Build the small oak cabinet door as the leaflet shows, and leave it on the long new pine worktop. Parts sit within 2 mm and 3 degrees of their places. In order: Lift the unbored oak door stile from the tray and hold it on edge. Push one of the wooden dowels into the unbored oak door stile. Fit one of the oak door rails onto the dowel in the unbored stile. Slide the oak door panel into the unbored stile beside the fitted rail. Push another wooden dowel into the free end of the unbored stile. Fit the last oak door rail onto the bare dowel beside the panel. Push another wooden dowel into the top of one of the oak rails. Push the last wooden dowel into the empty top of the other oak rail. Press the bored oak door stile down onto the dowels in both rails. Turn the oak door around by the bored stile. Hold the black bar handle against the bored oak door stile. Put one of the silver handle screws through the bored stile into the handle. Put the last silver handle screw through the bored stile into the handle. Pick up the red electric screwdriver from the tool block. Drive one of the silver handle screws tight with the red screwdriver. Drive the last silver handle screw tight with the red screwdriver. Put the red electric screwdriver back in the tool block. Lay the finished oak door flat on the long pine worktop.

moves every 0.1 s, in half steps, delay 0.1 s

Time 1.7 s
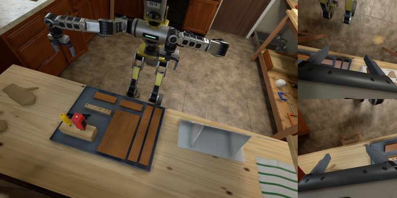C555 R377672456500600500596500473110e449619457 L543666436500600500596500473110e615623436

hold
R500496500 L500496500
R500486500e500486500 L500486500e500486500
R500472500e500472500 L500474500e500472500
R500462500e500462500 L500462500e500462500
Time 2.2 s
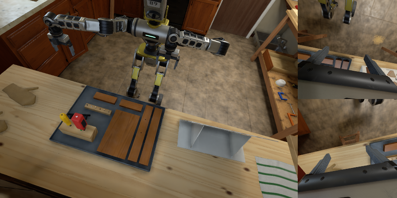C555 R377670456500600500596500473110e449618457 L543663436500600500596500473110e615622436

R500454500e500458502 L500452500e500458500
R500450500e500456502 L500450500e498456500
R500456500e500458500 L500456500e500458500
R500460500e500460500 L500460500e500458500
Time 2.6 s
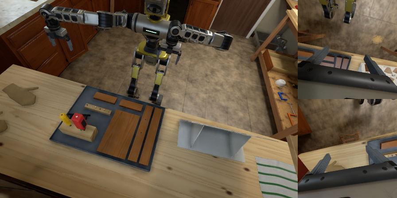C555 R377659456500600500596500473110e449609457 L543653436500600500596500473110e614612436

R500462500e500460500 L500462500e500460500
R500460500e500460500 L500460500e500460500
R500460500e500460500 L500460500e500460500
R500462500e500460500 L500462500e500462500
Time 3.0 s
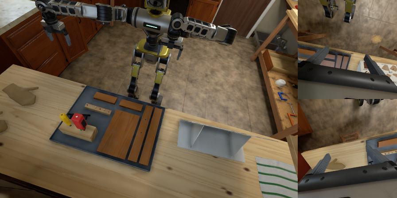C555 R377650456500600500596500473110e449600457 L543644436500600500596500473110e614603436

R500462500e500460500 L500462500e500462500
R500460500e500460500 L500460500e500460500
R500460500e500460500 L500460500e500460500
R500462500e500462500 L500462500e500460500
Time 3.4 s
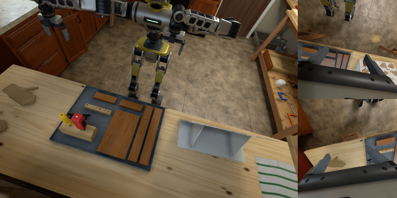C555 R377641456500600500596500473110e449591457 L543635436500600500596500473110e614594436

R500468500e500464498 L500468500e500464500
R500478500e500470498 L500478500e502470498
hold
L500498500
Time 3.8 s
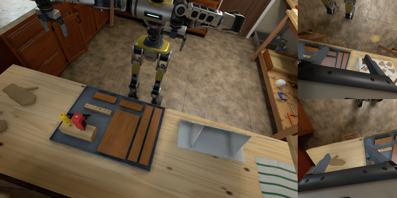C555 R377635456500600500596500473110e449583457 L543629436500600500596500473110e615586436

hold
hold
hold
hold
R498498502
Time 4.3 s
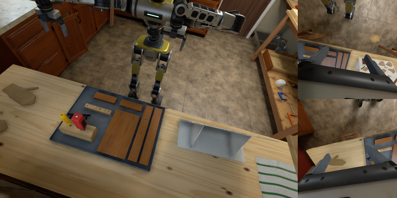C555 R377636456500600500596500473110e449583457 L543629436500600500596500473110e615586436

R497500505502498502500
R496502511507498503500 L500500500
R493504516509496502500
R490504522511494504500
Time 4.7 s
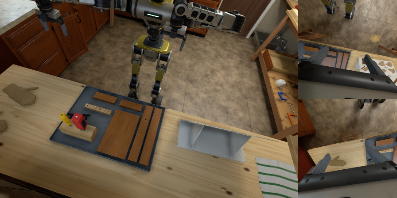C555 R376636458499600503597502475110e449583457 L543629436500600500596500473110e615586436

R487504529515494505500
R486504533518492507500
R482502536522490508500e500526490
R481500542526488507500e498532488
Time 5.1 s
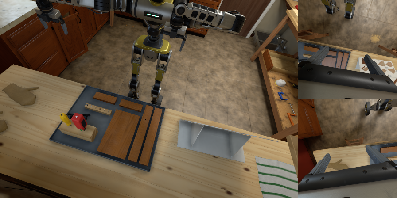C555 R373637466493598517598510482110e449588455 L543629436500600500596500473110e615586436

R480496546528486507500e498530490
R481492552530486507500e498534490
R482488554536484506500e500538490
R480484555540482507500e500540490
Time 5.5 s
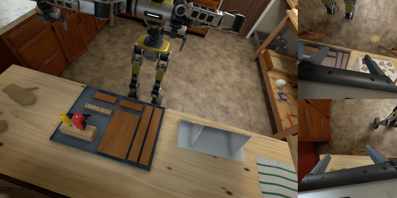C555 R368635477485591539598517497110e448595453 L543629436500600500596500473110e615586436

R480476557542482504500e501540492
R482468556545482504500e501544492
R484460554551480501500e499552492
R485450550555480498500e499554494
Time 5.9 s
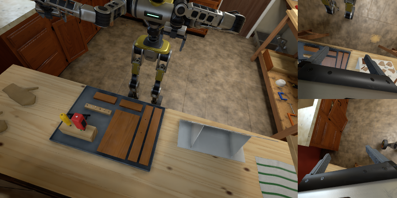C555 R365629488477575561597518515110e448602451 L543629436500600500596500473110e615586436

R488442545558482497500e499560496
R493434538562482495500e500560498
R497428527565482490500e504564501
R502420512569486489500e505568505
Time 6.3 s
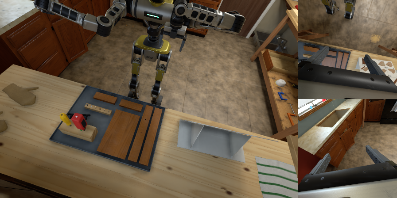C555 R363614498467537587593498536110e448618451 L543629436500600500596500473110e615587436

R508414499573488486500e505564507
R515414483576492484500e508570511
R524412463578496483500e507572515
R531416445580500483500e508576521
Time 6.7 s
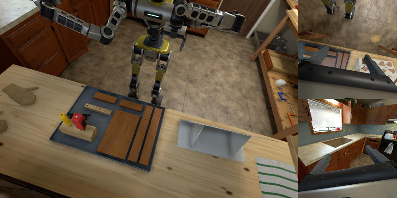C555 R366594494463489592589466532110e450633453 L543629436500600500596500473110e615586436

R539422428585506484500e511576524
R548432408587512484500e512574530
R558446387587518486500e513576536
R568462373588522490500e514576542
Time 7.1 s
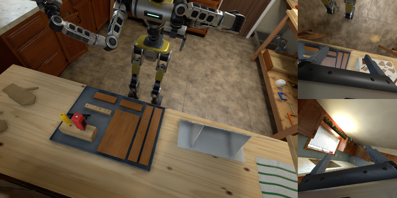C555 R377579473465439571583445494110e453649459 L543629436500600500596500473110e615586436

R582482363587526498500e515576548
R612500359581528519500e508572555
R655520369564514557500e487566563
R688548386549488590500e466556567
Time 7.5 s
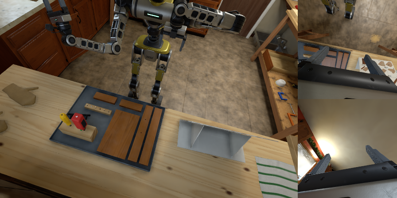C555 R402579443489405529585476453110e454665471 L543629436500600500596500473110e615586436

R688574394549472599500e450538560
R655582394556474591500e441514542
R614584393560484582500e435494524
R583598397563490578500e434484516
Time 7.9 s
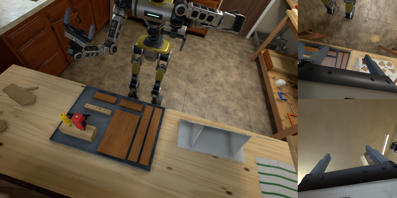C555 R436596419551414493582551475110e443669480 L543629436500600500596500473110e615586436

R558620406567494575500e434478516
R533644416572498572500e434476518
R506666434578502571500e437474522
R478684449586506567500e439470524
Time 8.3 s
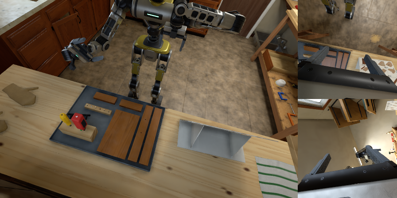C555 R445628401586467460542589518110e430665484 L543629436500600500596500473110e615586436

R485658450586512545500e453474519
R531580439568518506500e479490510
R581510434546518475500e502502500
R603484440537516460500e511508496
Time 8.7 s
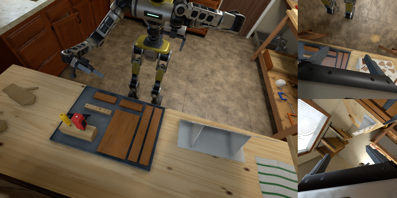C555 R451649388584501445538572558110e425662486 L543629436500600500596500473110e615586436

R605482452538514452500e513508495
R603486463536512451500e514508497
R589482467521516459500e512508498
R553468470492526481500e506506501
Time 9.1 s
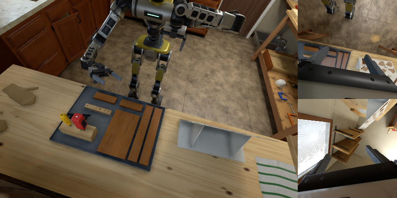C555 R471647379577490437561543567110e427663486 L543629436500600500596500473110e615586436

R512456475466536504500e499502504
R486454480457540520500e495500507
R478464482460542528500e495500505
R476472482467542531500e497500505
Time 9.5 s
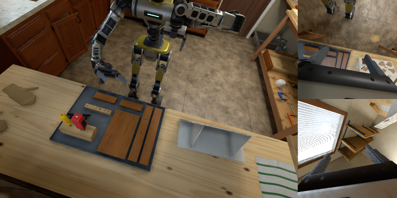C555 R473638374559477422571560537110e427664486 L543629436500600500596500473110e615586436

R475482486474542533500e497500505
R475490488478542535500e495500505
R476498490485542537500
R479506494491540540500
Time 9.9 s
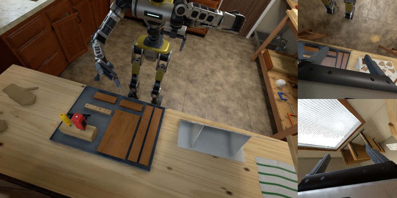C555 R467635371538474411559581502110e426664487 L543629436500600500596500473110e615586436

R477514498498538543500e497500505
R478520500502536544500e499502504
R482528501506532546500e497500505
R483534505511530547500e496500503
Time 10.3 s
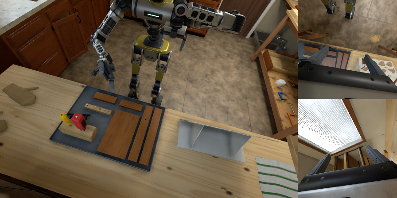C555 R462640371517485403522597489110e425664489 L543629436500600500596500473110e615586436

R485538509517526548500e496500503
R494542509523520547500e496494499
R507540505528510542500e492482487
R526536499534500530500e489470472
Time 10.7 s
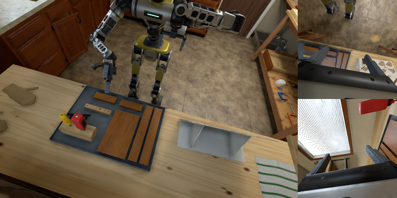C555 R461648372505502400491600501110e424663489 L543629436500600500596500473110e615586436

R538532497536492518500e489462463
R541530501535488514500
R536530508535488514500
R533532514535486516500
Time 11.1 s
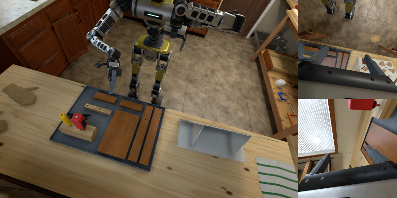C555 R469656373509532406474592529110e421653480 L543629436500600500596500473110e615586436

R530532521536484518500
R525532526536484518500e489450474
R520530533536484518500e489450476
R515530536536484518500e492454479
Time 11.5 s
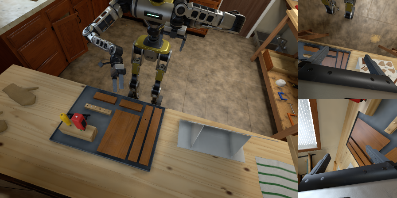C555 R475663378513558420457576548110e419643474 L543629436500600500596500473110e615586436

R511528539534482518500e494454481
R506524542532482518500e495458485
R503520546532484518500e499460484
R501518547532484516500e497460486
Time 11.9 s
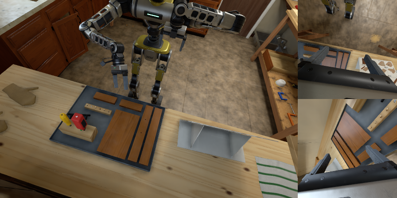C555 R477668387513576436442558558110e418636472 L543629436500600500596500473110e615586436

R498514545531484515500e498462488
R492512546529484515500e497464493
R492508546529484513500e499464492
R490504547527486511500e499468494
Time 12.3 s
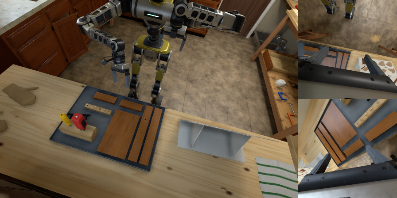C555 R476671398509591459428534561110e417625469 L543629436500600500596500473110e615586436

R490502545525488512500e497470496
R489500541524488510500e499472496
R489498539522488508500e501476496
R491496536520488508500e501474496
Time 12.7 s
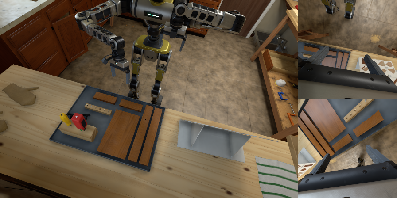C555 R474671406506597475421520559110e417621468 L543629436500600500596500473110e615586436

R490496534520490507500e500478498
R491494530517492505500e498478500
R491494528515492505500e498478500
R492496524515492503500e498482500
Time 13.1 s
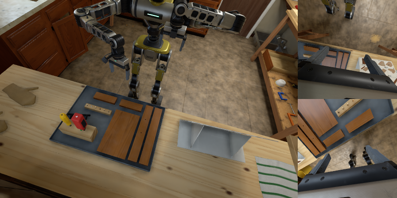C555 R471670415502599490416507554110e417614468 L543629436500600500596500473110e615586436

R493494520513494502500
R493494518509496502500
R497496515509496502500
R498498511
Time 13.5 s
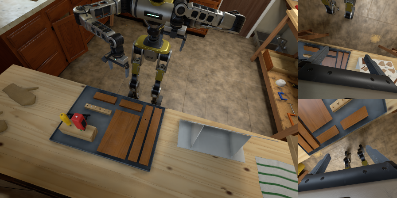C555 R470669418501600497414502551110e416613468 L543629436500600500596500473110e615586436

R499498506504498501500e498490502
hold
R500498500
hold
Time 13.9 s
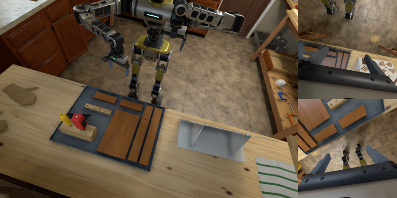C555 R470668420500600500413500550110e417611468 L543629436500600500596500473110e615587436

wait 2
L498500502
L495502507504498501500
L488504514509494504500
L482504524514492508500e500494500
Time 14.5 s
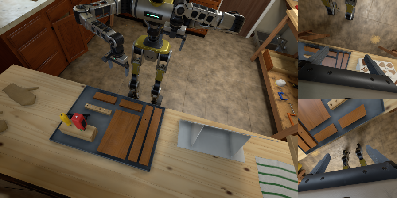C555 R470668420500600500413500550110e417611468 L542629438498600503597502476110e614587435

L476504535518488509500e498492500
L470504546524484510500e496494499
L463502554531478513500e496496499
L458494561537474513500e496496499
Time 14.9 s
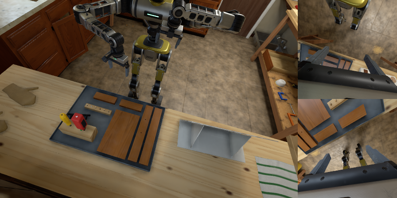C555 R470668420500600500413500550110e417611468 L535630448489597521599513489110e613585435

L454488568543468510500e493496497
L446482573550462509500e491496496
L442472572556456506500e491496496
L438462569562450503500e491494498
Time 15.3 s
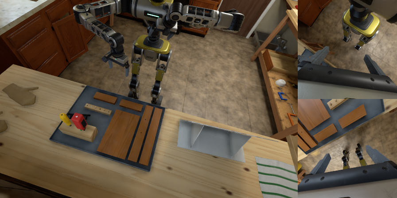C555 R470668420500600500413500550110e417611468 L524626463473583549596517524110e611584434

L432452560569444497500e491494498
L427444546574438492500e491496496
L422442531579434485500e489494496
L419442511584430480500e489494496
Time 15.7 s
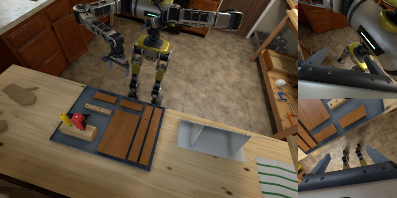C555 R470668420500600500413500550110e417611468 L510616474452557567578492562110e609582434

L418448487587426474500e489496496
L420460462591424467500e489494496
L422478439595420462500e487494498
L430500421596418458500e487494498
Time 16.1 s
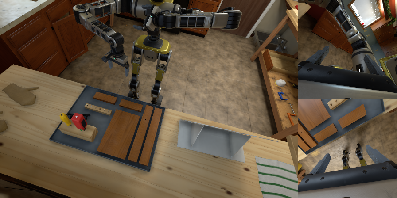C555 R470668420500600500413500550110e417611468 L492606469424527559528431567110e606581433

L444524407596418456500e487494496
L463550397595416454500e487490498
L483576397592412450500
L504594402590412449500
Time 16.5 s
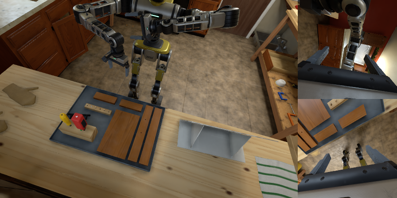C555 R470668420500600500413500550110e417611468 L482614448406527522472404501110e603579433

L526602412587412451500
L543598425581410454500e486492499
L553586443575410457500e482488499
L556570461570412462500
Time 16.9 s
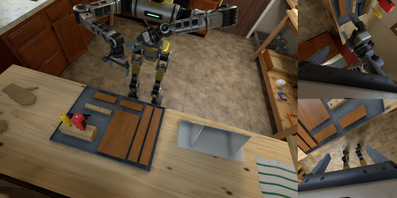C555 R470668420500600500413500550110e417611468 L488635430420559488470442424110e600577432

L555552478565414466500
L553536490557418469500
L552526505549422470500e480488502
L552520517544428472500e482492499
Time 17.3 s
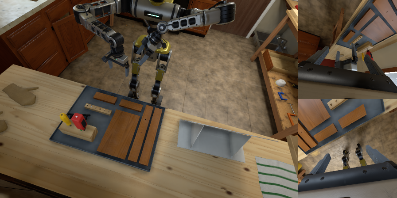C555 R470668420500600500413500550110e417611468 L500646426450584479520488403110e595574432

L549512521538434473500e484490501
R500500500 L546506528534440473500e484490501
L542502531528448476500e486492501
L538500530522456478500e488492500
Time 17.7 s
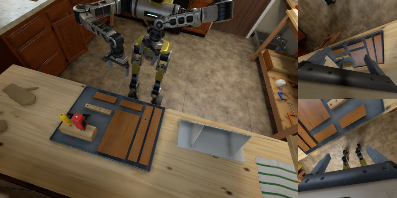C555 R470668420500600500413500550110e417611468 L511648432478597487564505423110e592572433

L534498528518462478500e488496500
L527494527515470481500
L522494522512476486500
L515496515510482488500
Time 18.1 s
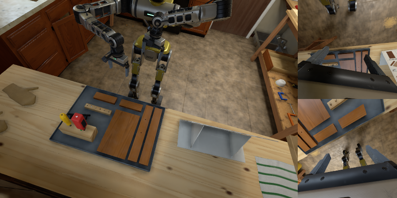C555 R470668420500600500413500550110e417611468 L519647438496600497584502446110e589570433

L510498510507490493500
hold
hold
L500500500500500500500
hold
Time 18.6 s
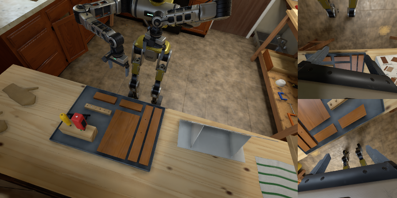C555 R470668420500600500413500550110e417611468 L520647440500600500587500450110e589570433

hold
B500500502
B500500508
B500500517
B500500527
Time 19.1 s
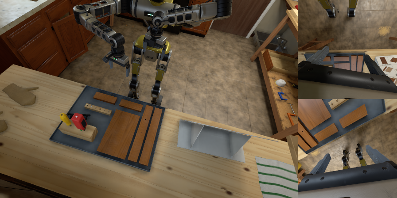C555 R471668419500600500412500548110e417611467 L521647440500600500587500452110e590570434

R502500500 B500500536
L502500500 B500500543
R502500500 B500500551
B500500558
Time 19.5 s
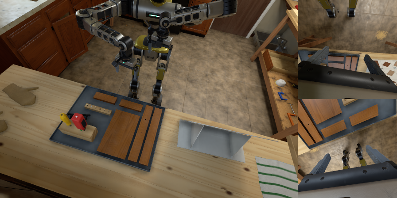C555 R486668412500600500407500536110e426611452 L533647440500600500593500464110e602570444

B500500563
B500500568
B500500573
R502500500 B500500576
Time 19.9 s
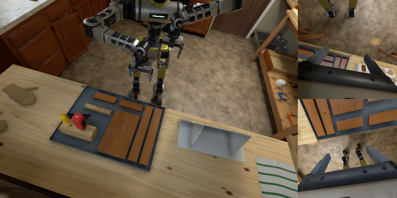C555 R510668406500600500401500515110e443611433 L549647443500600500599500485110e616570462

B500500578
B500500579
B500500579
B500500578
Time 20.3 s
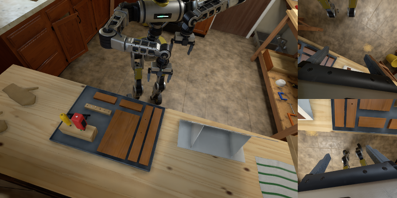C555 R534668406500600500400500494110e460611419 L565647450500600500600500506110e625570480

B500500576
B500500573
B500500569
B500500564
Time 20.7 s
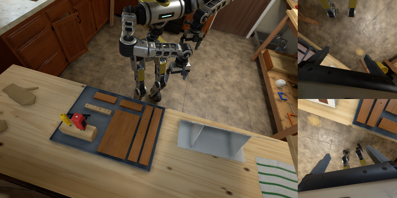C555 R563668412500600500405500468110e492611405 L581647463500600500595500531110e632570510

B500500558
B500500551
R498500498 B500500543
B500500535
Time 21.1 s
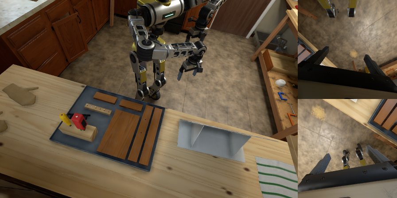C555 R579668419500600500411500455110e507611401 L589647472500600500589500545110e632570524

B500500527
B500500519
B500500509
R498500498 L498500498 B502500499
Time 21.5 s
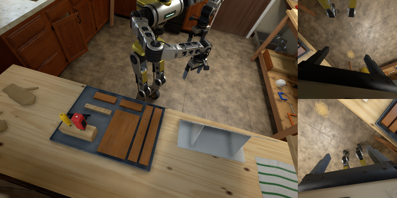C555 R586668423500600500415500448110e518611400 L593647477500600500586500552110e631570534

B507500489
L500500498 B514500478
B522499467
L502500498 B529499457
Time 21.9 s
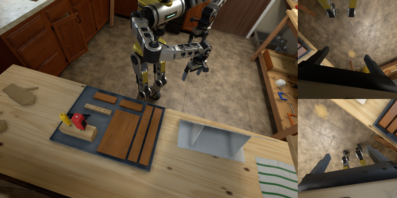C555 R584668417500600500412500452110e515611398 L593647471500600500588500547110e634570528

B534499448
R500500498 B539498441
R498500498 L500500498 B543497435
R498502498500502500500 B547497429
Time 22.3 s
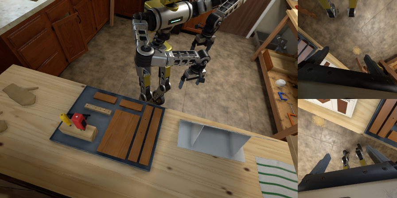C555 R575668394500600500405500470110e503611388 L594647444500600500596500530110e646570490

B549497425
R500500500 B550496424
B550496424
B550496424
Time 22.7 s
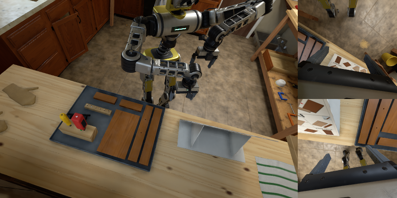C555 R558668368500600500400500494110e486611379 L589647412500600500600500506110e649570445

B548497427
B545497432
B541498437
B536498444
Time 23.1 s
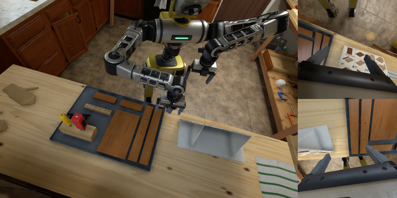C555 R537668348500600500401500516110e470611375 L577647385500600500599500485110e643570404

B531498453
B525499462
B518500472
R502500502 B511500482
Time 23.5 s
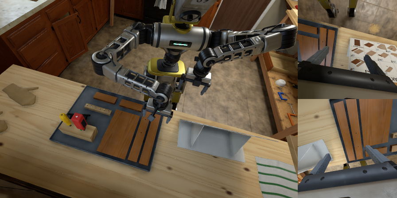C555 R524669339500600500404500528110e460611374 L568647371500600500596500473110e636570382

R504498501500498500500 L503500504
hold
hold
hold
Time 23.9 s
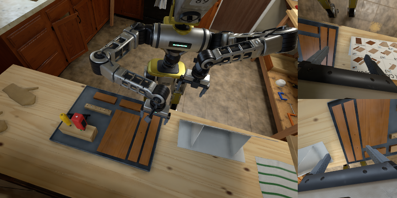C555 R523668339500600500404500528110e460611374 L567647371500600500596500472110e635570380

hold
R502528502500500500460
R507556503500498500460
R509576502500498500460
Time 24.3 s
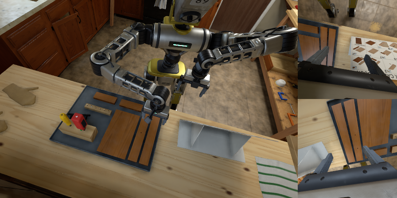C555 R523673339500600500404500528080e460612374 L567647370500600500596500472110e635570380

R509584502
R509590504
R509590504500498500500e514536497
R509584504e518534497
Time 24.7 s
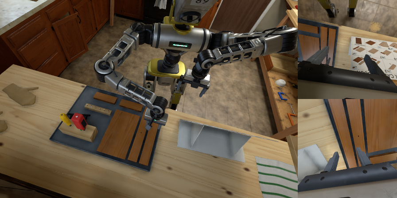C555 R525694340500600501404500527055e463623373 L567647370500600500596500472110e635570380

R509574504498498500500
R505558503
R504540501
R502520502
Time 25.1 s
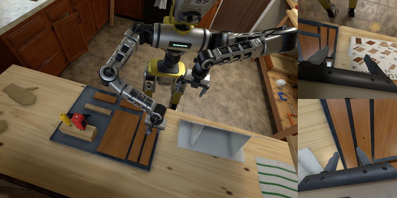C555 R527706341500600500403500526055e466629373 L567647370500600500596500472110e635570380

R500506500
hold
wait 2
R490500502501500508500
R480502504505500515500
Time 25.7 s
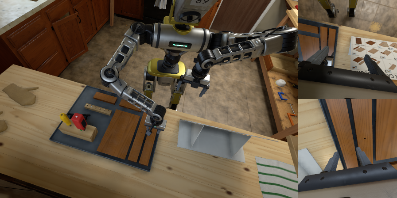C555 R527708341499600500403499526055e467630372 L567647370500600500596500472110e635570380

R475502507506500523500
R469502508507500529500
R467502506508500531500
R467504508508500531500
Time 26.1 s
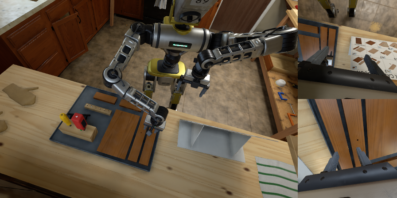C555 R520709342480598505405479525055e472629370 L567647370500600500596500472110e635570380

R467504508508500531500
R467502508509500529500
R473504507507500525500
R481510506506500519500
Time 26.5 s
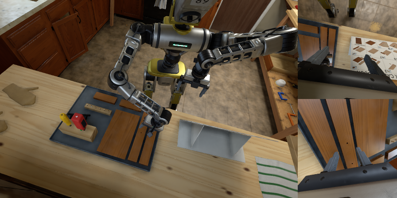C555 R513709344459590511413457523055e478630368 L567647370500600500596500472110e635570380

R490516502504500511500
R496520501
R504514499
R508504499
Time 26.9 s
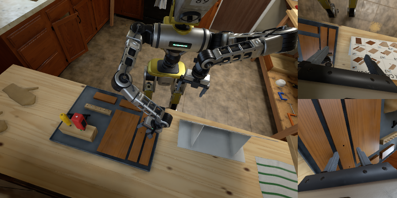C555 R511713345452587514416450522055e482633368 L567647370500600500596500472110e635570380

R510500498
R510498498
R506490499
R502480500500500498503
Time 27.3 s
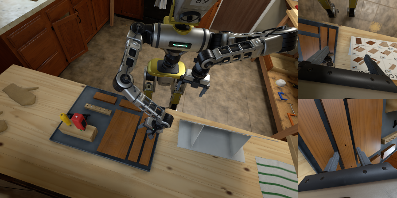C555 R513713344452587513416450522055e483632368 L567647370500600500596500472110e635570380

R507482497496500491500e484482499
R517492495494500481500e476488502
R527498493493500473500e471492505
R535498491492500467500
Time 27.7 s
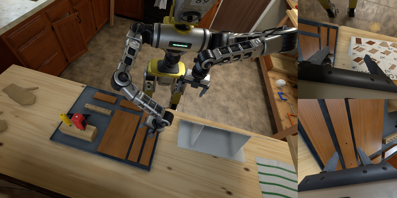C555 R516710343461592511411460523058e478630368 L567647370500600500596500472110e635570380

R537494489491500465500
R535494489491500465500
R531494492492500467500
R527496493493500471500
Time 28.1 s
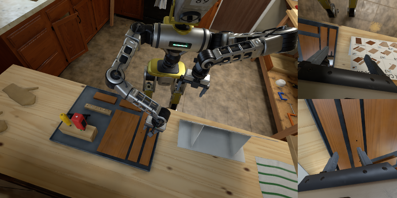C555 R524709341487599504404486525058e470630371 L567647370500600500596500472110e635570380

R521496494494500481500
R514498497496500489500
hold
hold
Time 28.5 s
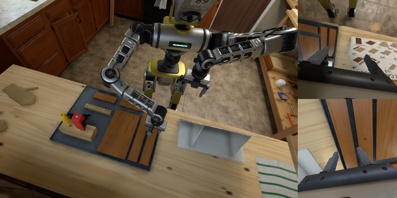C555 R528708340500600500403500526058e467631372 L567647370500600500596500472110e635570380

R500500500
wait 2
R498524500
R498548500502502500500
R498548502
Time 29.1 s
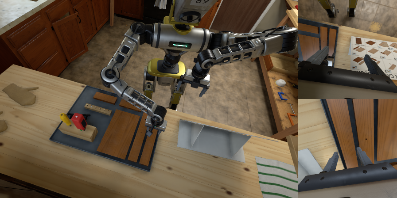C555 R527712340500600500403500526058e468634373 L567647370500600500596500472110e635570380

R498534500
R500518500
R500506500
hold
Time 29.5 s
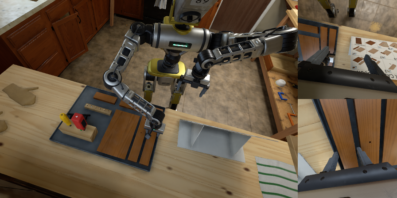C555 R527718340500600501404500527058e469636373 L567647370500600500596500472110e635570380

R500500500500500500460
R500500500500500500460
R500500500500500500460
R500500500500500500490
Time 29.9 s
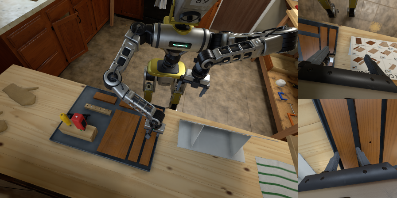C555 R527718340500600501404500526052e469636373 L567647370500600500596500472110e635570380

R500500500500500500490
R500500500500500500490
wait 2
R500496500 L500500500500500500460
R496474501500504500500 L500500500500500500460
R493452503500510500500e480470500 L500500500500500500460
R483454507500522498500 L500500500500500500465
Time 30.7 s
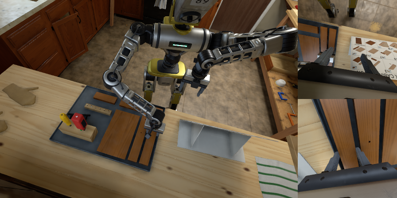C555 R527714341500600501404500529052e467633373 L567647370500600500596500472070e635570380

R474468513500532500500
R468478516500536500500
R470482514500536500500
R472484513500536500500
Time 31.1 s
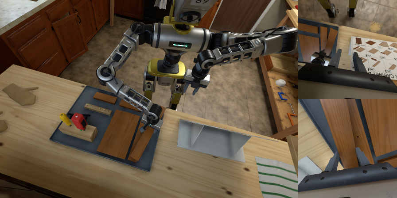C555 R521708344501600500414501551052e459631377 L567647370500600500596500472036e635570380

R474484513500534500500
R476486513500534500500
R480486512500536500500
R483488509500536500500
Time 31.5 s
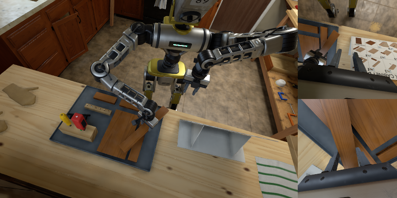C555 R515705346501600500431501573052e454630380 L567647370500600500596500472036e635570380

R487490506500536500500
R491492506500536500500e493492503
R495492505502536500500
R497492505502536500500
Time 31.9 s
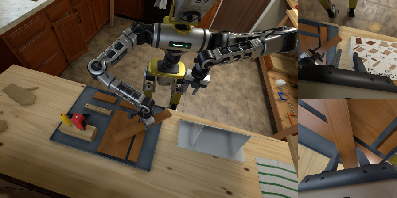C555 R513703348501600500455501589052e451629382 L567647370500600500596500472036e635570380

R499494504502534500500
R500496502502534500500
R500496502504536501500
R500494502508536501500
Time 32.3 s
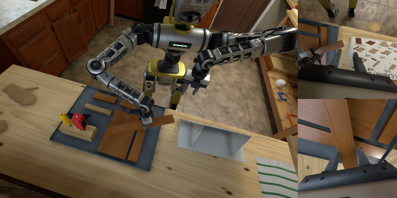C555 R513702349501600501481499598052e451629382 L567647370500600500596500472036e635570380

R500494502510534498500
R500496502512532498500
R500496502514532497500
R500496500515532495500
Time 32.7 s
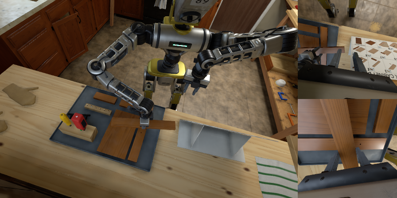C555 R513701349503600509508491599052e452631382 L567647370500600500596500472036e635570380

R500496502517532495500
R500494502517530495500
R500494502517530495500
R500496500517530493500
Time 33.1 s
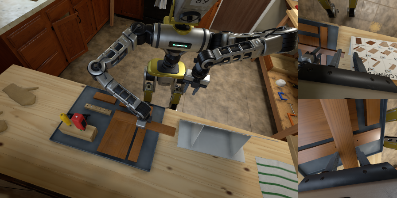C555 R513700349511597520531477592052e452632382 L567647370500600500596500472036e635570380

R500496500517530493500e495500505
R500494502517532491500
R502494502517532491500 L500500502
R500496502516530489500
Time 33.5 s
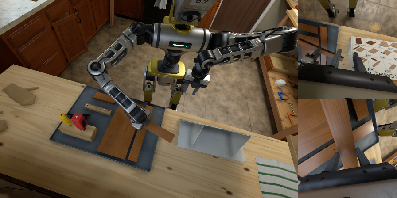C555 R513699350523593529551463578052e450633384 L567647370500600500596500472036e635570380

R500496502514530487500
R502496502514530487500
R502496502514530487500
R502494500514530485500
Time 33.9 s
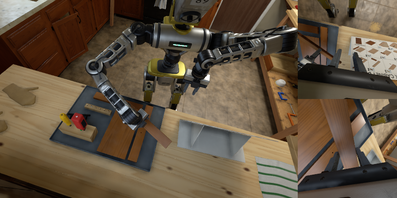C555 R513699350539586532563450559052e447635388 L567647370500600500596500472036e635570380

R502496502511532484500
R502496502511532484500
R502496502511530484500
R502494500509530484500e478502526
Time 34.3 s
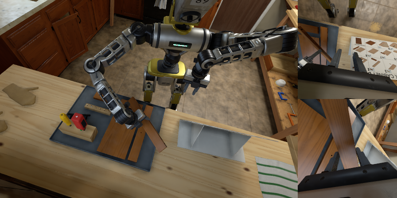C555 R514698350554579528568439541052e444637392 L567647370500600500596500472036e635570380

R502496502509530484500
R504496501507530482500
R504496501505530481500
R504496501505530481500
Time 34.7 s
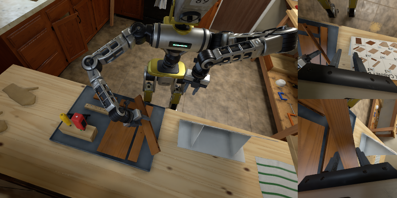C555 R514698350570570518567428520052e439638399 L567647370500600500596500472036e635570380

R506496501505530481500
R511496502502530479500
R516496499502528475500 L498504498
R524496498501524473500 L486524490494500501500
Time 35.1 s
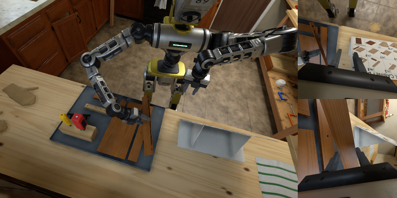C555 R517697350583556499556417502052e435642409 L567647370500600500596500472036e635570380

R531496494499522472500 L472550479490498502500
R542498494496518468500 L460568471486498503500
R551500492496514466500 L453576468485498505500
R557498489495510464500e540572517 L451580468483498505500e433522468
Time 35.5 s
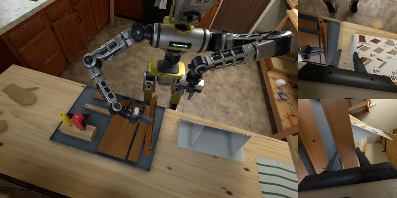C555 R523697349591538486538408496052e436647412 L561657366499600493596499472036e628573375

R557498489493510465500e553582523 L453580466483500505500e428524473
R553498492494510467500e560578527 L453576466485500505500
R549498491495508471500e562568525 L456568470485498505500
R537498493496506478500e550552519 L467554478487498505500
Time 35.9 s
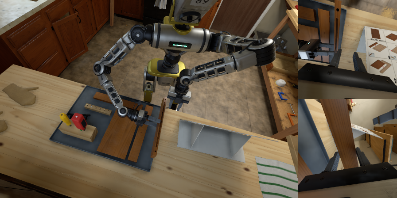C555 R537696347597510476510400498052e451668418 L550676358495598481596499473036e609581367

R524500498497506486500e535532514 L479536484491500504500
R512498500499502492500e518514507 L488518492
hold
hold
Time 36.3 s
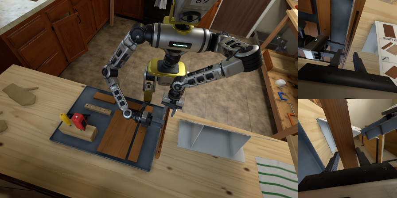C555 R541697346596501474501400500052e455672420 L545683355493597475596500474036e605584366

R500498500
hold
hold
L500522500500498500500
L500546500
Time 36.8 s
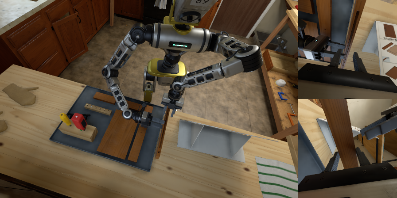C555 R541697346597501474501400500052e455672420 L545683355493597475597500474036e604585366

L500554498
L502550498e494544487
L502542500e500544488
L502530500e502534491
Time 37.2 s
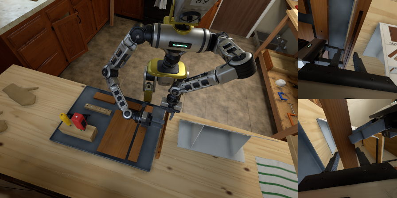C555 R541697346597501474501400500052e455672420 L545695355493597475597500474036e602594363

L500514500e503518495
Le502508498
hold
hold
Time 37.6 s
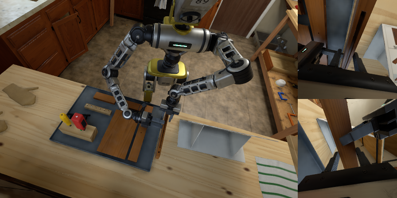C555 R541697346597501474501400500052e455672420 L545698355493597475597500474036e603597362

L500502500
L500502500500500500464
hold
hold
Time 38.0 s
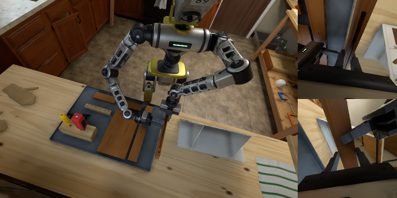C555 R541697346597501474501400500052e456672420 L545698355493597475597500474018e603597362

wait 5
R500500500500502500515
hold
R500500500500500500500 L500498500
hold
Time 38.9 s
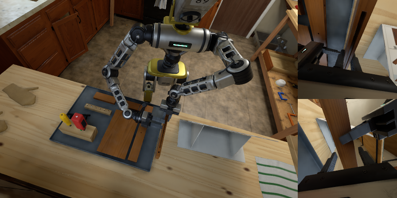C555 R541696346596500473500400500067e455672420 L546698355493597475597500474019e603597362

R485500505502500502500
R458498514505502505500e477492527
R442500517508504513500
R446504518514506522500
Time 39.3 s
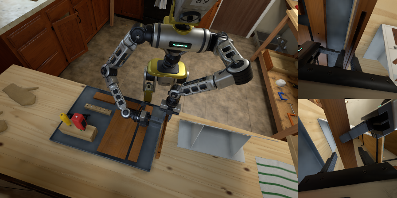C555 R537696347596503473502400498067e453671423 L546698355493597475597500474019e603597362

R452504517519508525500 L504512499e506516497
R454506517521508527500 L510536498e517546491
R454506517520506529460 L516556497e522566490
R454506517520506529460 L519566494e529582493
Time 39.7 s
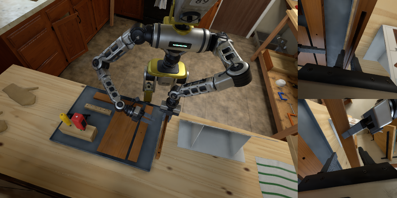C555 R524697351591527469522404482067e437655426 L547704355493597475597500474019e606606360

R455506519519508527460 L518564497e532582498
R453506519519510527490 L512550498e521564502
R450506517519510527500 L506534499e513546504
R450504515517510527500 L502520500e509536504
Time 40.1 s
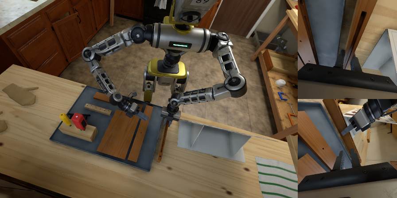C555 R515698355582548469538413469020e430644425 L550716354494597475597500474019e610618360

R450506517518512529500 L500512500e505522503
R450506517516514530500 L500508502e502512502
R448508514513516528500 Le502510502
R448508514513518528500
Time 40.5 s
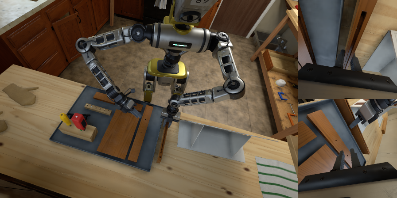C555 R503700359564570469553430453020e425630427 L550718354494597475597500475019e612623361

R448506514511518528500
R445506512509520529500
R445506512509520529500
R447504512509518527500
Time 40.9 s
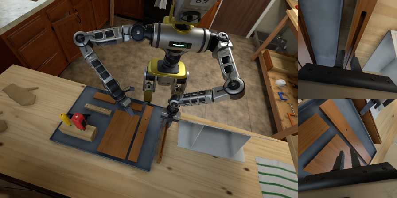C555 R491701363543584468559447439020e424625430 L550718354494597475597500475019e612623361

R447504512509518527500
R446504514509520529500
R446504514509520529500
R446504514509518529500
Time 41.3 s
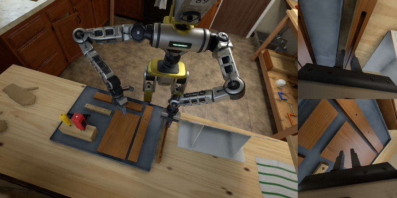C555 R479702366519593470559464427020e423623431 L550718354494597475597500475019e612623361

R446502516509518529500
R446502516509520529500
R446502516507520529500
R448502516507518529500
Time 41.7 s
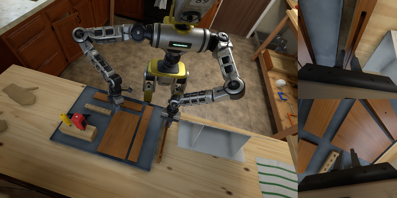C555 R467702370494597475553482417020e423623431 L550718354494597475597500475019e612623361

R450504515509518527500
R450510515509518527500
R462520513508514521500
R481532508
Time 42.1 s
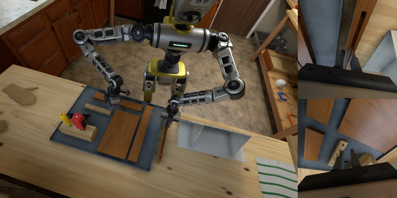C555 R457703373474595483544496411020e424625430 L550718354494597475597500475019e612623361

R494530501
R500516500500500502500 L500508502500500498500
hold
hold
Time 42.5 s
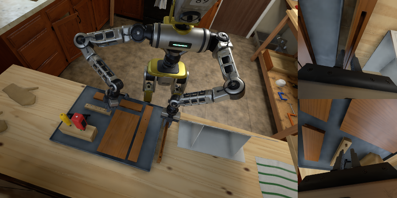C555 R454709374469594485542500409020e425628428 L550718354494597475597499475019e612623361

hold
hold
R500514498
R500528498
R500530500
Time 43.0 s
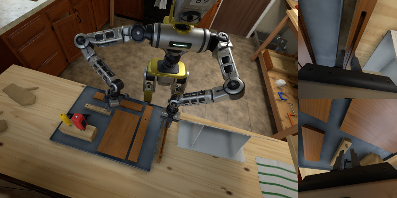C555 R454711374469594485542500409020e425630428 L550718354494597475597499475019e612623361

R500526500502500498500
hold
R500504500
hold
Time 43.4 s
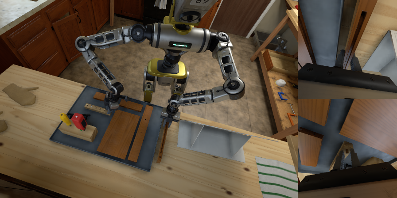C555 R454715374470594486542500409020e426631427 L550718354494597475597499475019e612623361

R500502500500500500480
hold
R500500498
hold
hold
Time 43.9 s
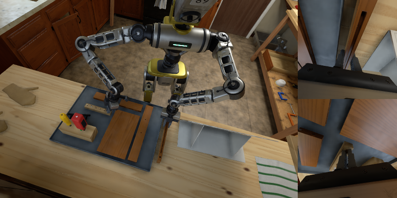C555 R454715374470594486542500409006e426631427 L550718354494597475597499475019e612623361

hold
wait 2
R500480500
R502456498
R505440495500498500500
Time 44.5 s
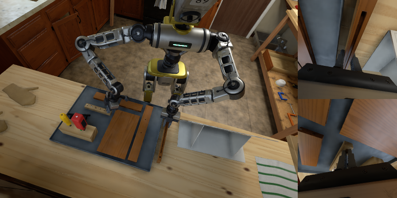C555 R454713374470594486542500409006e425630428 L550718354494597475597499475019e612623361

R516438487500494500500
R542458464500486502500e508512466
R568482440500480502500
R580494428500476502500
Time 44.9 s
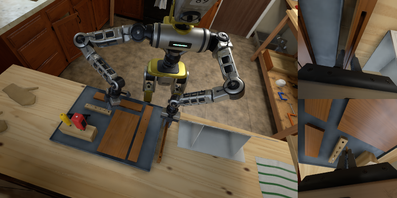C555 R459701370470594484547500412006e425628425 L550718354494597475597499475019e612623361

R582496428500474500500
R583494430500476500500
R583496430500476500500
R583496430500474500500
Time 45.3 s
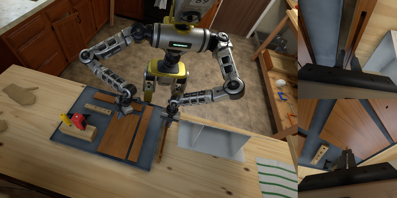C555 R477700354473594479563501422006e435640408 L550718354494597475597499475019e612623361

R583496430500474500500e560518430
R583494430498474500500e563512433
R583494430498474500500e566508439
R581496432500476500500e569504442
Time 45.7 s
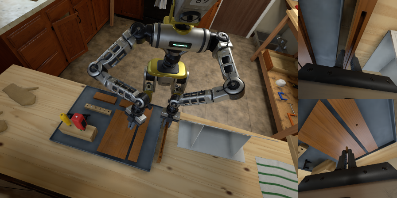C555 R498699336478594474578501438006e452646389 L550718354494597475597499475019e612623361

R583496432500476500500e571500446
R583496432500474500500e574496450
R583494432500474500500e575490454
R583494430500476498500
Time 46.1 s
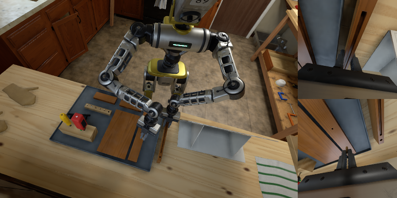C555 R514698323482594471588502452006e465645380 L550718354494597475597499475019e612623361

R581496432498476498500
R575502435498476500500
R565510443500480500500
R538522464500488500500
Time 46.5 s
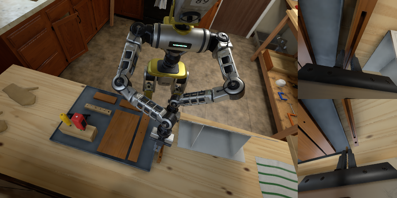C555 R533697306488594468596502471006e488642370 L550718354494597475597499475019e612623361

R511530482
R499524494
hold
hold
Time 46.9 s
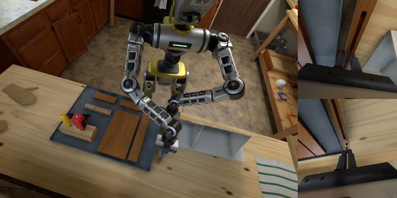C555 R537702303489594467597502474006e491643370 L550718354494597475597499475019e612623361

hold
hold
R500510500502500498500
R500520502503500495500
R500520502
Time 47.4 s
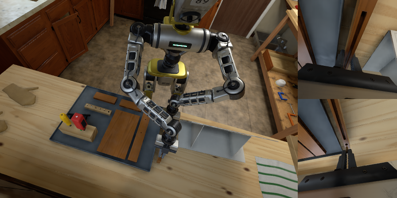C555 R537703303490594468597501474006e491644371 L550718354494597475597499475019e612623361

R500516500
R500516498
R500516500
hold
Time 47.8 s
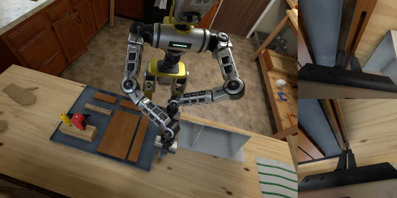C555 R537706303491594468597501474006e492645371 L550718354494597475597499475019e612623361

R500512500
hold
hold
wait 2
R498506502
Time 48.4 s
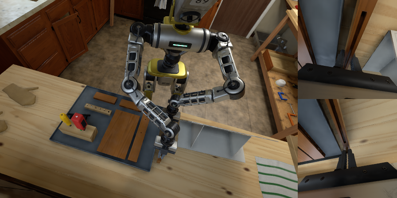C555 R537706303491594468597501474006e492645371 L550718354494597475597500475019e612623361

R498502502502500500512
hold
R500500500
hold
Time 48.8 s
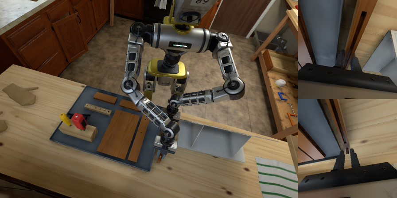C555 R536707303491595469597501474018e492645371 L550718354494597475597499475019e612623361

R500498498
R500486500498500500500
R501476504496500499500
R500482502
hold
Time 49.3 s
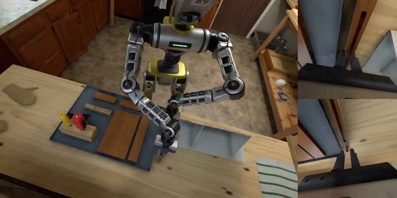C555 R537704303491594467597500474018e490645371 L550718354494597475597499475019e612623361

hold
R500500500500500500482
R500500500
hold
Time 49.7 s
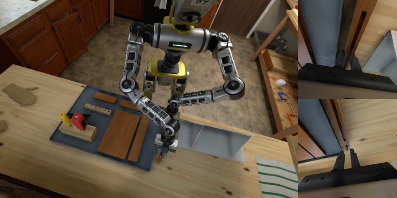C555 R537703303492594467597500474000e489644371 L550718354494597475597499475019e612623361

hold
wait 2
R500502500
R500508500e500496500
R500516500
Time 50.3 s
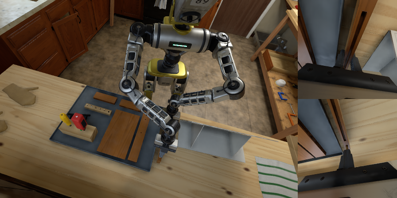C555 R537703304492594467597500474000e490644371 L550718354494597475597499475019e612623361

R500518498
R500526498
R500532500
R500534500
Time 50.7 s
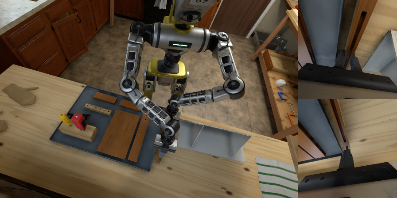C555 R537705303491594466597500474000e490644371 L550718354494597475597500475019e612623361

R500540500
R500544500
hold
R500538500
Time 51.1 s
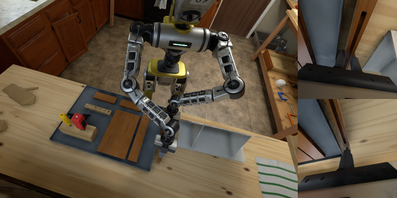C555 R537706303491593466597500474000e491645372 L550718354494597475597500475019e612623361

hold
hold
R501506504
R496478511
R468460522
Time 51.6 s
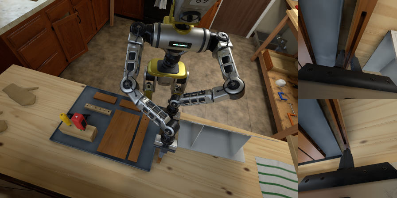C555 R537705305491594467597500474000e489645372 L550718354494597475597500475019e612623361

R436456536e409488513
R417474548502494500500e397490523
R418486554504486501540
R428494562507476503540
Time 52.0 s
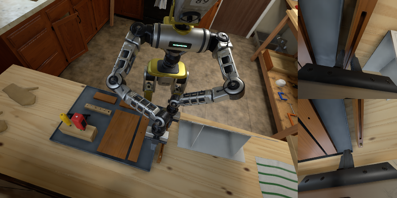C555 R523698313492594467597500477000e473644375 L550718354494597475597499475019e612623361

R439498566507468505540
R445500567507466505535
R447502567509466504500
R447502567509466506500
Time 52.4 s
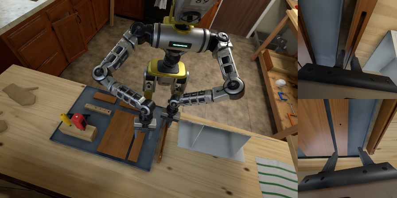C555 R508697329498596471600504504063e451642387 L550718354494597475597499475019e612623361

R449500566509466506500
R449500566509466504500
R447500567509466504500
R447500565509466504500
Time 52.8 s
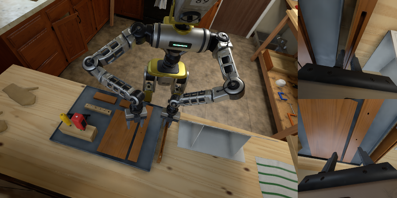C555 R497697345501597476595506530063e438637399 L550718354494597475597499475019e612623361

R449500564509466504500e454464557
R449502566509466504500
R447500565509466504500
R447500565509466504500
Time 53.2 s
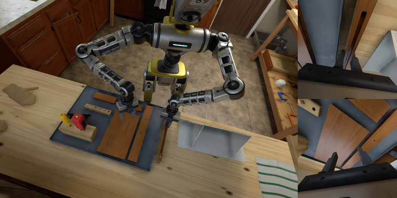C555 R485697359503598483584507554063e429629413 L550718354494597475597499475019e612623361

R449500564507466505500
R449502566507466505500
R447500565509466504500
R446500559509466504500
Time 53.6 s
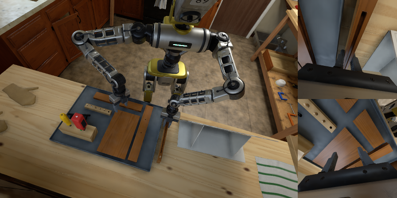C555 R474697374503599489566506575063e423620429 L550718354494597475597499475019e612623361

R447500553507466505500
R446500551509466504500
R446500549509466504500
R446500551507466505500
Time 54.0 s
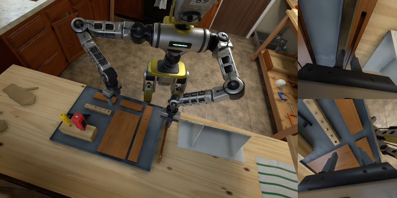C555 R462696386502600496544503590063e422612441 L550718354494597475597499475019e612623361

R449506554507468505500
R462532556507476503500
R475554553504484501500
R488554535
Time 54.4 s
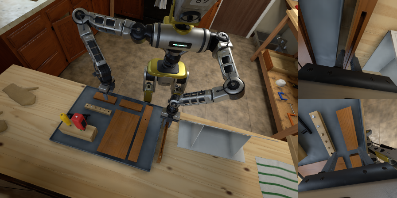C555 R454701397501600500528500596063e423606448 L550718354494597475597499475019e612623361

R497542515
R501524504
hold
hold
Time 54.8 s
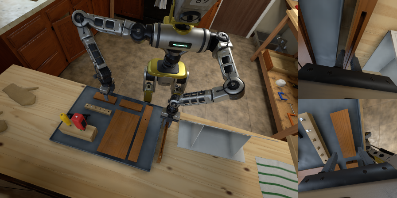C555 R453709400500600500526500597063e423607447 L550718354494597475597499475019e612623361

hold
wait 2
R500524500
R500548502
R500546500
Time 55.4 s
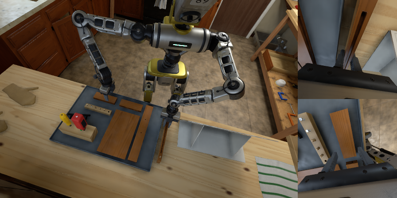C555 R453710400500600500526500597063e423608445 L550718354494597475597499475019e612623361

R500532500
R500518500498500502500
hold
R500500500500500500500
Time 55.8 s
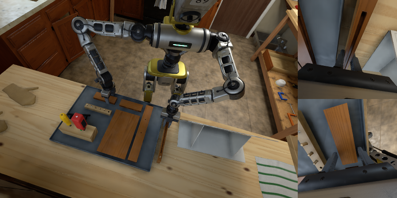C555 R453718401500600500526500597063e422613442 L550718354494597475597499475019e612623361

hold
R500500498500500500460
R500500498500500500460
R500500498500500500460
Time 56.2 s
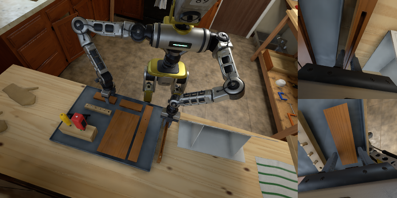C555 R453718401500600500526500597051e422613441 L550718354494597475597499475019e612623361

R500500500500500500490
R500500500500500500490
R500500500500500500490
hold
hold
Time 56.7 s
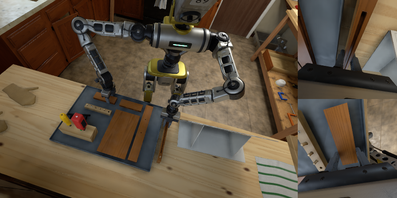C555 R453718401500600500526500597051e422613442 L550718354494597475597499475019e612623361

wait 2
R505470493499500496500
R511442482499500492500
R529434458498500488500
R546438439497500482500
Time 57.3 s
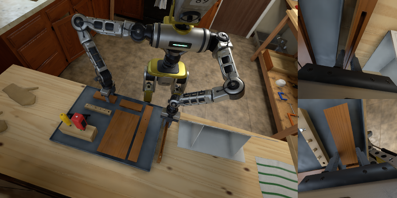C555 R455710398503600499526500597051e423609444 L550718354494597475597499475019e612623361

R554440429495500483500
R557442426495500483500
R559444426497498482500
R561450425497500482500
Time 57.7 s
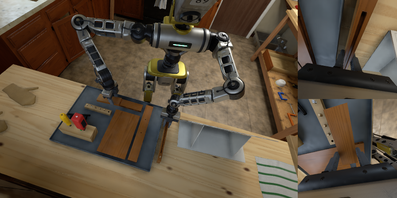C555 R467697382517598496526500597051e422614438 L550718354494597475597499475019e612623361

R565456425495500483500
R567462424494500481500
R569468424494500477500e511522437
R569474424493500475500e515518436
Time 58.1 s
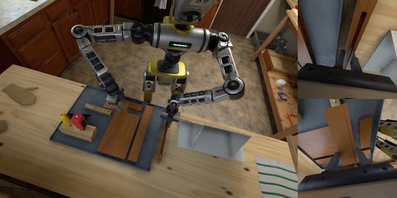C555 R482687365532595492526499597051e424621425 L550718354494597475597499475019e612623361

R569480422491500471500e518524442
R569486424492500469500
R564486429492500467500
R559486432489500465500
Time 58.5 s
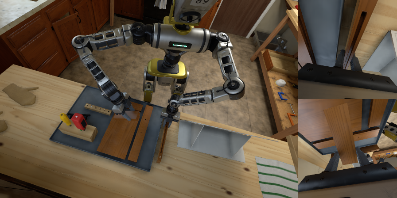C555 R498683348552585488525499597051e428627412 L550718354494597475597499475019e612623361

R551486438489502463500
R546486443489502463500
R541486446491500465500
R537486448491500465500
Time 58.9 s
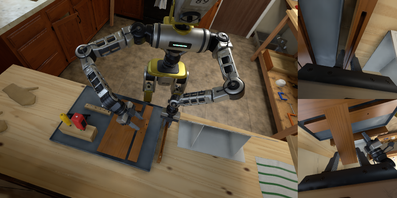C555 R509680335573566481525500597051e433634405 L550718354494597475597499475019e612623361

R536486451491500465500
R532486451489502465500
R530486454489502465500
R530486454491500465500
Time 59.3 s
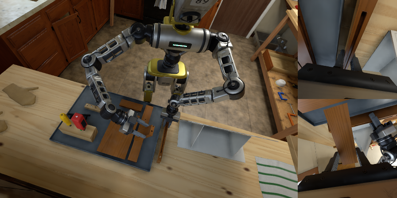C555 R516677325586546478525500597051e439641402 L550718354494597475597499475019e612623361

R532484453491500465500
R532486453491500465500
R534488453491500465500
R536490455492500467500e580546471
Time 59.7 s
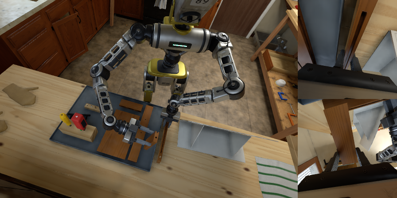C555 R523673313596516476525500597051e454654394 L550718354494597475597499475019e612623361

R540502466494502477500e577540476
R543516478497502486500
R540520484
R534518488
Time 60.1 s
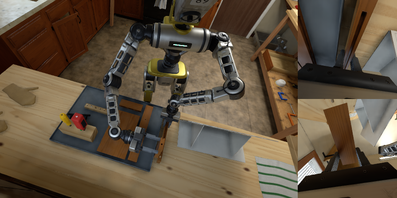C555 R532675306597499475525500597051e468660389 L550718354494597475597499475019e612623361

R519512494
R506504499
hold
hold
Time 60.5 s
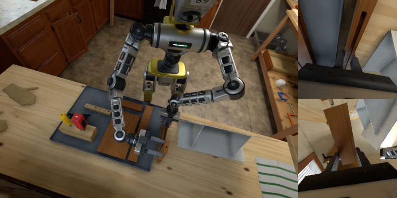C555 R536677305597500475525500597051e470661388 L550718354494597475597499475019e612623361

hold
hold
R500506498498500500500
R499512496
R500514498
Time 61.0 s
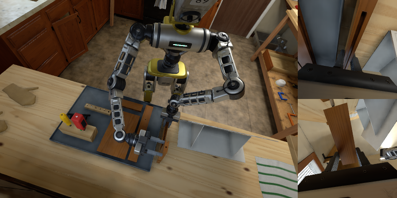C555 R536678305597500475525500597051e470661388 L550718354494597475597499475019e612623361

R500512498
R500514500
R500514498
R500514498
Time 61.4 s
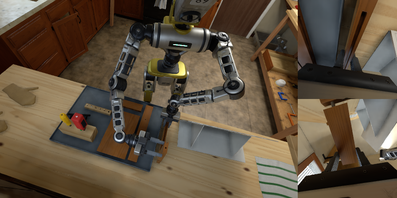C555 R536680305597499475525500597051e472661387 L550718354494597475597500475019e612623361

hold
hold
R500506498
R500502498500502502513
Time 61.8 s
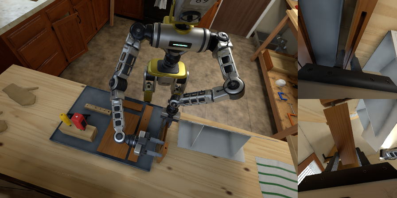C555 R536680305597499475525500597051e473661387 L550718354494597475597500475019e612623361

hold
hold
hold
R496500501
R481492506
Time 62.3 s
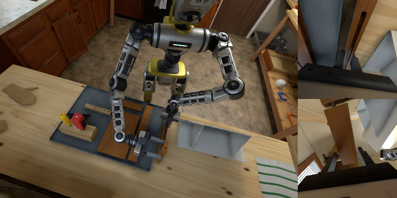C555 R536680305597500474526500597064e472661388 L550718354494597475597499475019e612623361

R467478508
R473450507
R489426504500500500460e455482508
R507434497500508500460
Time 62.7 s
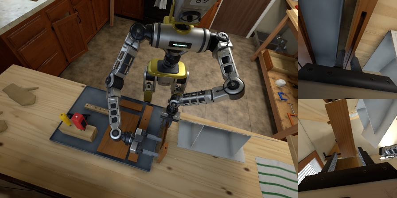C555 R531674306597500474526500597064e466660390 L550718354494597475597499475019e612623361

R521456490500518500460
R530482486500524500486
R532500484500526498500
R526508487500522498500
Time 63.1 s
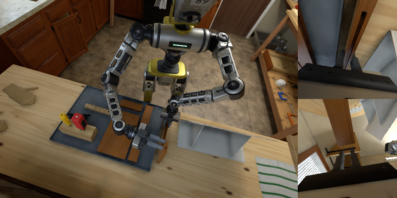C555 R534663304593500463537501593020e461660393 L550718354494597475597499475019e612623361

R517508491500514500500
R507512497500506500500
R502518498
R500520498
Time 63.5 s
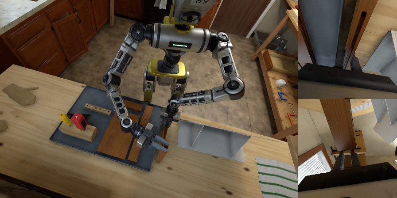C555 R539665303588499453547500588020e462663395 L550718354494597475597499475019e612623361

R500520500
R500528500
R500534500
R500540500
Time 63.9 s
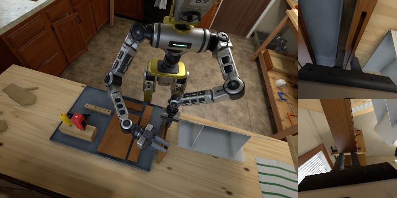C555 R539667302588498453547501588020e465665395 L550718354494597475597500475019e612624361

R498544500
R498542500
hold
hold
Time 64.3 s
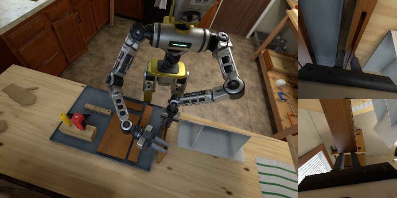C555 R539668302588496453547501588020e466666396 L550718354494597475597500475019e612624361

R497514496e486490499 L502506502500500500515
R495490497e475480495
R482470501e468478502 L500506500
R466460514502500502500e459478512
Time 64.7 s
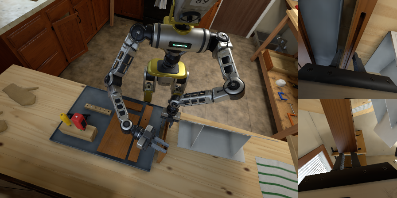C555 R538667302588499453547500588020e462663395 L550719354493597475597500475034e612624361

R445480535508502501500e441480533
R433500547516502501530 L500496500
R439514552527502501500 L500470500
R452518550533504502500 L498442498
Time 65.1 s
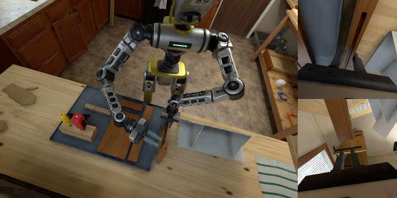C555 R527663308587503451549494587032e451659402 L550719354494597475597500475034e612624361

R458520547535504502500 L487432494494506501500
R458520547535504502500e471478520 L472436489491514504466e493454497
R458522547535504502500e453452533 L458456483487522506500
R458522548535504502500 L450480481485526507500
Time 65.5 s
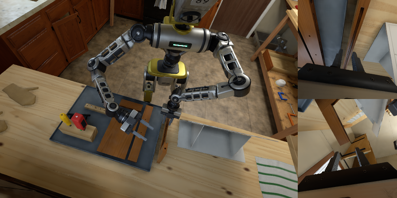C555 R517667319586517451552473581050e440652411 L547705353491595471595500470012e613615360

R456520547535504502500 L445492480483528507500
R458520548535504502500 L443494480483528509500
R458520548535504504500 L445496480483526509500
R458522547535504504500 L447498479485524509500e478504500
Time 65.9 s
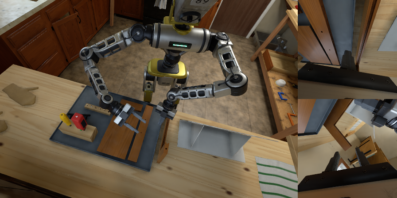C555 R507672330584531454555453569050e430640418 L535702349478590463587501451000e608614360

R457522545535504502500 L449502477489520506500e472508501
R455522541535506502500 L451506475491514506500e468508502
R452524537535508504500 L455510476494508503500e470514504
R451524532535508504500 L461512475496504501500e466516504
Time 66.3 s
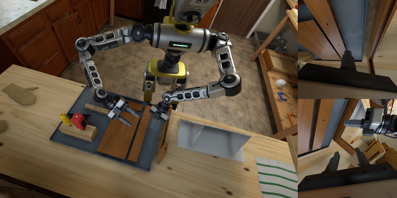C555 R496677341581545462559435548050e425629426 L522702343467585459578500437000e600617361

R448528524533510504500 L463514474498502502500
R444530518534512506500 L463514474
R443530513532514508500 L460512473
R443530509532514506500 L463514474e467528510
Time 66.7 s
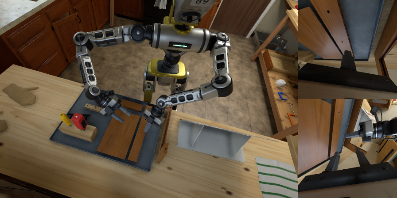C555 R486683346577556468564428528050e424626428 L515705338466585459577500436000e594620362

R440532507532514506500 L467514478e478534510
R441534509532514508500 L472512481e478528510
R443532509532514508500 L484508489
R442536507530514507500
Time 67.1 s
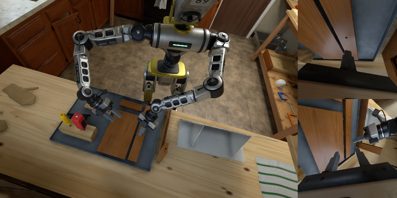C555 R473690348570567475569428502050e424625428 L507708333466585459577500436000e588626364

R452556507525512505500 L500500500
R466570504519508505500
R484564503509504502500
R496548501502502502500
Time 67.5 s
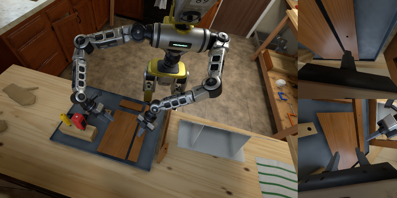C555 R462701350566573483571432482050e426630424 L507708332466585459577500436000e587626364

R500526500
hold
hold
hold
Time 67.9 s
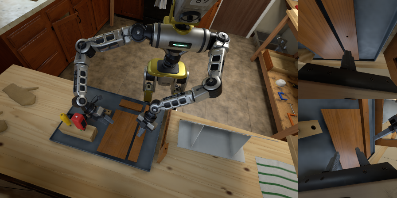C555 R462708350565574483572433481050e427633423 L507708332466585459577500436000e587626364

hold
R498516500 L500512500
R498534502 L500524500e503526506
R500538502500500502500 L500528500500502498500e503534507
R504532499 L502526500e503530507
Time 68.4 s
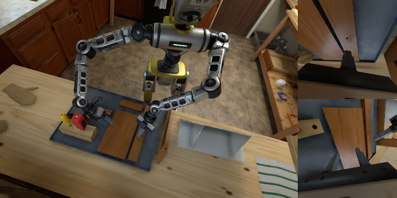C555 R462713350565574483572433481050e428636422 L507712332466585459577500436000e588631365

R514520497 L500524500e497522507
R523506494e502500491 L500522500502500500500
R531500492 L500514500
R533500490 L500510500
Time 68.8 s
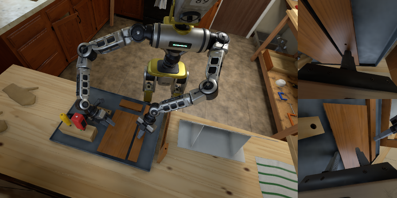C555 R464716350564575483572434481050e429637420 L507716332466585459577499436000e587634366

R529502491
R531498492500500498493
R525480493499500494500
R509460496496500491484
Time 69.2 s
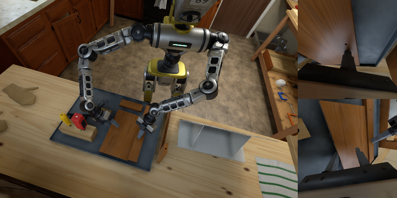C555 R471715348564575483572434481044e429637419 L507716332466585459576499436000e587634366

R507452497496500489500
R507454497498500488493
R513454494498500488500
R517456495498500490493
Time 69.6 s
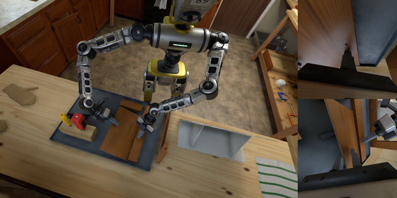C555 R473706348569570481567428482023e428634421 L507716332466585459576499436000e587634366

R519462494498500490500
R519468494498500490500
R511482496
hold
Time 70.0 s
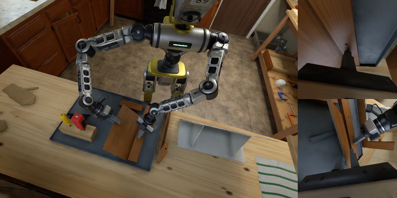C555 R477697346574564480561423484016e427632422 L507716332466585459576499436000e587634366

hold
R498500498500500500484
hold
hold
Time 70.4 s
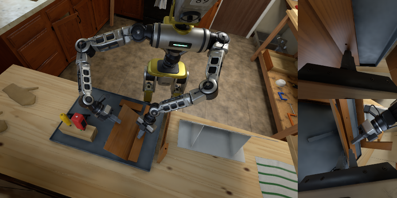C555 R476697347574564480562424483005e427632422 L507716332466585459576499436000e587634366

hold
hold
hold
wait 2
R506472499495496497500 L500476500
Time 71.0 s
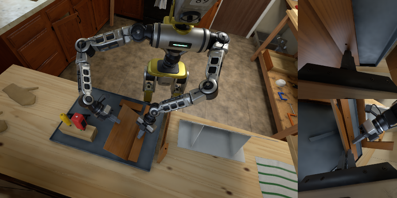C555 R477697347573565480563424483004e427632422 L507716332466585459576499436000e587634366

R510448500492492499500 L502442500
R511450506485482507500 L504410499498504498500e525438481
R514464512482476512500 L511404502499512496500e527428481
R514470512480474512500 L519416503498522490500e528434485
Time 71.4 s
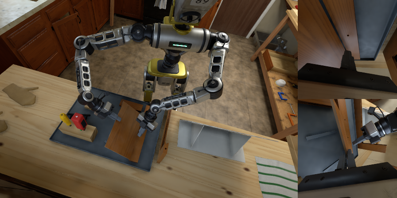C555 R479689347573566482567426496004e425628424 L507701332466585460575498434000e592622362

R514474512480472512500 L527434503495528487500e533440490
R514476512478472514500 L531452502495532485500
R514476512478474514500 L533464502497534484500
R514474510480474512500 L531470502497532484500
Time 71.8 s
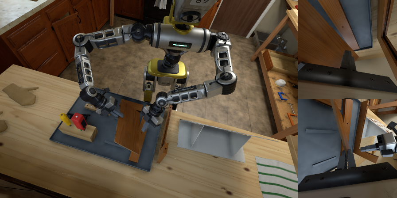C555 R482683350568572486573435521004e425625425 L513688333467587465558489419000e599611361

R516474509480474512500 L531470502495532485500
R516476509478474512500 L531470502495532485500
R514476512478472514500 L531470502495532485500
R514478512480472514500 L533470502495534485500
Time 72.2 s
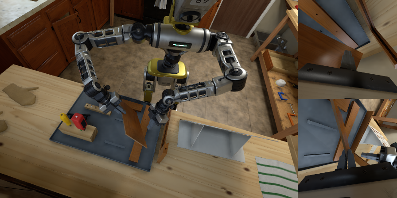C555 R485678352563577488572448546004e424624425 L520681333469590470534481408000e605605361

R514478510482472512500 L533470502497534484500
R516480507482472512500 L531470502497532484500
R516482507482472512500 L531472502495532485500
R516484509482470512500 L533474500495532485500e521474506
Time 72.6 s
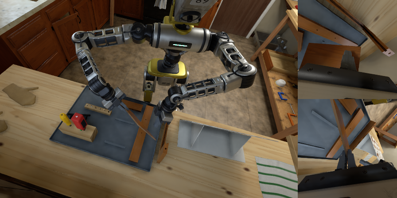C555 R489673354557582490564464568004e425623424 L528674334472593474507475403000e611600361

R516484509484470511500e502496487 L534476498497534484500e521478506
R518486507484470511500 L534476496497534486500e523484506
R518488507484470511500 L534478496496534489500
R516490507486468511500 L533480494496534489500
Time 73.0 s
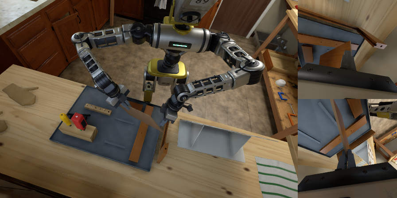C555 R492670356551586492549479585004e425623421 L535669333476595478479473406000e616596363

R516490507486468511500 L533482492497534486500
R518492507488468510500 L535484489498534488500
R518494507488468510500 L534486488498534488500
R518496507488468510500 L534488488498534488500
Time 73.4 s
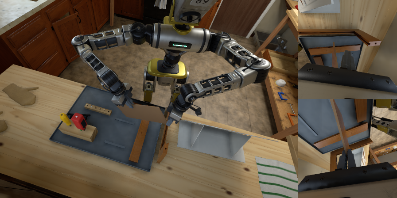C555 R495669357545589495530490595004e426625417 L542665332479596481456473414000e620595363

R516498507488468510500 L536490485498534490500
R516498507490468510500 L536492483500536490500
R517496505490468510500 L535494481500536490500e511500502
R517496503488468512500 L535496479501536492500e513498504
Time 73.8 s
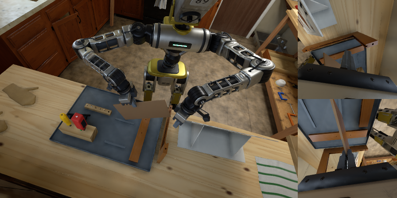C555 R500668359537593497503502600004e429627410 L551662328483598486430478432000e625596364

R519496505488466512500 L537496479501536492500e513504502
R521496504490466510500 L537498479501534492500
R521498502492468510500 L536500477501534492500
R524498500492468510500 L536502477501536492500
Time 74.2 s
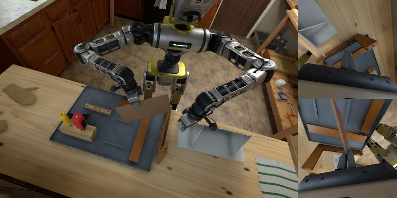C555 R503667360529596498479509597004e432627406 L558662324485598490415482450000e627596365

R526498497490466510500 L536500477501536492500
R530498496492466510500 L536500475502536491500
R532498496494466509500 L536500475502536491500
R535500491494466509500 L536502475501536492500
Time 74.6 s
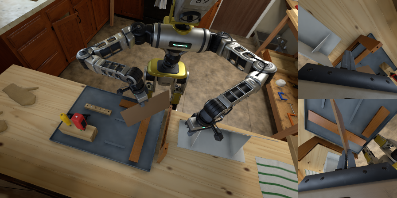C555 R510667359521598498451512586004e439629395 L567662317490599496403489479000e628600364

R539500489494466509500 L538500477501534492500
R544500488496466509500 L538500477501534492500e496498499
R548502485498466509500 L536500475501536494500
R552502482498466511500 L532500478501534494500
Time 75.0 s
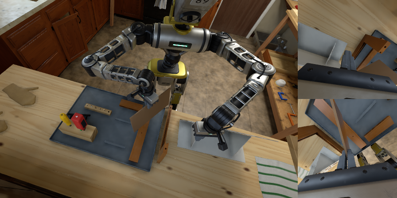C555 R518668357514599499431511572004e446630387 L574662313495600498400495502000e628600364

R553502480498464511500e560490452 L529500480501528494500
R553502480498464509500 L524500485501520494500
R553504480498466509500 L515500491501512496500
R553504480498466509500 L505500495500506498500
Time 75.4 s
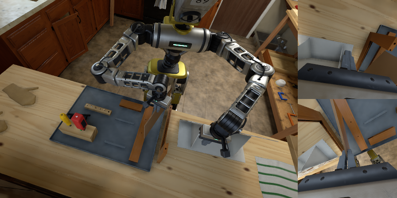C555 R531669352505600500412505547004e463629374 L581662308499600500403499524000e627601364

R553504478498468509500 L502500498
R550508474499476506500
R547510469499484504500 L500500500500500500500
R537512471
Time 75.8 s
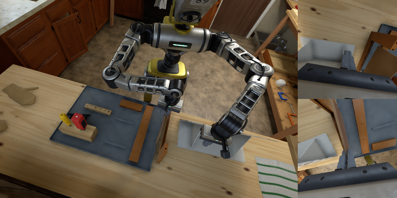C555 R542670347499600500404499527004e477627368 L581662308500600500403500526000e627601364

R528510476
R514506489
hold
R500500500
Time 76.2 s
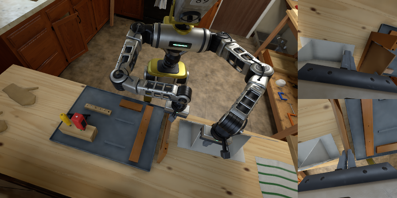C555 R547672342498600499403499525004e481628367 L581662308500600500403500526000e627601363

hold
hold
hold
R500498502500498500500
hold
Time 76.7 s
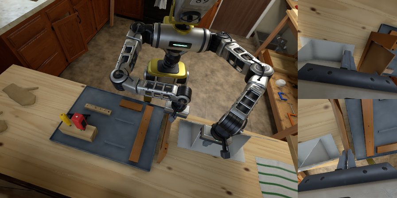C555 R547673342499600499403499526004e481628367 L581662308500600500403500526000e627601363

R500496498
R501496494502500498500
hold
hold
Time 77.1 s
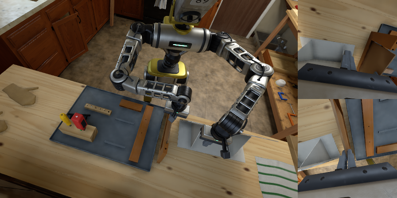C555 R547672342499600499403500525004e481627367 L581662308500600500403500526000e627601363

hold
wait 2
R497500496
R496502491
R496502489
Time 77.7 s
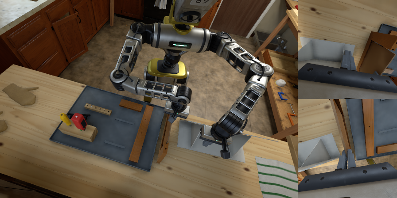C555 R547672341500600499403500525004e481628367 L581662308500600500403500526000e627601363

R496502491
R499504492502500500500
R499508494
R500510498502500500500
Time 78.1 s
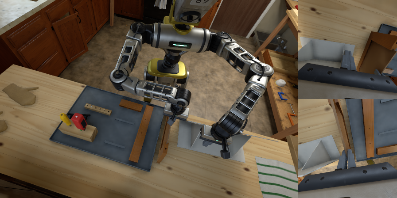C555 R546673339500600500403500525004e481628367 L581662308500600500403500526000e627601363

R500510500
R500512500
R500516500500500500500
R498518500
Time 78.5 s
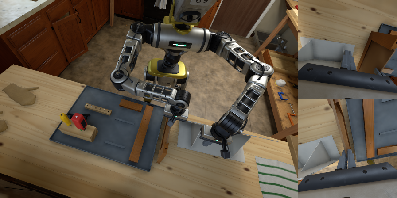C555 R546674339500600500403500525004e481628367 L581662308500600500403500526000e627601363

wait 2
R500508500
R498498502
R501490504
R501484508
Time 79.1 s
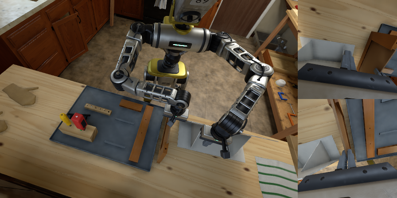C555 R546674339500600500403500525004e481628367 L581662308500600500403500526000e627601363

R503488514498500500500 L500498502
R503498518
R504502511498500500500
hold
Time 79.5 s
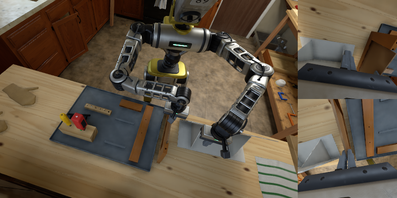C555 R547672342500600499403500525004e480628367 L581662308500600500403500526000e627601364

R500498500
hold
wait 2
R499498496
R498498490502502500500
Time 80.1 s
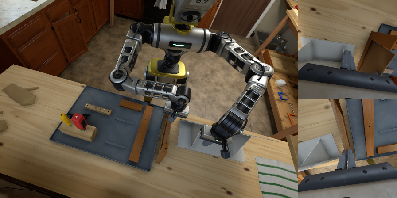C555 R547673342500600499403500525004e480628367 L581662308500600500403500526000e627601364

R498498488
R498500490
R499506492
R499512496
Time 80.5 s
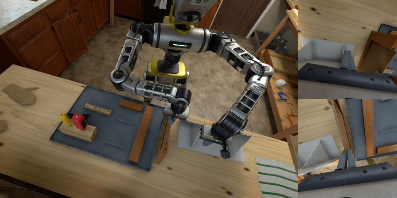C555 R546673340500600500403500526004e481628367 L581662308500600500403500526000e627601364

R500514498
R500512498
R499512496500500500500
R499516492502500500500
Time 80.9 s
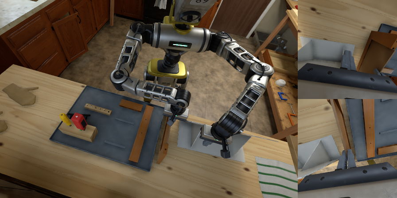C555 R547674339500600500403500525004e481629367 L581662308500600500403500526000e627601364

hold
hold
hold
R498500500
R498490500
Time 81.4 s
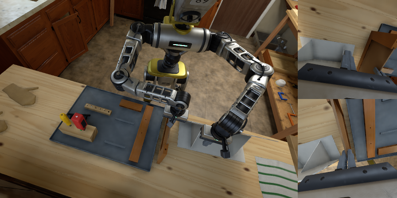C555 R546675339500600501403500525004e481629367 L581662308500600500403500526000e627601364

R501482504
R501480508
R505488513498500500500
R505496515
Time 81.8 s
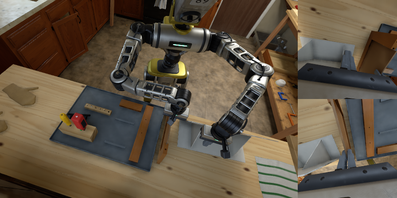C555 R547672340500600500403500526004e481628367 L581662308500600500403500526000e627601364

R502500512
hold
hold
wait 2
R499500494498500500500
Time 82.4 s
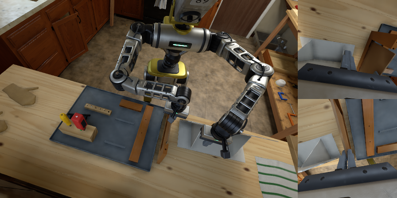C555 R547672342500600500403500526004e480628367 L581662308500600500403500526000e627601364

R498502488496498501500
R497502486
R498502488
R498504490502500500500
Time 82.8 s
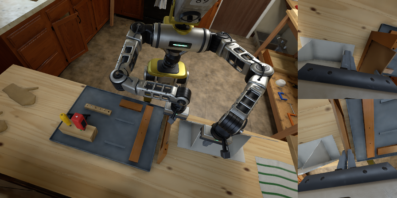C555 R547673339500600498403500525004e481628367 L581662308500600500403500526000e627601364

R498506490502502500500
R499510494502500500500
R498512498
R498512498500500500500
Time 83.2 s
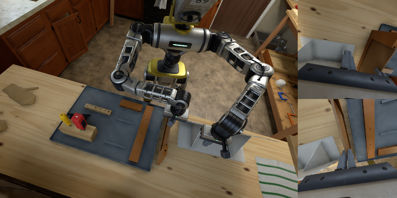C555 R546674338500600499403500525004e481629367 L581662308500600500403500526000e627601364

R498518498
hold
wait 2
R498510500
R498500502
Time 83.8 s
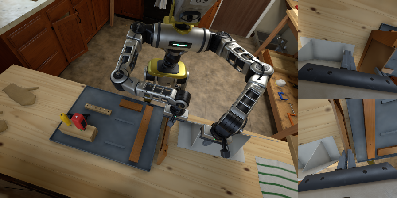C555 R546674338500600499403500525004e481629367 L581662308500600500403500526000e627601364

R501492504
R501486508
R505488513498500500500e498490498
R503496516496500501500e496492499
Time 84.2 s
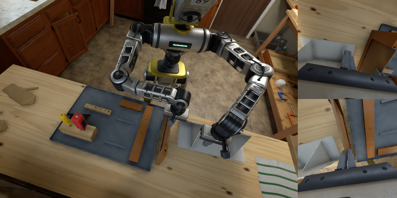C555 R546673339500600499403500525004e481628367 L581662308500600500403500526000e627601364

R502500512
hold
hold
hold
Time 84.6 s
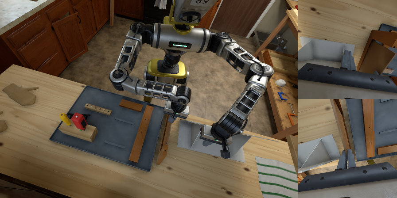C555 R547673341500600498403500525004e480627367 L581662308500600500403500526000e627601364

hold
R499498496
R498498490502500500500
R498500488
R496500489
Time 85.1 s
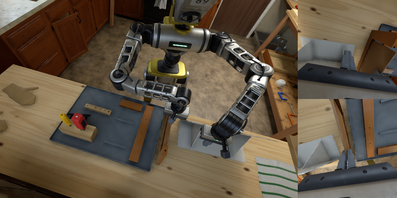C555 R547673339500600498403500525004e481627367 L581662308500600500403500526000e627601364

R496500491
R498502490
R499506494
R500510498
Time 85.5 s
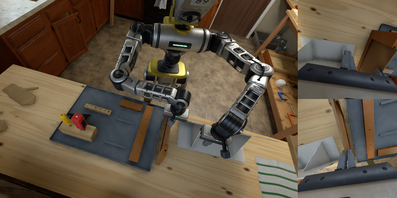C555 R546673337500600498403500525004e481627367 L581662308500600500403500526000e627601364

R500512500
R500512500
R499510496502500500500
R501508494502500500500
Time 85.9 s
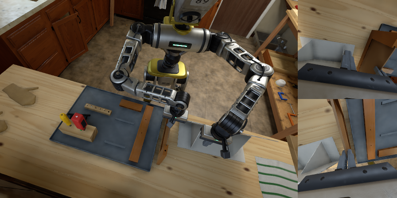C555 R546676337500600499403500525004e481628367 L581662308500600500403500526000e627601364

hold
R499506496
hold
hold
R499508496500500498516
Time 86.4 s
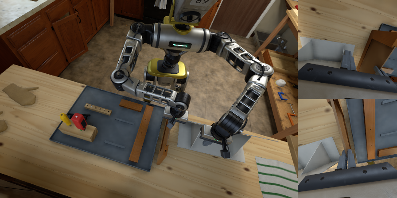C555 R546676337500600500403500525004e481628367 L581662308500600500403500526000e627601364

hold
R498504498500500500500
hold
hold
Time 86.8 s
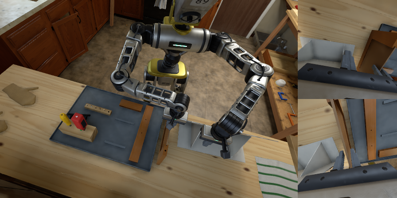C555 R546677336500600500403500525020e481629367 L581662308500600500403500526000e627601364

hold
R500466502
R499438504500504502500
R487444506500518502500
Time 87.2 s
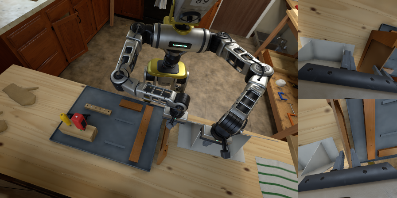C555 R546672336500600499403500525020e481626367 L581662308500600500403500526000e627601364

R473468507498530502500
R465486509498536502500e468474504
R465496509498536502500e465474507
R467500508498536502500e471490507
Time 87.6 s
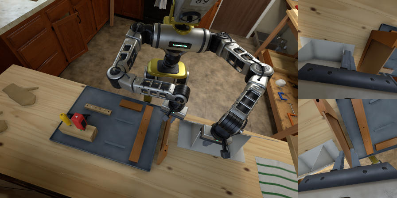C555 R540666338498600499412499547020e475621368 L581662308500600500403500526000e627601364

R467504508498536502500
R467504508498536502500
R467502510496536503500
R467504510496536501500
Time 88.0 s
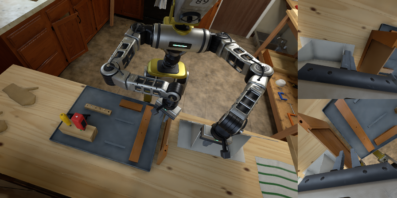C555 R533666340496600498426498567020e470622369 L581662308500600500403500526000e627601364

R467506510496536501500
R467508510496536501500
R470508512498534500500
R470510512498534502500
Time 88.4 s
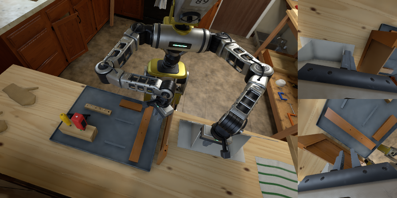C555 R526667342494600496447501585020e464623373 L581662308500600500403500526000e627601364

R470512512496536503500
R470512512494536501500
R470510512496536501500
R470510514496536501500
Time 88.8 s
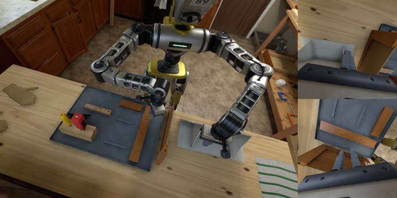C555 R519670345492600495472503596020e458625376 L581662308500600500403500526000e627601364

R470512514496536501500
R470512512496536501500
R470512512496534501500
R470510512494534501500
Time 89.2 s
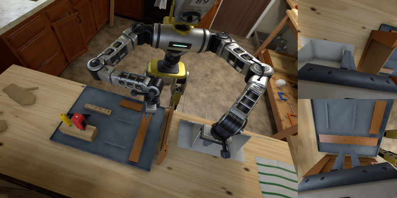C555 R513672348490599494500506600020e452627380 L581662308500600500403500526000e627601364

R470510514494536501500
R470512514496536501500e477500520
R470512512496536501500
R470512512494536501500
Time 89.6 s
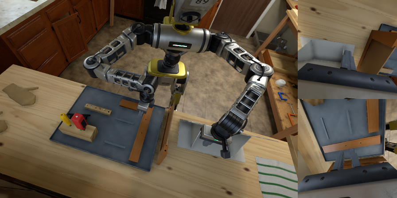C555 R506674351488599493527510596020e447627385 L581662308500600500403500526000e627601364

R470512514494534501500
R470510512494534499500
R470510514494536499500
R470512514494536499500
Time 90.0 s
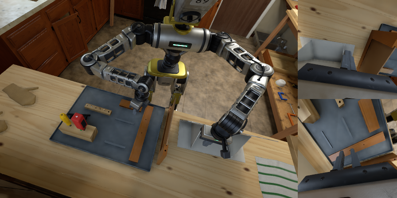C555 R499677354486599492552514584020e442628390 L581662308500600500403500526000e627601364

R470512512494534499500
R470512512494534499500
R470510512492536501500
R470510514492536501500
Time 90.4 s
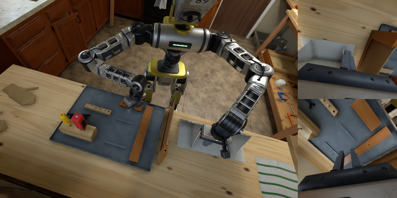C555 R491680357484598491575518563020e437629397 L581662308500600500403500526000e627601364

R470510514492534499500
R470512512492534499500
R470512512492534499500
R472512513492536499500
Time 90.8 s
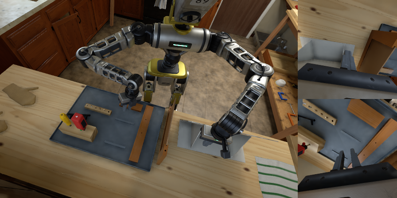C555 R486682360481598490588522542020e434629402 L581662308500600500403500526000e627601364

R470510514494536499500
R470510512492534499500
R470512512491534498500
R470512514491534498500
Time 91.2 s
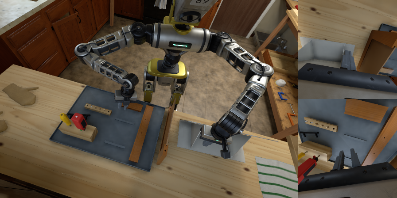C555 R478685363479597489597523512020e430629410 L581662308500600500403500526000e627601364

R470510512490534500500
R470510514490536500500
R470512514491536498500
R470512512491534498500
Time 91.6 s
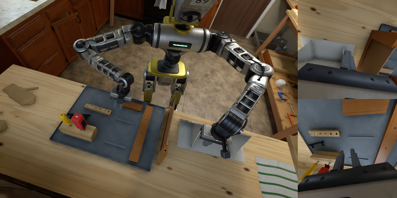C555 R471687366476596488596522484020e427627417 L581662308500600500403500526000e627601364

R470510512489534498500
R470510514489534498500
R470512514489534498500
R470512512489534498500
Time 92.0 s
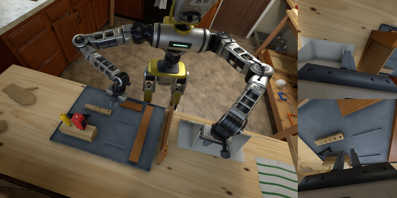C555 R465689368475596487590518460020e425625422 L581662308500600500403500526000e627601364

R470512512489534498500
R470510512489534498500
R470510514490534500500
R470510514489534498500
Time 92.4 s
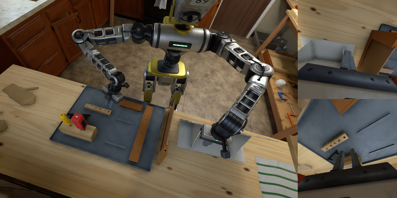C555 R459692371473595486576513437020e424622428 L581662308500600500403500526000e627601364

R470512514489534498500
R470514514489534498500
R472520511489532498500
R474538511490528500500
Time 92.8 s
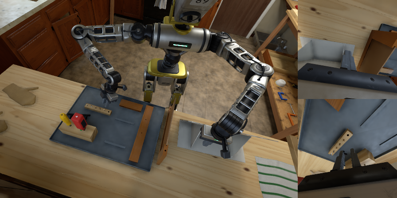C555 R451695375470594486554505416020e423618433 L581662308500600500403500526000e627601364

R479558510492524499500
R489558504496514499500
R498546500
R502524502
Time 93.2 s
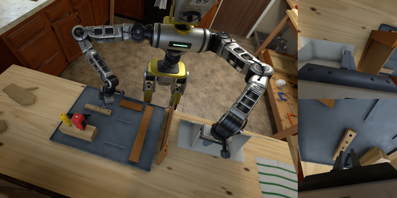C555 R447707376468594486542500409020e423622432 L581662308500600500403500526000e627601364

hold
R500500500
hold
hold
hold
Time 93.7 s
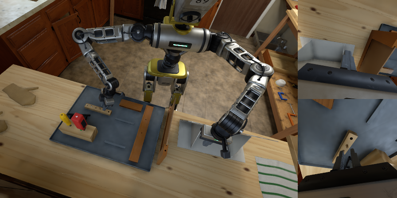C555 R448709376468594486542500409020e423622432 L581662308500600500403500526000e627601364

R498512498
R497526496
R497530496
R500526498
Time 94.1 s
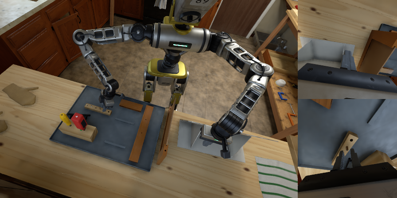C555 R447712376468594486542500409020e424624431 L581662308500600500403500526000e627601364

R500514500500498500500
R500504500
hold
hold
R500500500500500500480
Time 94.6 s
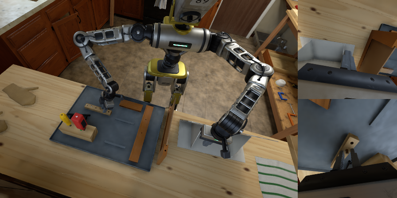C555 R447715376469594486543500410020e424626430 L581662308500600500403500526000e627601364

hold
hold
hold
hold
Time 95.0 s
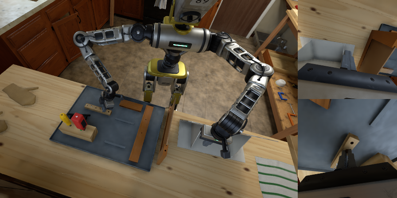C555 R447715376469594486543500410006e424626430 L581662308500600500403500526000e627601364

hold
hold
hold
R500478500
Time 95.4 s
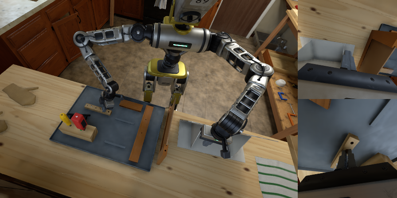C555 R447715376469594486543501410006e424626430 L581662308500600500403500526000e627601364

R502456500
R506442501
R517440503500496500500
R550460505500486500500
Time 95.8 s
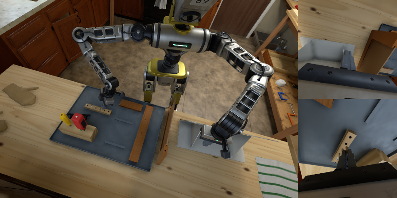C555 R449703376469594485544500410006e423621433 L581662308500600500403500526000e627601364

R584484505500476500500
R598498490500472502500e514546444
R599502475500472500500e524554430
R600500471500472500500e532562429
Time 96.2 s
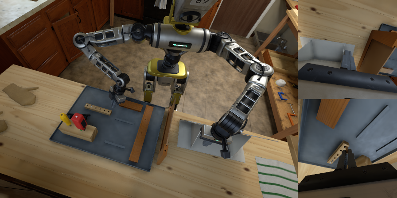C555 R469701374472594479561500421006e426629422 L581662308500600500403500526000e627601364

R602502477500472500500e540562430
R601502483500470500500
R602502491500470500500
R602502501500472500500
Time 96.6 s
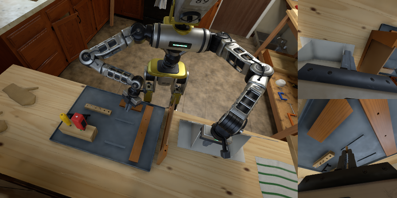C555 R489702370476594474575501434006e433639411 L581662308500600500403500526000e627601364

R601500510500472500500
R601500520500472500500e567542447
R599502530500472500500e572538450
R594502537500474498500
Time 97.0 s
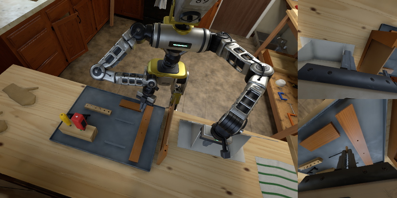C555 R514702374483594469589501455006e452653395 L581662308500600500403500526000e627601364

R590502546500476498500
R582500556500478500500
R576500561500482500500e581534479
R572500550500486500500e584516470
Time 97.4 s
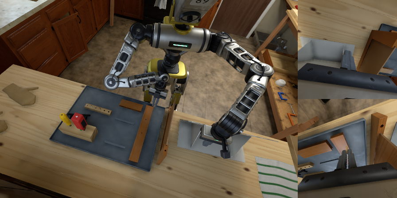C555 R531702384488594467595500469006e465660390 L581662308500600500403500526000e627601364

R565498531500492500500e578504469
R563498509e571490466
R565498490e570474461
R563498478e564462460
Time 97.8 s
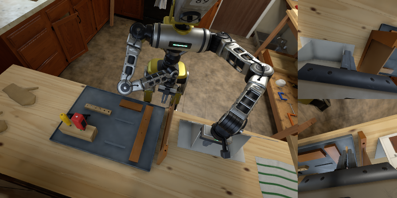C555 R546702389490593466596501473006e482661384 L581662308500600500403500526000e627601364

R554500474e552458462
R542504472e537460469
R528506476e522466478
R514504485e510480488
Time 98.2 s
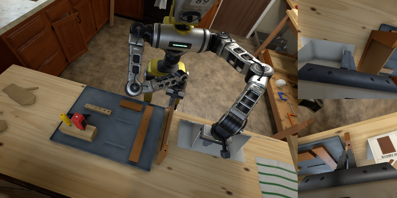C555 R557702382490593466596501473006e496651374 L581662308500600500403500526000e627601364

hold
hold
hold
hold
R498508500498498500500
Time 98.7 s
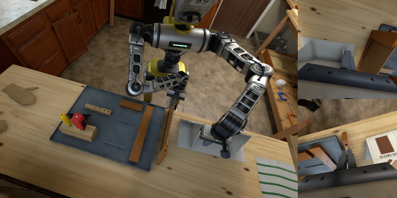C555 R558703382490594466596500473006e496650374 L581662308500600500403500526000e627601364

R498516498494498499500
R498518498
R500514498
R500514500
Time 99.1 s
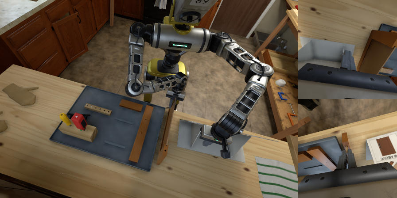C555 R557706381491593463597499474006e495651375 L581662308500600500403500526000e627601364

R500516498
hold
hold
R500504498
R500500498500500500512
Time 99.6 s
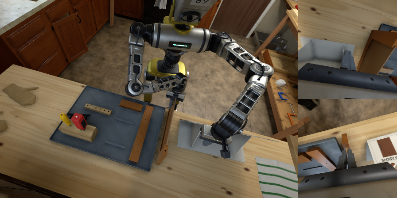C555 R557707381491592463597499474006e496652375 L581662308500600500403500526000e627601364

hold
hold
hold
R500496502
R501486504506500501500
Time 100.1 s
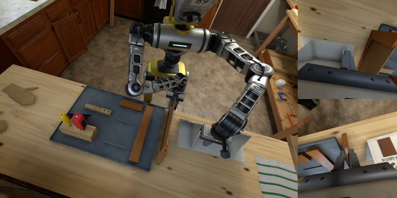C555 R557707381491592463597499474018e495652375 L581662308500600500403500526000e627601364

R501476506510500500500
R501482504
hold
hold
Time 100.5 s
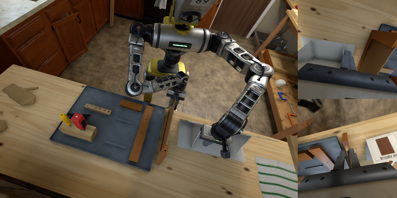C555 R557703382491594467597501474018e495651374 L581662308500600500403500526000e627601364

R500500500500500500482
hold
hold
hold
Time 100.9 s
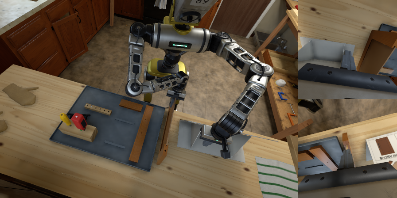C555 R557703382491594467597501474000e495651374 L581662308500600500403500526000e627601364

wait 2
R500502500
R500508500
R500514500
R500516500
R500522500
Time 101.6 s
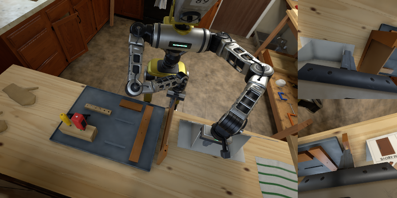C555 R558704382491594467597500474000e495651375 L581662308500600500403500526000e627601364

R500528500
R498530500e498504502
R498534500
R498536500
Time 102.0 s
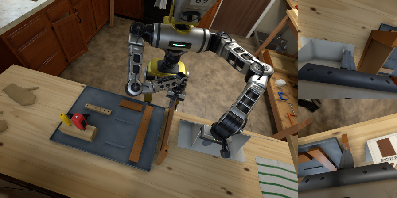C555 R558706382491594466597500474000e496651375 L581662308500600500403500526000e627601364

R498534500
hold
hold
R496506509
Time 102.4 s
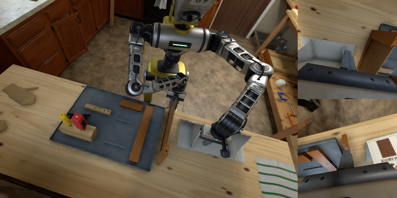C555 R558706382491593465597500474000e496652375 L581662308500600499403500526000e627601364

R492480520506500499500e498484490
R470472524507500497500e476466482
R444484529512500498500e448476491
R432498529516500497500e426492506
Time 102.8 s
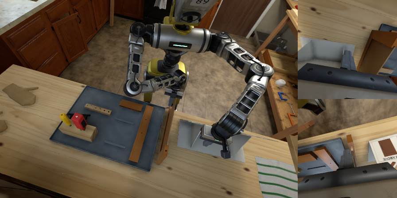C555 R551703387492595471597500474000e490648373 L581662308500600500403500526000e627601364

R431502523518498497500e415490512
R433502502518490497500e405476514
R437500481519482494540e399462517
R447498469519476494540
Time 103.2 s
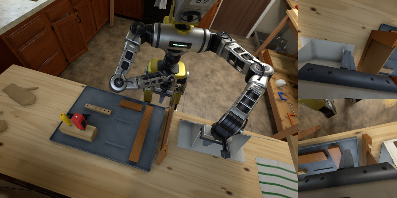C555 R536703388497599484598500482000e469643376 L581662308500600500403500526000e627601364

R459496467517472495540
R468496469515470495532
R471494473513468495500
R473494475511466494500
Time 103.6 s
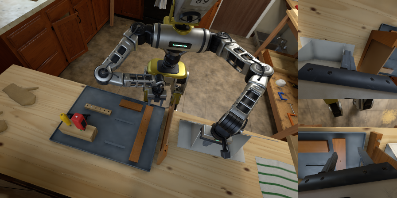C555 R528702382504600497600497504063e455634380 L581662308500600500403500526000e627601364

R472494479511466494500
R470496483509468494500
R469496485507466495500
R470496489505466495500
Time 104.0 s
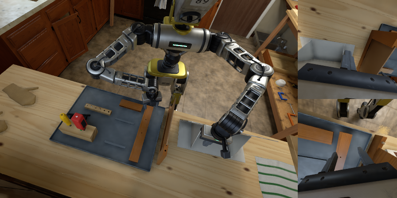C555 R522700378508600505595490529063e448629385 L581662308500600500403500526000e627601364

R468496494503466495500e477476517
R469494496502466498500e479480516
R469494496502466498500e479486518
R469496500500466498500
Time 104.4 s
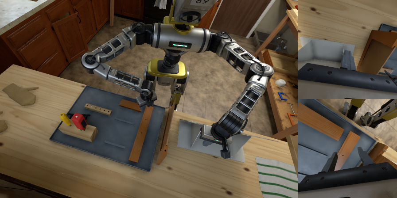C555 R516699376510599509586487550063e444626388 L581662308500600500403500526000e627601364

R467496500498466498500
R468494502496466499500
R468494504494464499500
R468496504494464501500
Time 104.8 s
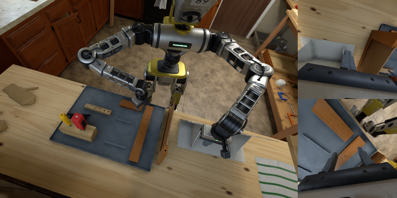C555 R508698377508599508567488574063e438623394 L581662308500600500403500526000e627601364

R469496506494466503500
R467496508493466503500
R467496510493466503500
R468500514493468505500
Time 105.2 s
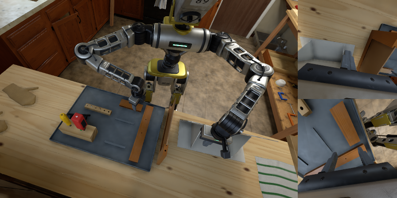C555 R500697379505600505545493589063e433621400 L581662308500600500403500526000e627601364

R471508520493468505500
R476528535495474505500
R482546546495482505500e493514518
R491548538e499514506
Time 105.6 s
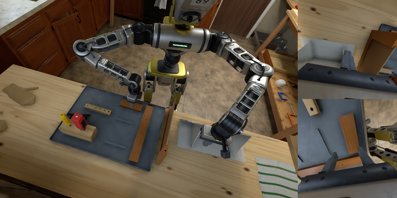C555 R495701385500600501528499596063e431621405 L581662308500600500403500526000e627601364

R498540525500498500500
R500524512
hold
hold
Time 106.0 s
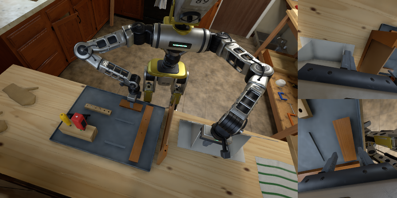C555 R495708389500600501525499597063e431624405 L581662308500600500403500526000e627601364

R500500500
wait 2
R502524502
R504546501498502500500
R502546502
R502534500
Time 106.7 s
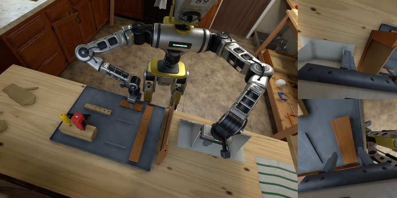C555 R495715389500600500526500597063e433628404 L581662308500600500403500526000e627601364

R500518500
hold
hold
R500500500500500500460
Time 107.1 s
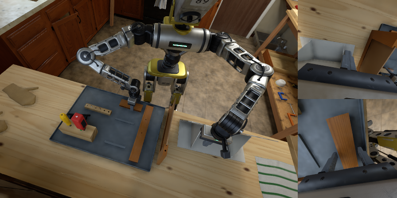C555 R495718390500600500526500597063e433629403 L581662308500600500403500526000e627601364

R500500500500500500460
R500500500500500500460
R500500500500500500490
R500500500500500500490
R500500500500500500490
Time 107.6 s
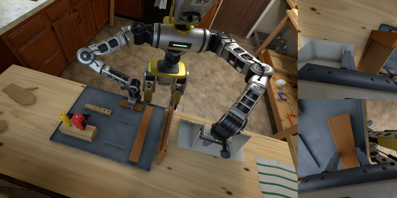C555 R495718390500600500526500597051e433629403 L581662308500600500403500526000e627601364

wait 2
R503472485
R510446468500500498500
R530434456499500494500
R549432448496500491500
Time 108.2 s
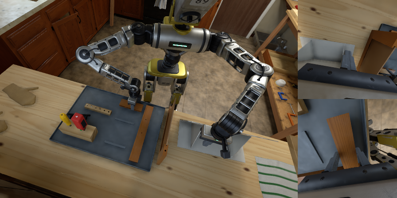C555 R497711385501600500526500596051e433626401 L581662308500600500403500526000e627601364

R561432446496500489500
R566432449497500484500e523476461
R565438457494498477500e512476477
R565448466490498469500
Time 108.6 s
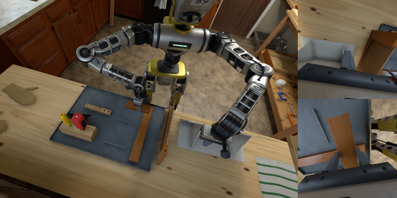C555 R511695373512599497526500597051e438621394 L581662308500600500403500526000e627601364

R556460475491500465500
R546470483491500463500
R539478491489498463500
R536482497489498463500
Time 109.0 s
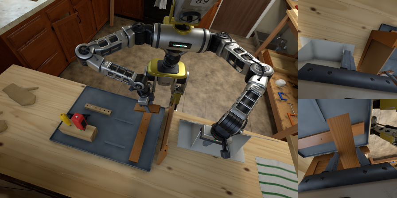C555 R522687368538592490525500597051e435621398 L581662308500600500403500526000e627601364

R535484500489500465500
R531488502491500465500
R529490503491498465500
R527490503489500463500
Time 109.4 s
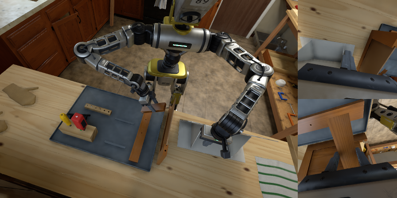C555 R529684368558580484525501597051e432624403 L581662308500600500403500526000e627601364

R528490507489500463500
R527488513491498465500
R526488520491498465500
R525490526491500465500e498504509
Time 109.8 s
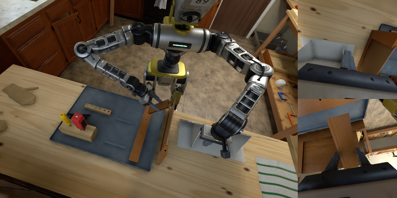C555 R536682370580557479524502597051e430628410 L581662308500600500403500526000e627601364

R524490528492500467500e502486491
R522490529491500471500e507480474
R520488533491500471500e509496482
R524486542492498467500e507518493
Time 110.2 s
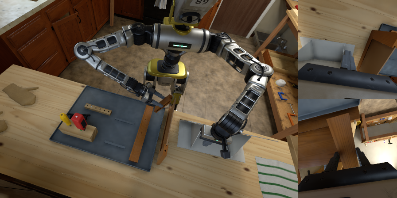C555 R541680376591534475525503597051e431626407 L581662308500600500403500526000e627601364

R526490544491498465500e513536492
R529492537491498465500e519542484
R536496528492498469500e528548476
R543506514494500479500e536554473
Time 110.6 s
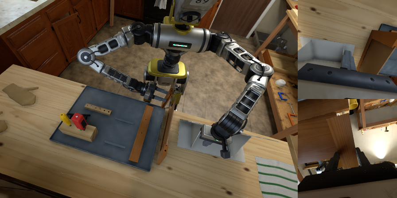C555 R547678385596508475525503597051e435635403 L581662308500600500403500526000e627601364

R545516502498500488500
R540520495499500494500
R529516493
hold
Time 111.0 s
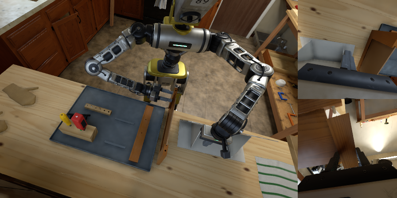C555 R556681385597499475525503597051e442644399 L581662308500600500403500526000e627601364

hold
hold
hold
hold
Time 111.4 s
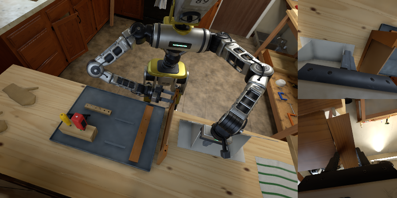C555 R557682385597500475525503597051e442644399 L581662308500600500403500526000e627601364

R499500494500500502500
R498500488
R497500486504500499500
R498500488506500499500
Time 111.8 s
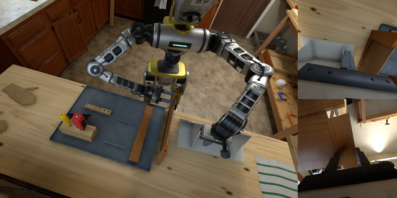C555 R557682383597501475525503597051e442644398 L581662308500600500403500526000e627601364

R499506492
R500512498
R500514500
R500514500
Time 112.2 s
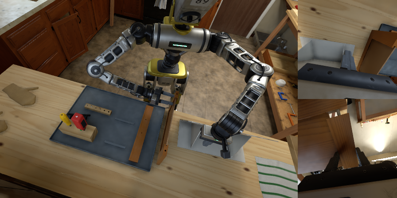C555 R557683382597500475525501597051e443644397 L581662308500600500403500526000e627601364

R500512500
hold
hold
R498506502
R498502502502500502513
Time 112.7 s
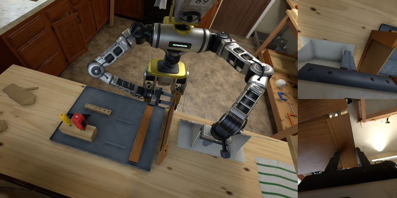C555 R557684382597500475525500597051e443644397 L581662308500600500403500526000e627601364

hold
R500500500500500502500
hold
R498498500
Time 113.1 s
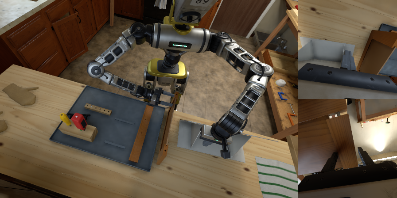C555 R556684382597501475525500597064e443644397 L581662308500600500403500526000e627601364

R483492505
R467480510
R473454507e470460516
R488428500500500500460e472456515
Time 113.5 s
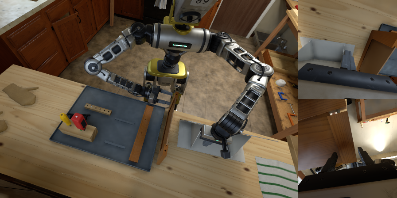C555 R552681383597501475525500597064e440641400 L581662308500600500403500526000e627601364

R495418487500500500460e478456512
R500426476500500500462
R518454488
R538484505500500498500
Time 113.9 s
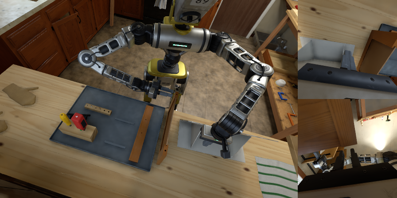C555 R552664380597501475525500597020e435632402 L581662308500600500403500526000e627601364

R543500512
R536508508
R519514505
R506518501
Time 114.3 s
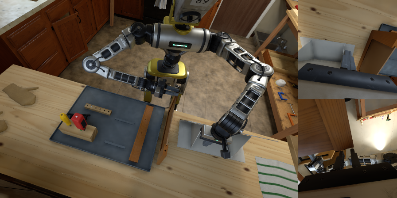C555 R560665382597500475525500597020e439639399 L581662308500600500403500526000e627601364

R500520500
R500520500
R498526500
R498530500
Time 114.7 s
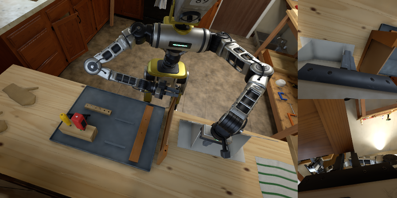C555 R560667382597499474526500597020e440641399 L581662308500600500403500526000e627601364

R498536500
R498540500
hold
hold
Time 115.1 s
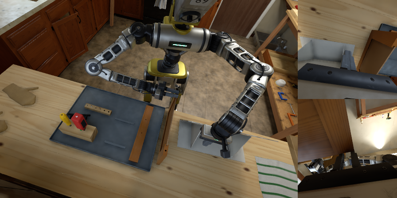C555 R560668382597496474526501597020e441642398 L581662308500600500403500526000e627601364

R498512498e496492499
R497488493
R490468479
R480460469502500502500
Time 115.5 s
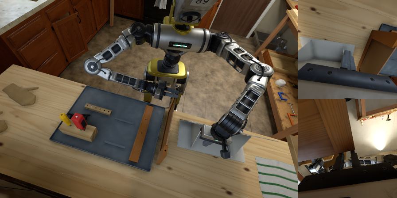C555 R559665380597500474526500597020e439638398 L581662308500600500403500526000e627601364

R469478467514504499500
R462496469528510499500
R459504465535514500500
R459504463535514500500
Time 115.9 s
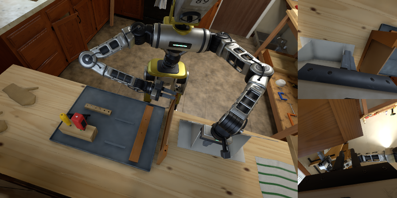C555 R553663374595504470530486594020e436633401 L581662308500600500403500526000e627601364

R459506463535514500500
R459512467535514502500
R458514469533514502500e483472519
R456514472533514502500
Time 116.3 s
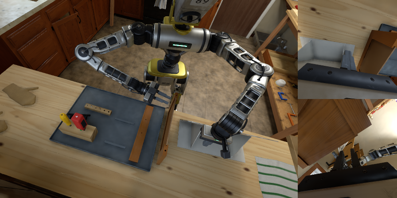C555 R542665365591514461541459582020e430625407 L581662308500600500403500526000e627601364

R456514474533516504500
R455514478533516504500
R452514481533516504500
R450516481531516504500
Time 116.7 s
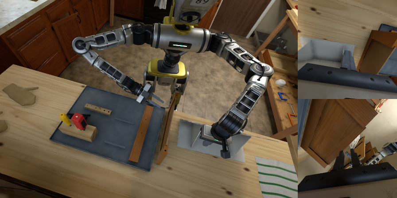C555 R532668360585528456551441563020e427621414 L581662308500600500403500526000e627601364

R450516485531516504500
R449518489532518506500
R448518491532518506500
R446518494530518507500
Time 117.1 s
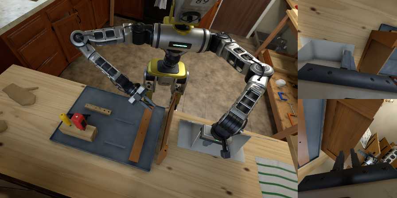C555 R522671358579540454560432542020e425619419 L581662308500600500403500526000e627601364

R445518498530520509500
R443518502530520509500
R442518507528520509500
R443518509528520511500
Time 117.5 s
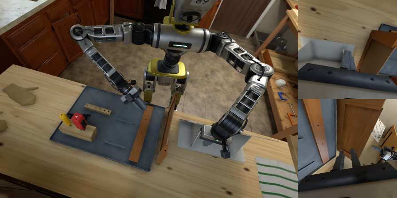C555 R510675358569555453568429516020e423617428 L581662308500600500403500526000e627601364

R443516513528522511500
R442516515528522511500
R440518515527522511500
R440518517527522513500
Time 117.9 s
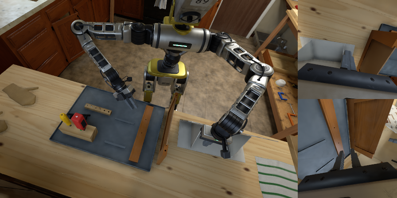C555 R497679361556570457574434489020e422615436 L581662308500600500403500526000e627601364

R441518521525522514500
R439518522523524514500
R437520524523524516500
R438518526524524518500
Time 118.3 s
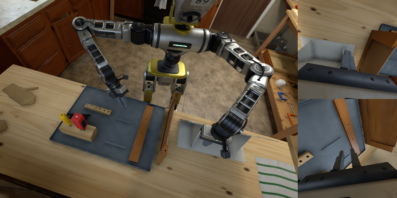C555 R481684367539585464576448461020e423615444 L581662308500600500403500526000e627601364

R438518528522524518500
R438518528520526519500
R438518526520526519500
R438518526518526521500
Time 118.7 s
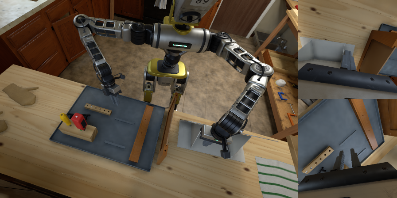C555 R467687373520594472572467439020e423614448 L581662308500600500403500526000e627601364

R438518526516524521500
R437516524514524522500
R439518520511526524500
R440518515509526527500
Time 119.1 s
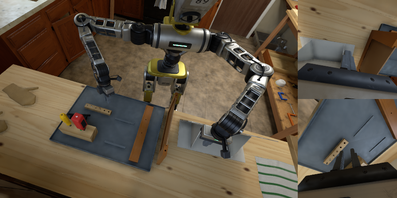C555 R453691378499598481562486423020e423613449 L581662308500600500403500526000e627601364

R443520511507526527500
R446524504503526526500
R456546492498524525500
R468566484494522523500
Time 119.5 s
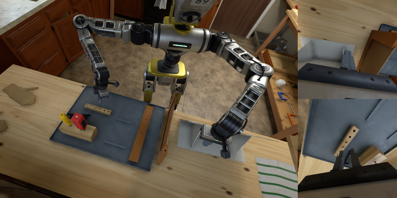C555 R442698379476596486547499412020e422614443 L581662308500600500403500526000e627601364

R486564488495514515500
R497548496
R500524500
R502506500
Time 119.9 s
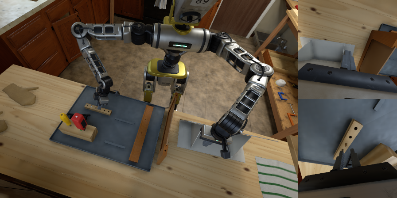C555 R440709377469594486542500409020e422617435 L581662308500600500403500526000e627601364

hold
hold
hold
R500514502
R500526502
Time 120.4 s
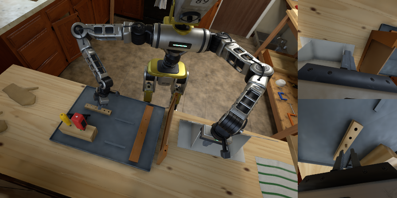C555 R440709377469594486542500409020e423617435 L581662308500600500403500526000e627601364

R500528502500498502500
R502524502
R502514500
R500504500
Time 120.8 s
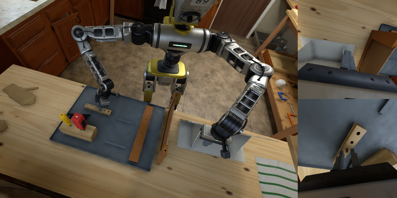C555 R440715378469594486543500410020e423619431 L581662308500600500403500526000e627601364

hold
R500500500500500500480
hold
hold
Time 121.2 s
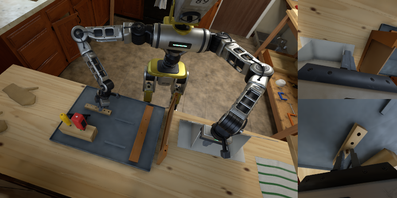C555 R440715378469594485543500410006e423619431 L581662308500600500403500526000e627601364

hold
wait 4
R500478500
R502456500
R504438497
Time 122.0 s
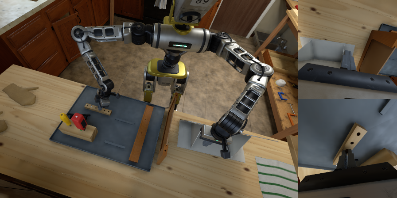C555 R440712378469594485543500410006e423618434 L581662308500600500403500526000e627601364

R512432490502496500500
R537438467502488500500
R561448446500480500500
R573452435500476502500e506502426
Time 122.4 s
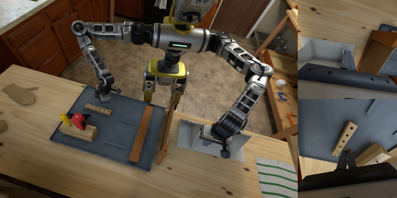C555 R446698372470594484548500412006e423617432 L581662308500600500403500526000e627601364

R575454435500476502500e513496418
R575454435500476500500e519496419
R576458437500476500500e524496420
R575456435500476500500e530492419
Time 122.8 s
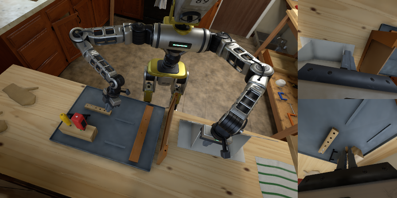C555 R463687358473594479564501423006e427616413 L581662308500600500403500526000e627601364

R575454435500476500500e534488422
R575454435500476500500e537484426
R575456435498476500500e544484429
R576456437498476500500e550480432
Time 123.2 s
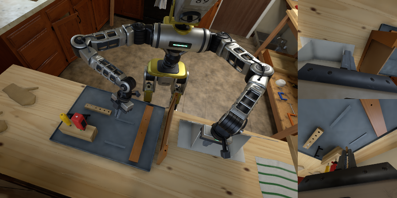C555 R477679345476594475576501435006e433614400 L581662308500600500403500526000e627601364

R576454437500476500500
R576454437500476500500
R575456435500476500500
R575456435500476500500
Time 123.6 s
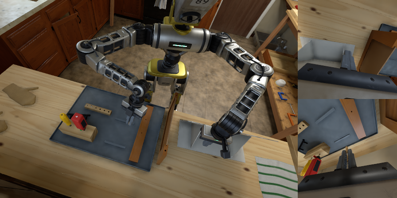C555 R496667329482594470588502452006e448608382 L581662308500600500403500526000e627601364

R578454437498476500500
R578456437498476500500
R578462439500478500500e574482460
R585478441500484498500e581488463
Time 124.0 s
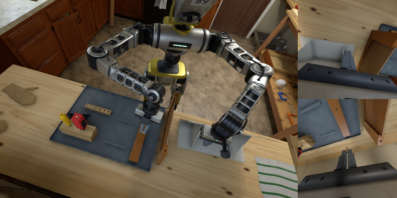C555 R514658315487594467595502468006e464605372 L581662308500600500403500526000e627601364

R590496447498492498500e595498462
R587514453e592508471
R574524462
R542532476498500500500
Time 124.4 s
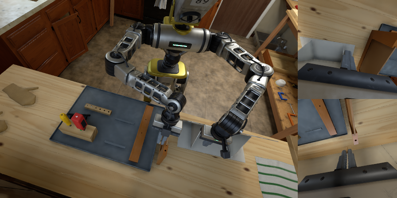C555 R533657303489594467596502474006e484606365 L581662308500600500403500526000e627601364

R514536487
R499526494
hold
hold
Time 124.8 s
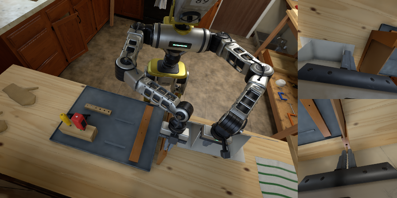C555 R536663300489593466596502474006e486609365 L581662308500600500403500526000e627601364

hold
hold
R500508498502500500500
R499514496504500499500
R499516496504500497500
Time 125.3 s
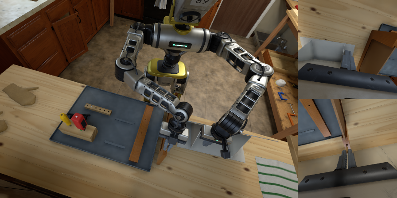C555 R536664300489594467597502474006e487610365 L581662308500600500403500526000e627601364

R500514498
R500512500
R500518500
R500524500
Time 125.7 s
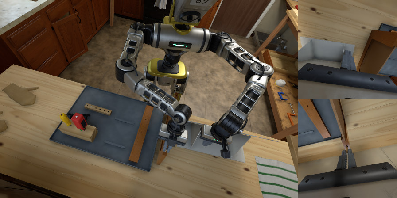C555 R536666300490594467596501474006e487610365 L581662308500600500403500526000e627601364

R498528500
hold
hold
hold
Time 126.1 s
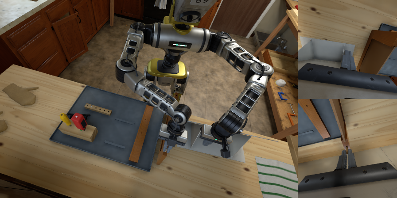C555 R536667300490594467597501474006e487611365 L581662308500600499403500526000e627601364

R498512498
R498500498
R498490498
R500482500
R500486502
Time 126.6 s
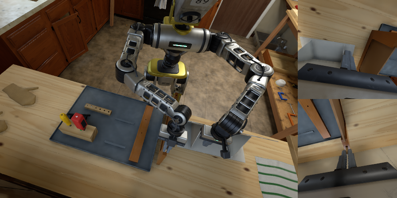C555 R536665300490594468597501474006e487610365 L581662308500600500403500526000e627601364

hold
hold
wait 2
R502506500502500500500
R502512500
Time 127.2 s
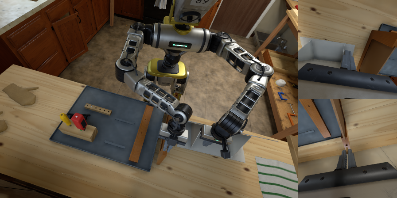C555 R536664300490594468597501474006e487610365 L581662308500600500403500526000e627601364

R502516500
R500514500
R500514500
R500516500
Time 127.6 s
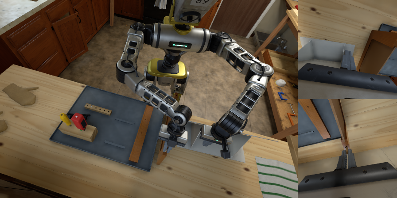C555 R536667300490594469597501474006e487611365 L581662308500600500403500526000e627601364

hold
R498516500
hold
hold
R498506500
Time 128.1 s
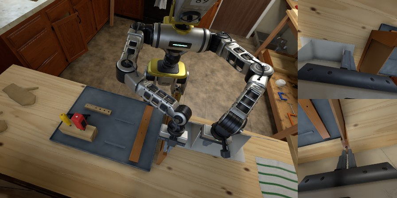C555 R537667300491594468597501474006e487611365 L581662308500600500403500526000e627601364

R498494500e502490500
R498484500e500486500
R500478500e502484500
R500486500e502490500
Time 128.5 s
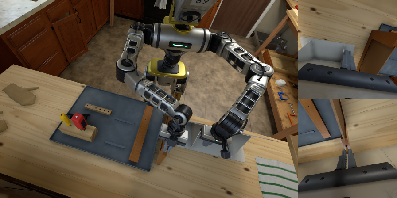C555 R536664300490595469597501474006e487609365 L581662308500600500403500526000e627601364

hold
hold
hold
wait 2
R500508498492500501500
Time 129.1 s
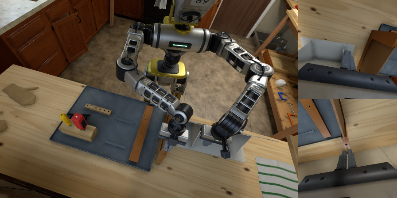C555 R536663300490594469597501474006e487609365 L581662308500600500403500526000e627601364

R502516498486500501500
R500518498
R500516498498498500500
R500516500
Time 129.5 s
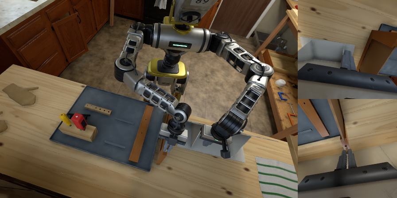C555 R536666299490592463597500474006e486610365 L581662308500600500403500526000e627601364

R500518500
hold
hold
R498508500
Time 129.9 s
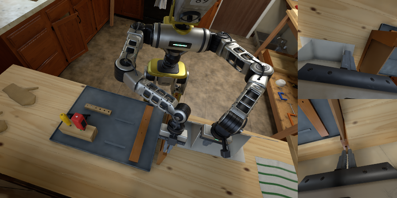C555 R536667299490592462597500475006e486610365 L581662308500600499403500526000e627601364

R498498500
R500488500
R500480500
R500484502
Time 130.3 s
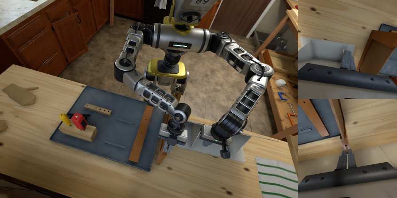C555 R536665299490592463597500475006e486610365 L581662308500600500403500526000e627601364

hold
hold
hold
hold
R500506498492502501500
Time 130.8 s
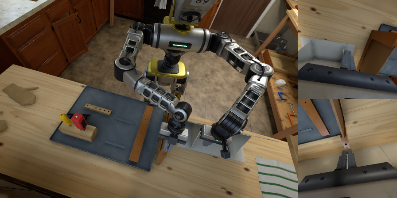C555 R536664299490592463597500475006e485609365 L581662308500600500403500526000e627601364

R500514498486502503500
R500516500
R500514500496500501500
R500516498
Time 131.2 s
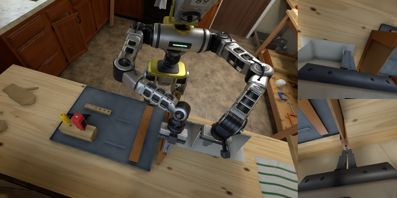C555 R536666299488589457596500474006e484610365 L581662308500600500403500526000e627601364

R500516500
R498518500
R498518500504500501500
hold
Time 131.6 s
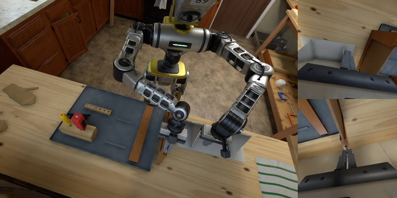C555 R536666299488589455597499474006e484611365 L581662308500600499403500526000e627601364

hold
R498508500
R498496500
R500486500
R500478500
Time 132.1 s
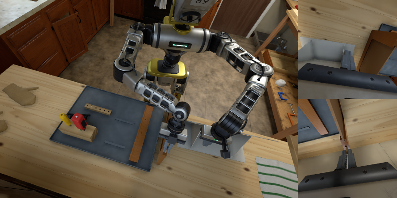C555 R536666299488590457597500474006e485610365 L581662308500600500403500526000e627601364

R500486500
hold
hold
hold
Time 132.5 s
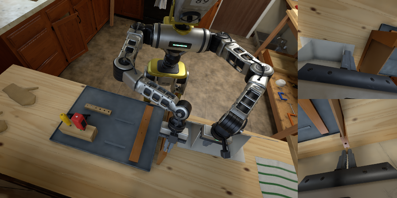C555 R536664299488590457596500474006e485609365 L581662308500600500403500526000e627601364

hold
R500500502506500497500
R501502504513500495500e508494499
R499504504517500495500
R501504504517500495500
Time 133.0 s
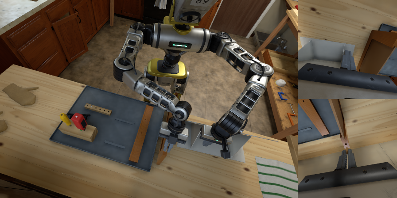C555 R536664300490592463596500474006e486609365 L581662308500600500403500526000e627601364

R501504504513500495500
R501502504508500499500
R500500502504500499500
hold
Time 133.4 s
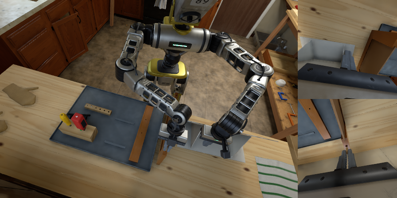C555 R536664300492596471596500474006e487609365 L581662308500600500403500526000e627601364

hold
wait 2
R500508500500498500500
R498516500
R498518500
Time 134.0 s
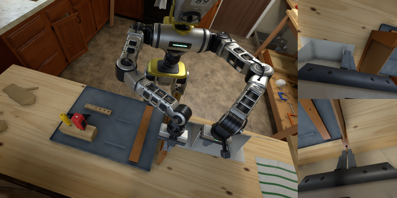C555 R536666300493596472597500475006e487610365 L581662308500600500403500526000e627601364

R500514500
R500514500
R500516500502500500500
hold
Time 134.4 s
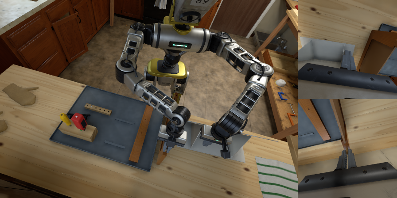C555 R536668300493595471597500475006e487612365 L581662308500600500403500526000e627601364

hold
R500506500
R498500500502500500512
hold
R500498500
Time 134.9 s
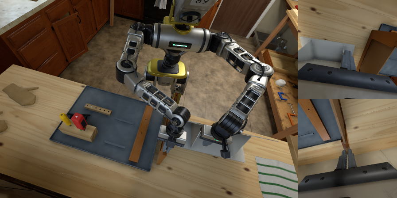C555 R536668300493596472597500475018e487612365 L581662308500600500403500526000e627601364

hold
R500496502
R500482502494500503500
R501468504489500504500
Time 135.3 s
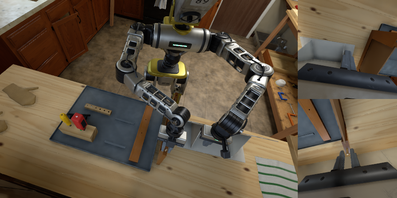C555 R536668301493596472597500475018e487611365 L581662308500600500403500526000e627601364

R501476504
hold
R502500500500500500500
R502502500500500500482
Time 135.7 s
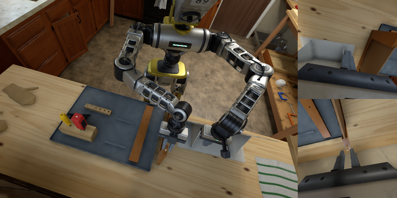C555 R536663301491594467597500475018e485609365 L581662308500600500403500526000e627601364

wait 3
R500500500
hold
hold
R500508500
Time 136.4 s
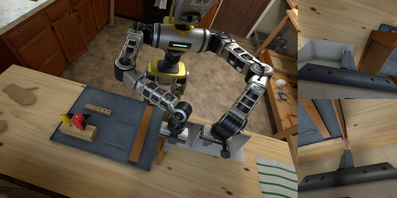C555 R536663301491594467597500475000e486609365 L581662308500600500403500526000e627601364

R500516500
R500520500
R500522500
R498530500
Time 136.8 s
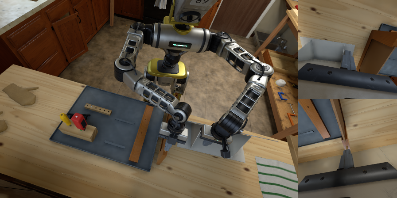C555 R537665301492594466597500475000e486610365 L581662308500600499403500526000e627601364

R498534500
R498540500
R498544500
hold
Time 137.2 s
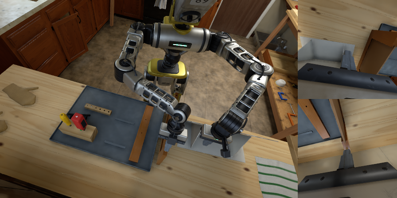C555 R537667301492593465597499475000e486611365 L581662308500600499403500526000e627601364

R496538501
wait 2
R497506507e500492500
R490476514e488476502
R464456523e453472511
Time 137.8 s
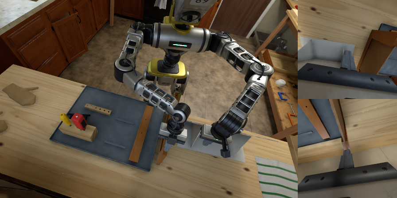C555 R536667302491594467597500475000e484609365 L581662308500600500403500526000e627601364

R430456539e419474521
R413480549500504500500
R410500551500510500520
R413516557500516500500
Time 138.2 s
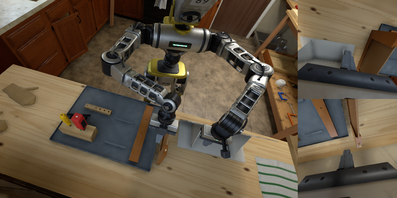C555 R521660311491594467596500473000e465606371 L581662308500600500403500526000e627601364

R416528560502520500500
R418536562502524502500e427512546
R418536562500524502500e434508549
R420536562500522500500e435512555
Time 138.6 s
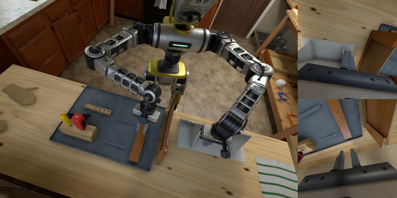C555 R503666324485594469591500458020e449609382 L581662308500600500403500526000e627601364

R420536562502524500500e438516558
R418534562502524500500e443514564
R420534562500522502500e445510567
R420536562500522502500
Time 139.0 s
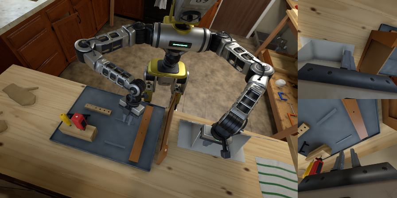C555 R485674338481594472582500442020e435612396 L581662308500600500403500526000e627601364

R420536562500524500500
R420536562502524500500
R420534562502522500500
R420534562500522500500
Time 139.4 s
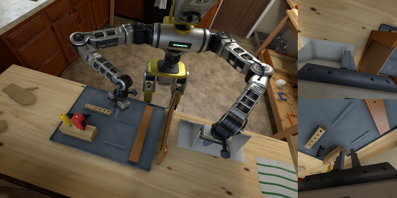C555 R467682352476594476570500429020e426615414 L581662308500600500403500526000e627601364

R422534561500524500500
R422536563500524502500
R420536564500522502500
R420534562500522500500
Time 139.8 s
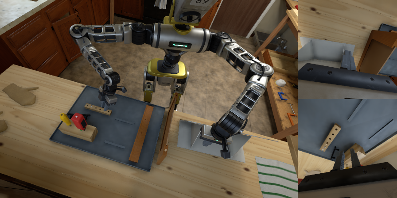C555 R452689365472594480558500419020e423615429 L581662308500600500403500526000e627601364

R424538559500522500500
R441556546500516500500
R461570530500512500500
R481564516
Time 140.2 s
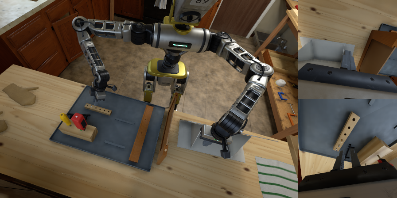C555 R435700378469594485544500410020e422614442 L581662308500600500403500526000e627601364

R495548505
R502524500
R502506500
R500500500
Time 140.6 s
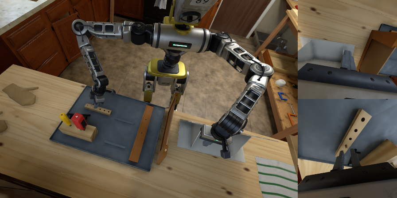C555 R434709379469594485543500410020e422616439 L581662308500600500403500526000e627601364

hold
hold
R498512498
R496524499
R496528501
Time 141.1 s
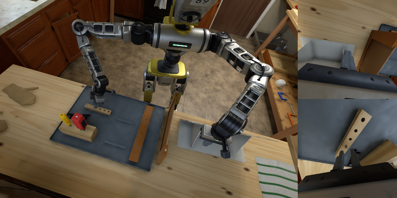C555 R433710379469594485543500410020e422616438 L581662308500600500403500526000e627601364

R498524502
R500514502
hold
hold
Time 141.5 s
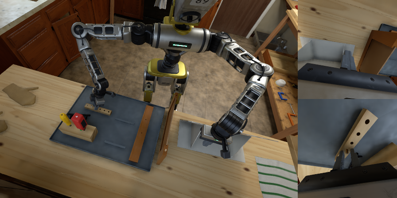C555 R433715380469594485543500410020e422617436 L581662308500600500403500526000e627601364

R500500500502502500480
hold
R500500498500500500500
hold
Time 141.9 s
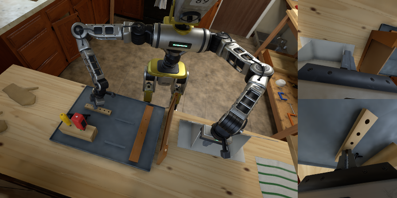C555 R433715379469594486542500409006e422617435 L581662308500600500403500526000e627601364

hold
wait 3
R500478500
R500454500
R504440501500498500500
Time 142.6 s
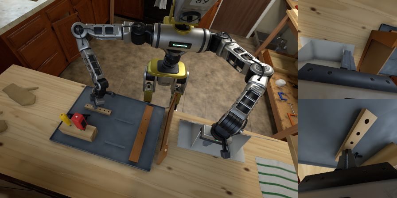C555 R433712379469594486542500409006e422616439 L581662308500600500403500526000e627601364

R514434501500496500500
R544440498500490500500
R574450492500482502500
R584460470500480502500
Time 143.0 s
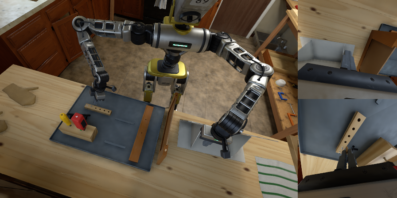C555 R440698379470594484547500412006e422614442 L581662308500600500403500526000e627601364

R580464450500482500500
R579466443500482500500e506508413
R581466442500480500500e513500406
R584464448500480500500
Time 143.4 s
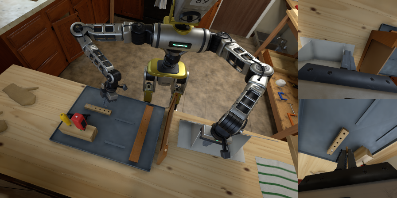C555 R458690368472594479560500420006e424616424 L581662308500600500403500526000e627601364

R585462456500480500500
R588460461500478500500
R590460469500478500500
R591460477498478500500e540482419
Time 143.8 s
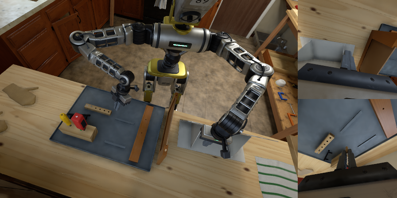C555 R477681359475594475572501431006e430615405 L581662308500600500403500526000e627601364

R594460482498478500500
R594458491500478500500
R593458499500478500500
R595460507500476500500
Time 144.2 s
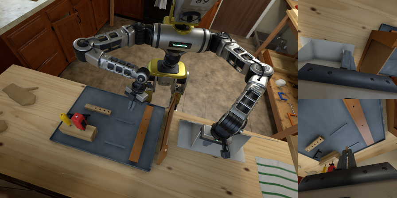C555 R498672356479593471583501444006e442611388 L581662308500600500403500526000e627601364

R594460515500478500500e568474439
R592460524500478500500e571470446
R591462530500478500500
R587464541500480500500
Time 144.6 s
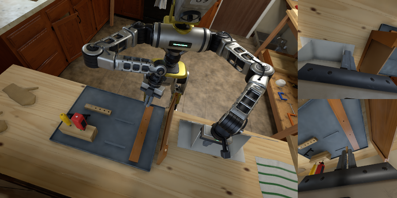C555 R519663360484593467591501460006e458605375 L581662308500600500403500526000e627602364

R583466550500482498500
R580474558500484498500e588472467
R579482563500488500500e597454474
R576494567502492500500e607456484
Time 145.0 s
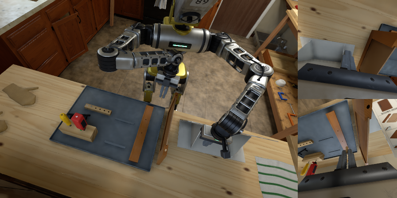C555 R538656371489593465596501472006e478598368 L581662308500600500403500526000e627601364

R573506566e605484486
R573516541e598504492
R568524516
R541530501
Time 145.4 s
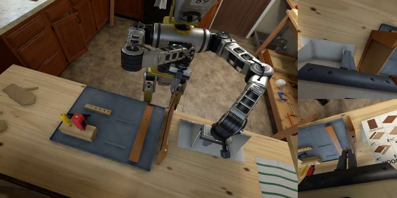C555 R552657382490593466597501474006e496596366 L581662308500600500403500526000e627601364

R511532494
R499522494
hold
hold
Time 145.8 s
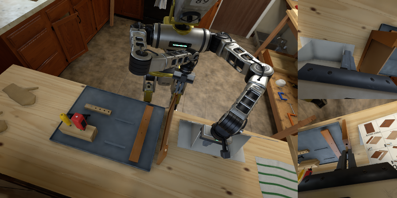C555 R557663381490593466597501474006e501599365 L581662308500600500403500526000e627601364

hold
hold
R502508502502500500500
R503516504504500499500
R502516502
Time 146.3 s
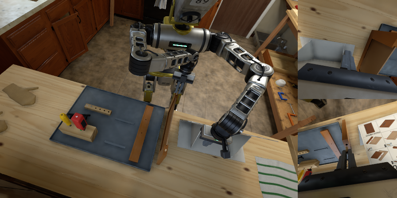C555 R558665382490594467597501474006e501600365 L581662308500600500403500526000e627601364

R500514500
R500514500
R500514500
hold
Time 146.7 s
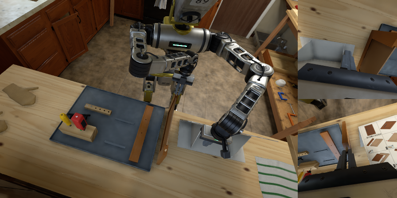C555 R558667382490594467597501474006e502602365 L581662308500600500403500526000e627601364

hold
hold
R500504500
R500500500502500500512
R500498500
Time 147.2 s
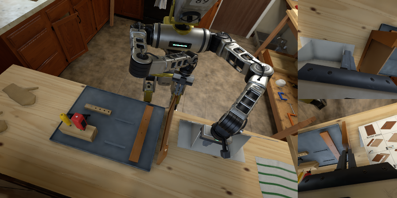C555 R558667382490594467597501474012e501602365 L581662308500600500403500526000e627601364

R500496500
R500486502
R501476504498500498500
R501480504
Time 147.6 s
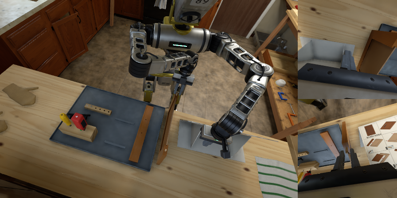C555 R558666382491594468597501474018e501601365 L581662308500600500403500526000e627601364

hold
hold
R500502500500500500482
hold
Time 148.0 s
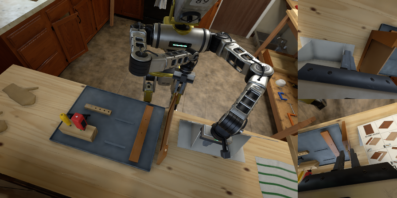C555 R558663382491594467597500474018e501600365 L581662308500600500403500526000e627601364

R500500500
hold
hold
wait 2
R500508500
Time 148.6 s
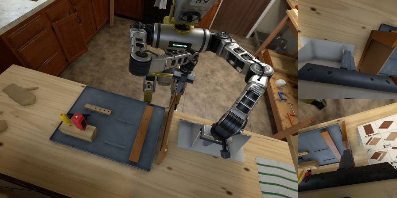C555 R558664382491594467597500474000e501600365 L581662308500600500403500526000e627601364

R500514500
R500516500
R500518500
R500524500
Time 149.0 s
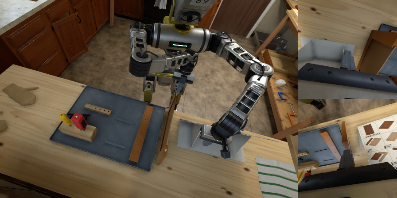C555 R558665382492594466597499474000e502601365 L581662308500600500403500526000e627601364

R498528500
R498532500
R498532500
R498530500
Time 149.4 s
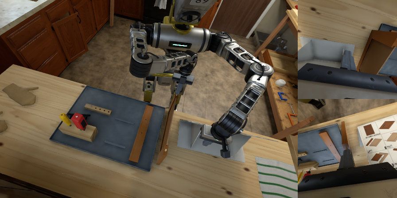C555 R558667382492593465597499474000e502602365 L581662308500600499403500526000e627601364

hold
hold
R497498505
R491472508
R465456498
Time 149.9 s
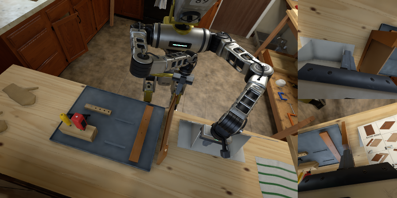C555 R558667383491594466597500474000e502602365 L581662308500600500403500526000e627601364

R435462488
R422482466502500500500
R425504449506500501540
R435532447510500498540e396522519
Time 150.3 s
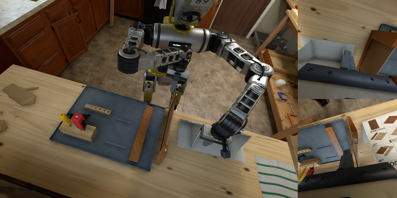C555 R546660380492594467597499474000e487599366 L581662308500600500403500526000e627601364

R443554454514498497540
R443568468518498497523
R443572476519500494500
R446566463517500495500
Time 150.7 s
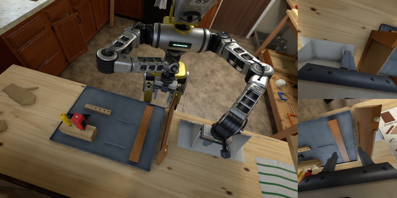C555 R531673369495598479597500475063e461609373 L581662308500600500403500526000e627601364

R453560446514500497500
R458556437514500497500
R457554435514500497500
R457554435513500495500e486516511
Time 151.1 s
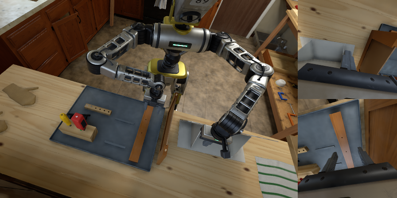C555 R521684359497599490597500475063e454615378 L581662308500600500403500526000e627601364

R460556438511500496500
R471566453508500499500
R485574472504498499500
R494564489502498500500
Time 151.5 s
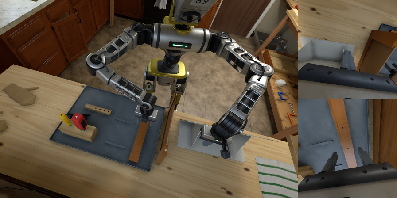C555 R512700346500600500597500475063e453622379 L581662308500600500403500526000e627601364

R498544498500500500500
R500522500
hold
hold
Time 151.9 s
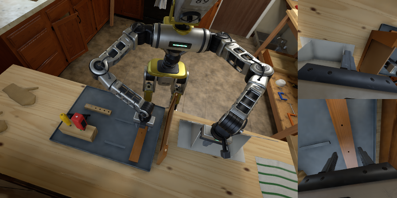C555 R512708345500600500597500476063e455626378 L581662308500600500403500526000e627601364

hold
R500500500
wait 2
R500526500
R500548498
R500548498
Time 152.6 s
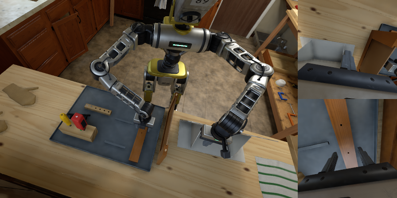C555 R512714345500600500597500475063e456629378 L581662308500600500403500526000e627601364

R500534500500502500500
R500518500
R500506500
hold
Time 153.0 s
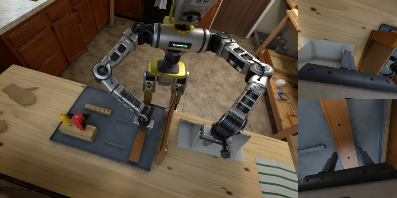C555 R512718344500600500597500475063e457631378 L581662308500600500403500526000e627601364

R500500500500500500460
R500500500500500500460e502494498
R500500500500500500460e502494498
R500500500500500500490e502496498
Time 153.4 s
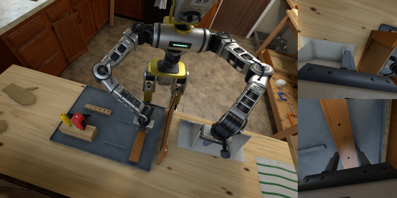C555 R512718344500600500597500475051e457631378 L581662308500600500403500526000e627601364

R500500500500500500490
R500500500500500500490
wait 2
R496474503500496498500
R493450505497490494500
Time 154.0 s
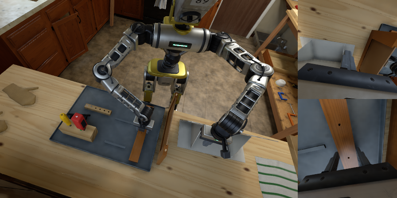C555 R512718345500600500597500475052e456629378 L581662308500600500403500526000e627601364

R483448509494480491500
R474462515492472489500
R471470518492470487500
R471472518491468485500
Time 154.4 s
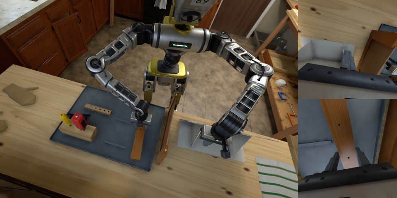C555 R507708347507600495599492492052e445624386 L581662308500600500403500526000e627601364

R471472518489468486500
R471472518490468488500
R473472517490468488500
R477472517490470488500
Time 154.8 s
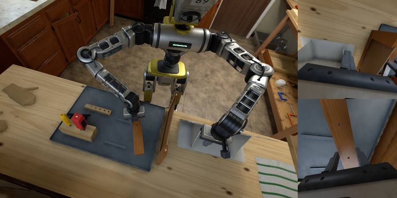C555 R501702351520598491597482519052e435621398 L581662308500600500403500526000e627601364

R479472516488470488500
R480472514488470488500
R482470513486470488500
R486470511484470489500
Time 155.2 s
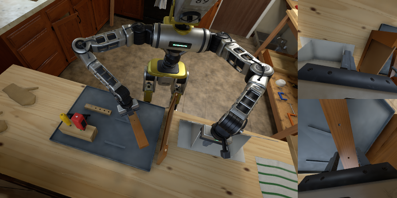C555 R496696355531594487587477543052e429619409 L581662308500600500403500526000e627601364

R487470508484470491500
R491470508482470491500
R493470507480470490500
R495468507480472490500
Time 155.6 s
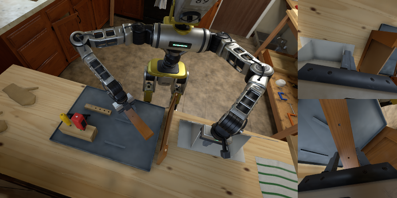C555 R494689357542589483573478565052e425617419 L581662308500600500403500526000e627601364

R497468505480472492500
R499468504480472492500
R500468502478474490500
R502470502478474490500
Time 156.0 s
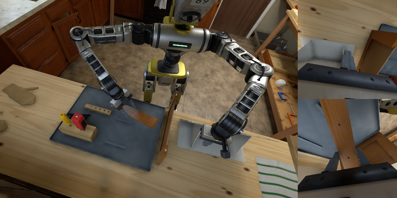C555 R493683358551584480558484580052e424616424 L581662308500600500403500526000e627601364

R504470501478474490500
R506468501476474490500
R506470501476476492500
R508470501474476493500
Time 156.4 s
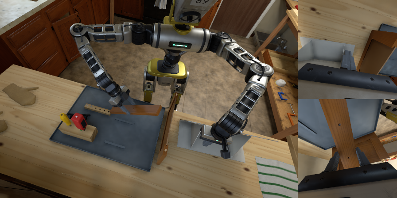C555 R494676358562575476537498593052e423615430 L581662308500600500403500526000e627601364

R512472500474476491500
R512474498474478491500
R513474495472478493500
R518476497472478493500
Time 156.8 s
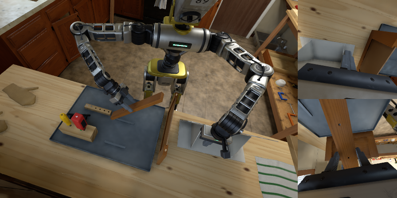C555 R497670358570566474523514596052e423615432 L581662308500600500403500526000e627601364

R520478496472480493500
R521478494470482493500
R525480493468482494500
R527482493468484494500
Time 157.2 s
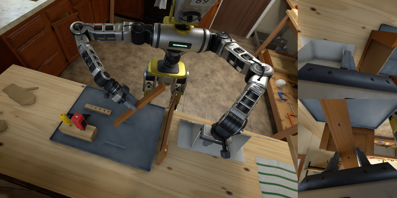C555 R501665356578556472507537593052e423616431 L581662308500600500403500526000e627601364

R529482491468484494500
R531484490468486494500
R531488490466488494500
R533488490466488494500e502502477
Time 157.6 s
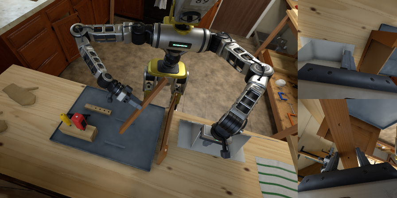C555 R507662354583546469500556583052e423617429 L581662308500600500403500526000e627601364

R536488487466488494500e507508472
R538488487466488494500 L496498499498500500500
R537492489466490494500 L469488496492500501500
R536490487464490492500e508536480 L439478491485500505500
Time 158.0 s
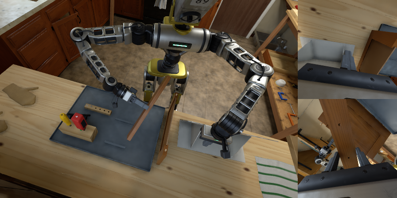C555 R515660352588534467495576565052e424619424 L581662308500600499403500526000e627601364

R537490489464490492500e511548484 L419470489477500506500
R537490489466490494500e514552485 L408466487475500507500
R537488489466490494500e517552483 L402464488473498507500
R537490489466490492500e521560484 L402464486473498507500
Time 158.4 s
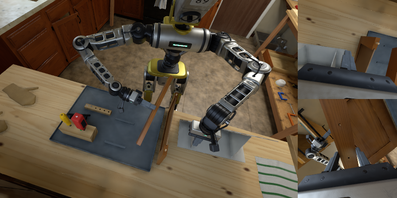C555 R524658349592521467495590542052e427628419 L564656305495599484403500526000e620598363

R537490489466490492500e526570489 L406464487475500507500
R539492489466490494500e535578491 L414466487477500506500
R543494488468490494500e547586491 L433474490481500506500
R546498487470492493500e555588492 L454482492487500505500
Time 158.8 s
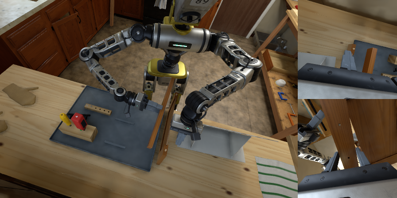C555 R533656346596507471497599513052e435648416 L541647302490593464403500525000e606593363

R546506487481496495500e553572488 L477490496493500503500
R544510488489498498500e546550485
R541512490e540538486
R533512492e533530490
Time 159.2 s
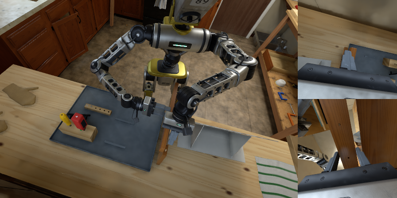C555 R543658343597501474499600500052e446661413 L537645302489591459403499525000e604593363

R517508495e520518496
Re506504499
R500498502
hold
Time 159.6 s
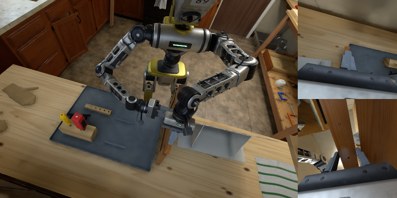C555 R547659342597501474499600500052e448663412 L537646302489591459403499525000e604593363

hold
hold
R498504500499498496500
R496510501e512518512
R498512500e514518512
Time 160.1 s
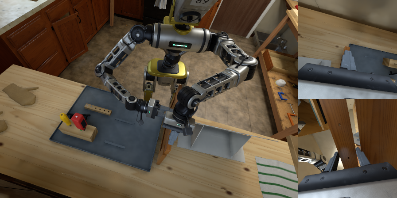C555 R546660342597500475500600500052e450665413 L537646302489591459403499525000e604593363

R500512500e514516510
R500514500e514516510
R500514502e512514510
R500514500
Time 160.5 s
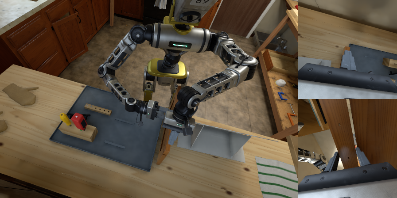C555 R546662342597499475501600500052e452668415 L537645302489591459403499525000e604593363

hold
hold
R502508500
R502504500502500502513e505506503
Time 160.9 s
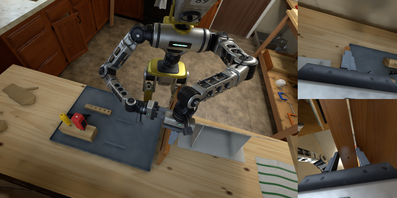C555 R546662342597499475501600500052e453668416 L537646302489591459403499525000e604593363

R500502500
R500500502500500500500
hold
R498500500 L500502500
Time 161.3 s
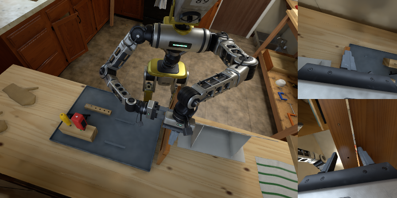C555 R546662343597499475501600500065e453669416 L537646302489591459403499525000e604593363

R480500504e499504514 L499518496500500498500
R461500509e495508529 L497534494
R444502515e494510542 L495536495
R436500516e496510545 L497532496
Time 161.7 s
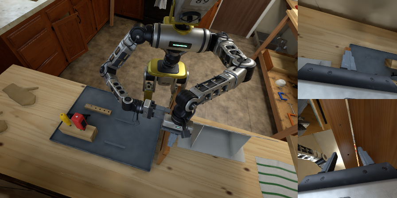C555 R538662344597499475501600500065e452670422 L537651301489591459403500525000e603596362

R446500514e501510538 L500526498
R461502511e507510527 L500520498
R481502506e506506513 L500518500
Re503502504 L500524500
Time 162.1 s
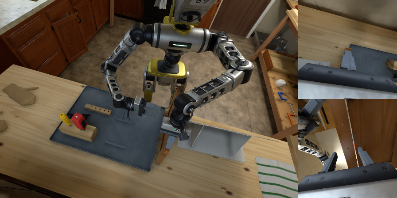C555 R529662347597499475501600500065e453672428 L536655300489590458403500525000e603597362

L500530500
L500536500
L502542502
L502546502
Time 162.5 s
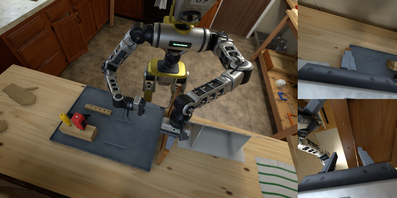C555 R529662347597499475501600500065e453672428 L536656300489590457403500525000e603598362

L502552502
L500558502
hold
R499502494 L502554502
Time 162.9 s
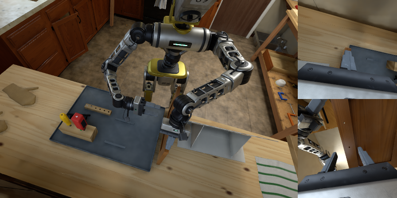C555 R530662348597499475501600500065e453672428 L536657300488589456403500525000e603599362

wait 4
R499502492
R498504488
hold
hold
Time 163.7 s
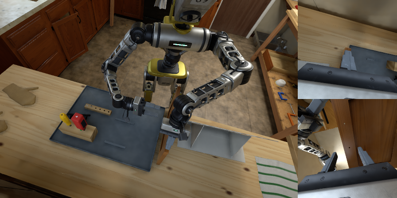C555 R529662347597499475501600500065e453672428 L536657300488589456403500525000e603599362

hold
L503522504
L504492509509500496500e496486503
L509472539511500496500e516468507
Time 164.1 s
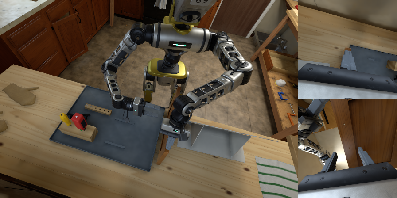C555 R529663346597499475501600500065e453672428 L537657301490591459403500525000e603598362

L517458572512500498500e538458509
L525474593514500497500e549462509
L527494601515500495500e547472510
L528502605517500495500e543478510
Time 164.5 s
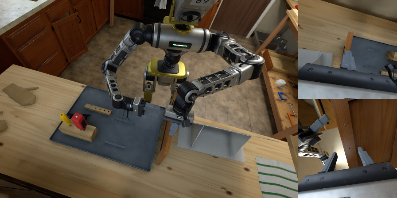C555 R529662346597499475501600500065e453672428 L542651319492594468403500526000e612590364

L528502607517500495500e539480511
L528502609518500497500e537482511
L528502607518500497500
L528502607517500495500
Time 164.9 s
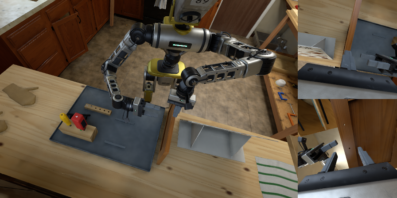C555 R529662346597499475501600500065e453672428 L547651340494597478403500526000e619587366

L526502607517498495500
L526500607517498495500e520486510
L528500607517500495500e518484511
L528500605518500497500e516490509
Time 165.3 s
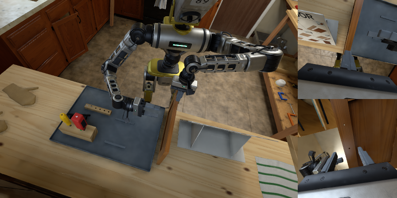C555 R529662346597499475501600500065e453672428 L554652366498600491403501525000e626583369

L524502595516500497500e511494506
L516514566512500498500e502500502
L508526533e497508496
L504526511504500499500
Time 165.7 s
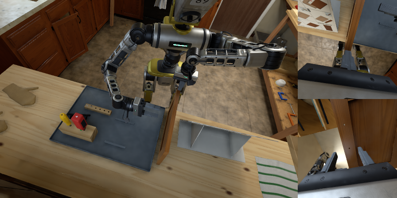C555 R529662346597499475501600500065e453672428 L558654380500600499403500525000e627583369

L501522504
L500520502
L500522500
L500528500
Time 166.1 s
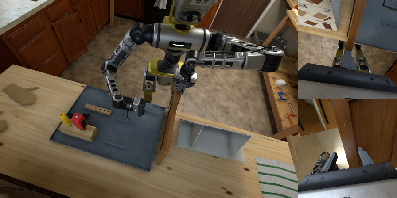C555 R529662346597499475501600500065e453672428 L558657381500600500403500525000e627585368

L500530498
L502528498
hold
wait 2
R476502502e500504512 L502502498
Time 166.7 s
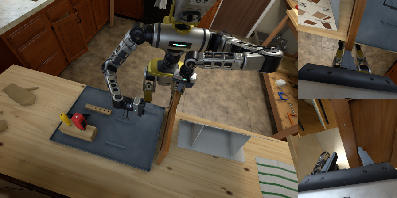C555 R529663347597499475501600500065e453672428 L558658382500600500403500525000e626586368

R454502506e500504522 L501476494
R455500510e498500521 L494448479498500500500
R465500511e503502516 L489436465
R480502504e505504507 L488450447
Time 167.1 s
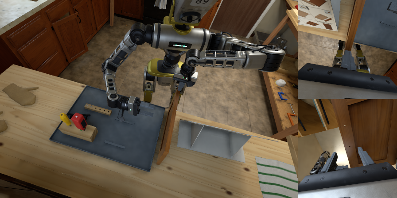C555 R522663348597499475501600500065e453673431 L557652380500600500403500525000e627583369

L485466440
L487480450
L492488467
L495494485
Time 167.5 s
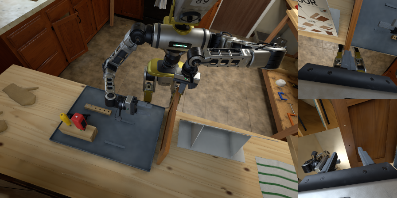C555 R519663348597499475501600500065e453673432 L554644367500600500403500525000e626582369

L499498496
hold
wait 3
R501498504
R501498506
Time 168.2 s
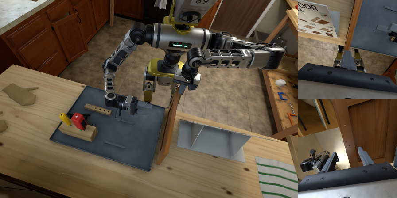C555 R520663349597499475501600500065e453673433 L554643366500600500403500525000e626582369

hold
hold
hold
B500500497
B500500485
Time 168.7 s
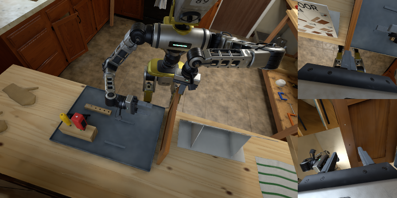C555 R520663349597499475501600500065e453673433 L554643366500600500403500525000e625582369

B501500469
L498500500 B502500454
R498500500 B503500443
R498500500 L498500500 B503500436
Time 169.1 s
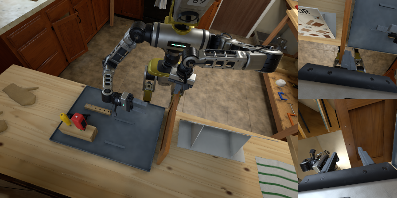C555 R509663353594499465501600500065e452673446 L545643366500600500407500536000e614582359

L498500500 B503500436
B503500442
B503500452
B502500465
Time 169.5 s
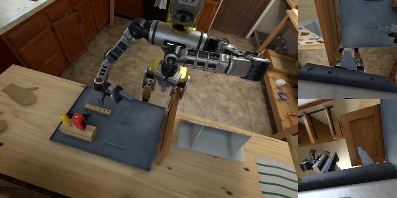C555 R491663362585499448501600500065e453673463 L529643368500600500415500553000e597582348

B501500482
R502500500 L502500500
R504500499
hold
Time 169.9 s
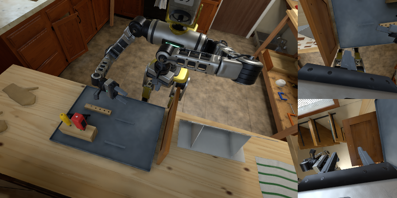C555 R487663364583499444501600500065e453673466 L525643368500600500418500557000e594582347

hold
R498502500502500500461 L503502495500498500536
R486506499509502504500 L522508476500490500500
R471514497518504511500 L542516453500482500500
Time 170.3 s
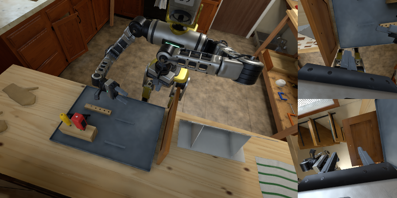C555 R487663364583500444501600501040e452672466 L526643367500600500417500555028e596583346

R461520497527506513500 L555520435500476500500
R453524499531508515500 L561524425500472500500e575518498
R449524499531508515500 L563524425500472500500e574518503
R451524499533506514500 L561522432500474500500e564520504
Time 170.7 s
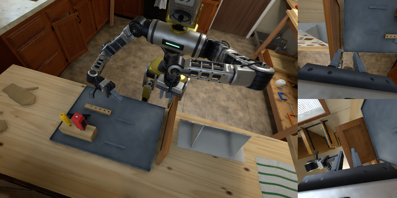C555 R478668364579521442491597522026e443664467 L538648353500600500408500538036e612588346

R451524499534506516500 L547518446500480500500
R449524501532508516500 L532512464500486500500
R447524502532508516500 L517504481498492498500
R449524501534506516500
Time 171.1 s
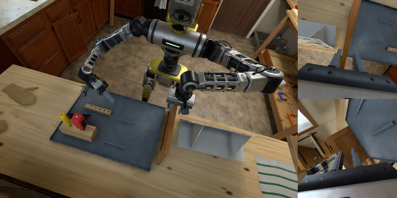C555 R466673364572544446482587546026e436656464 L548652342499600500403499525036e620591346

R449524501534508516500
R447524502532510516500
R447522502530510517500 L500500500
R447522502530512519500
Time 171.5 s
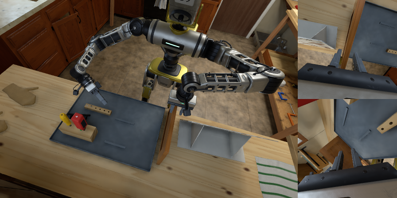C555 R455678364562564455476570567026e432650459 L548651342500600500403500525036e620591346

R447522502530514519500
R445522502528514519500
R445522502526516522500
R447520502524516522500
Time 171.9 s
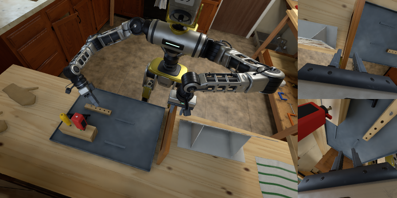C555 R443683365547581465476550583026e430646454 L548651342500600500403500525036e620591346

R447520502524516522500
R445520502524518522500
R445520502522518522500
R448520504522518522500
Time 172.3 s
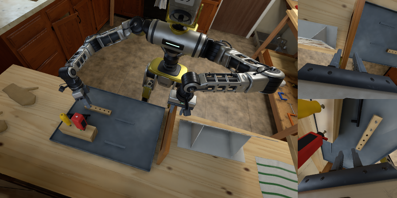C555 R432687365531592475480531593026e429644449 L548651342500600500403500525036e620591346

R448518504524518522500
R446518504524518522500
R446528504524516522500
R450540503522516520500
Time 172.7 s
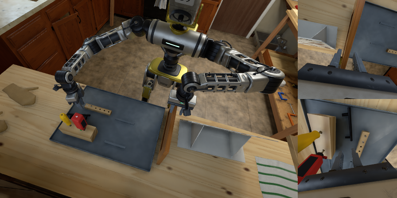C555 R420691366513599490490511599026e430643442 L548651342500600500403500525036e620591346

R462562503515512517500
R476580500510508510500
R490574502505504505500
R498552500
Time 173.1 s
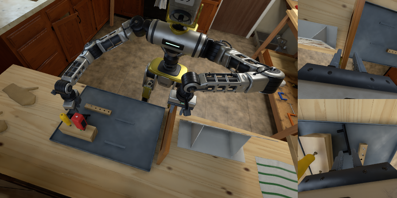C555 R411704367501600503499497600026e433645434 L548651342500600500403500525036e620591346

R502526500
R502508500
hold
hold
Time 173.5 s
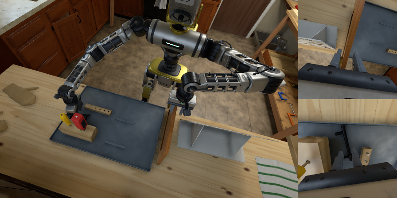C555 R411711367500600503499497600026e434648433 L548651342500600500403500525036e620591346

hold
R498518500 L498524500
R498536500 L496546503500500502500
R500538498 L496554503
R500532498 L498552500
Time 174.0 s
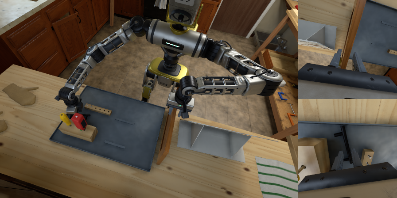C555 R411717367500600503500497600026e436649431 L547659342499600500403499525036e619594345

R498526500 L500544500e493516495
R500522500 L500532500e493508497
R500512500 L500514500
L500504500
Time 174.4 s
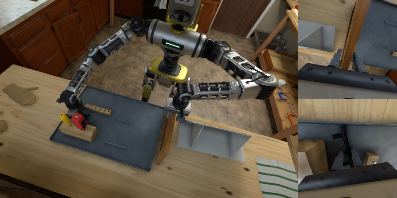C555 R411722367500600503499497600025e437651430 L547667342499600500403499525036e618597344

hold
R500502500500500500475 L500500500502500500464
L500500500
hold
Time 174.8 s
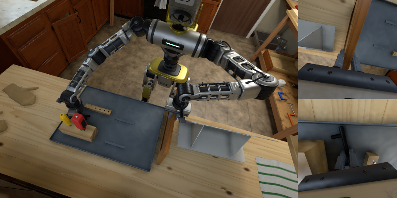C555 R411722367500600503499497600011e437651430 L547667342499600500403499525019e618597344

L500500500500500500500
hold
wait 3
R502468500498498498500 L496474501500498500500
R504434501497496496500 L492450501500494500500
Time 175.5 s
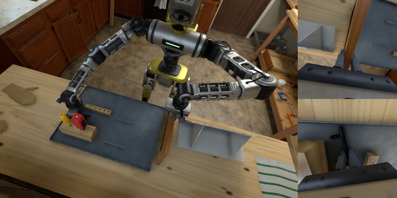C555 R411721367500600503499497600011e437651430 L547667342500600501403500525019e618597344

R510424508494490487500 L477450506498482502500
R521432512488482478500 L466466512498470500500
R525444514485478474500 L460480514500466500500e461480497
R525450514485478474500 L460488514498468500500e459484497
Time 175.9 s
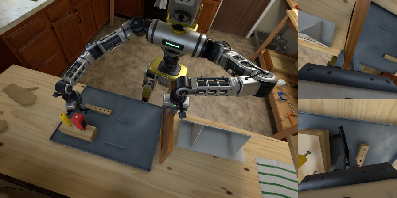C555 R415704369514599495487506599011e432646439 L541659344500600501400500504019e612592344

R525452514485478474500 L464492513498468500500e463486499
R525452516485478474500e487484527 L463492511500466502500e463490499
R525452516485478474500 L463492509500466502500e463494499
R527452513483478475500 L465494507500468500500e462490501
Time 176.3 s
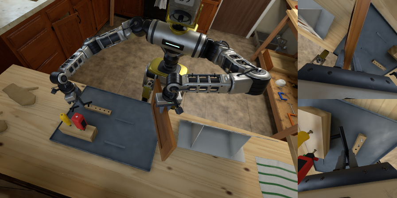C555 R421694372534593488473522594011e429643445 L532658347499600500403499477019e604591344

R528454511481480475500 L467494506500466500500
R529454513481480477500 L467494506500466500500
R532452510481480477500 L469492506500466500500
R534454510481480475500 L470494504500466500500
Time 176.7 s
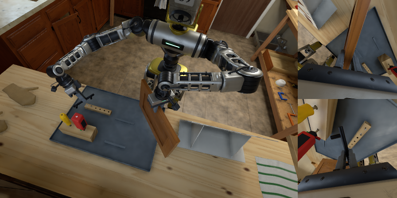C555 R427683374552583482465540584011e428643450 L525658348500600500413500451019e596589344

R536456508479482475500 L474494503498466500500
R536456506478484478500 L476494504500468502500
R538456505476484478500 L478494502500468502500e476494504
R539456503473486477500 L478494502500466500500e477490506
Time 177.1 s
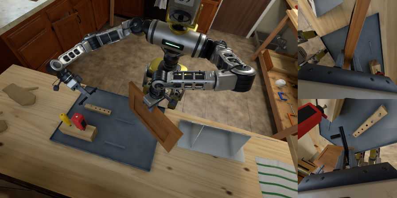C555 R436673375569569477463560571011e428643453 L519658348499600500429500430019e590589345

R541458503473486477500 L482494501500466500500e479490506
R543460500474488478500 L486492501500466500500e483492505
R544460498472488479500 L490492500500466500500e487494505
R545460500472490479500 L490494500500466500500e487494505
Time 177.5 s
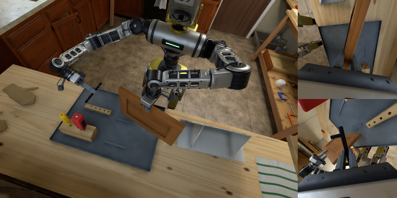C555 R445664375581551471469579552011e430646456 L516658348500600500451500413019e586587346

R545460500472490479500 L492494499500466500500e491492506
R544460498472490479500 L495494497498466500500e495492505
R542460498472490479500 L499494496498466500500
R543460500472490479500 L501492496500466500500
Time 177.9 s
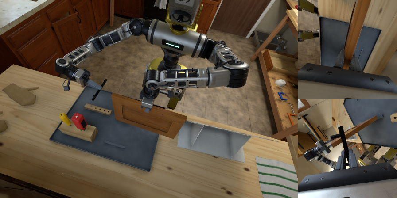C555 R455656375590530469479593531011e432651458 L514658348500600499477499403019e585586347

R543462500472490479500 L504492497502466500500
R543462500472490479500 L506494497500466500500e503490504
R541462503474490480500 L509494494500466500500
R535466504476490482500e529536482 L513494494500466500500
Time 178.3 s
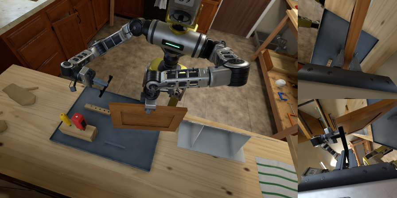C555 R464647375595510472493599510011e436658456 L516658346500600500505500400019e586585347

R525476502483494487500e527530483 L515494493500466500500
R516486501490496492500e515516491 L517494493500466500500
R508492501495498495500 L521494492500466500500
L523494492500466500500
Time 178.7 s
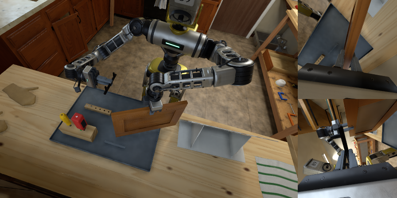C555 R468644375597500475500600501011e440662454 L519658345500600500529500404019e588584347

L522492490500466500500e517488503
L524494489500466500500e517486505
L529494491500466498500e521488504
L531494490500466498500e523492502
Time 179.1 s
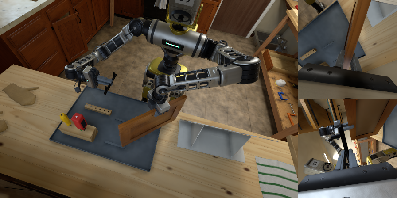C555 R468644374597500475500600500011e440662453 L524658342500600500554500416019e592581347

L531492490500466500500e527490503
L532492488500466502500e529490505
L534494488500466500500e529490505
L536496487500466498500e529494503
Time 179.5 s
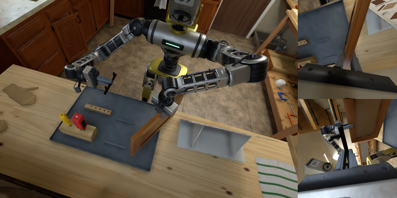C555 R468644374597500475500600500011e440662453 L531658340500600500575500434019e598580348

L536496487500466500500e529494505
R506498501 L537496489500466500500e532492506
R526494495e518518488 L539496489500466500500e531496504
R549494489e529528482 L538500487500468500500e535506500
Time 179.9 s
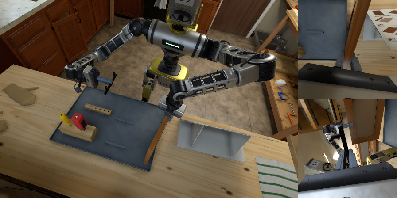C555 R470643374597500474500600500011e442664453 L540659336500600499592500460019e607578349

R568490483e526524485 L531516490502474500500e527522493
R580488481e520518486 L519530494502484500500
R582488481 L508530499502494500500
R582488481 L502520500500498500500
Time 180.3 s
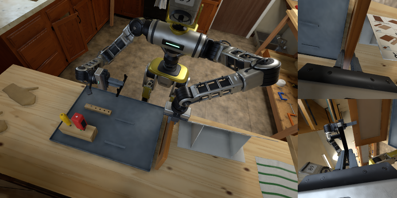C555 R487641370597500475500600501011e447669449 L545665334500600500596500474019e611583347

R578488481498500500500 L500508502
R568488483 L500504502500500500517
R552490486
R535494491
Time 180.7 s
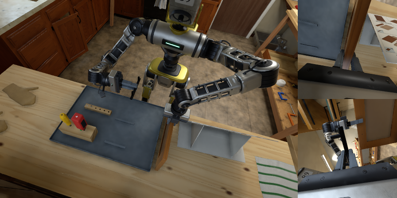C555 R501639366597500475500600500011e451671445 L545667334500600500597500474035e610584347

R518496497
hold
R500500500
hold
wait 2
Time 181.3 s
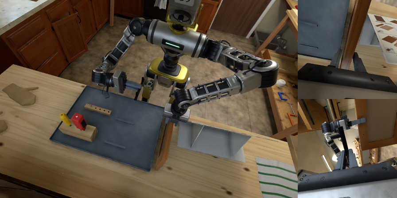C555 R504639365597500475500600500011e452672443 L545667335500600500597500474036e610584347

L500466500
L498436502501500504500
L493438507503498518500
L490460512507500529494
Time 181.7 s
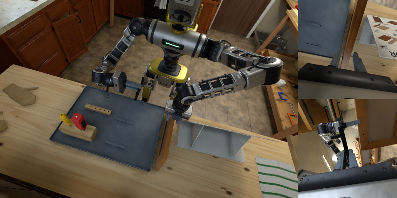C555 R504639365597500475500600500011e452672443 L545658335497600501597503474036e612581348

L486476511509500535500e557516510
L486486513509500535500e555522510
L485488515509500535500e552530509
L486490513511500537500e550534509
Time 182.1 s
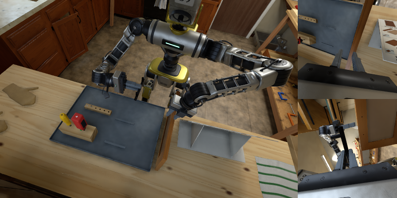C555 R504639365597500475500600500011e452672443 L541653338468594508591533476030e628586351

L488488512511500537500
L488488512509500535500
L486488513509500535500
L486488513509500535500
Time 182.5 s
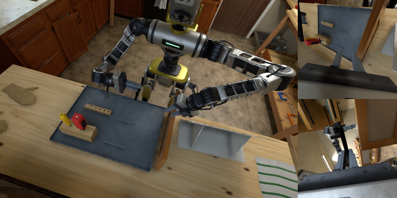C555 R504639365597500475500600500011e452672443 L539651341446583514581555479030e636592353

L488486512509500535500
R506500499 L490486514511502535500
R533498492e506502491 L490486512511502537500
R566498484e516506479 L488484512509500537500
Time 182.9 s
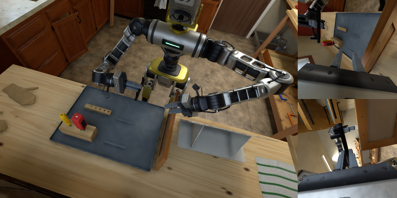C555 R506639365597500475500600500011e452672443 L536648344426565520563576483030e644602356

R587498478500502500500 L490484512509500535500
R591498477 L492484514509500535500
R574498482500502500500 L490484512511500537500
R550500487 L490484512511500537500
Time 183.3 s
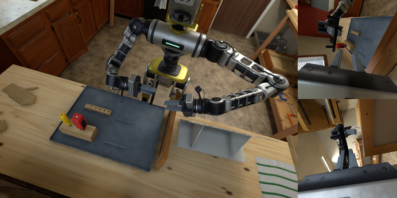C555 R526638360597500474500600500011e460674435 L534643347410537524536593491030e650613359

R525500493 L492484512509500535500e511558514
R508498499 L494482511509500535500e507564515
L494484511508500531500e505560515
L494488509507500527500e499566516
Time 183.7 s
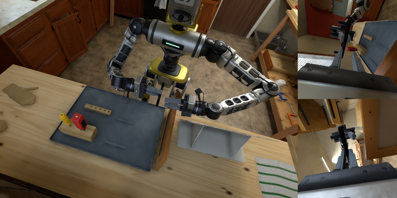C555 R529638359596500474500600500011e461675433 L532640349404511525511599497030e651626362

L497492507506500521500e497554515
L501496504503500514500e498534511
hold
L498498500
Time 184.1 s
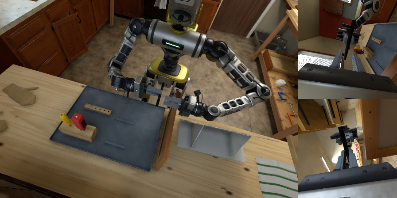C555 R529638359596500474500600500011e461675433 L532639350403500526500600500030e651633365

hold
R500500500
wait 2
L473500507e482520491
L448500514502498498500e464534480
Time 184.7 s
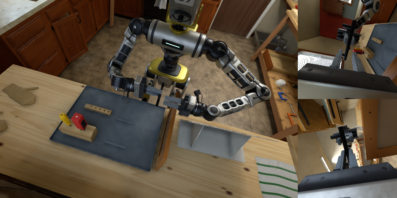C555 R529638359596500474500600500011e461675433 L531638350403500526500600500030e649636364

L446500514e459532479
L459498512500500500500e468522484
L479500506e482512491
hold
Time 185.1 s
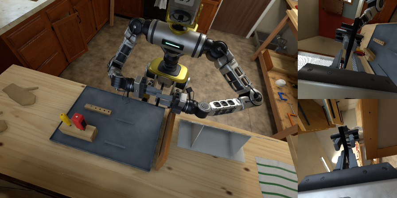C555 R529638359596500474500600500011e461675433 L520638353403501526501600500030e642641360

L500500500
L500500500500500500470
hold
hold
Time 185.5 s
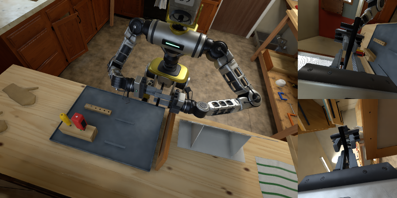C555 R529638359596500474500600500011e461675433 L520638353403501525501600500012e642641360

hold
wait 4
R500500500500500500515
hold
R500500500
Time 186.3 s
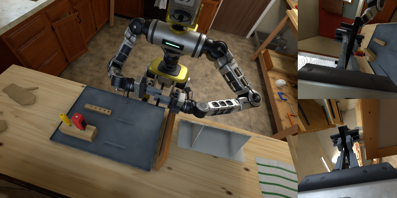C555 R529638359596500474500600500026e461675433 L520638353403501525501600500011e642641360

hold
R483502505
R452504513504502501500
R435508514513504502500 L504500499499500494500
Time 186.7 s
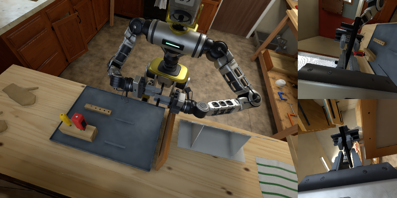C555 R526639359596501473499600501026e460675434 L520638353403501525501600500011e642641360

R441516511525508503500 L511504494495500487500e510480498
R452524507533510504494 L519508490494500479500e511468496
R462524505534512506500 L522510488493500471500
R466524504534512506500 L524510487492500467500
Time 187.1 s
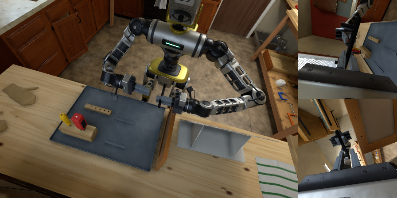C555 R513643362594511467497597524020e451671443 L524640351405517525516599496011e645633359

R466524504534512506500 L528510485491500465500
R466524504536512506500 L530512484491500465500
R466524504536512506500 L528512485492500467500
R466524504534510506500 L528510485492500467500
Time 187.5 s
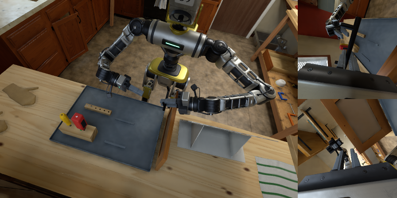C555 R506648363590522464497589546020e446667446 L529642348411540523538592490011e646625358

R466524504533510504500e470472514 L530510484491500465500
R467524506533512504500 L532510484491500465500
R467524506534512506500 L530510484492500467500
R467524506536512506500 L530510484492500467500
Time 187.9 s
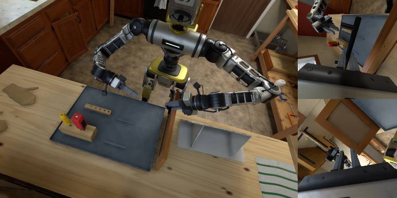C555 R498654364586537464499571570020e439660450 L537645344427565519563576484011e645618356

R467524506536512506500 L532508484491500465500
R467524508534510506500 L532508484491500465500
R467524508534510506500 L532508484492500467500
R467524506534512506500e492488499 L532508484492502467500e481474487
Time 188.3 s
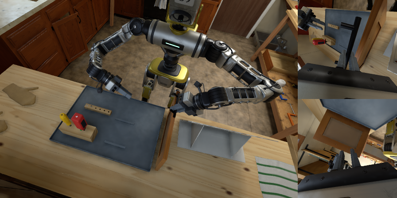C555 R490659366581549468504550587020e435655451 L544647341446583514581555479011e642613353

R465524507534514506500e488480500 L532506484491502465500
R465522507534516506500 L532506484489500465500
R465524509532516506500 L534506484490500467500
R465524509532518506500 L534508484492500467500
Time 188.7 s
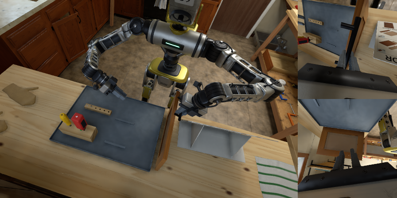C555 R482665368575560473513527596020e432651451 L551649337470595507592531475011e637608350

R465524509530520507500 L534510484491500465500
R465524509530520507500 L532520484492500467500
R465522507528520507500 L530538484492500469500
R465522507528522509500 L522560490494500477500
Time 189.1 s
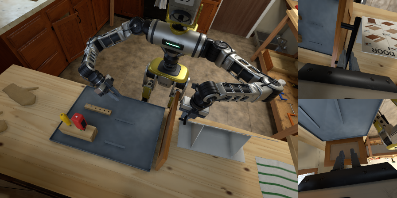C555 R475669369569568476526508596020e431648452 L557652334492600502596509474011e633606348

R465524509526524509500 L507576497498500488500
R465524509524526510500 L494570501
R465524509524526510500 L485550505e489516494
R465522509524526510500 L487528505e489504496
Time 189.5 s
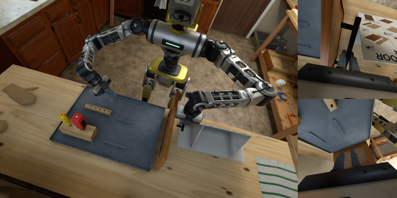C555 R467675371558578479546489588020e429645454 L558668333500600500597500474011e629611346

R465522509522526510500
R465522509522526510500 L498500500
R465520509522528510500
R465522509520528510500
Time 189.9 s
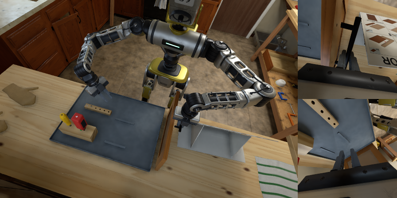C555 R459680373548586482564479574020e428643454 L557670333500600500597500474011e628611346

R465522509520528510500
R465522509518530511500
R463522509516532511500
R463522509516532511500
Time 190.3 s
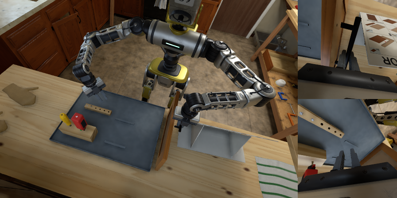C555 R451685375537592485581476553020e427642455 L557670333500600500597500474011e628611346

R465522509516530511500
R465522509515530514500
R465522509513532514500
R465520509510532512500
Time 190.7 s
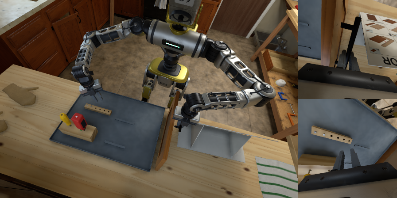C555 R443690377525596488593479529020e427641456 L557670333500600500597500474011e628611346

R465520509510532512500
R463520509511532514500
R465520509511532514500
R465520509510532512500
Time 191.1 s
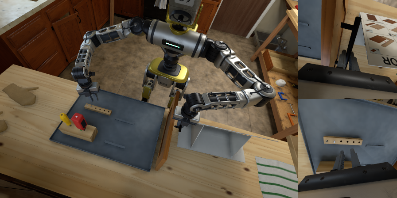C555 R436694379514599491599486507020e427641456 L557670333500600500597500474011e628611346

R465520509510532512500
R465528509510532512500
R469540508510530512500
R479546508508522509500
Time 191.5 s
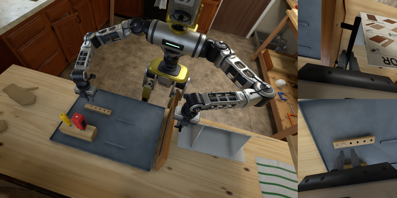C555 R428700381503600497598496481020e428642455 L557670333500600500597500474011e628611346

R491546504503510506500
R498536500
R500516500
hold
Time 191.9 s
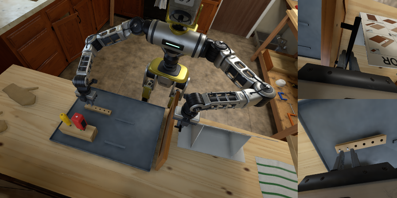C555 R426708382500600500597500474020e429646453 L557670333500600500597500474011e628611346

hold
hold
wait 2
R500514500 L496500499
R502526500502500500500 L491502498
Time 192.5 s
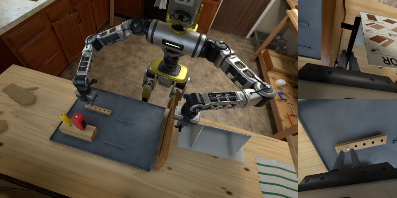C555 R426709382500600499597500474020e429646454 L557670333500600500597500474011e628611346

R502530498 L490502500
R502524498 L492500501
R502514500 L496500501
L498500500
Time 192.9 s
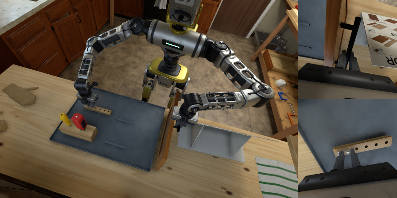C555 R426714382500600501597500474020e431648452 L555670333500600500597500474011e626612345

R500500500
R500500500500500500480
hold
hold
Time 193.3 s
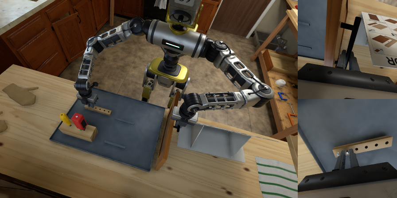C555 R426715382500600501597500474007e431648452 L555670333500600500597500474011e626612345

hold
hold
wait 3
R500478500
R500456500
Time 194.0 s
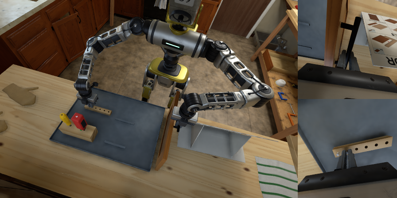C555 R426714382500600501597500474007e431648452 L555670333500600500597500474011e626612345

R509444496499500496500e488476502
R523444492498500488500
R547452481494500479500
R570462471492500469500
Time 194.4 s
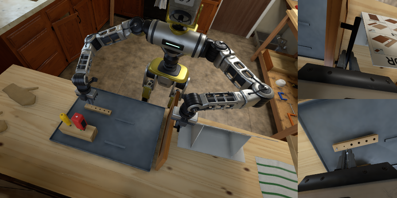C555 R432701379509600498596491474007e428644452 L555670333500600500597500474011e626612345

R579466465491500465500
R579466465491500465500
R579466465491500465500
R581464465491500465500
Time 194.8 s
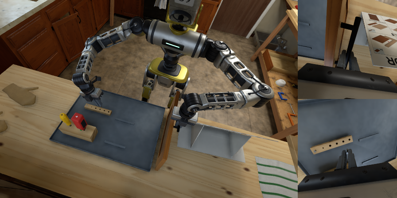C555 R447694372531595492591468476007e430647449 L555670333500600500597500474011e626612345

R579464465491500465500
R579464467491500465500
R579464465489500465500
R579466465489500465500
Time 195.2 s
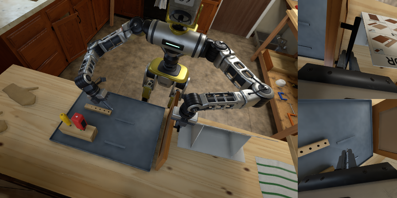C555 R465686364555582486580443479007e433651444 L555670333500600500597500474011e626612345

R579466465491500465500
R579468463491500465500
R577470463489500465500
R577472463489500465500
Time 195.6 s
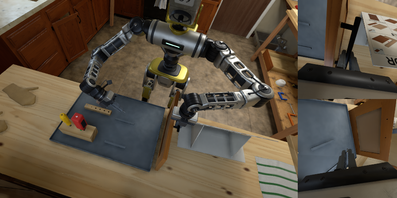C555 R485678355577561480559421485007e440659437 L555670333500600500597500474011e626612345

R579472463491500465500
R578472461491500465500
R576474461491500465500
R576474461491500465500
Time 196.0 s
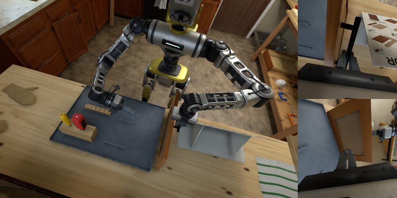C555 R500672347589540477539408490007e447664431 L555670333500600500597500474011e626612345

R576474461491500465500
R575476464489502465500
R575476464490502467500e556520473
R571478466493500471500
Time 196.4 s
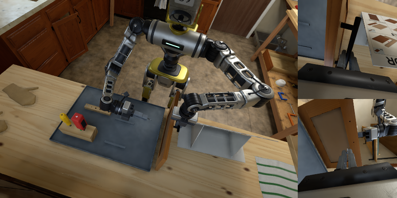C555 R519666338596510475510400498007e463671423 L555670333500600500597500474011e626612345

R562486474497500482500
R554494482499502492500
R543498488
R535502491
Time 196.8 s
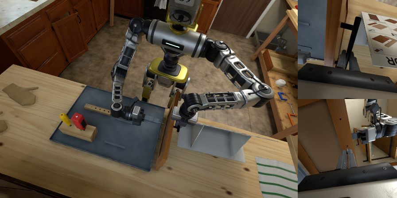C555 R531664333597501475501400500007e471673418 L555670333500600500597500474011e626612345

R520500496
R506500499
hold
hold
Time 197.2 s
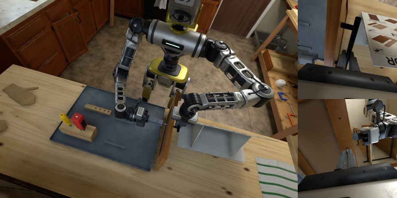C555 R534664332597501474501400500007e473673418 L555670333500600500597500474011e626612345

hold
R504500499500498502500
R510500498501498504500
R512500498
R512500498500500502500
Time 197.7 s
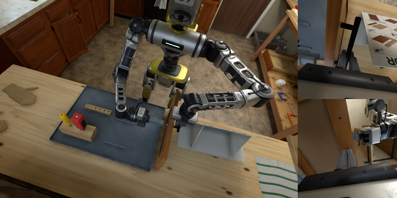C555 R535665332597503475503400499007e473672417 L555670333500600500597500474011e626612345

R512500498
R510500498
R508502499
hold
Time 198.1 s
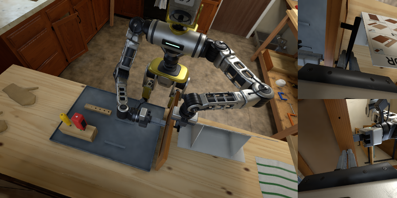C555 R537665332597503475503400499007e474672416 L555670333500600500597500474011e626612345

hold
R506500499
R511500496
R513500495
R511500496
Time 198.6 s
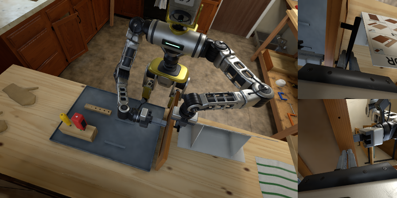C555 R539665331597503475503400499007e475672415 L555670333500600500597500474011e626612345

R512500498
R512500498508500499500
R508500499543502488500
R506500499581502479500
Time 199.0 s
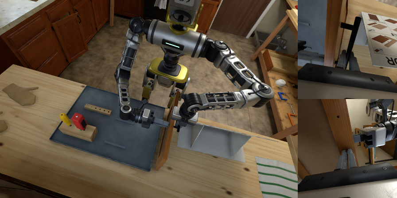C555 R541665331597503475502400492007e476672415 L555670333500600500597500474011e626612345

R504500499601502475500
R504500499603504475500e483492497
R502500500603504475500
R502498500597504476500
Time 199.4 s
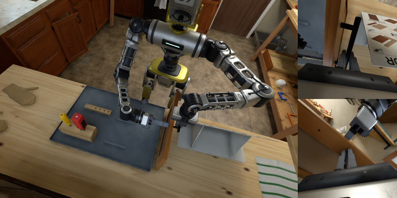C555 R541665330597503475483433428007e473670414 L555670333500600500597500475011e626612345

R498498502560502485500
R494498503521500494500
R492498501
R490500502
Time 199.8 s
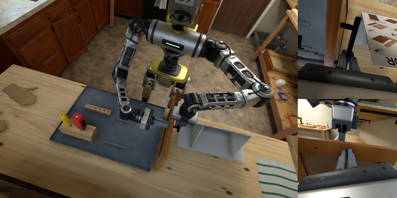C555 R541665331597503475478466409007e471670415 L555670333500600500597500474011e626612345

R490500502
hold
L506500497500498498500
hold
hold
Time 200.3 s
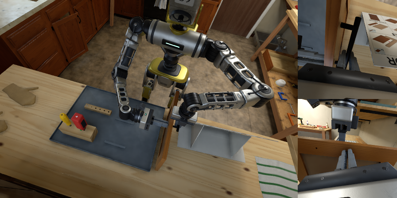C555 R540665331597503475478466409007e471670415 L554670333500600500596500473011e626612345

R494500501500500500513
hold
hold
hold
hold
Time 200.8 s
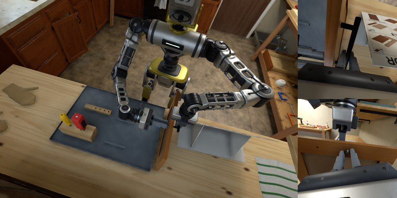C555 R539665331597503475478466409020e471670415 L555670333500600500597500474011e626612345

hold
R467500508498500502500
R434502516497500507500
R420508521493498516500
R420514521489494527500
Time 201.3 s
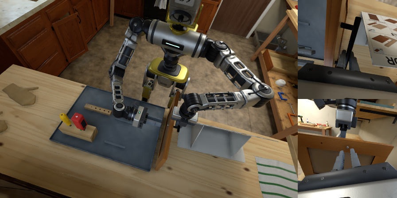C555 R528665334597508475480462410020e464669419 L555670333500600500597500474011e626612345

R422518521485492531500
R424520520486494533500
R426520520486494533500
R426518520486492533500
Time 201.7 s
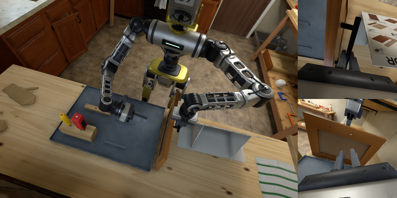C555 R513669338594527478494451413020e455665421 L555670333500600500597500474011e626612345

R425520522488490533500e454466517
R424520526488488533500
R424520530489486530500
R427522534491484530500
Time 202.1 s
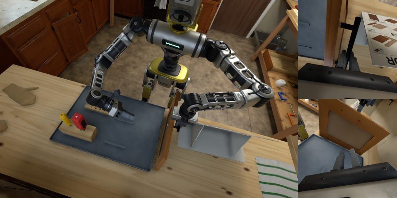C555 R494674345585550482517443420020e444657426 L555670333500600500597500474011e626612345

R429524536493482530500
R430524538493480530500
R430524539495480529500
R428522540496480531500
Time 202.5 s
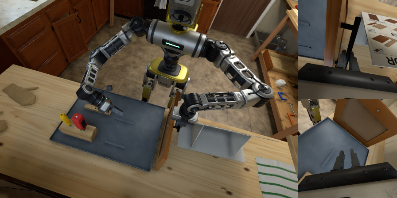C555 R480679352575565489538445426020e439653429 L555670333500600500597500474011e626612345

R428522538496478531500
R428522538495478529500
R428522538495480529500
R428522538493480530500
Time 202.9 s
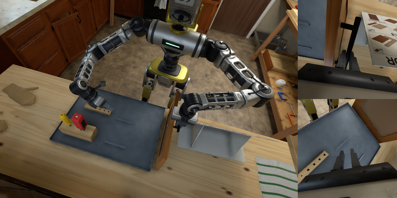C555 R461684362557582498563455437020e433647435 L555670333500600500597500474011e626612345

R428522538495478529500
R428522538495480529500
R427520536495480529500
R426520538495480529500
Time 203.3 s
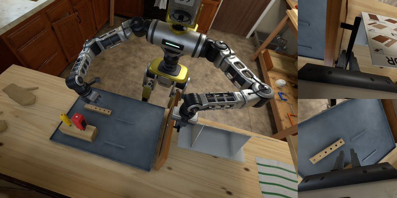C555 R445689371537593502581469450020e429643441 L555670333500600500597500474011e626612345

R425520536495478529500
R425520536495478529500
R427520536493480530500
R429524536495482529500e489480539
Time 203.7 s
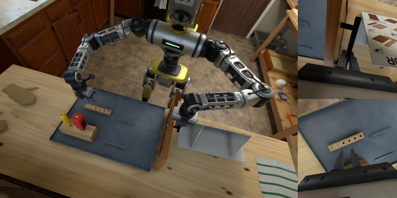C555 R431693378517598503592485464020e427640447 L555670333500600500597500474011e626612345

R440542527496484523500e493488530
R457562520497488517500
R478562510498494511500
R493548503
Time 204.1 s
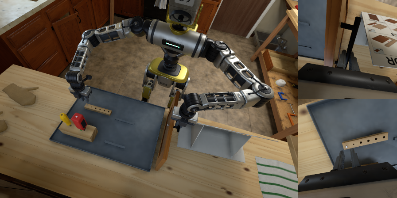C555 R419705384500600501597500475020e426639454 L555670333500600500597500474011e626612345

R500526500
hold
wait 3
R500500500
R500502500
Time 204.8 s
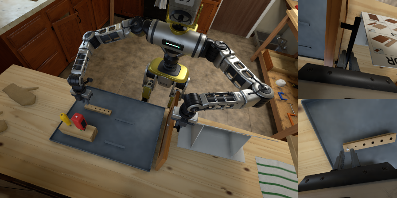C555 R419708384500600501597500475020e427640454 L555670333500600500597500474011e626612345

R500514500
R502526498
R502528498
R500524500
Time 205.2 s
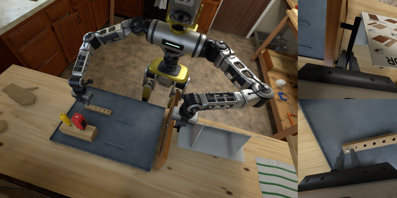C555 R419713383500600501597500475020e428642453 L555670333500600500597500474011e626612345

R500514500
hold
hold
R500500500500500500480
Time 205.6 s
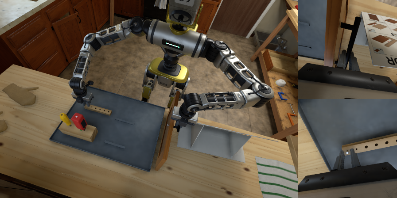C555 R419714383500600501597500475020e428643452 L555670333500600500597500474011e626612345

hold
hold
hold
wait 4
R500480500
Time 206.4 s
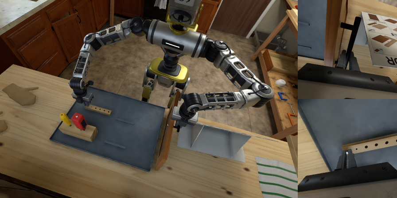C555 R419714383500600501597500475007e428643452 L555670333500600500597500474011e626612345

R502458500
R510444498497500496500
R526442495496500489500
R553452490496500478500
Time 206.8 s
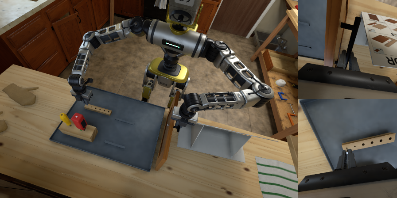C555 R421705383502600499597498475007e426639455 L555670333500600500597500474011e626612345

R578464483494500469500
R590470481491500465500
R592468481491500465500
R590466481491500465500
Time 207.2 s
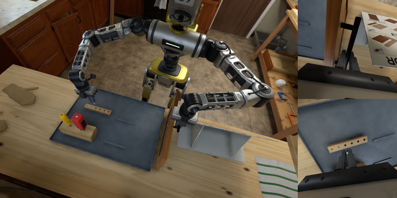C555 R438697379525597494594475475007e427640454 L555670333500600500597500474011e626612345

R590468481491500465500
R590468481491500465500e504508497
R590464481489500463500
R588464482489500463500
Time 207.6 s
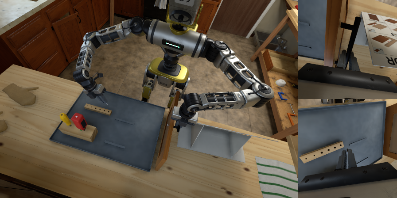C555 R456690375546588488585452477007e427642454 L555670333500600500597500474011e626612345

R588466482491500465500
R588466482491500465500
R588468482491500465500
R588468482491500465500
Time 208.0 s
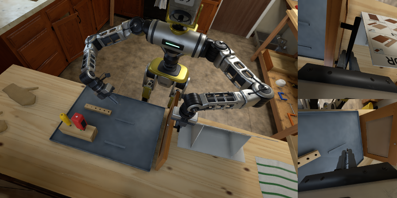C555 R475682371568571482569430482007e430646452 L555670333500600500597500474011e626612345

R588470480491500465500
R588470480489500465500
R588472482489500465500
R588472482491500465500
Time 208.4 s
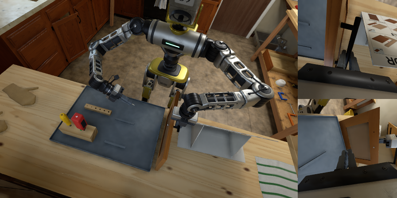C555 R495676366584549478548413487007e435655449 L555670333500600500597500474011e626612345

R588472480491500465500
R586472480491500465500e543544478
R584474480491500465500e549542479
R584476480492500467500
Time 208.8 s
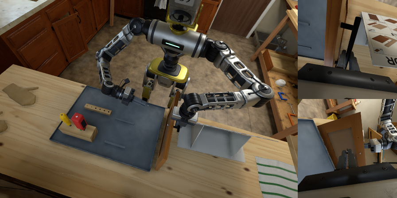C555 R517669361595520476519402495007e447667443 L555670333500600500597500474011e626612345

R580478481493502473500
R566486484495502483500
R553494488497500493500
R543500490500500498500
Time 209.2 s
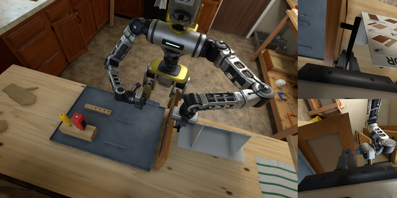C555 R533665357597502475502400500007e457674438 L555670333500600500597500474011e626611345

R535500491
R520500496
hold
hold
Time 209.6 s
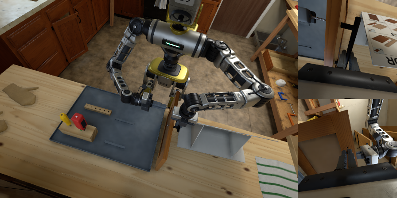C555 R539665356597502475501400499007e459675436 L555670333500600500597500474011e626611345

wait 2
R506498497
R509498496
R511498496500500498500
R514500497
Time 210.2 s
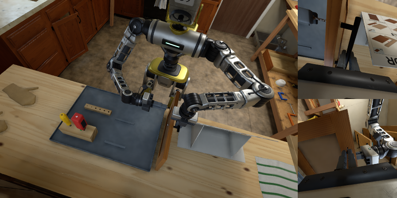C555 R541664355597501475501400500007e460675435 L555670333500600500597500474011e626611345

R514500497
R512500498
hold
R502500500
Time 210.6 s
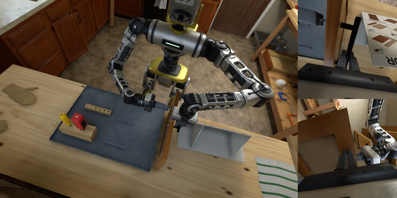C555 R543664355597501475501400500007e462675434 L555670333500600500597500474011e626611345

hold
hold
R506500499
R509500496
R511500496
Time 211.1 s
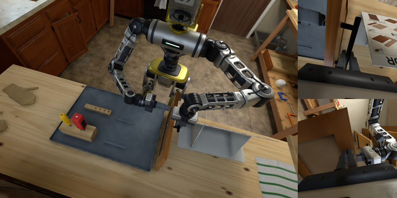C555 R545664354597501475501400500007e462675433 L555670333500600500597500474011e626611345

R512500498500502500500
R512500498
R512500498508500499500
R506500497543500490500
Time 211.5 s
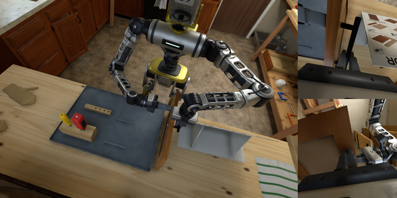C555 R547664354597501474500400499007e463676433 L555670333500600500597500474011e626611345

R504500499581500479500e482486489
R502500500599502473500
R502500500603502473500
R502498500603500473500
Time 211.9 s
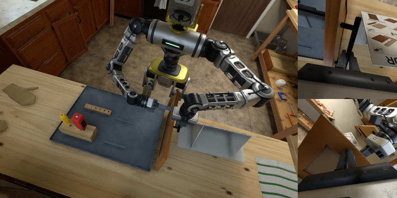C555 R547665354596501474485420442007e460673431 L555670333500600500597500474011e626611345

R500498500597500474500
R498498500560502485500e480484493
R494500501
R490500502502500500500
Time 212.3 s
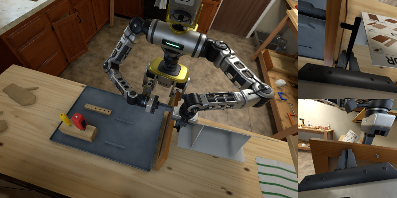C555 R547664354596501474476466409007e456670429 L555670333500600500597500474011e626611345

R488500502
L502500500
hold
hold
R494500501500500500513
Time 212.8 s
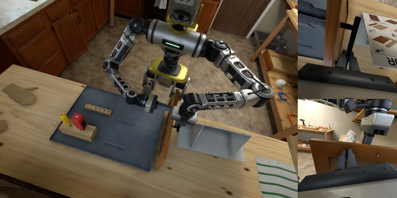C555 R546664354597501474476466409007e455670430 L554670333500600500597500475011e626611345

hold
hold
hold
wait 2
R471502507498500502500
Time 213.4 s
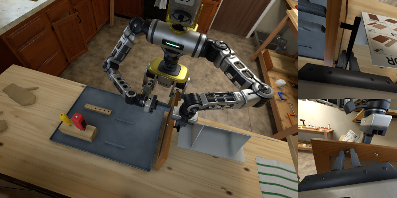C555 R545664354597501474476466409020e455669430 L555670333500600500597500474011e626611345

R440502515497498505540
R428506519493496516540
R434514518489494527532
R438516518485494531500
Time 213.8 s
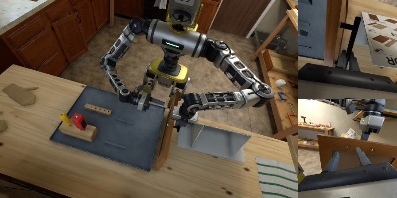C555 R533666357597509475481460410070e446664436 L555670333500600500597500474011e626611345

R442516517485492531500
R442514515485492531500
R442516515485494531500
R442516515485494531500
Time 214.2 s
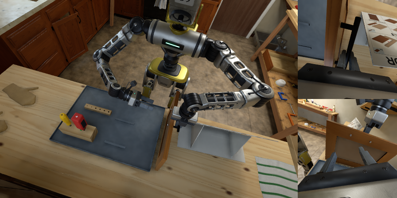C555 R519669361593529478496448415070e438657440 L555670333500600500597500474011e626611345

R441514513485492531500
R441514511487490531500
R439514511489488530500e475462507
R438514507489486530500
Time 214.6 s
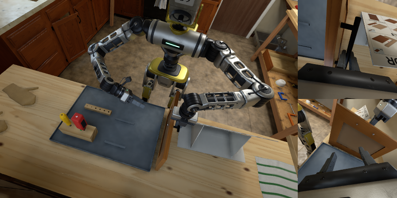C555 R506672364585548480515440421070e432649442 L555670333500600500597500474011e626612345

R436514506492486532500
R438512503493484530500
R437510502493482530500
R437510500495480529500
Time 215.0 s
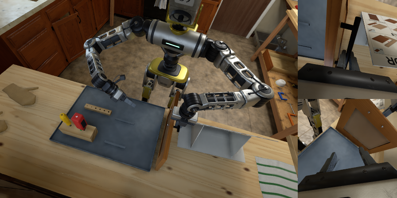C555 R494675365575564485535441427070e430644442 L555670333500600500597500474011e626612345

R437510500495478529500
R436510498495480527500
R436510498497480527500
R436510498497480529500
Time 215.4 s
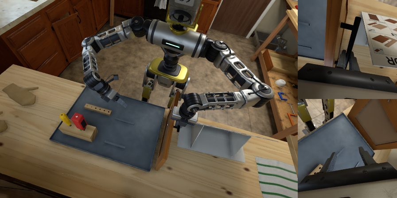C555 R478677365559580494560450438070e429639438 L555670333500600500597500474011e626612345

R436510498495480529500
R435508498495478529500
R434508496495478529500
R436508496495480527500
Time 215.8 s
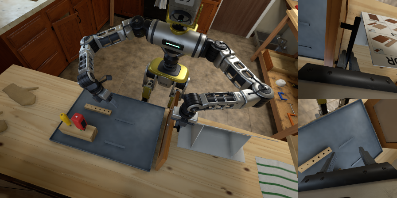C555 R465679365543590499577462449070e428637436 L555670333500600500597500474011e626612345

R434506496497480527500
R432506496497480529500
R434508496495480529500
R433506492495480529500
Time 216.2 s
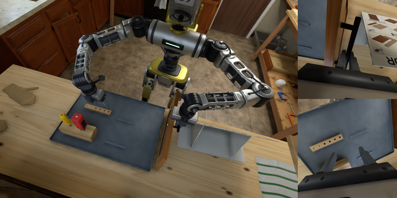C555 R450681364523597501591479464070e428634434 L555670333500600500597500474011e626612345

R436506483495480527500
R444508460496484521500e508488468
R456510439499490514500
R473508440499496508500
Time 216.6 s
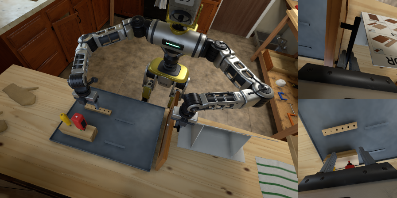C555 R435683358502600500598498479070e430631428 L555670333500600500597500474011e626611345

R488506456
R496504476
R501500492498500500500
hold
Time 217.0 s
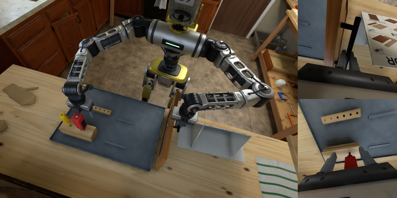C555 R432684350500600500598500480070e432631422 L555670333500600500597500474011e626611345

R500500500
hold
hold
hold
R496504478
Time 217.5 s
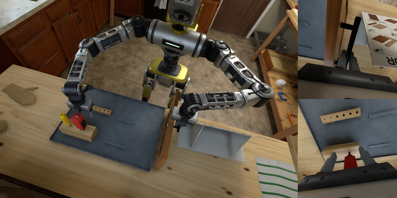C555 R432684350500600500598500480070e432631422 L555670333500600500597500474011e626611345

R492506457500498500500
R493506450
R492502455
R493500463
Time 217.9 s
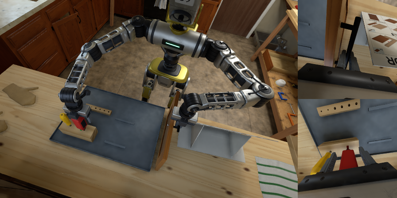C555 R431685341500600500598500481070e437631414 L555670333500600500597500474011e626611345

R495500471
R497498482
hold
hold
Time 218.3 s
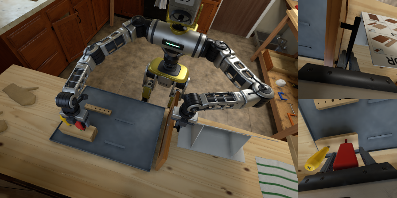C555 R429685336500600500598500481070e442629407 L555670333500600500597500474011e626611345

R500500502498500500460
R500502500498500500460
R500502500500500500460
R502502500502500500490
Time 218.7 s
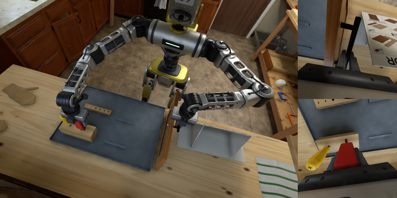C555 R429685336499600499598501481044e442629407 L555670333500600500597500474011e626611345

R502502502500500500490
R502502502500500498490
hold
hold
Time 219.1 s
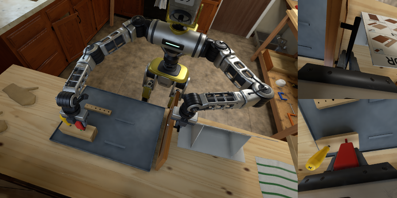C555 R429685336499600499598501480043e442629408 L555670333500600500597500474011e626611345

R502468500
R502432502
R505402503499500496500
R512402510499500492500
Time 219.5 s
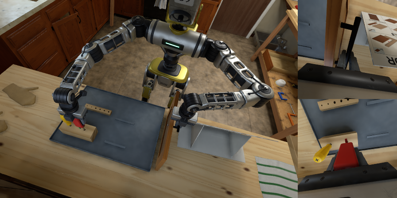C555 R429672336500600499598500481043e440624408 L555670333500600500597500474011e626611345

R529436525496500478500e475484527
R540476541494500469500e464510549
R545498546493500465500e464524560
R549500546491502463500
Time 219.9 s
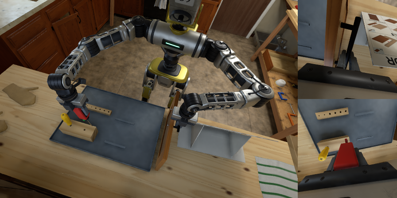C555 R436664342517599495597483481043e436624414 L555670333500600500597500474011e626612345

R554498541493502463500
R555498534493500463500
R560502527491500463500
R563502523491502463500
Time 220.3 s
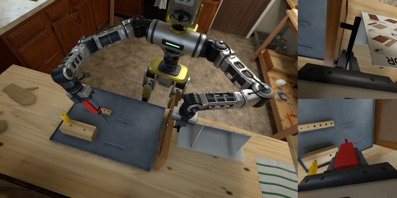C555 R450665351546588488586453483043e430632428 L555670333500600500597500474011e626612345

R565500520493502463500
R566500516493502463500
R566502516491502463500
R566500516491500465500
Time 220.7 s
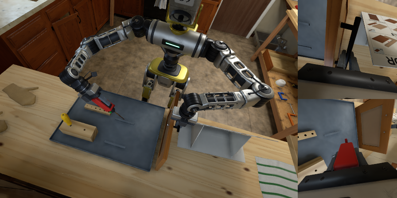C555 R465665355568571482569429485043e429639436 L555670333500600500597500474011e626612345

R566500518493500465500
R566500516493500463500
R562498517491502463500
R562496517491502463500
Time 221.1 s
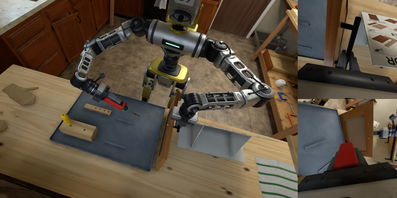C555 R480665358585548478547412490043e431647442 L555670333500600500597500474011e626612345

R563498519491500463500e513532526
R564498518491500465500
R562498517493500465500
R560498517493500465500
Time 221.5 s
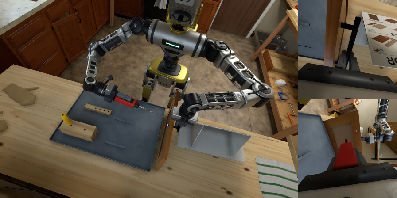C555 R492665362594525475525403495043e434653447 L555670333500600500597500474011e626612345

R560498515492502467500
R559496513493502471500
R550496505496500480500
R538498497
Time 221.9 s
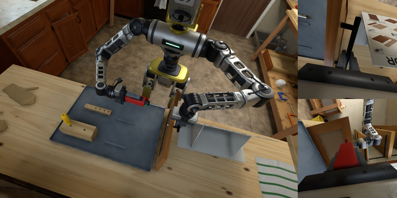C555 R506664365596500474500400501043e442664450 L555670333500600500597500474011e626612345

R522500496
hold
hold
hold
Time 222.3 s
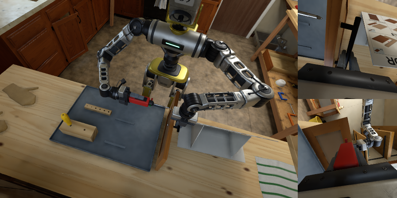C555 R509664364597500474500400500043e443665449 L555670333500600500597500474011e626612345

R500498500500500498500
hold
hold
R504498499500502502500
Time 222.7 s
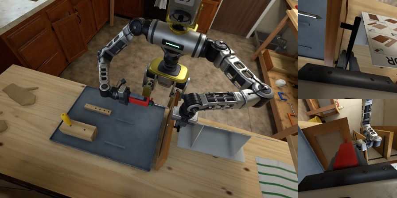C555 R509664364597499474499400500043e443665449 L555670333500600500597500474011e626612345

R507496497
R509496496500502500500
R512496498
R514498497
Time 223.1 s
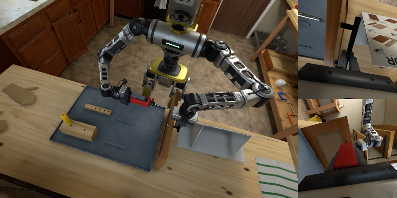C555 R511664363596500473500400500043e444665449 L555670333500600500597500474011e626612345

R514498497
R515498495500500500500
R515498495
hold
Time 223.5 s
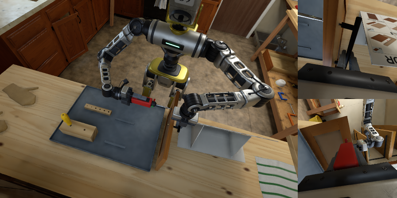C555 R513664363596501473501400500043e444666448 L556670333501600500596499472011e626612345

R510498498
R508498499
hold
hold
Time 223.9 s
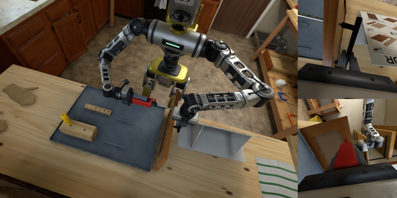C555 R513664363596501473501400500043e444666448 L556670333501600500596499473011e626612345

hold
hold
hold
hold
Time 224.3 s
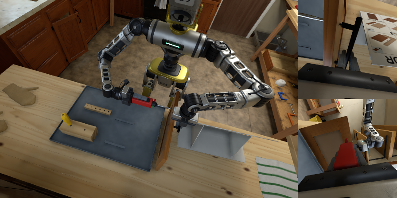C555 R513664363596501473501400500043e444666448 L556670333501600500596499473011e626612345

hold
hold
R514498497
R518498497 L493496503501496504500
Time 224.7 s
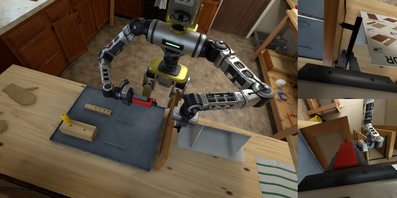C555 R513664363596501473501400500043e444666448 L556670333501600500596499473011e626612345

R518498497
hold
hold
R514498497
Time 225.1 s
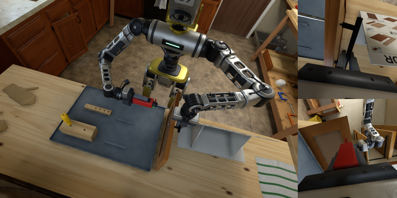C555 R514664362596501473501400500043e445666447 L556670332500600500596500472011e627612345

hold
hold
hold
hold
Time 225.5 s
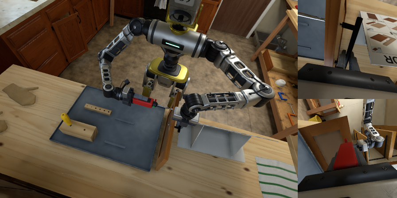C555 R514664362596501473501400500043e445666447 L556670332500600500596500473011e627612345

hold
hold
hold
hold
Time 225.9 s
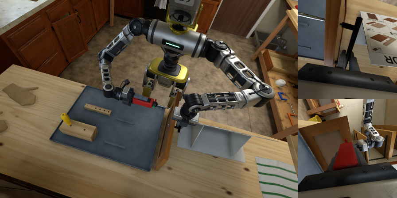C555 R514664362596501473501400500043e445666447 L556670332500600500596500473011e627612345

hold
hold
hold
hold
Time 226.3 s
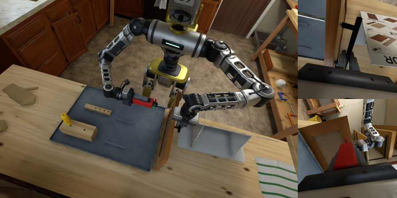C555 R514664362596501473501400500042e445666447 L556670333500600500596500473011e627612345

R514498497
hold
hold
R514498499
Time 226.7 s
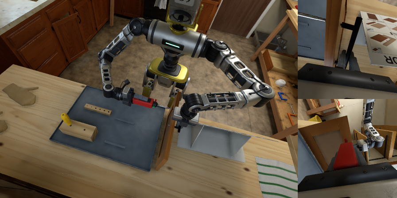C555 R514664362596501473501400500042e445666447 L556670333500600500596500473011e627612345

hold
hold
hold
hold
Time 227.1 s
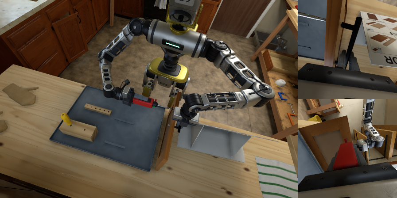C555 R514664362596501473501400500042e445666447 L556670333500600500596500473011e627612345

hold
R514498499
hold
hold
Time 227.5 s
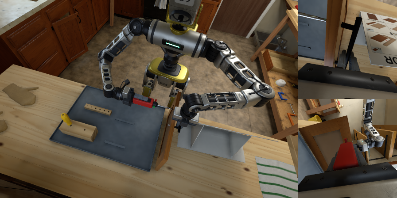C555 R514664362596501473501400500042e445666447 L556670333500600500596500473011e627612345

R514498497
hold
R514498499
R514498499
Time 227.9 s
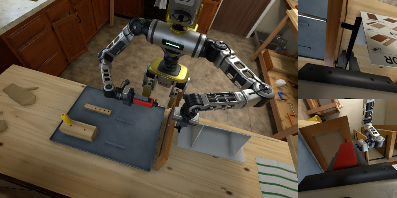C555 R515664362596501473501400500042e445666447 L556670333500600500596500473011e627612345

hold
hold
hold
hold
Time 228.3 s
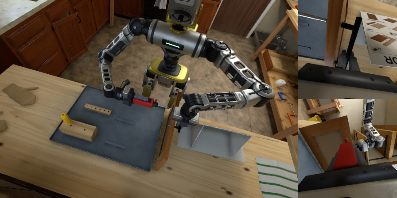C555 R515664362596501473501400500042e445666447 L556670333500600500596500474011e627612345

R514498499
hold
hold
hold
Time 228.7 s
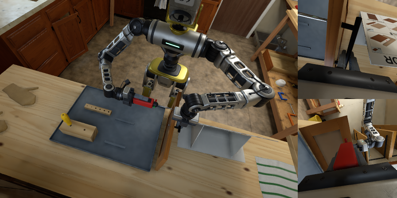C555 R515664362596501473501400500042e445666447 L556670333500600500596500473011e627612345

L491498504
hold
hold
R514498499 L491498504498498502500
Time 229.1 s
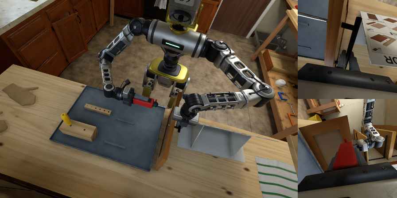C555 R515664362596501472501400501042e445666447 L556670333500600500596500473011e627612345

hold
L489498504
hold
hold
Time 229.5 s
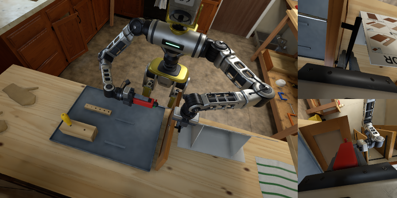C555 R515664362596501472501400501042e445667447 L556670333501600500596499473011e627612345

R514498499
hold
hold
hold
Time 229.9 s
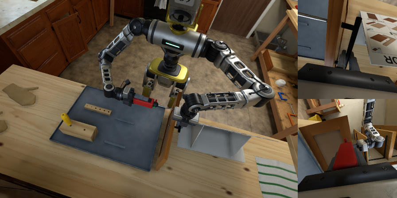C555 R515664362596501472501400501042e445667447 L556670333501600500596499473011e627612345

hold
hold
hold
R516498499
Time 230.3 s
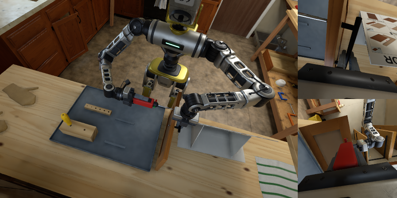C555 R515664362596501472501400501042e445667447 L556670333501600500596499473011e627612345

hold
hold
hold
hold
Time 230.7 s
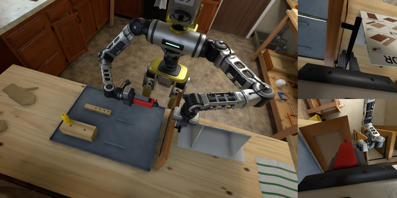C555 R515664362596501473502400501042e445667447 L556670332501600499596499473011e627612345

hold
hold
hold
hold
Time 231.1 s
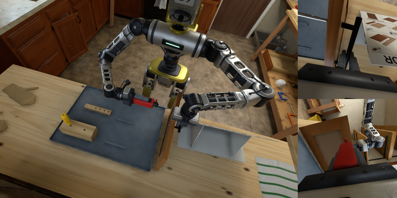C555 R515664362596501473502400501042e445667447 L556670332501600499596499473011e627612345

hold
hold
hold
hold
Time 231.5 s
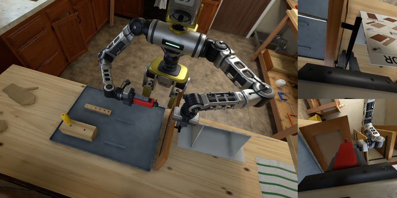C555 R515664362596501473502400501042e445667447 L556670332501600499596499473011e627612345

hold
hold
R495498505
R473498507
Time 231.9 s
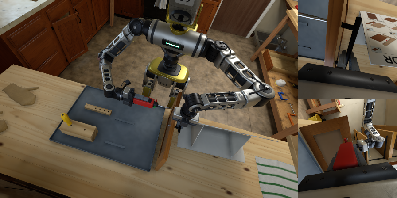C555 R515664362596501472502400501042e445667447 L556670333500600500596499473011e627612345

R459498497
R452498481
R454500450e498490458
R457500423e507490429
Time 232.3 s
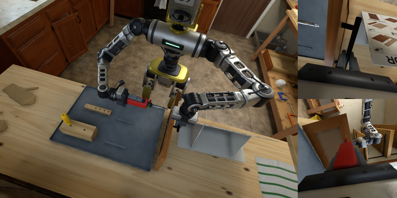C555 R506664359596501473501400500042e444665447 L555670333500600500596500473011e626611345

R466498417e516490422
R478498427
R501498451
R520498476
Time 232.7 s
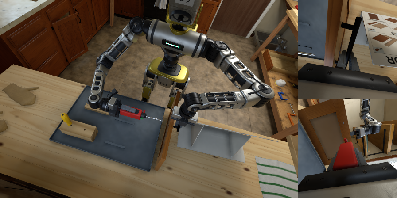C555 R500664342596501473501400500042e448663429 L555670333500600500596500473011e626612345

R519500492
hold
hold
hold
hold
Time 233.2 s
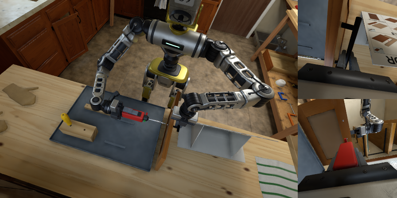C555 R502664341596501473501400500042e448663428 L555670333500600500596500473011e626612345

R504500499500502498500
R510502498
R512502498499502496500
R512504498
R510504498
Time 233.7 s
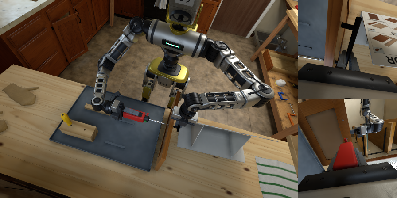C555 R504665340596499471499400500042e450665428 L555670333499600500596500473011e626612345

R512502500500502498500
R514500497
R515498495
R519498494
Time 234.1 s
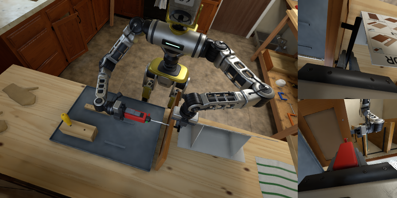C555 R505666340596498471498400500042e451665428 L555670333500600499596500473011e627612345

R522498496
R524498496
R526498495
R524500496
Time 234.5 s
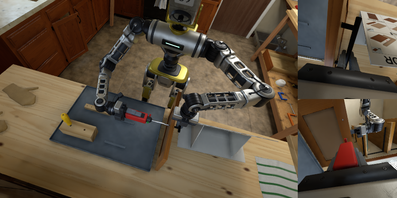C555 R507665339596498470498400501042e451666428 L556670333501600499597499474011e627612345

R522500496
R522498496
hold
hold
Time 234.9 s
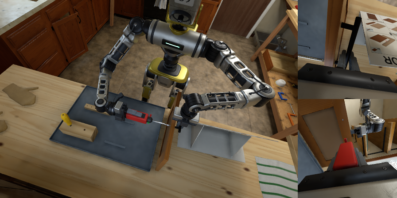C555 R507666339596498471498400501042e452666427 L557670332501600499597499474011e627612345

hold
hold
hold
hold
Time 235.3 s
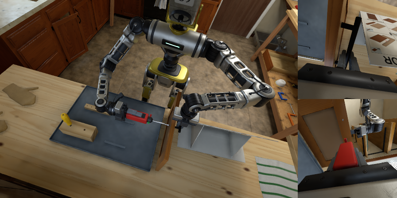C555 R508665339596498471498400501042e452666427 L557670332501600500597499474011e627612345

hold
hold
hold
hold
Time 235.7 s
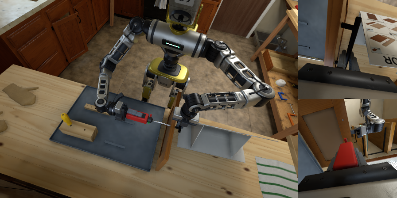C555 R508665339596498471498400501042e452666427 L557670333501600500597499474011e627612345

hold
hold
R518498497
R512498498
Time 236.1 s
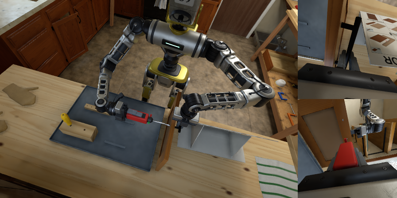C555 R508665339596498471498400501042e452666427 L557670333501600500597499474011e627612345

R508498499
R508498499
hold
hold
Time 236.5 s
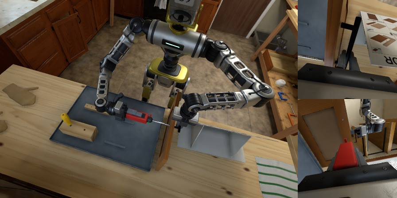C555 R507665339596498471498400500042e451666427 L556670333501600500597499474011e627612345

hold
hold
hold
hold
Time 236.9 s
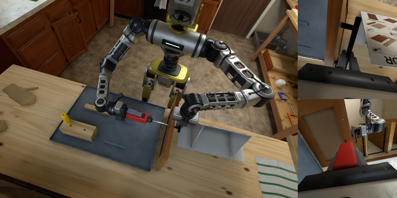C555 R507665339596498471498400500042e451666427 L556670333501600500597499474011e627612345

hold
hold
hold
hold
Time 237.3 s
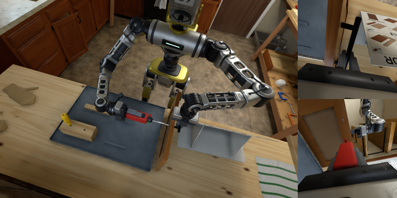C555 R507665339596498471498400500042e451666427 L556670333501600500597499474011e627612345

hold
hold
R510498498
hold
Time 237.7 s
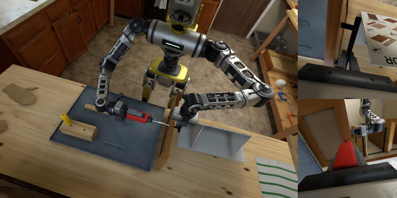C555 R507665339596498471498400500042e451666427 L556670333501600500597499474011e627612345

hold
hold
hold
R510498498
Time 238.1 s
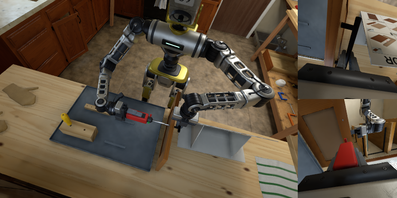C555 R508665339596498471498400500042e451666427 L556670333501600500597499474011e627612345

hold
hold
hold
R512498498
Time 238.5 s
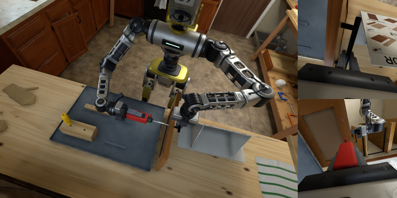C555 R508665339596498471498400500042e451666427 L556670333501600500597499474011e627612345

hold
hold
hold
hold
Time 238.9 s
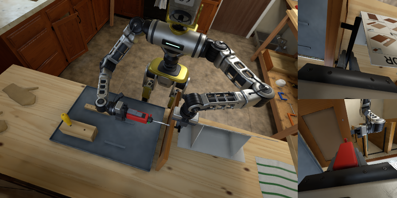C555 R508665339596498471498400500042e452666427 L556670333500600500597499474011e627612345

hold
hold
hold
hold
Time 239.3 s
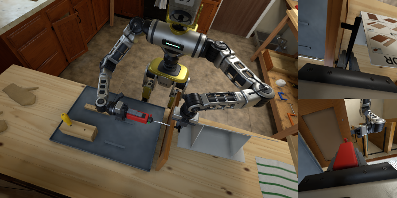C555 R508665339596498471498400500042e452666427 L556670333500600500597499474011e627612345

hold
hold
hold
hold
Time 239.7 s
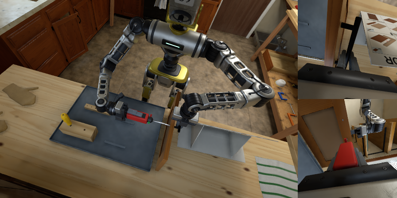C555 R508665339596498471498400500042e452666427 L556670333500600500597499474011e627612345

hold
R512498498
hold
hold
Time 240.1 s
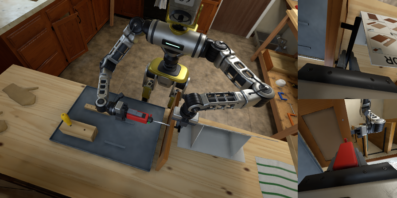C555 R508665339596498471498400501042e452666427 L556670333500600500597500474011e627612345

hold
hold
hold
hold
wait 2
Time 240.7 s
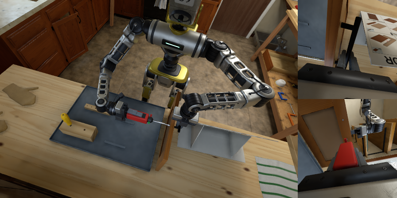C555 R508665339596498471498400501042e452666427 L556670333500600500597500474011e627612345

hold
hold
hold
R512498498
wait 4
R514498497
hold
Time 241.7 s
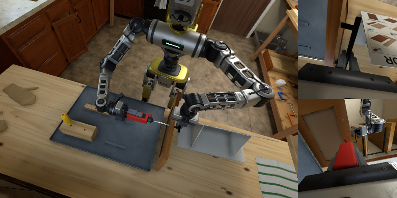C555 R508665339596498471498400501042e452666427 L556670333500600500597500474011e627612345

hold
hold
hold
hold
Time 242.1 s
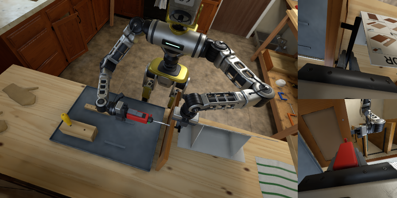C555 R508665339596498471498400501042e452666427 L556670333500600500597500474011e627612345

hold
hold
hold
hold
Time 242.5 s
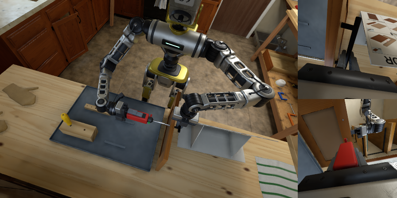C555 R508665339596498471498400501042e452666427 L556670333500600500597500474011e627612345

hold
R514498497
hold
hold
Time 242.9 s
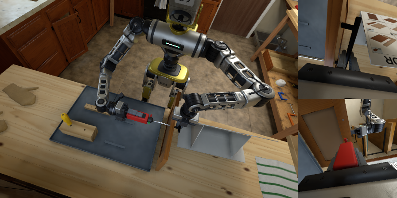C555 R508665339596498471498400501042e452666427 L556670333500600500597500474011e627612345

hold
hold
hold
R493498503
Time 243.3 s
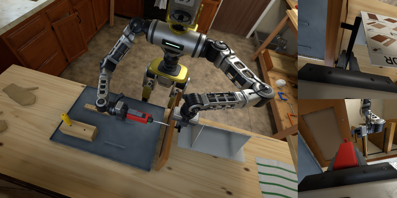C555 R508665339596498471498400501042e452666427 L556670333500600500597500474011e627612345

R467498510502500500500
R438498518501500504500e469480518
R420498521500500512500
R426496516504500522500
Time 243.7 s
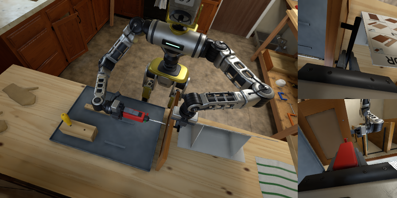C555 R499665342596501470501400500042e446662431 L555670333500600500597500474011e626611345

R439496509507500529500
R447496508508500533500
R449496508509500535500
R446494506509500535500
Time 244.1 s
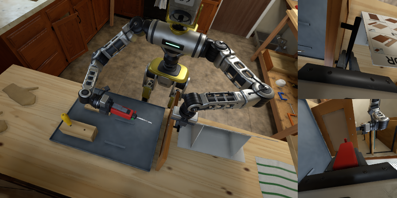C555 R485665344593524471524403495042e438653432 L555670333500600500597500474011e626612345

R446494506510500533500
R446494506510500533500
R444496506509500535500
R444494506509500535500
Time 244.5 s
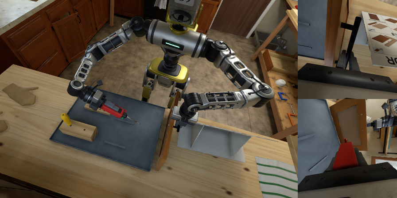C555 R474664346584547474545412488042e434646432 L555670333500600500597500474011e626612345

R445494508508500533500
R443492509508500533500
R443492509508500533500
R444492506508500533500e490460490
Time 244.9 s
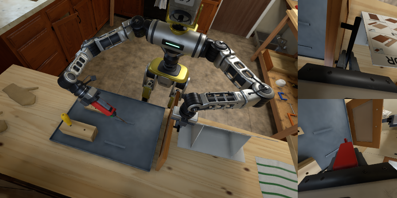C555 R462663347569569478567428483042e431638430 L555670333500600500597500474011e626612345

R443494502509500535500
R445492498509500535500
R448494493510500533500
R450496485511500535500
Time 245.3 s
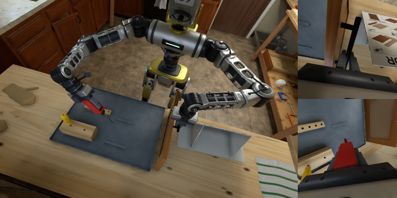C555 R449662348548586483584449479042e429630428 L555670333500600500597500474011e626612345

R455496478509500535500
R458496471509500535500
R459498465508500533500
R460498463508500533500
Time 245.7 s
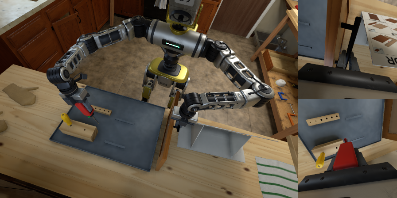C555 R438662344524597491594475476042e432624419 L555670333500600500597500474011e626612345

R463500464506500531500
R475510474504500524500
R485518485503500514500
R495514493501500506500
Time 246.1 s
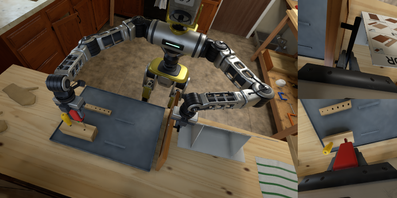C555 R431663337502600496597497475042e438620409 L555670333499600500597500474011e626612345

R500504498
hold
hold
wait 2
R500510502498498500500
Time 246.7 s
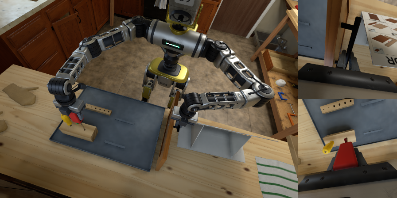C555 R430665335499600497597500475042e439620408 L555670333500600500597500474011e626612345

R498522502
R498526502
R500524500
R500514500
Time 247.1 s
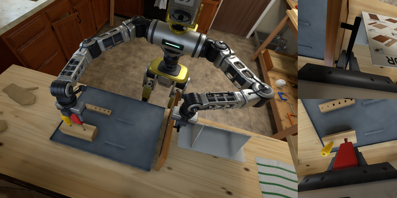C555 R430670336499600496597500476042e439622409 L555670333500600500597500474011e626612345

R502504500
hold
hold
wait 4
R502518500
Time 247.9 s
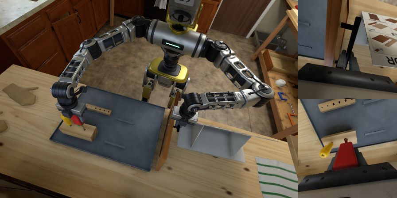C555 R430671336499600496597501476042e439623409 L555670333500600500597500474011e626612345

R502538500
R502544498
R502540498 L496500501
R502530500 L481498506
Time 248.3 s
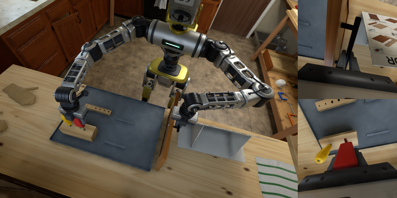C555 R430680336498600497597501476042e440627409 L555670333500600500597500474011e626612345

R502520500 L461494511
R502510500 L452494513
R502504500500500498528 L452496513500498500500
L453496511
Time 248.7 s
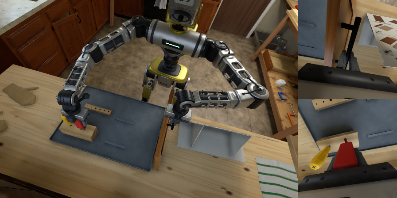C555 R429683336498600497597501476042e440629409 L546669335500600500597500474011e619611343

R505498503e495496505 L453498511
R505498528e475498531 L455498510
R510498553 L462494505
R516498574500500500500 L473468489498502500500
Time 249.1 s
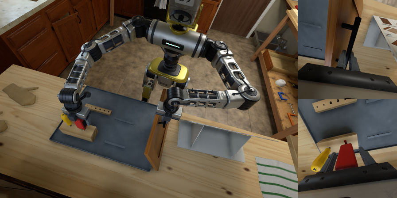C555 R431683341498600496597501476070e435629416 L536669338501600500597499475011e607612340

R520496586 L480442469496506503500
R521492592 L478448437494516503500e480472500
R523490589 L473472411492526501500e463480499
R520492584 L470486396488530500500
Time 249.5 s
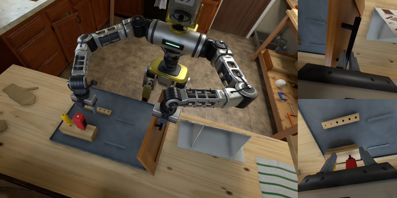C555 R436681360498600496597501476070e427629434 L530661325500600497593499463011e602607340

R519492578 L470490396488530500500
R516492562 L473490401488532500500
R510494543 L477490411488534500500
R504498522 L488490425490534500500
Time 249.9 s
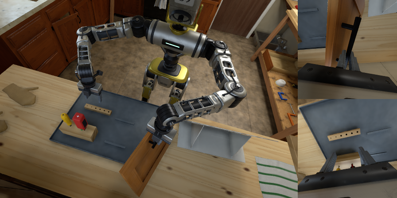C555 R440680374498600496597501476070e424628446 L524661303498599490581496441011e590608341

L497490442492534499500
L504490455491536498500
L508490464491536496500
L511490472493534495500
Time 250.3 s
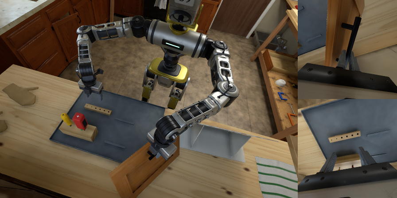C555 R440680374499600496597500476070e424628447 L525661292497599486561491421011e586609341

L514490475493534497500e502490498
L516492477493536497500
L520490478493536495500
L523492480495534495500
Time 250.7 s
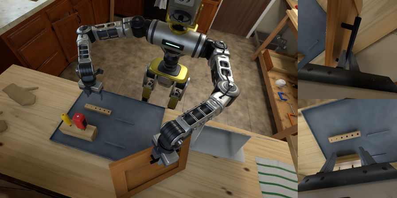C555 R440680374499600496597500476070e424628447 L528661287495598483539486409011e587608341

L525492481495534495500
L531494480495534495500
L541494478495534495500
L558494475495534495500
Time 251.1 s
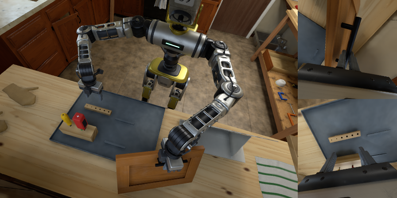C555 R440680374499600496597500476070e424628447 L535661281495598481509482402011e592609340

L574494472495532495500
L591496473497526494500e563496500
L599498473497520496500e568494504
L603498475497516496500
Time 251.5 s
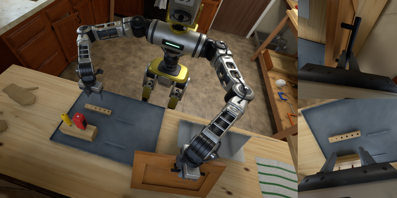C555 R440680374499600496597500476070e424628447 L554662275493598480487479403011e606609340

L602498477499514496500
L588504480499514496500
L572512483500512498500
L541522490
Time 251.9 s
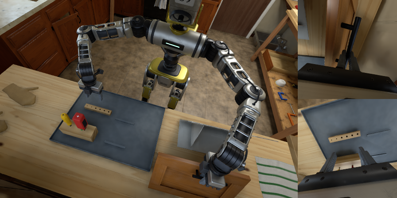C555 R440680374499600496597500476070e424628447 L574665270493598480475479405011e616612342

L514524497
L498512502
L497500505
hold
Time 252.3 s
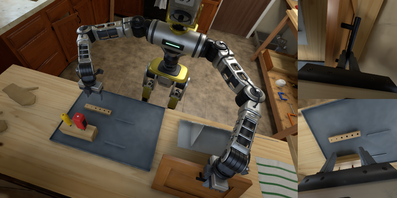C555 R440680374499600496597500476070e424628447 L576669269493598480476479405011e617614342

hold
L500494502500500498500
hold
R498500502
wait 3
L504502522
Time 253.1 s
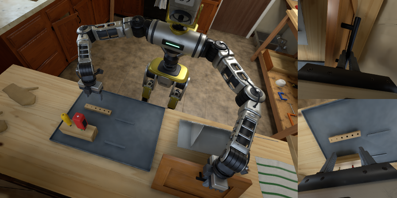C555 R439680375499600496597500476070e424628447 L576669269494598480476479405011e617614342

L510512541e550496515
L513518550
L513524548
L512534544506502499500
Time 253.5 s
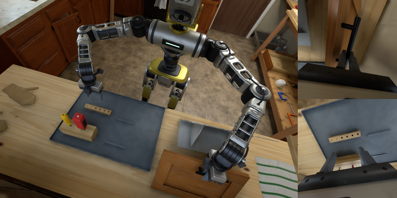C555 R439680375499600496597500476070e424628447 L578672278494598479476478405011e628614346

L509544539510502498500
L506562523513500495500
L503576507517500495500
L502572502519500494500
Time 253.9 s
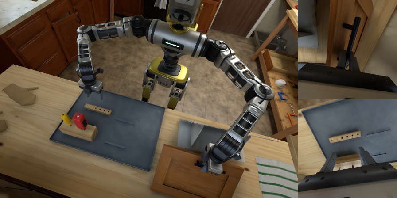C555 R440680375499600496597500476070e424628447 L580679285495599484475483405011e630616347

L501564504519500494500
L501558504513500495500
L500558502509500496500
L500558500e473522497
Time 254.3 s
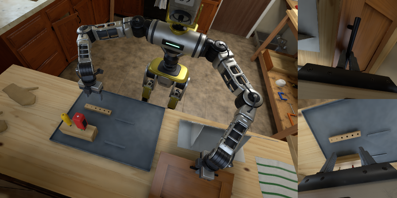C555 R439680375499600496597500476070e424628447 L580694285498600497475497403011e621623344

L500556500e480522500
L500550500e479524498
L500544500
L500534500
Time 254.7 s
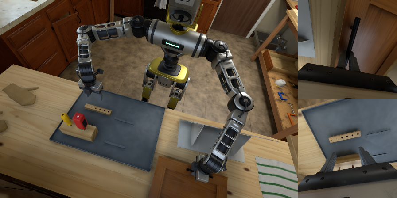C555 R439680375499600496597501476070e424628447 L580708285499600500475499403011e616629344

L500526500
L500522500
L500520500502500500500
L500516502
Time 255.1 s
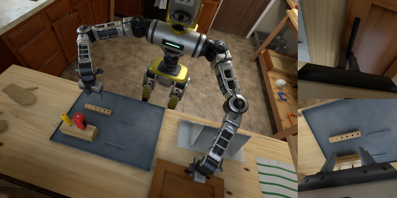C555 R439680375499600496597500476070e424628447 L580715285499600499475499403011e612633344

R500502498
hold
hold
L500516502500500500519
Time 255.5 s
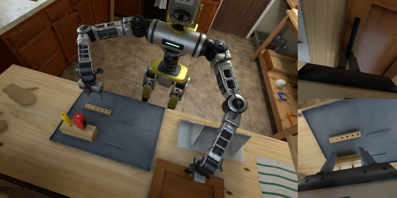C555 R439680375499600496597500476070e424628447 L580715285499600500475499403011e612633344

hold
L500516502
hold
L500484502
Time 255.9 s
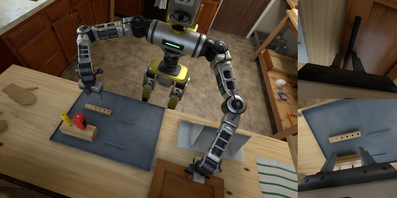C555 R439680375499600496597500476070e424628447 L580717285499600500475499403030e612634344

L500460500
L502436498
L502420500
L500416502e528454499
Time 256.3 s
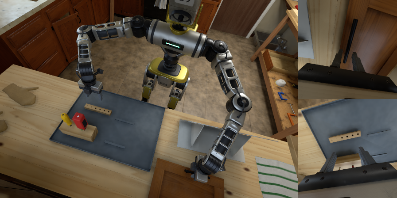C555 R439680375499600496597500476070e424628447 L580704285499600499475499403030e617628344

L500420500e520456498
R500500500 L500434500e512466498
L500452500
L500472500
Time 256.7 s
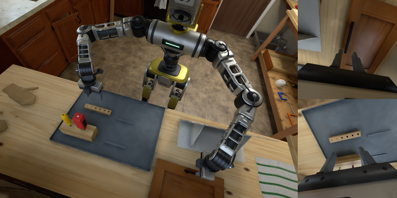C555 R439680375499600496597500476070e424628447 L580689285499600499475499403030e621620344

L500488500
hold
hold
hold
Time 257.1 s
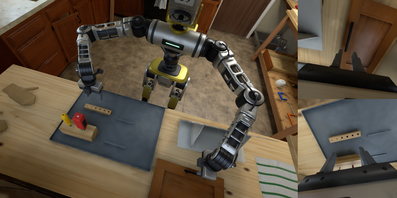C555 R439680375499600496597500476070e424628447 L580688285499600500475499403030e621620344

hold
hold
hold
hold
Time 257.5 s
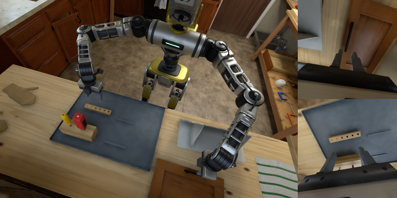C555 R439680375499600496597500476070e424628447 L580688285499600500475499403030e621620343

hold
hold
hold
hold
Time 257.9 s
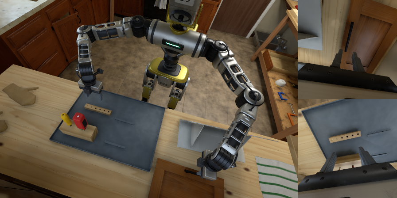C555 R439680375499600496597500476070e424628447 L580688285499600500475499403030e621620343

done
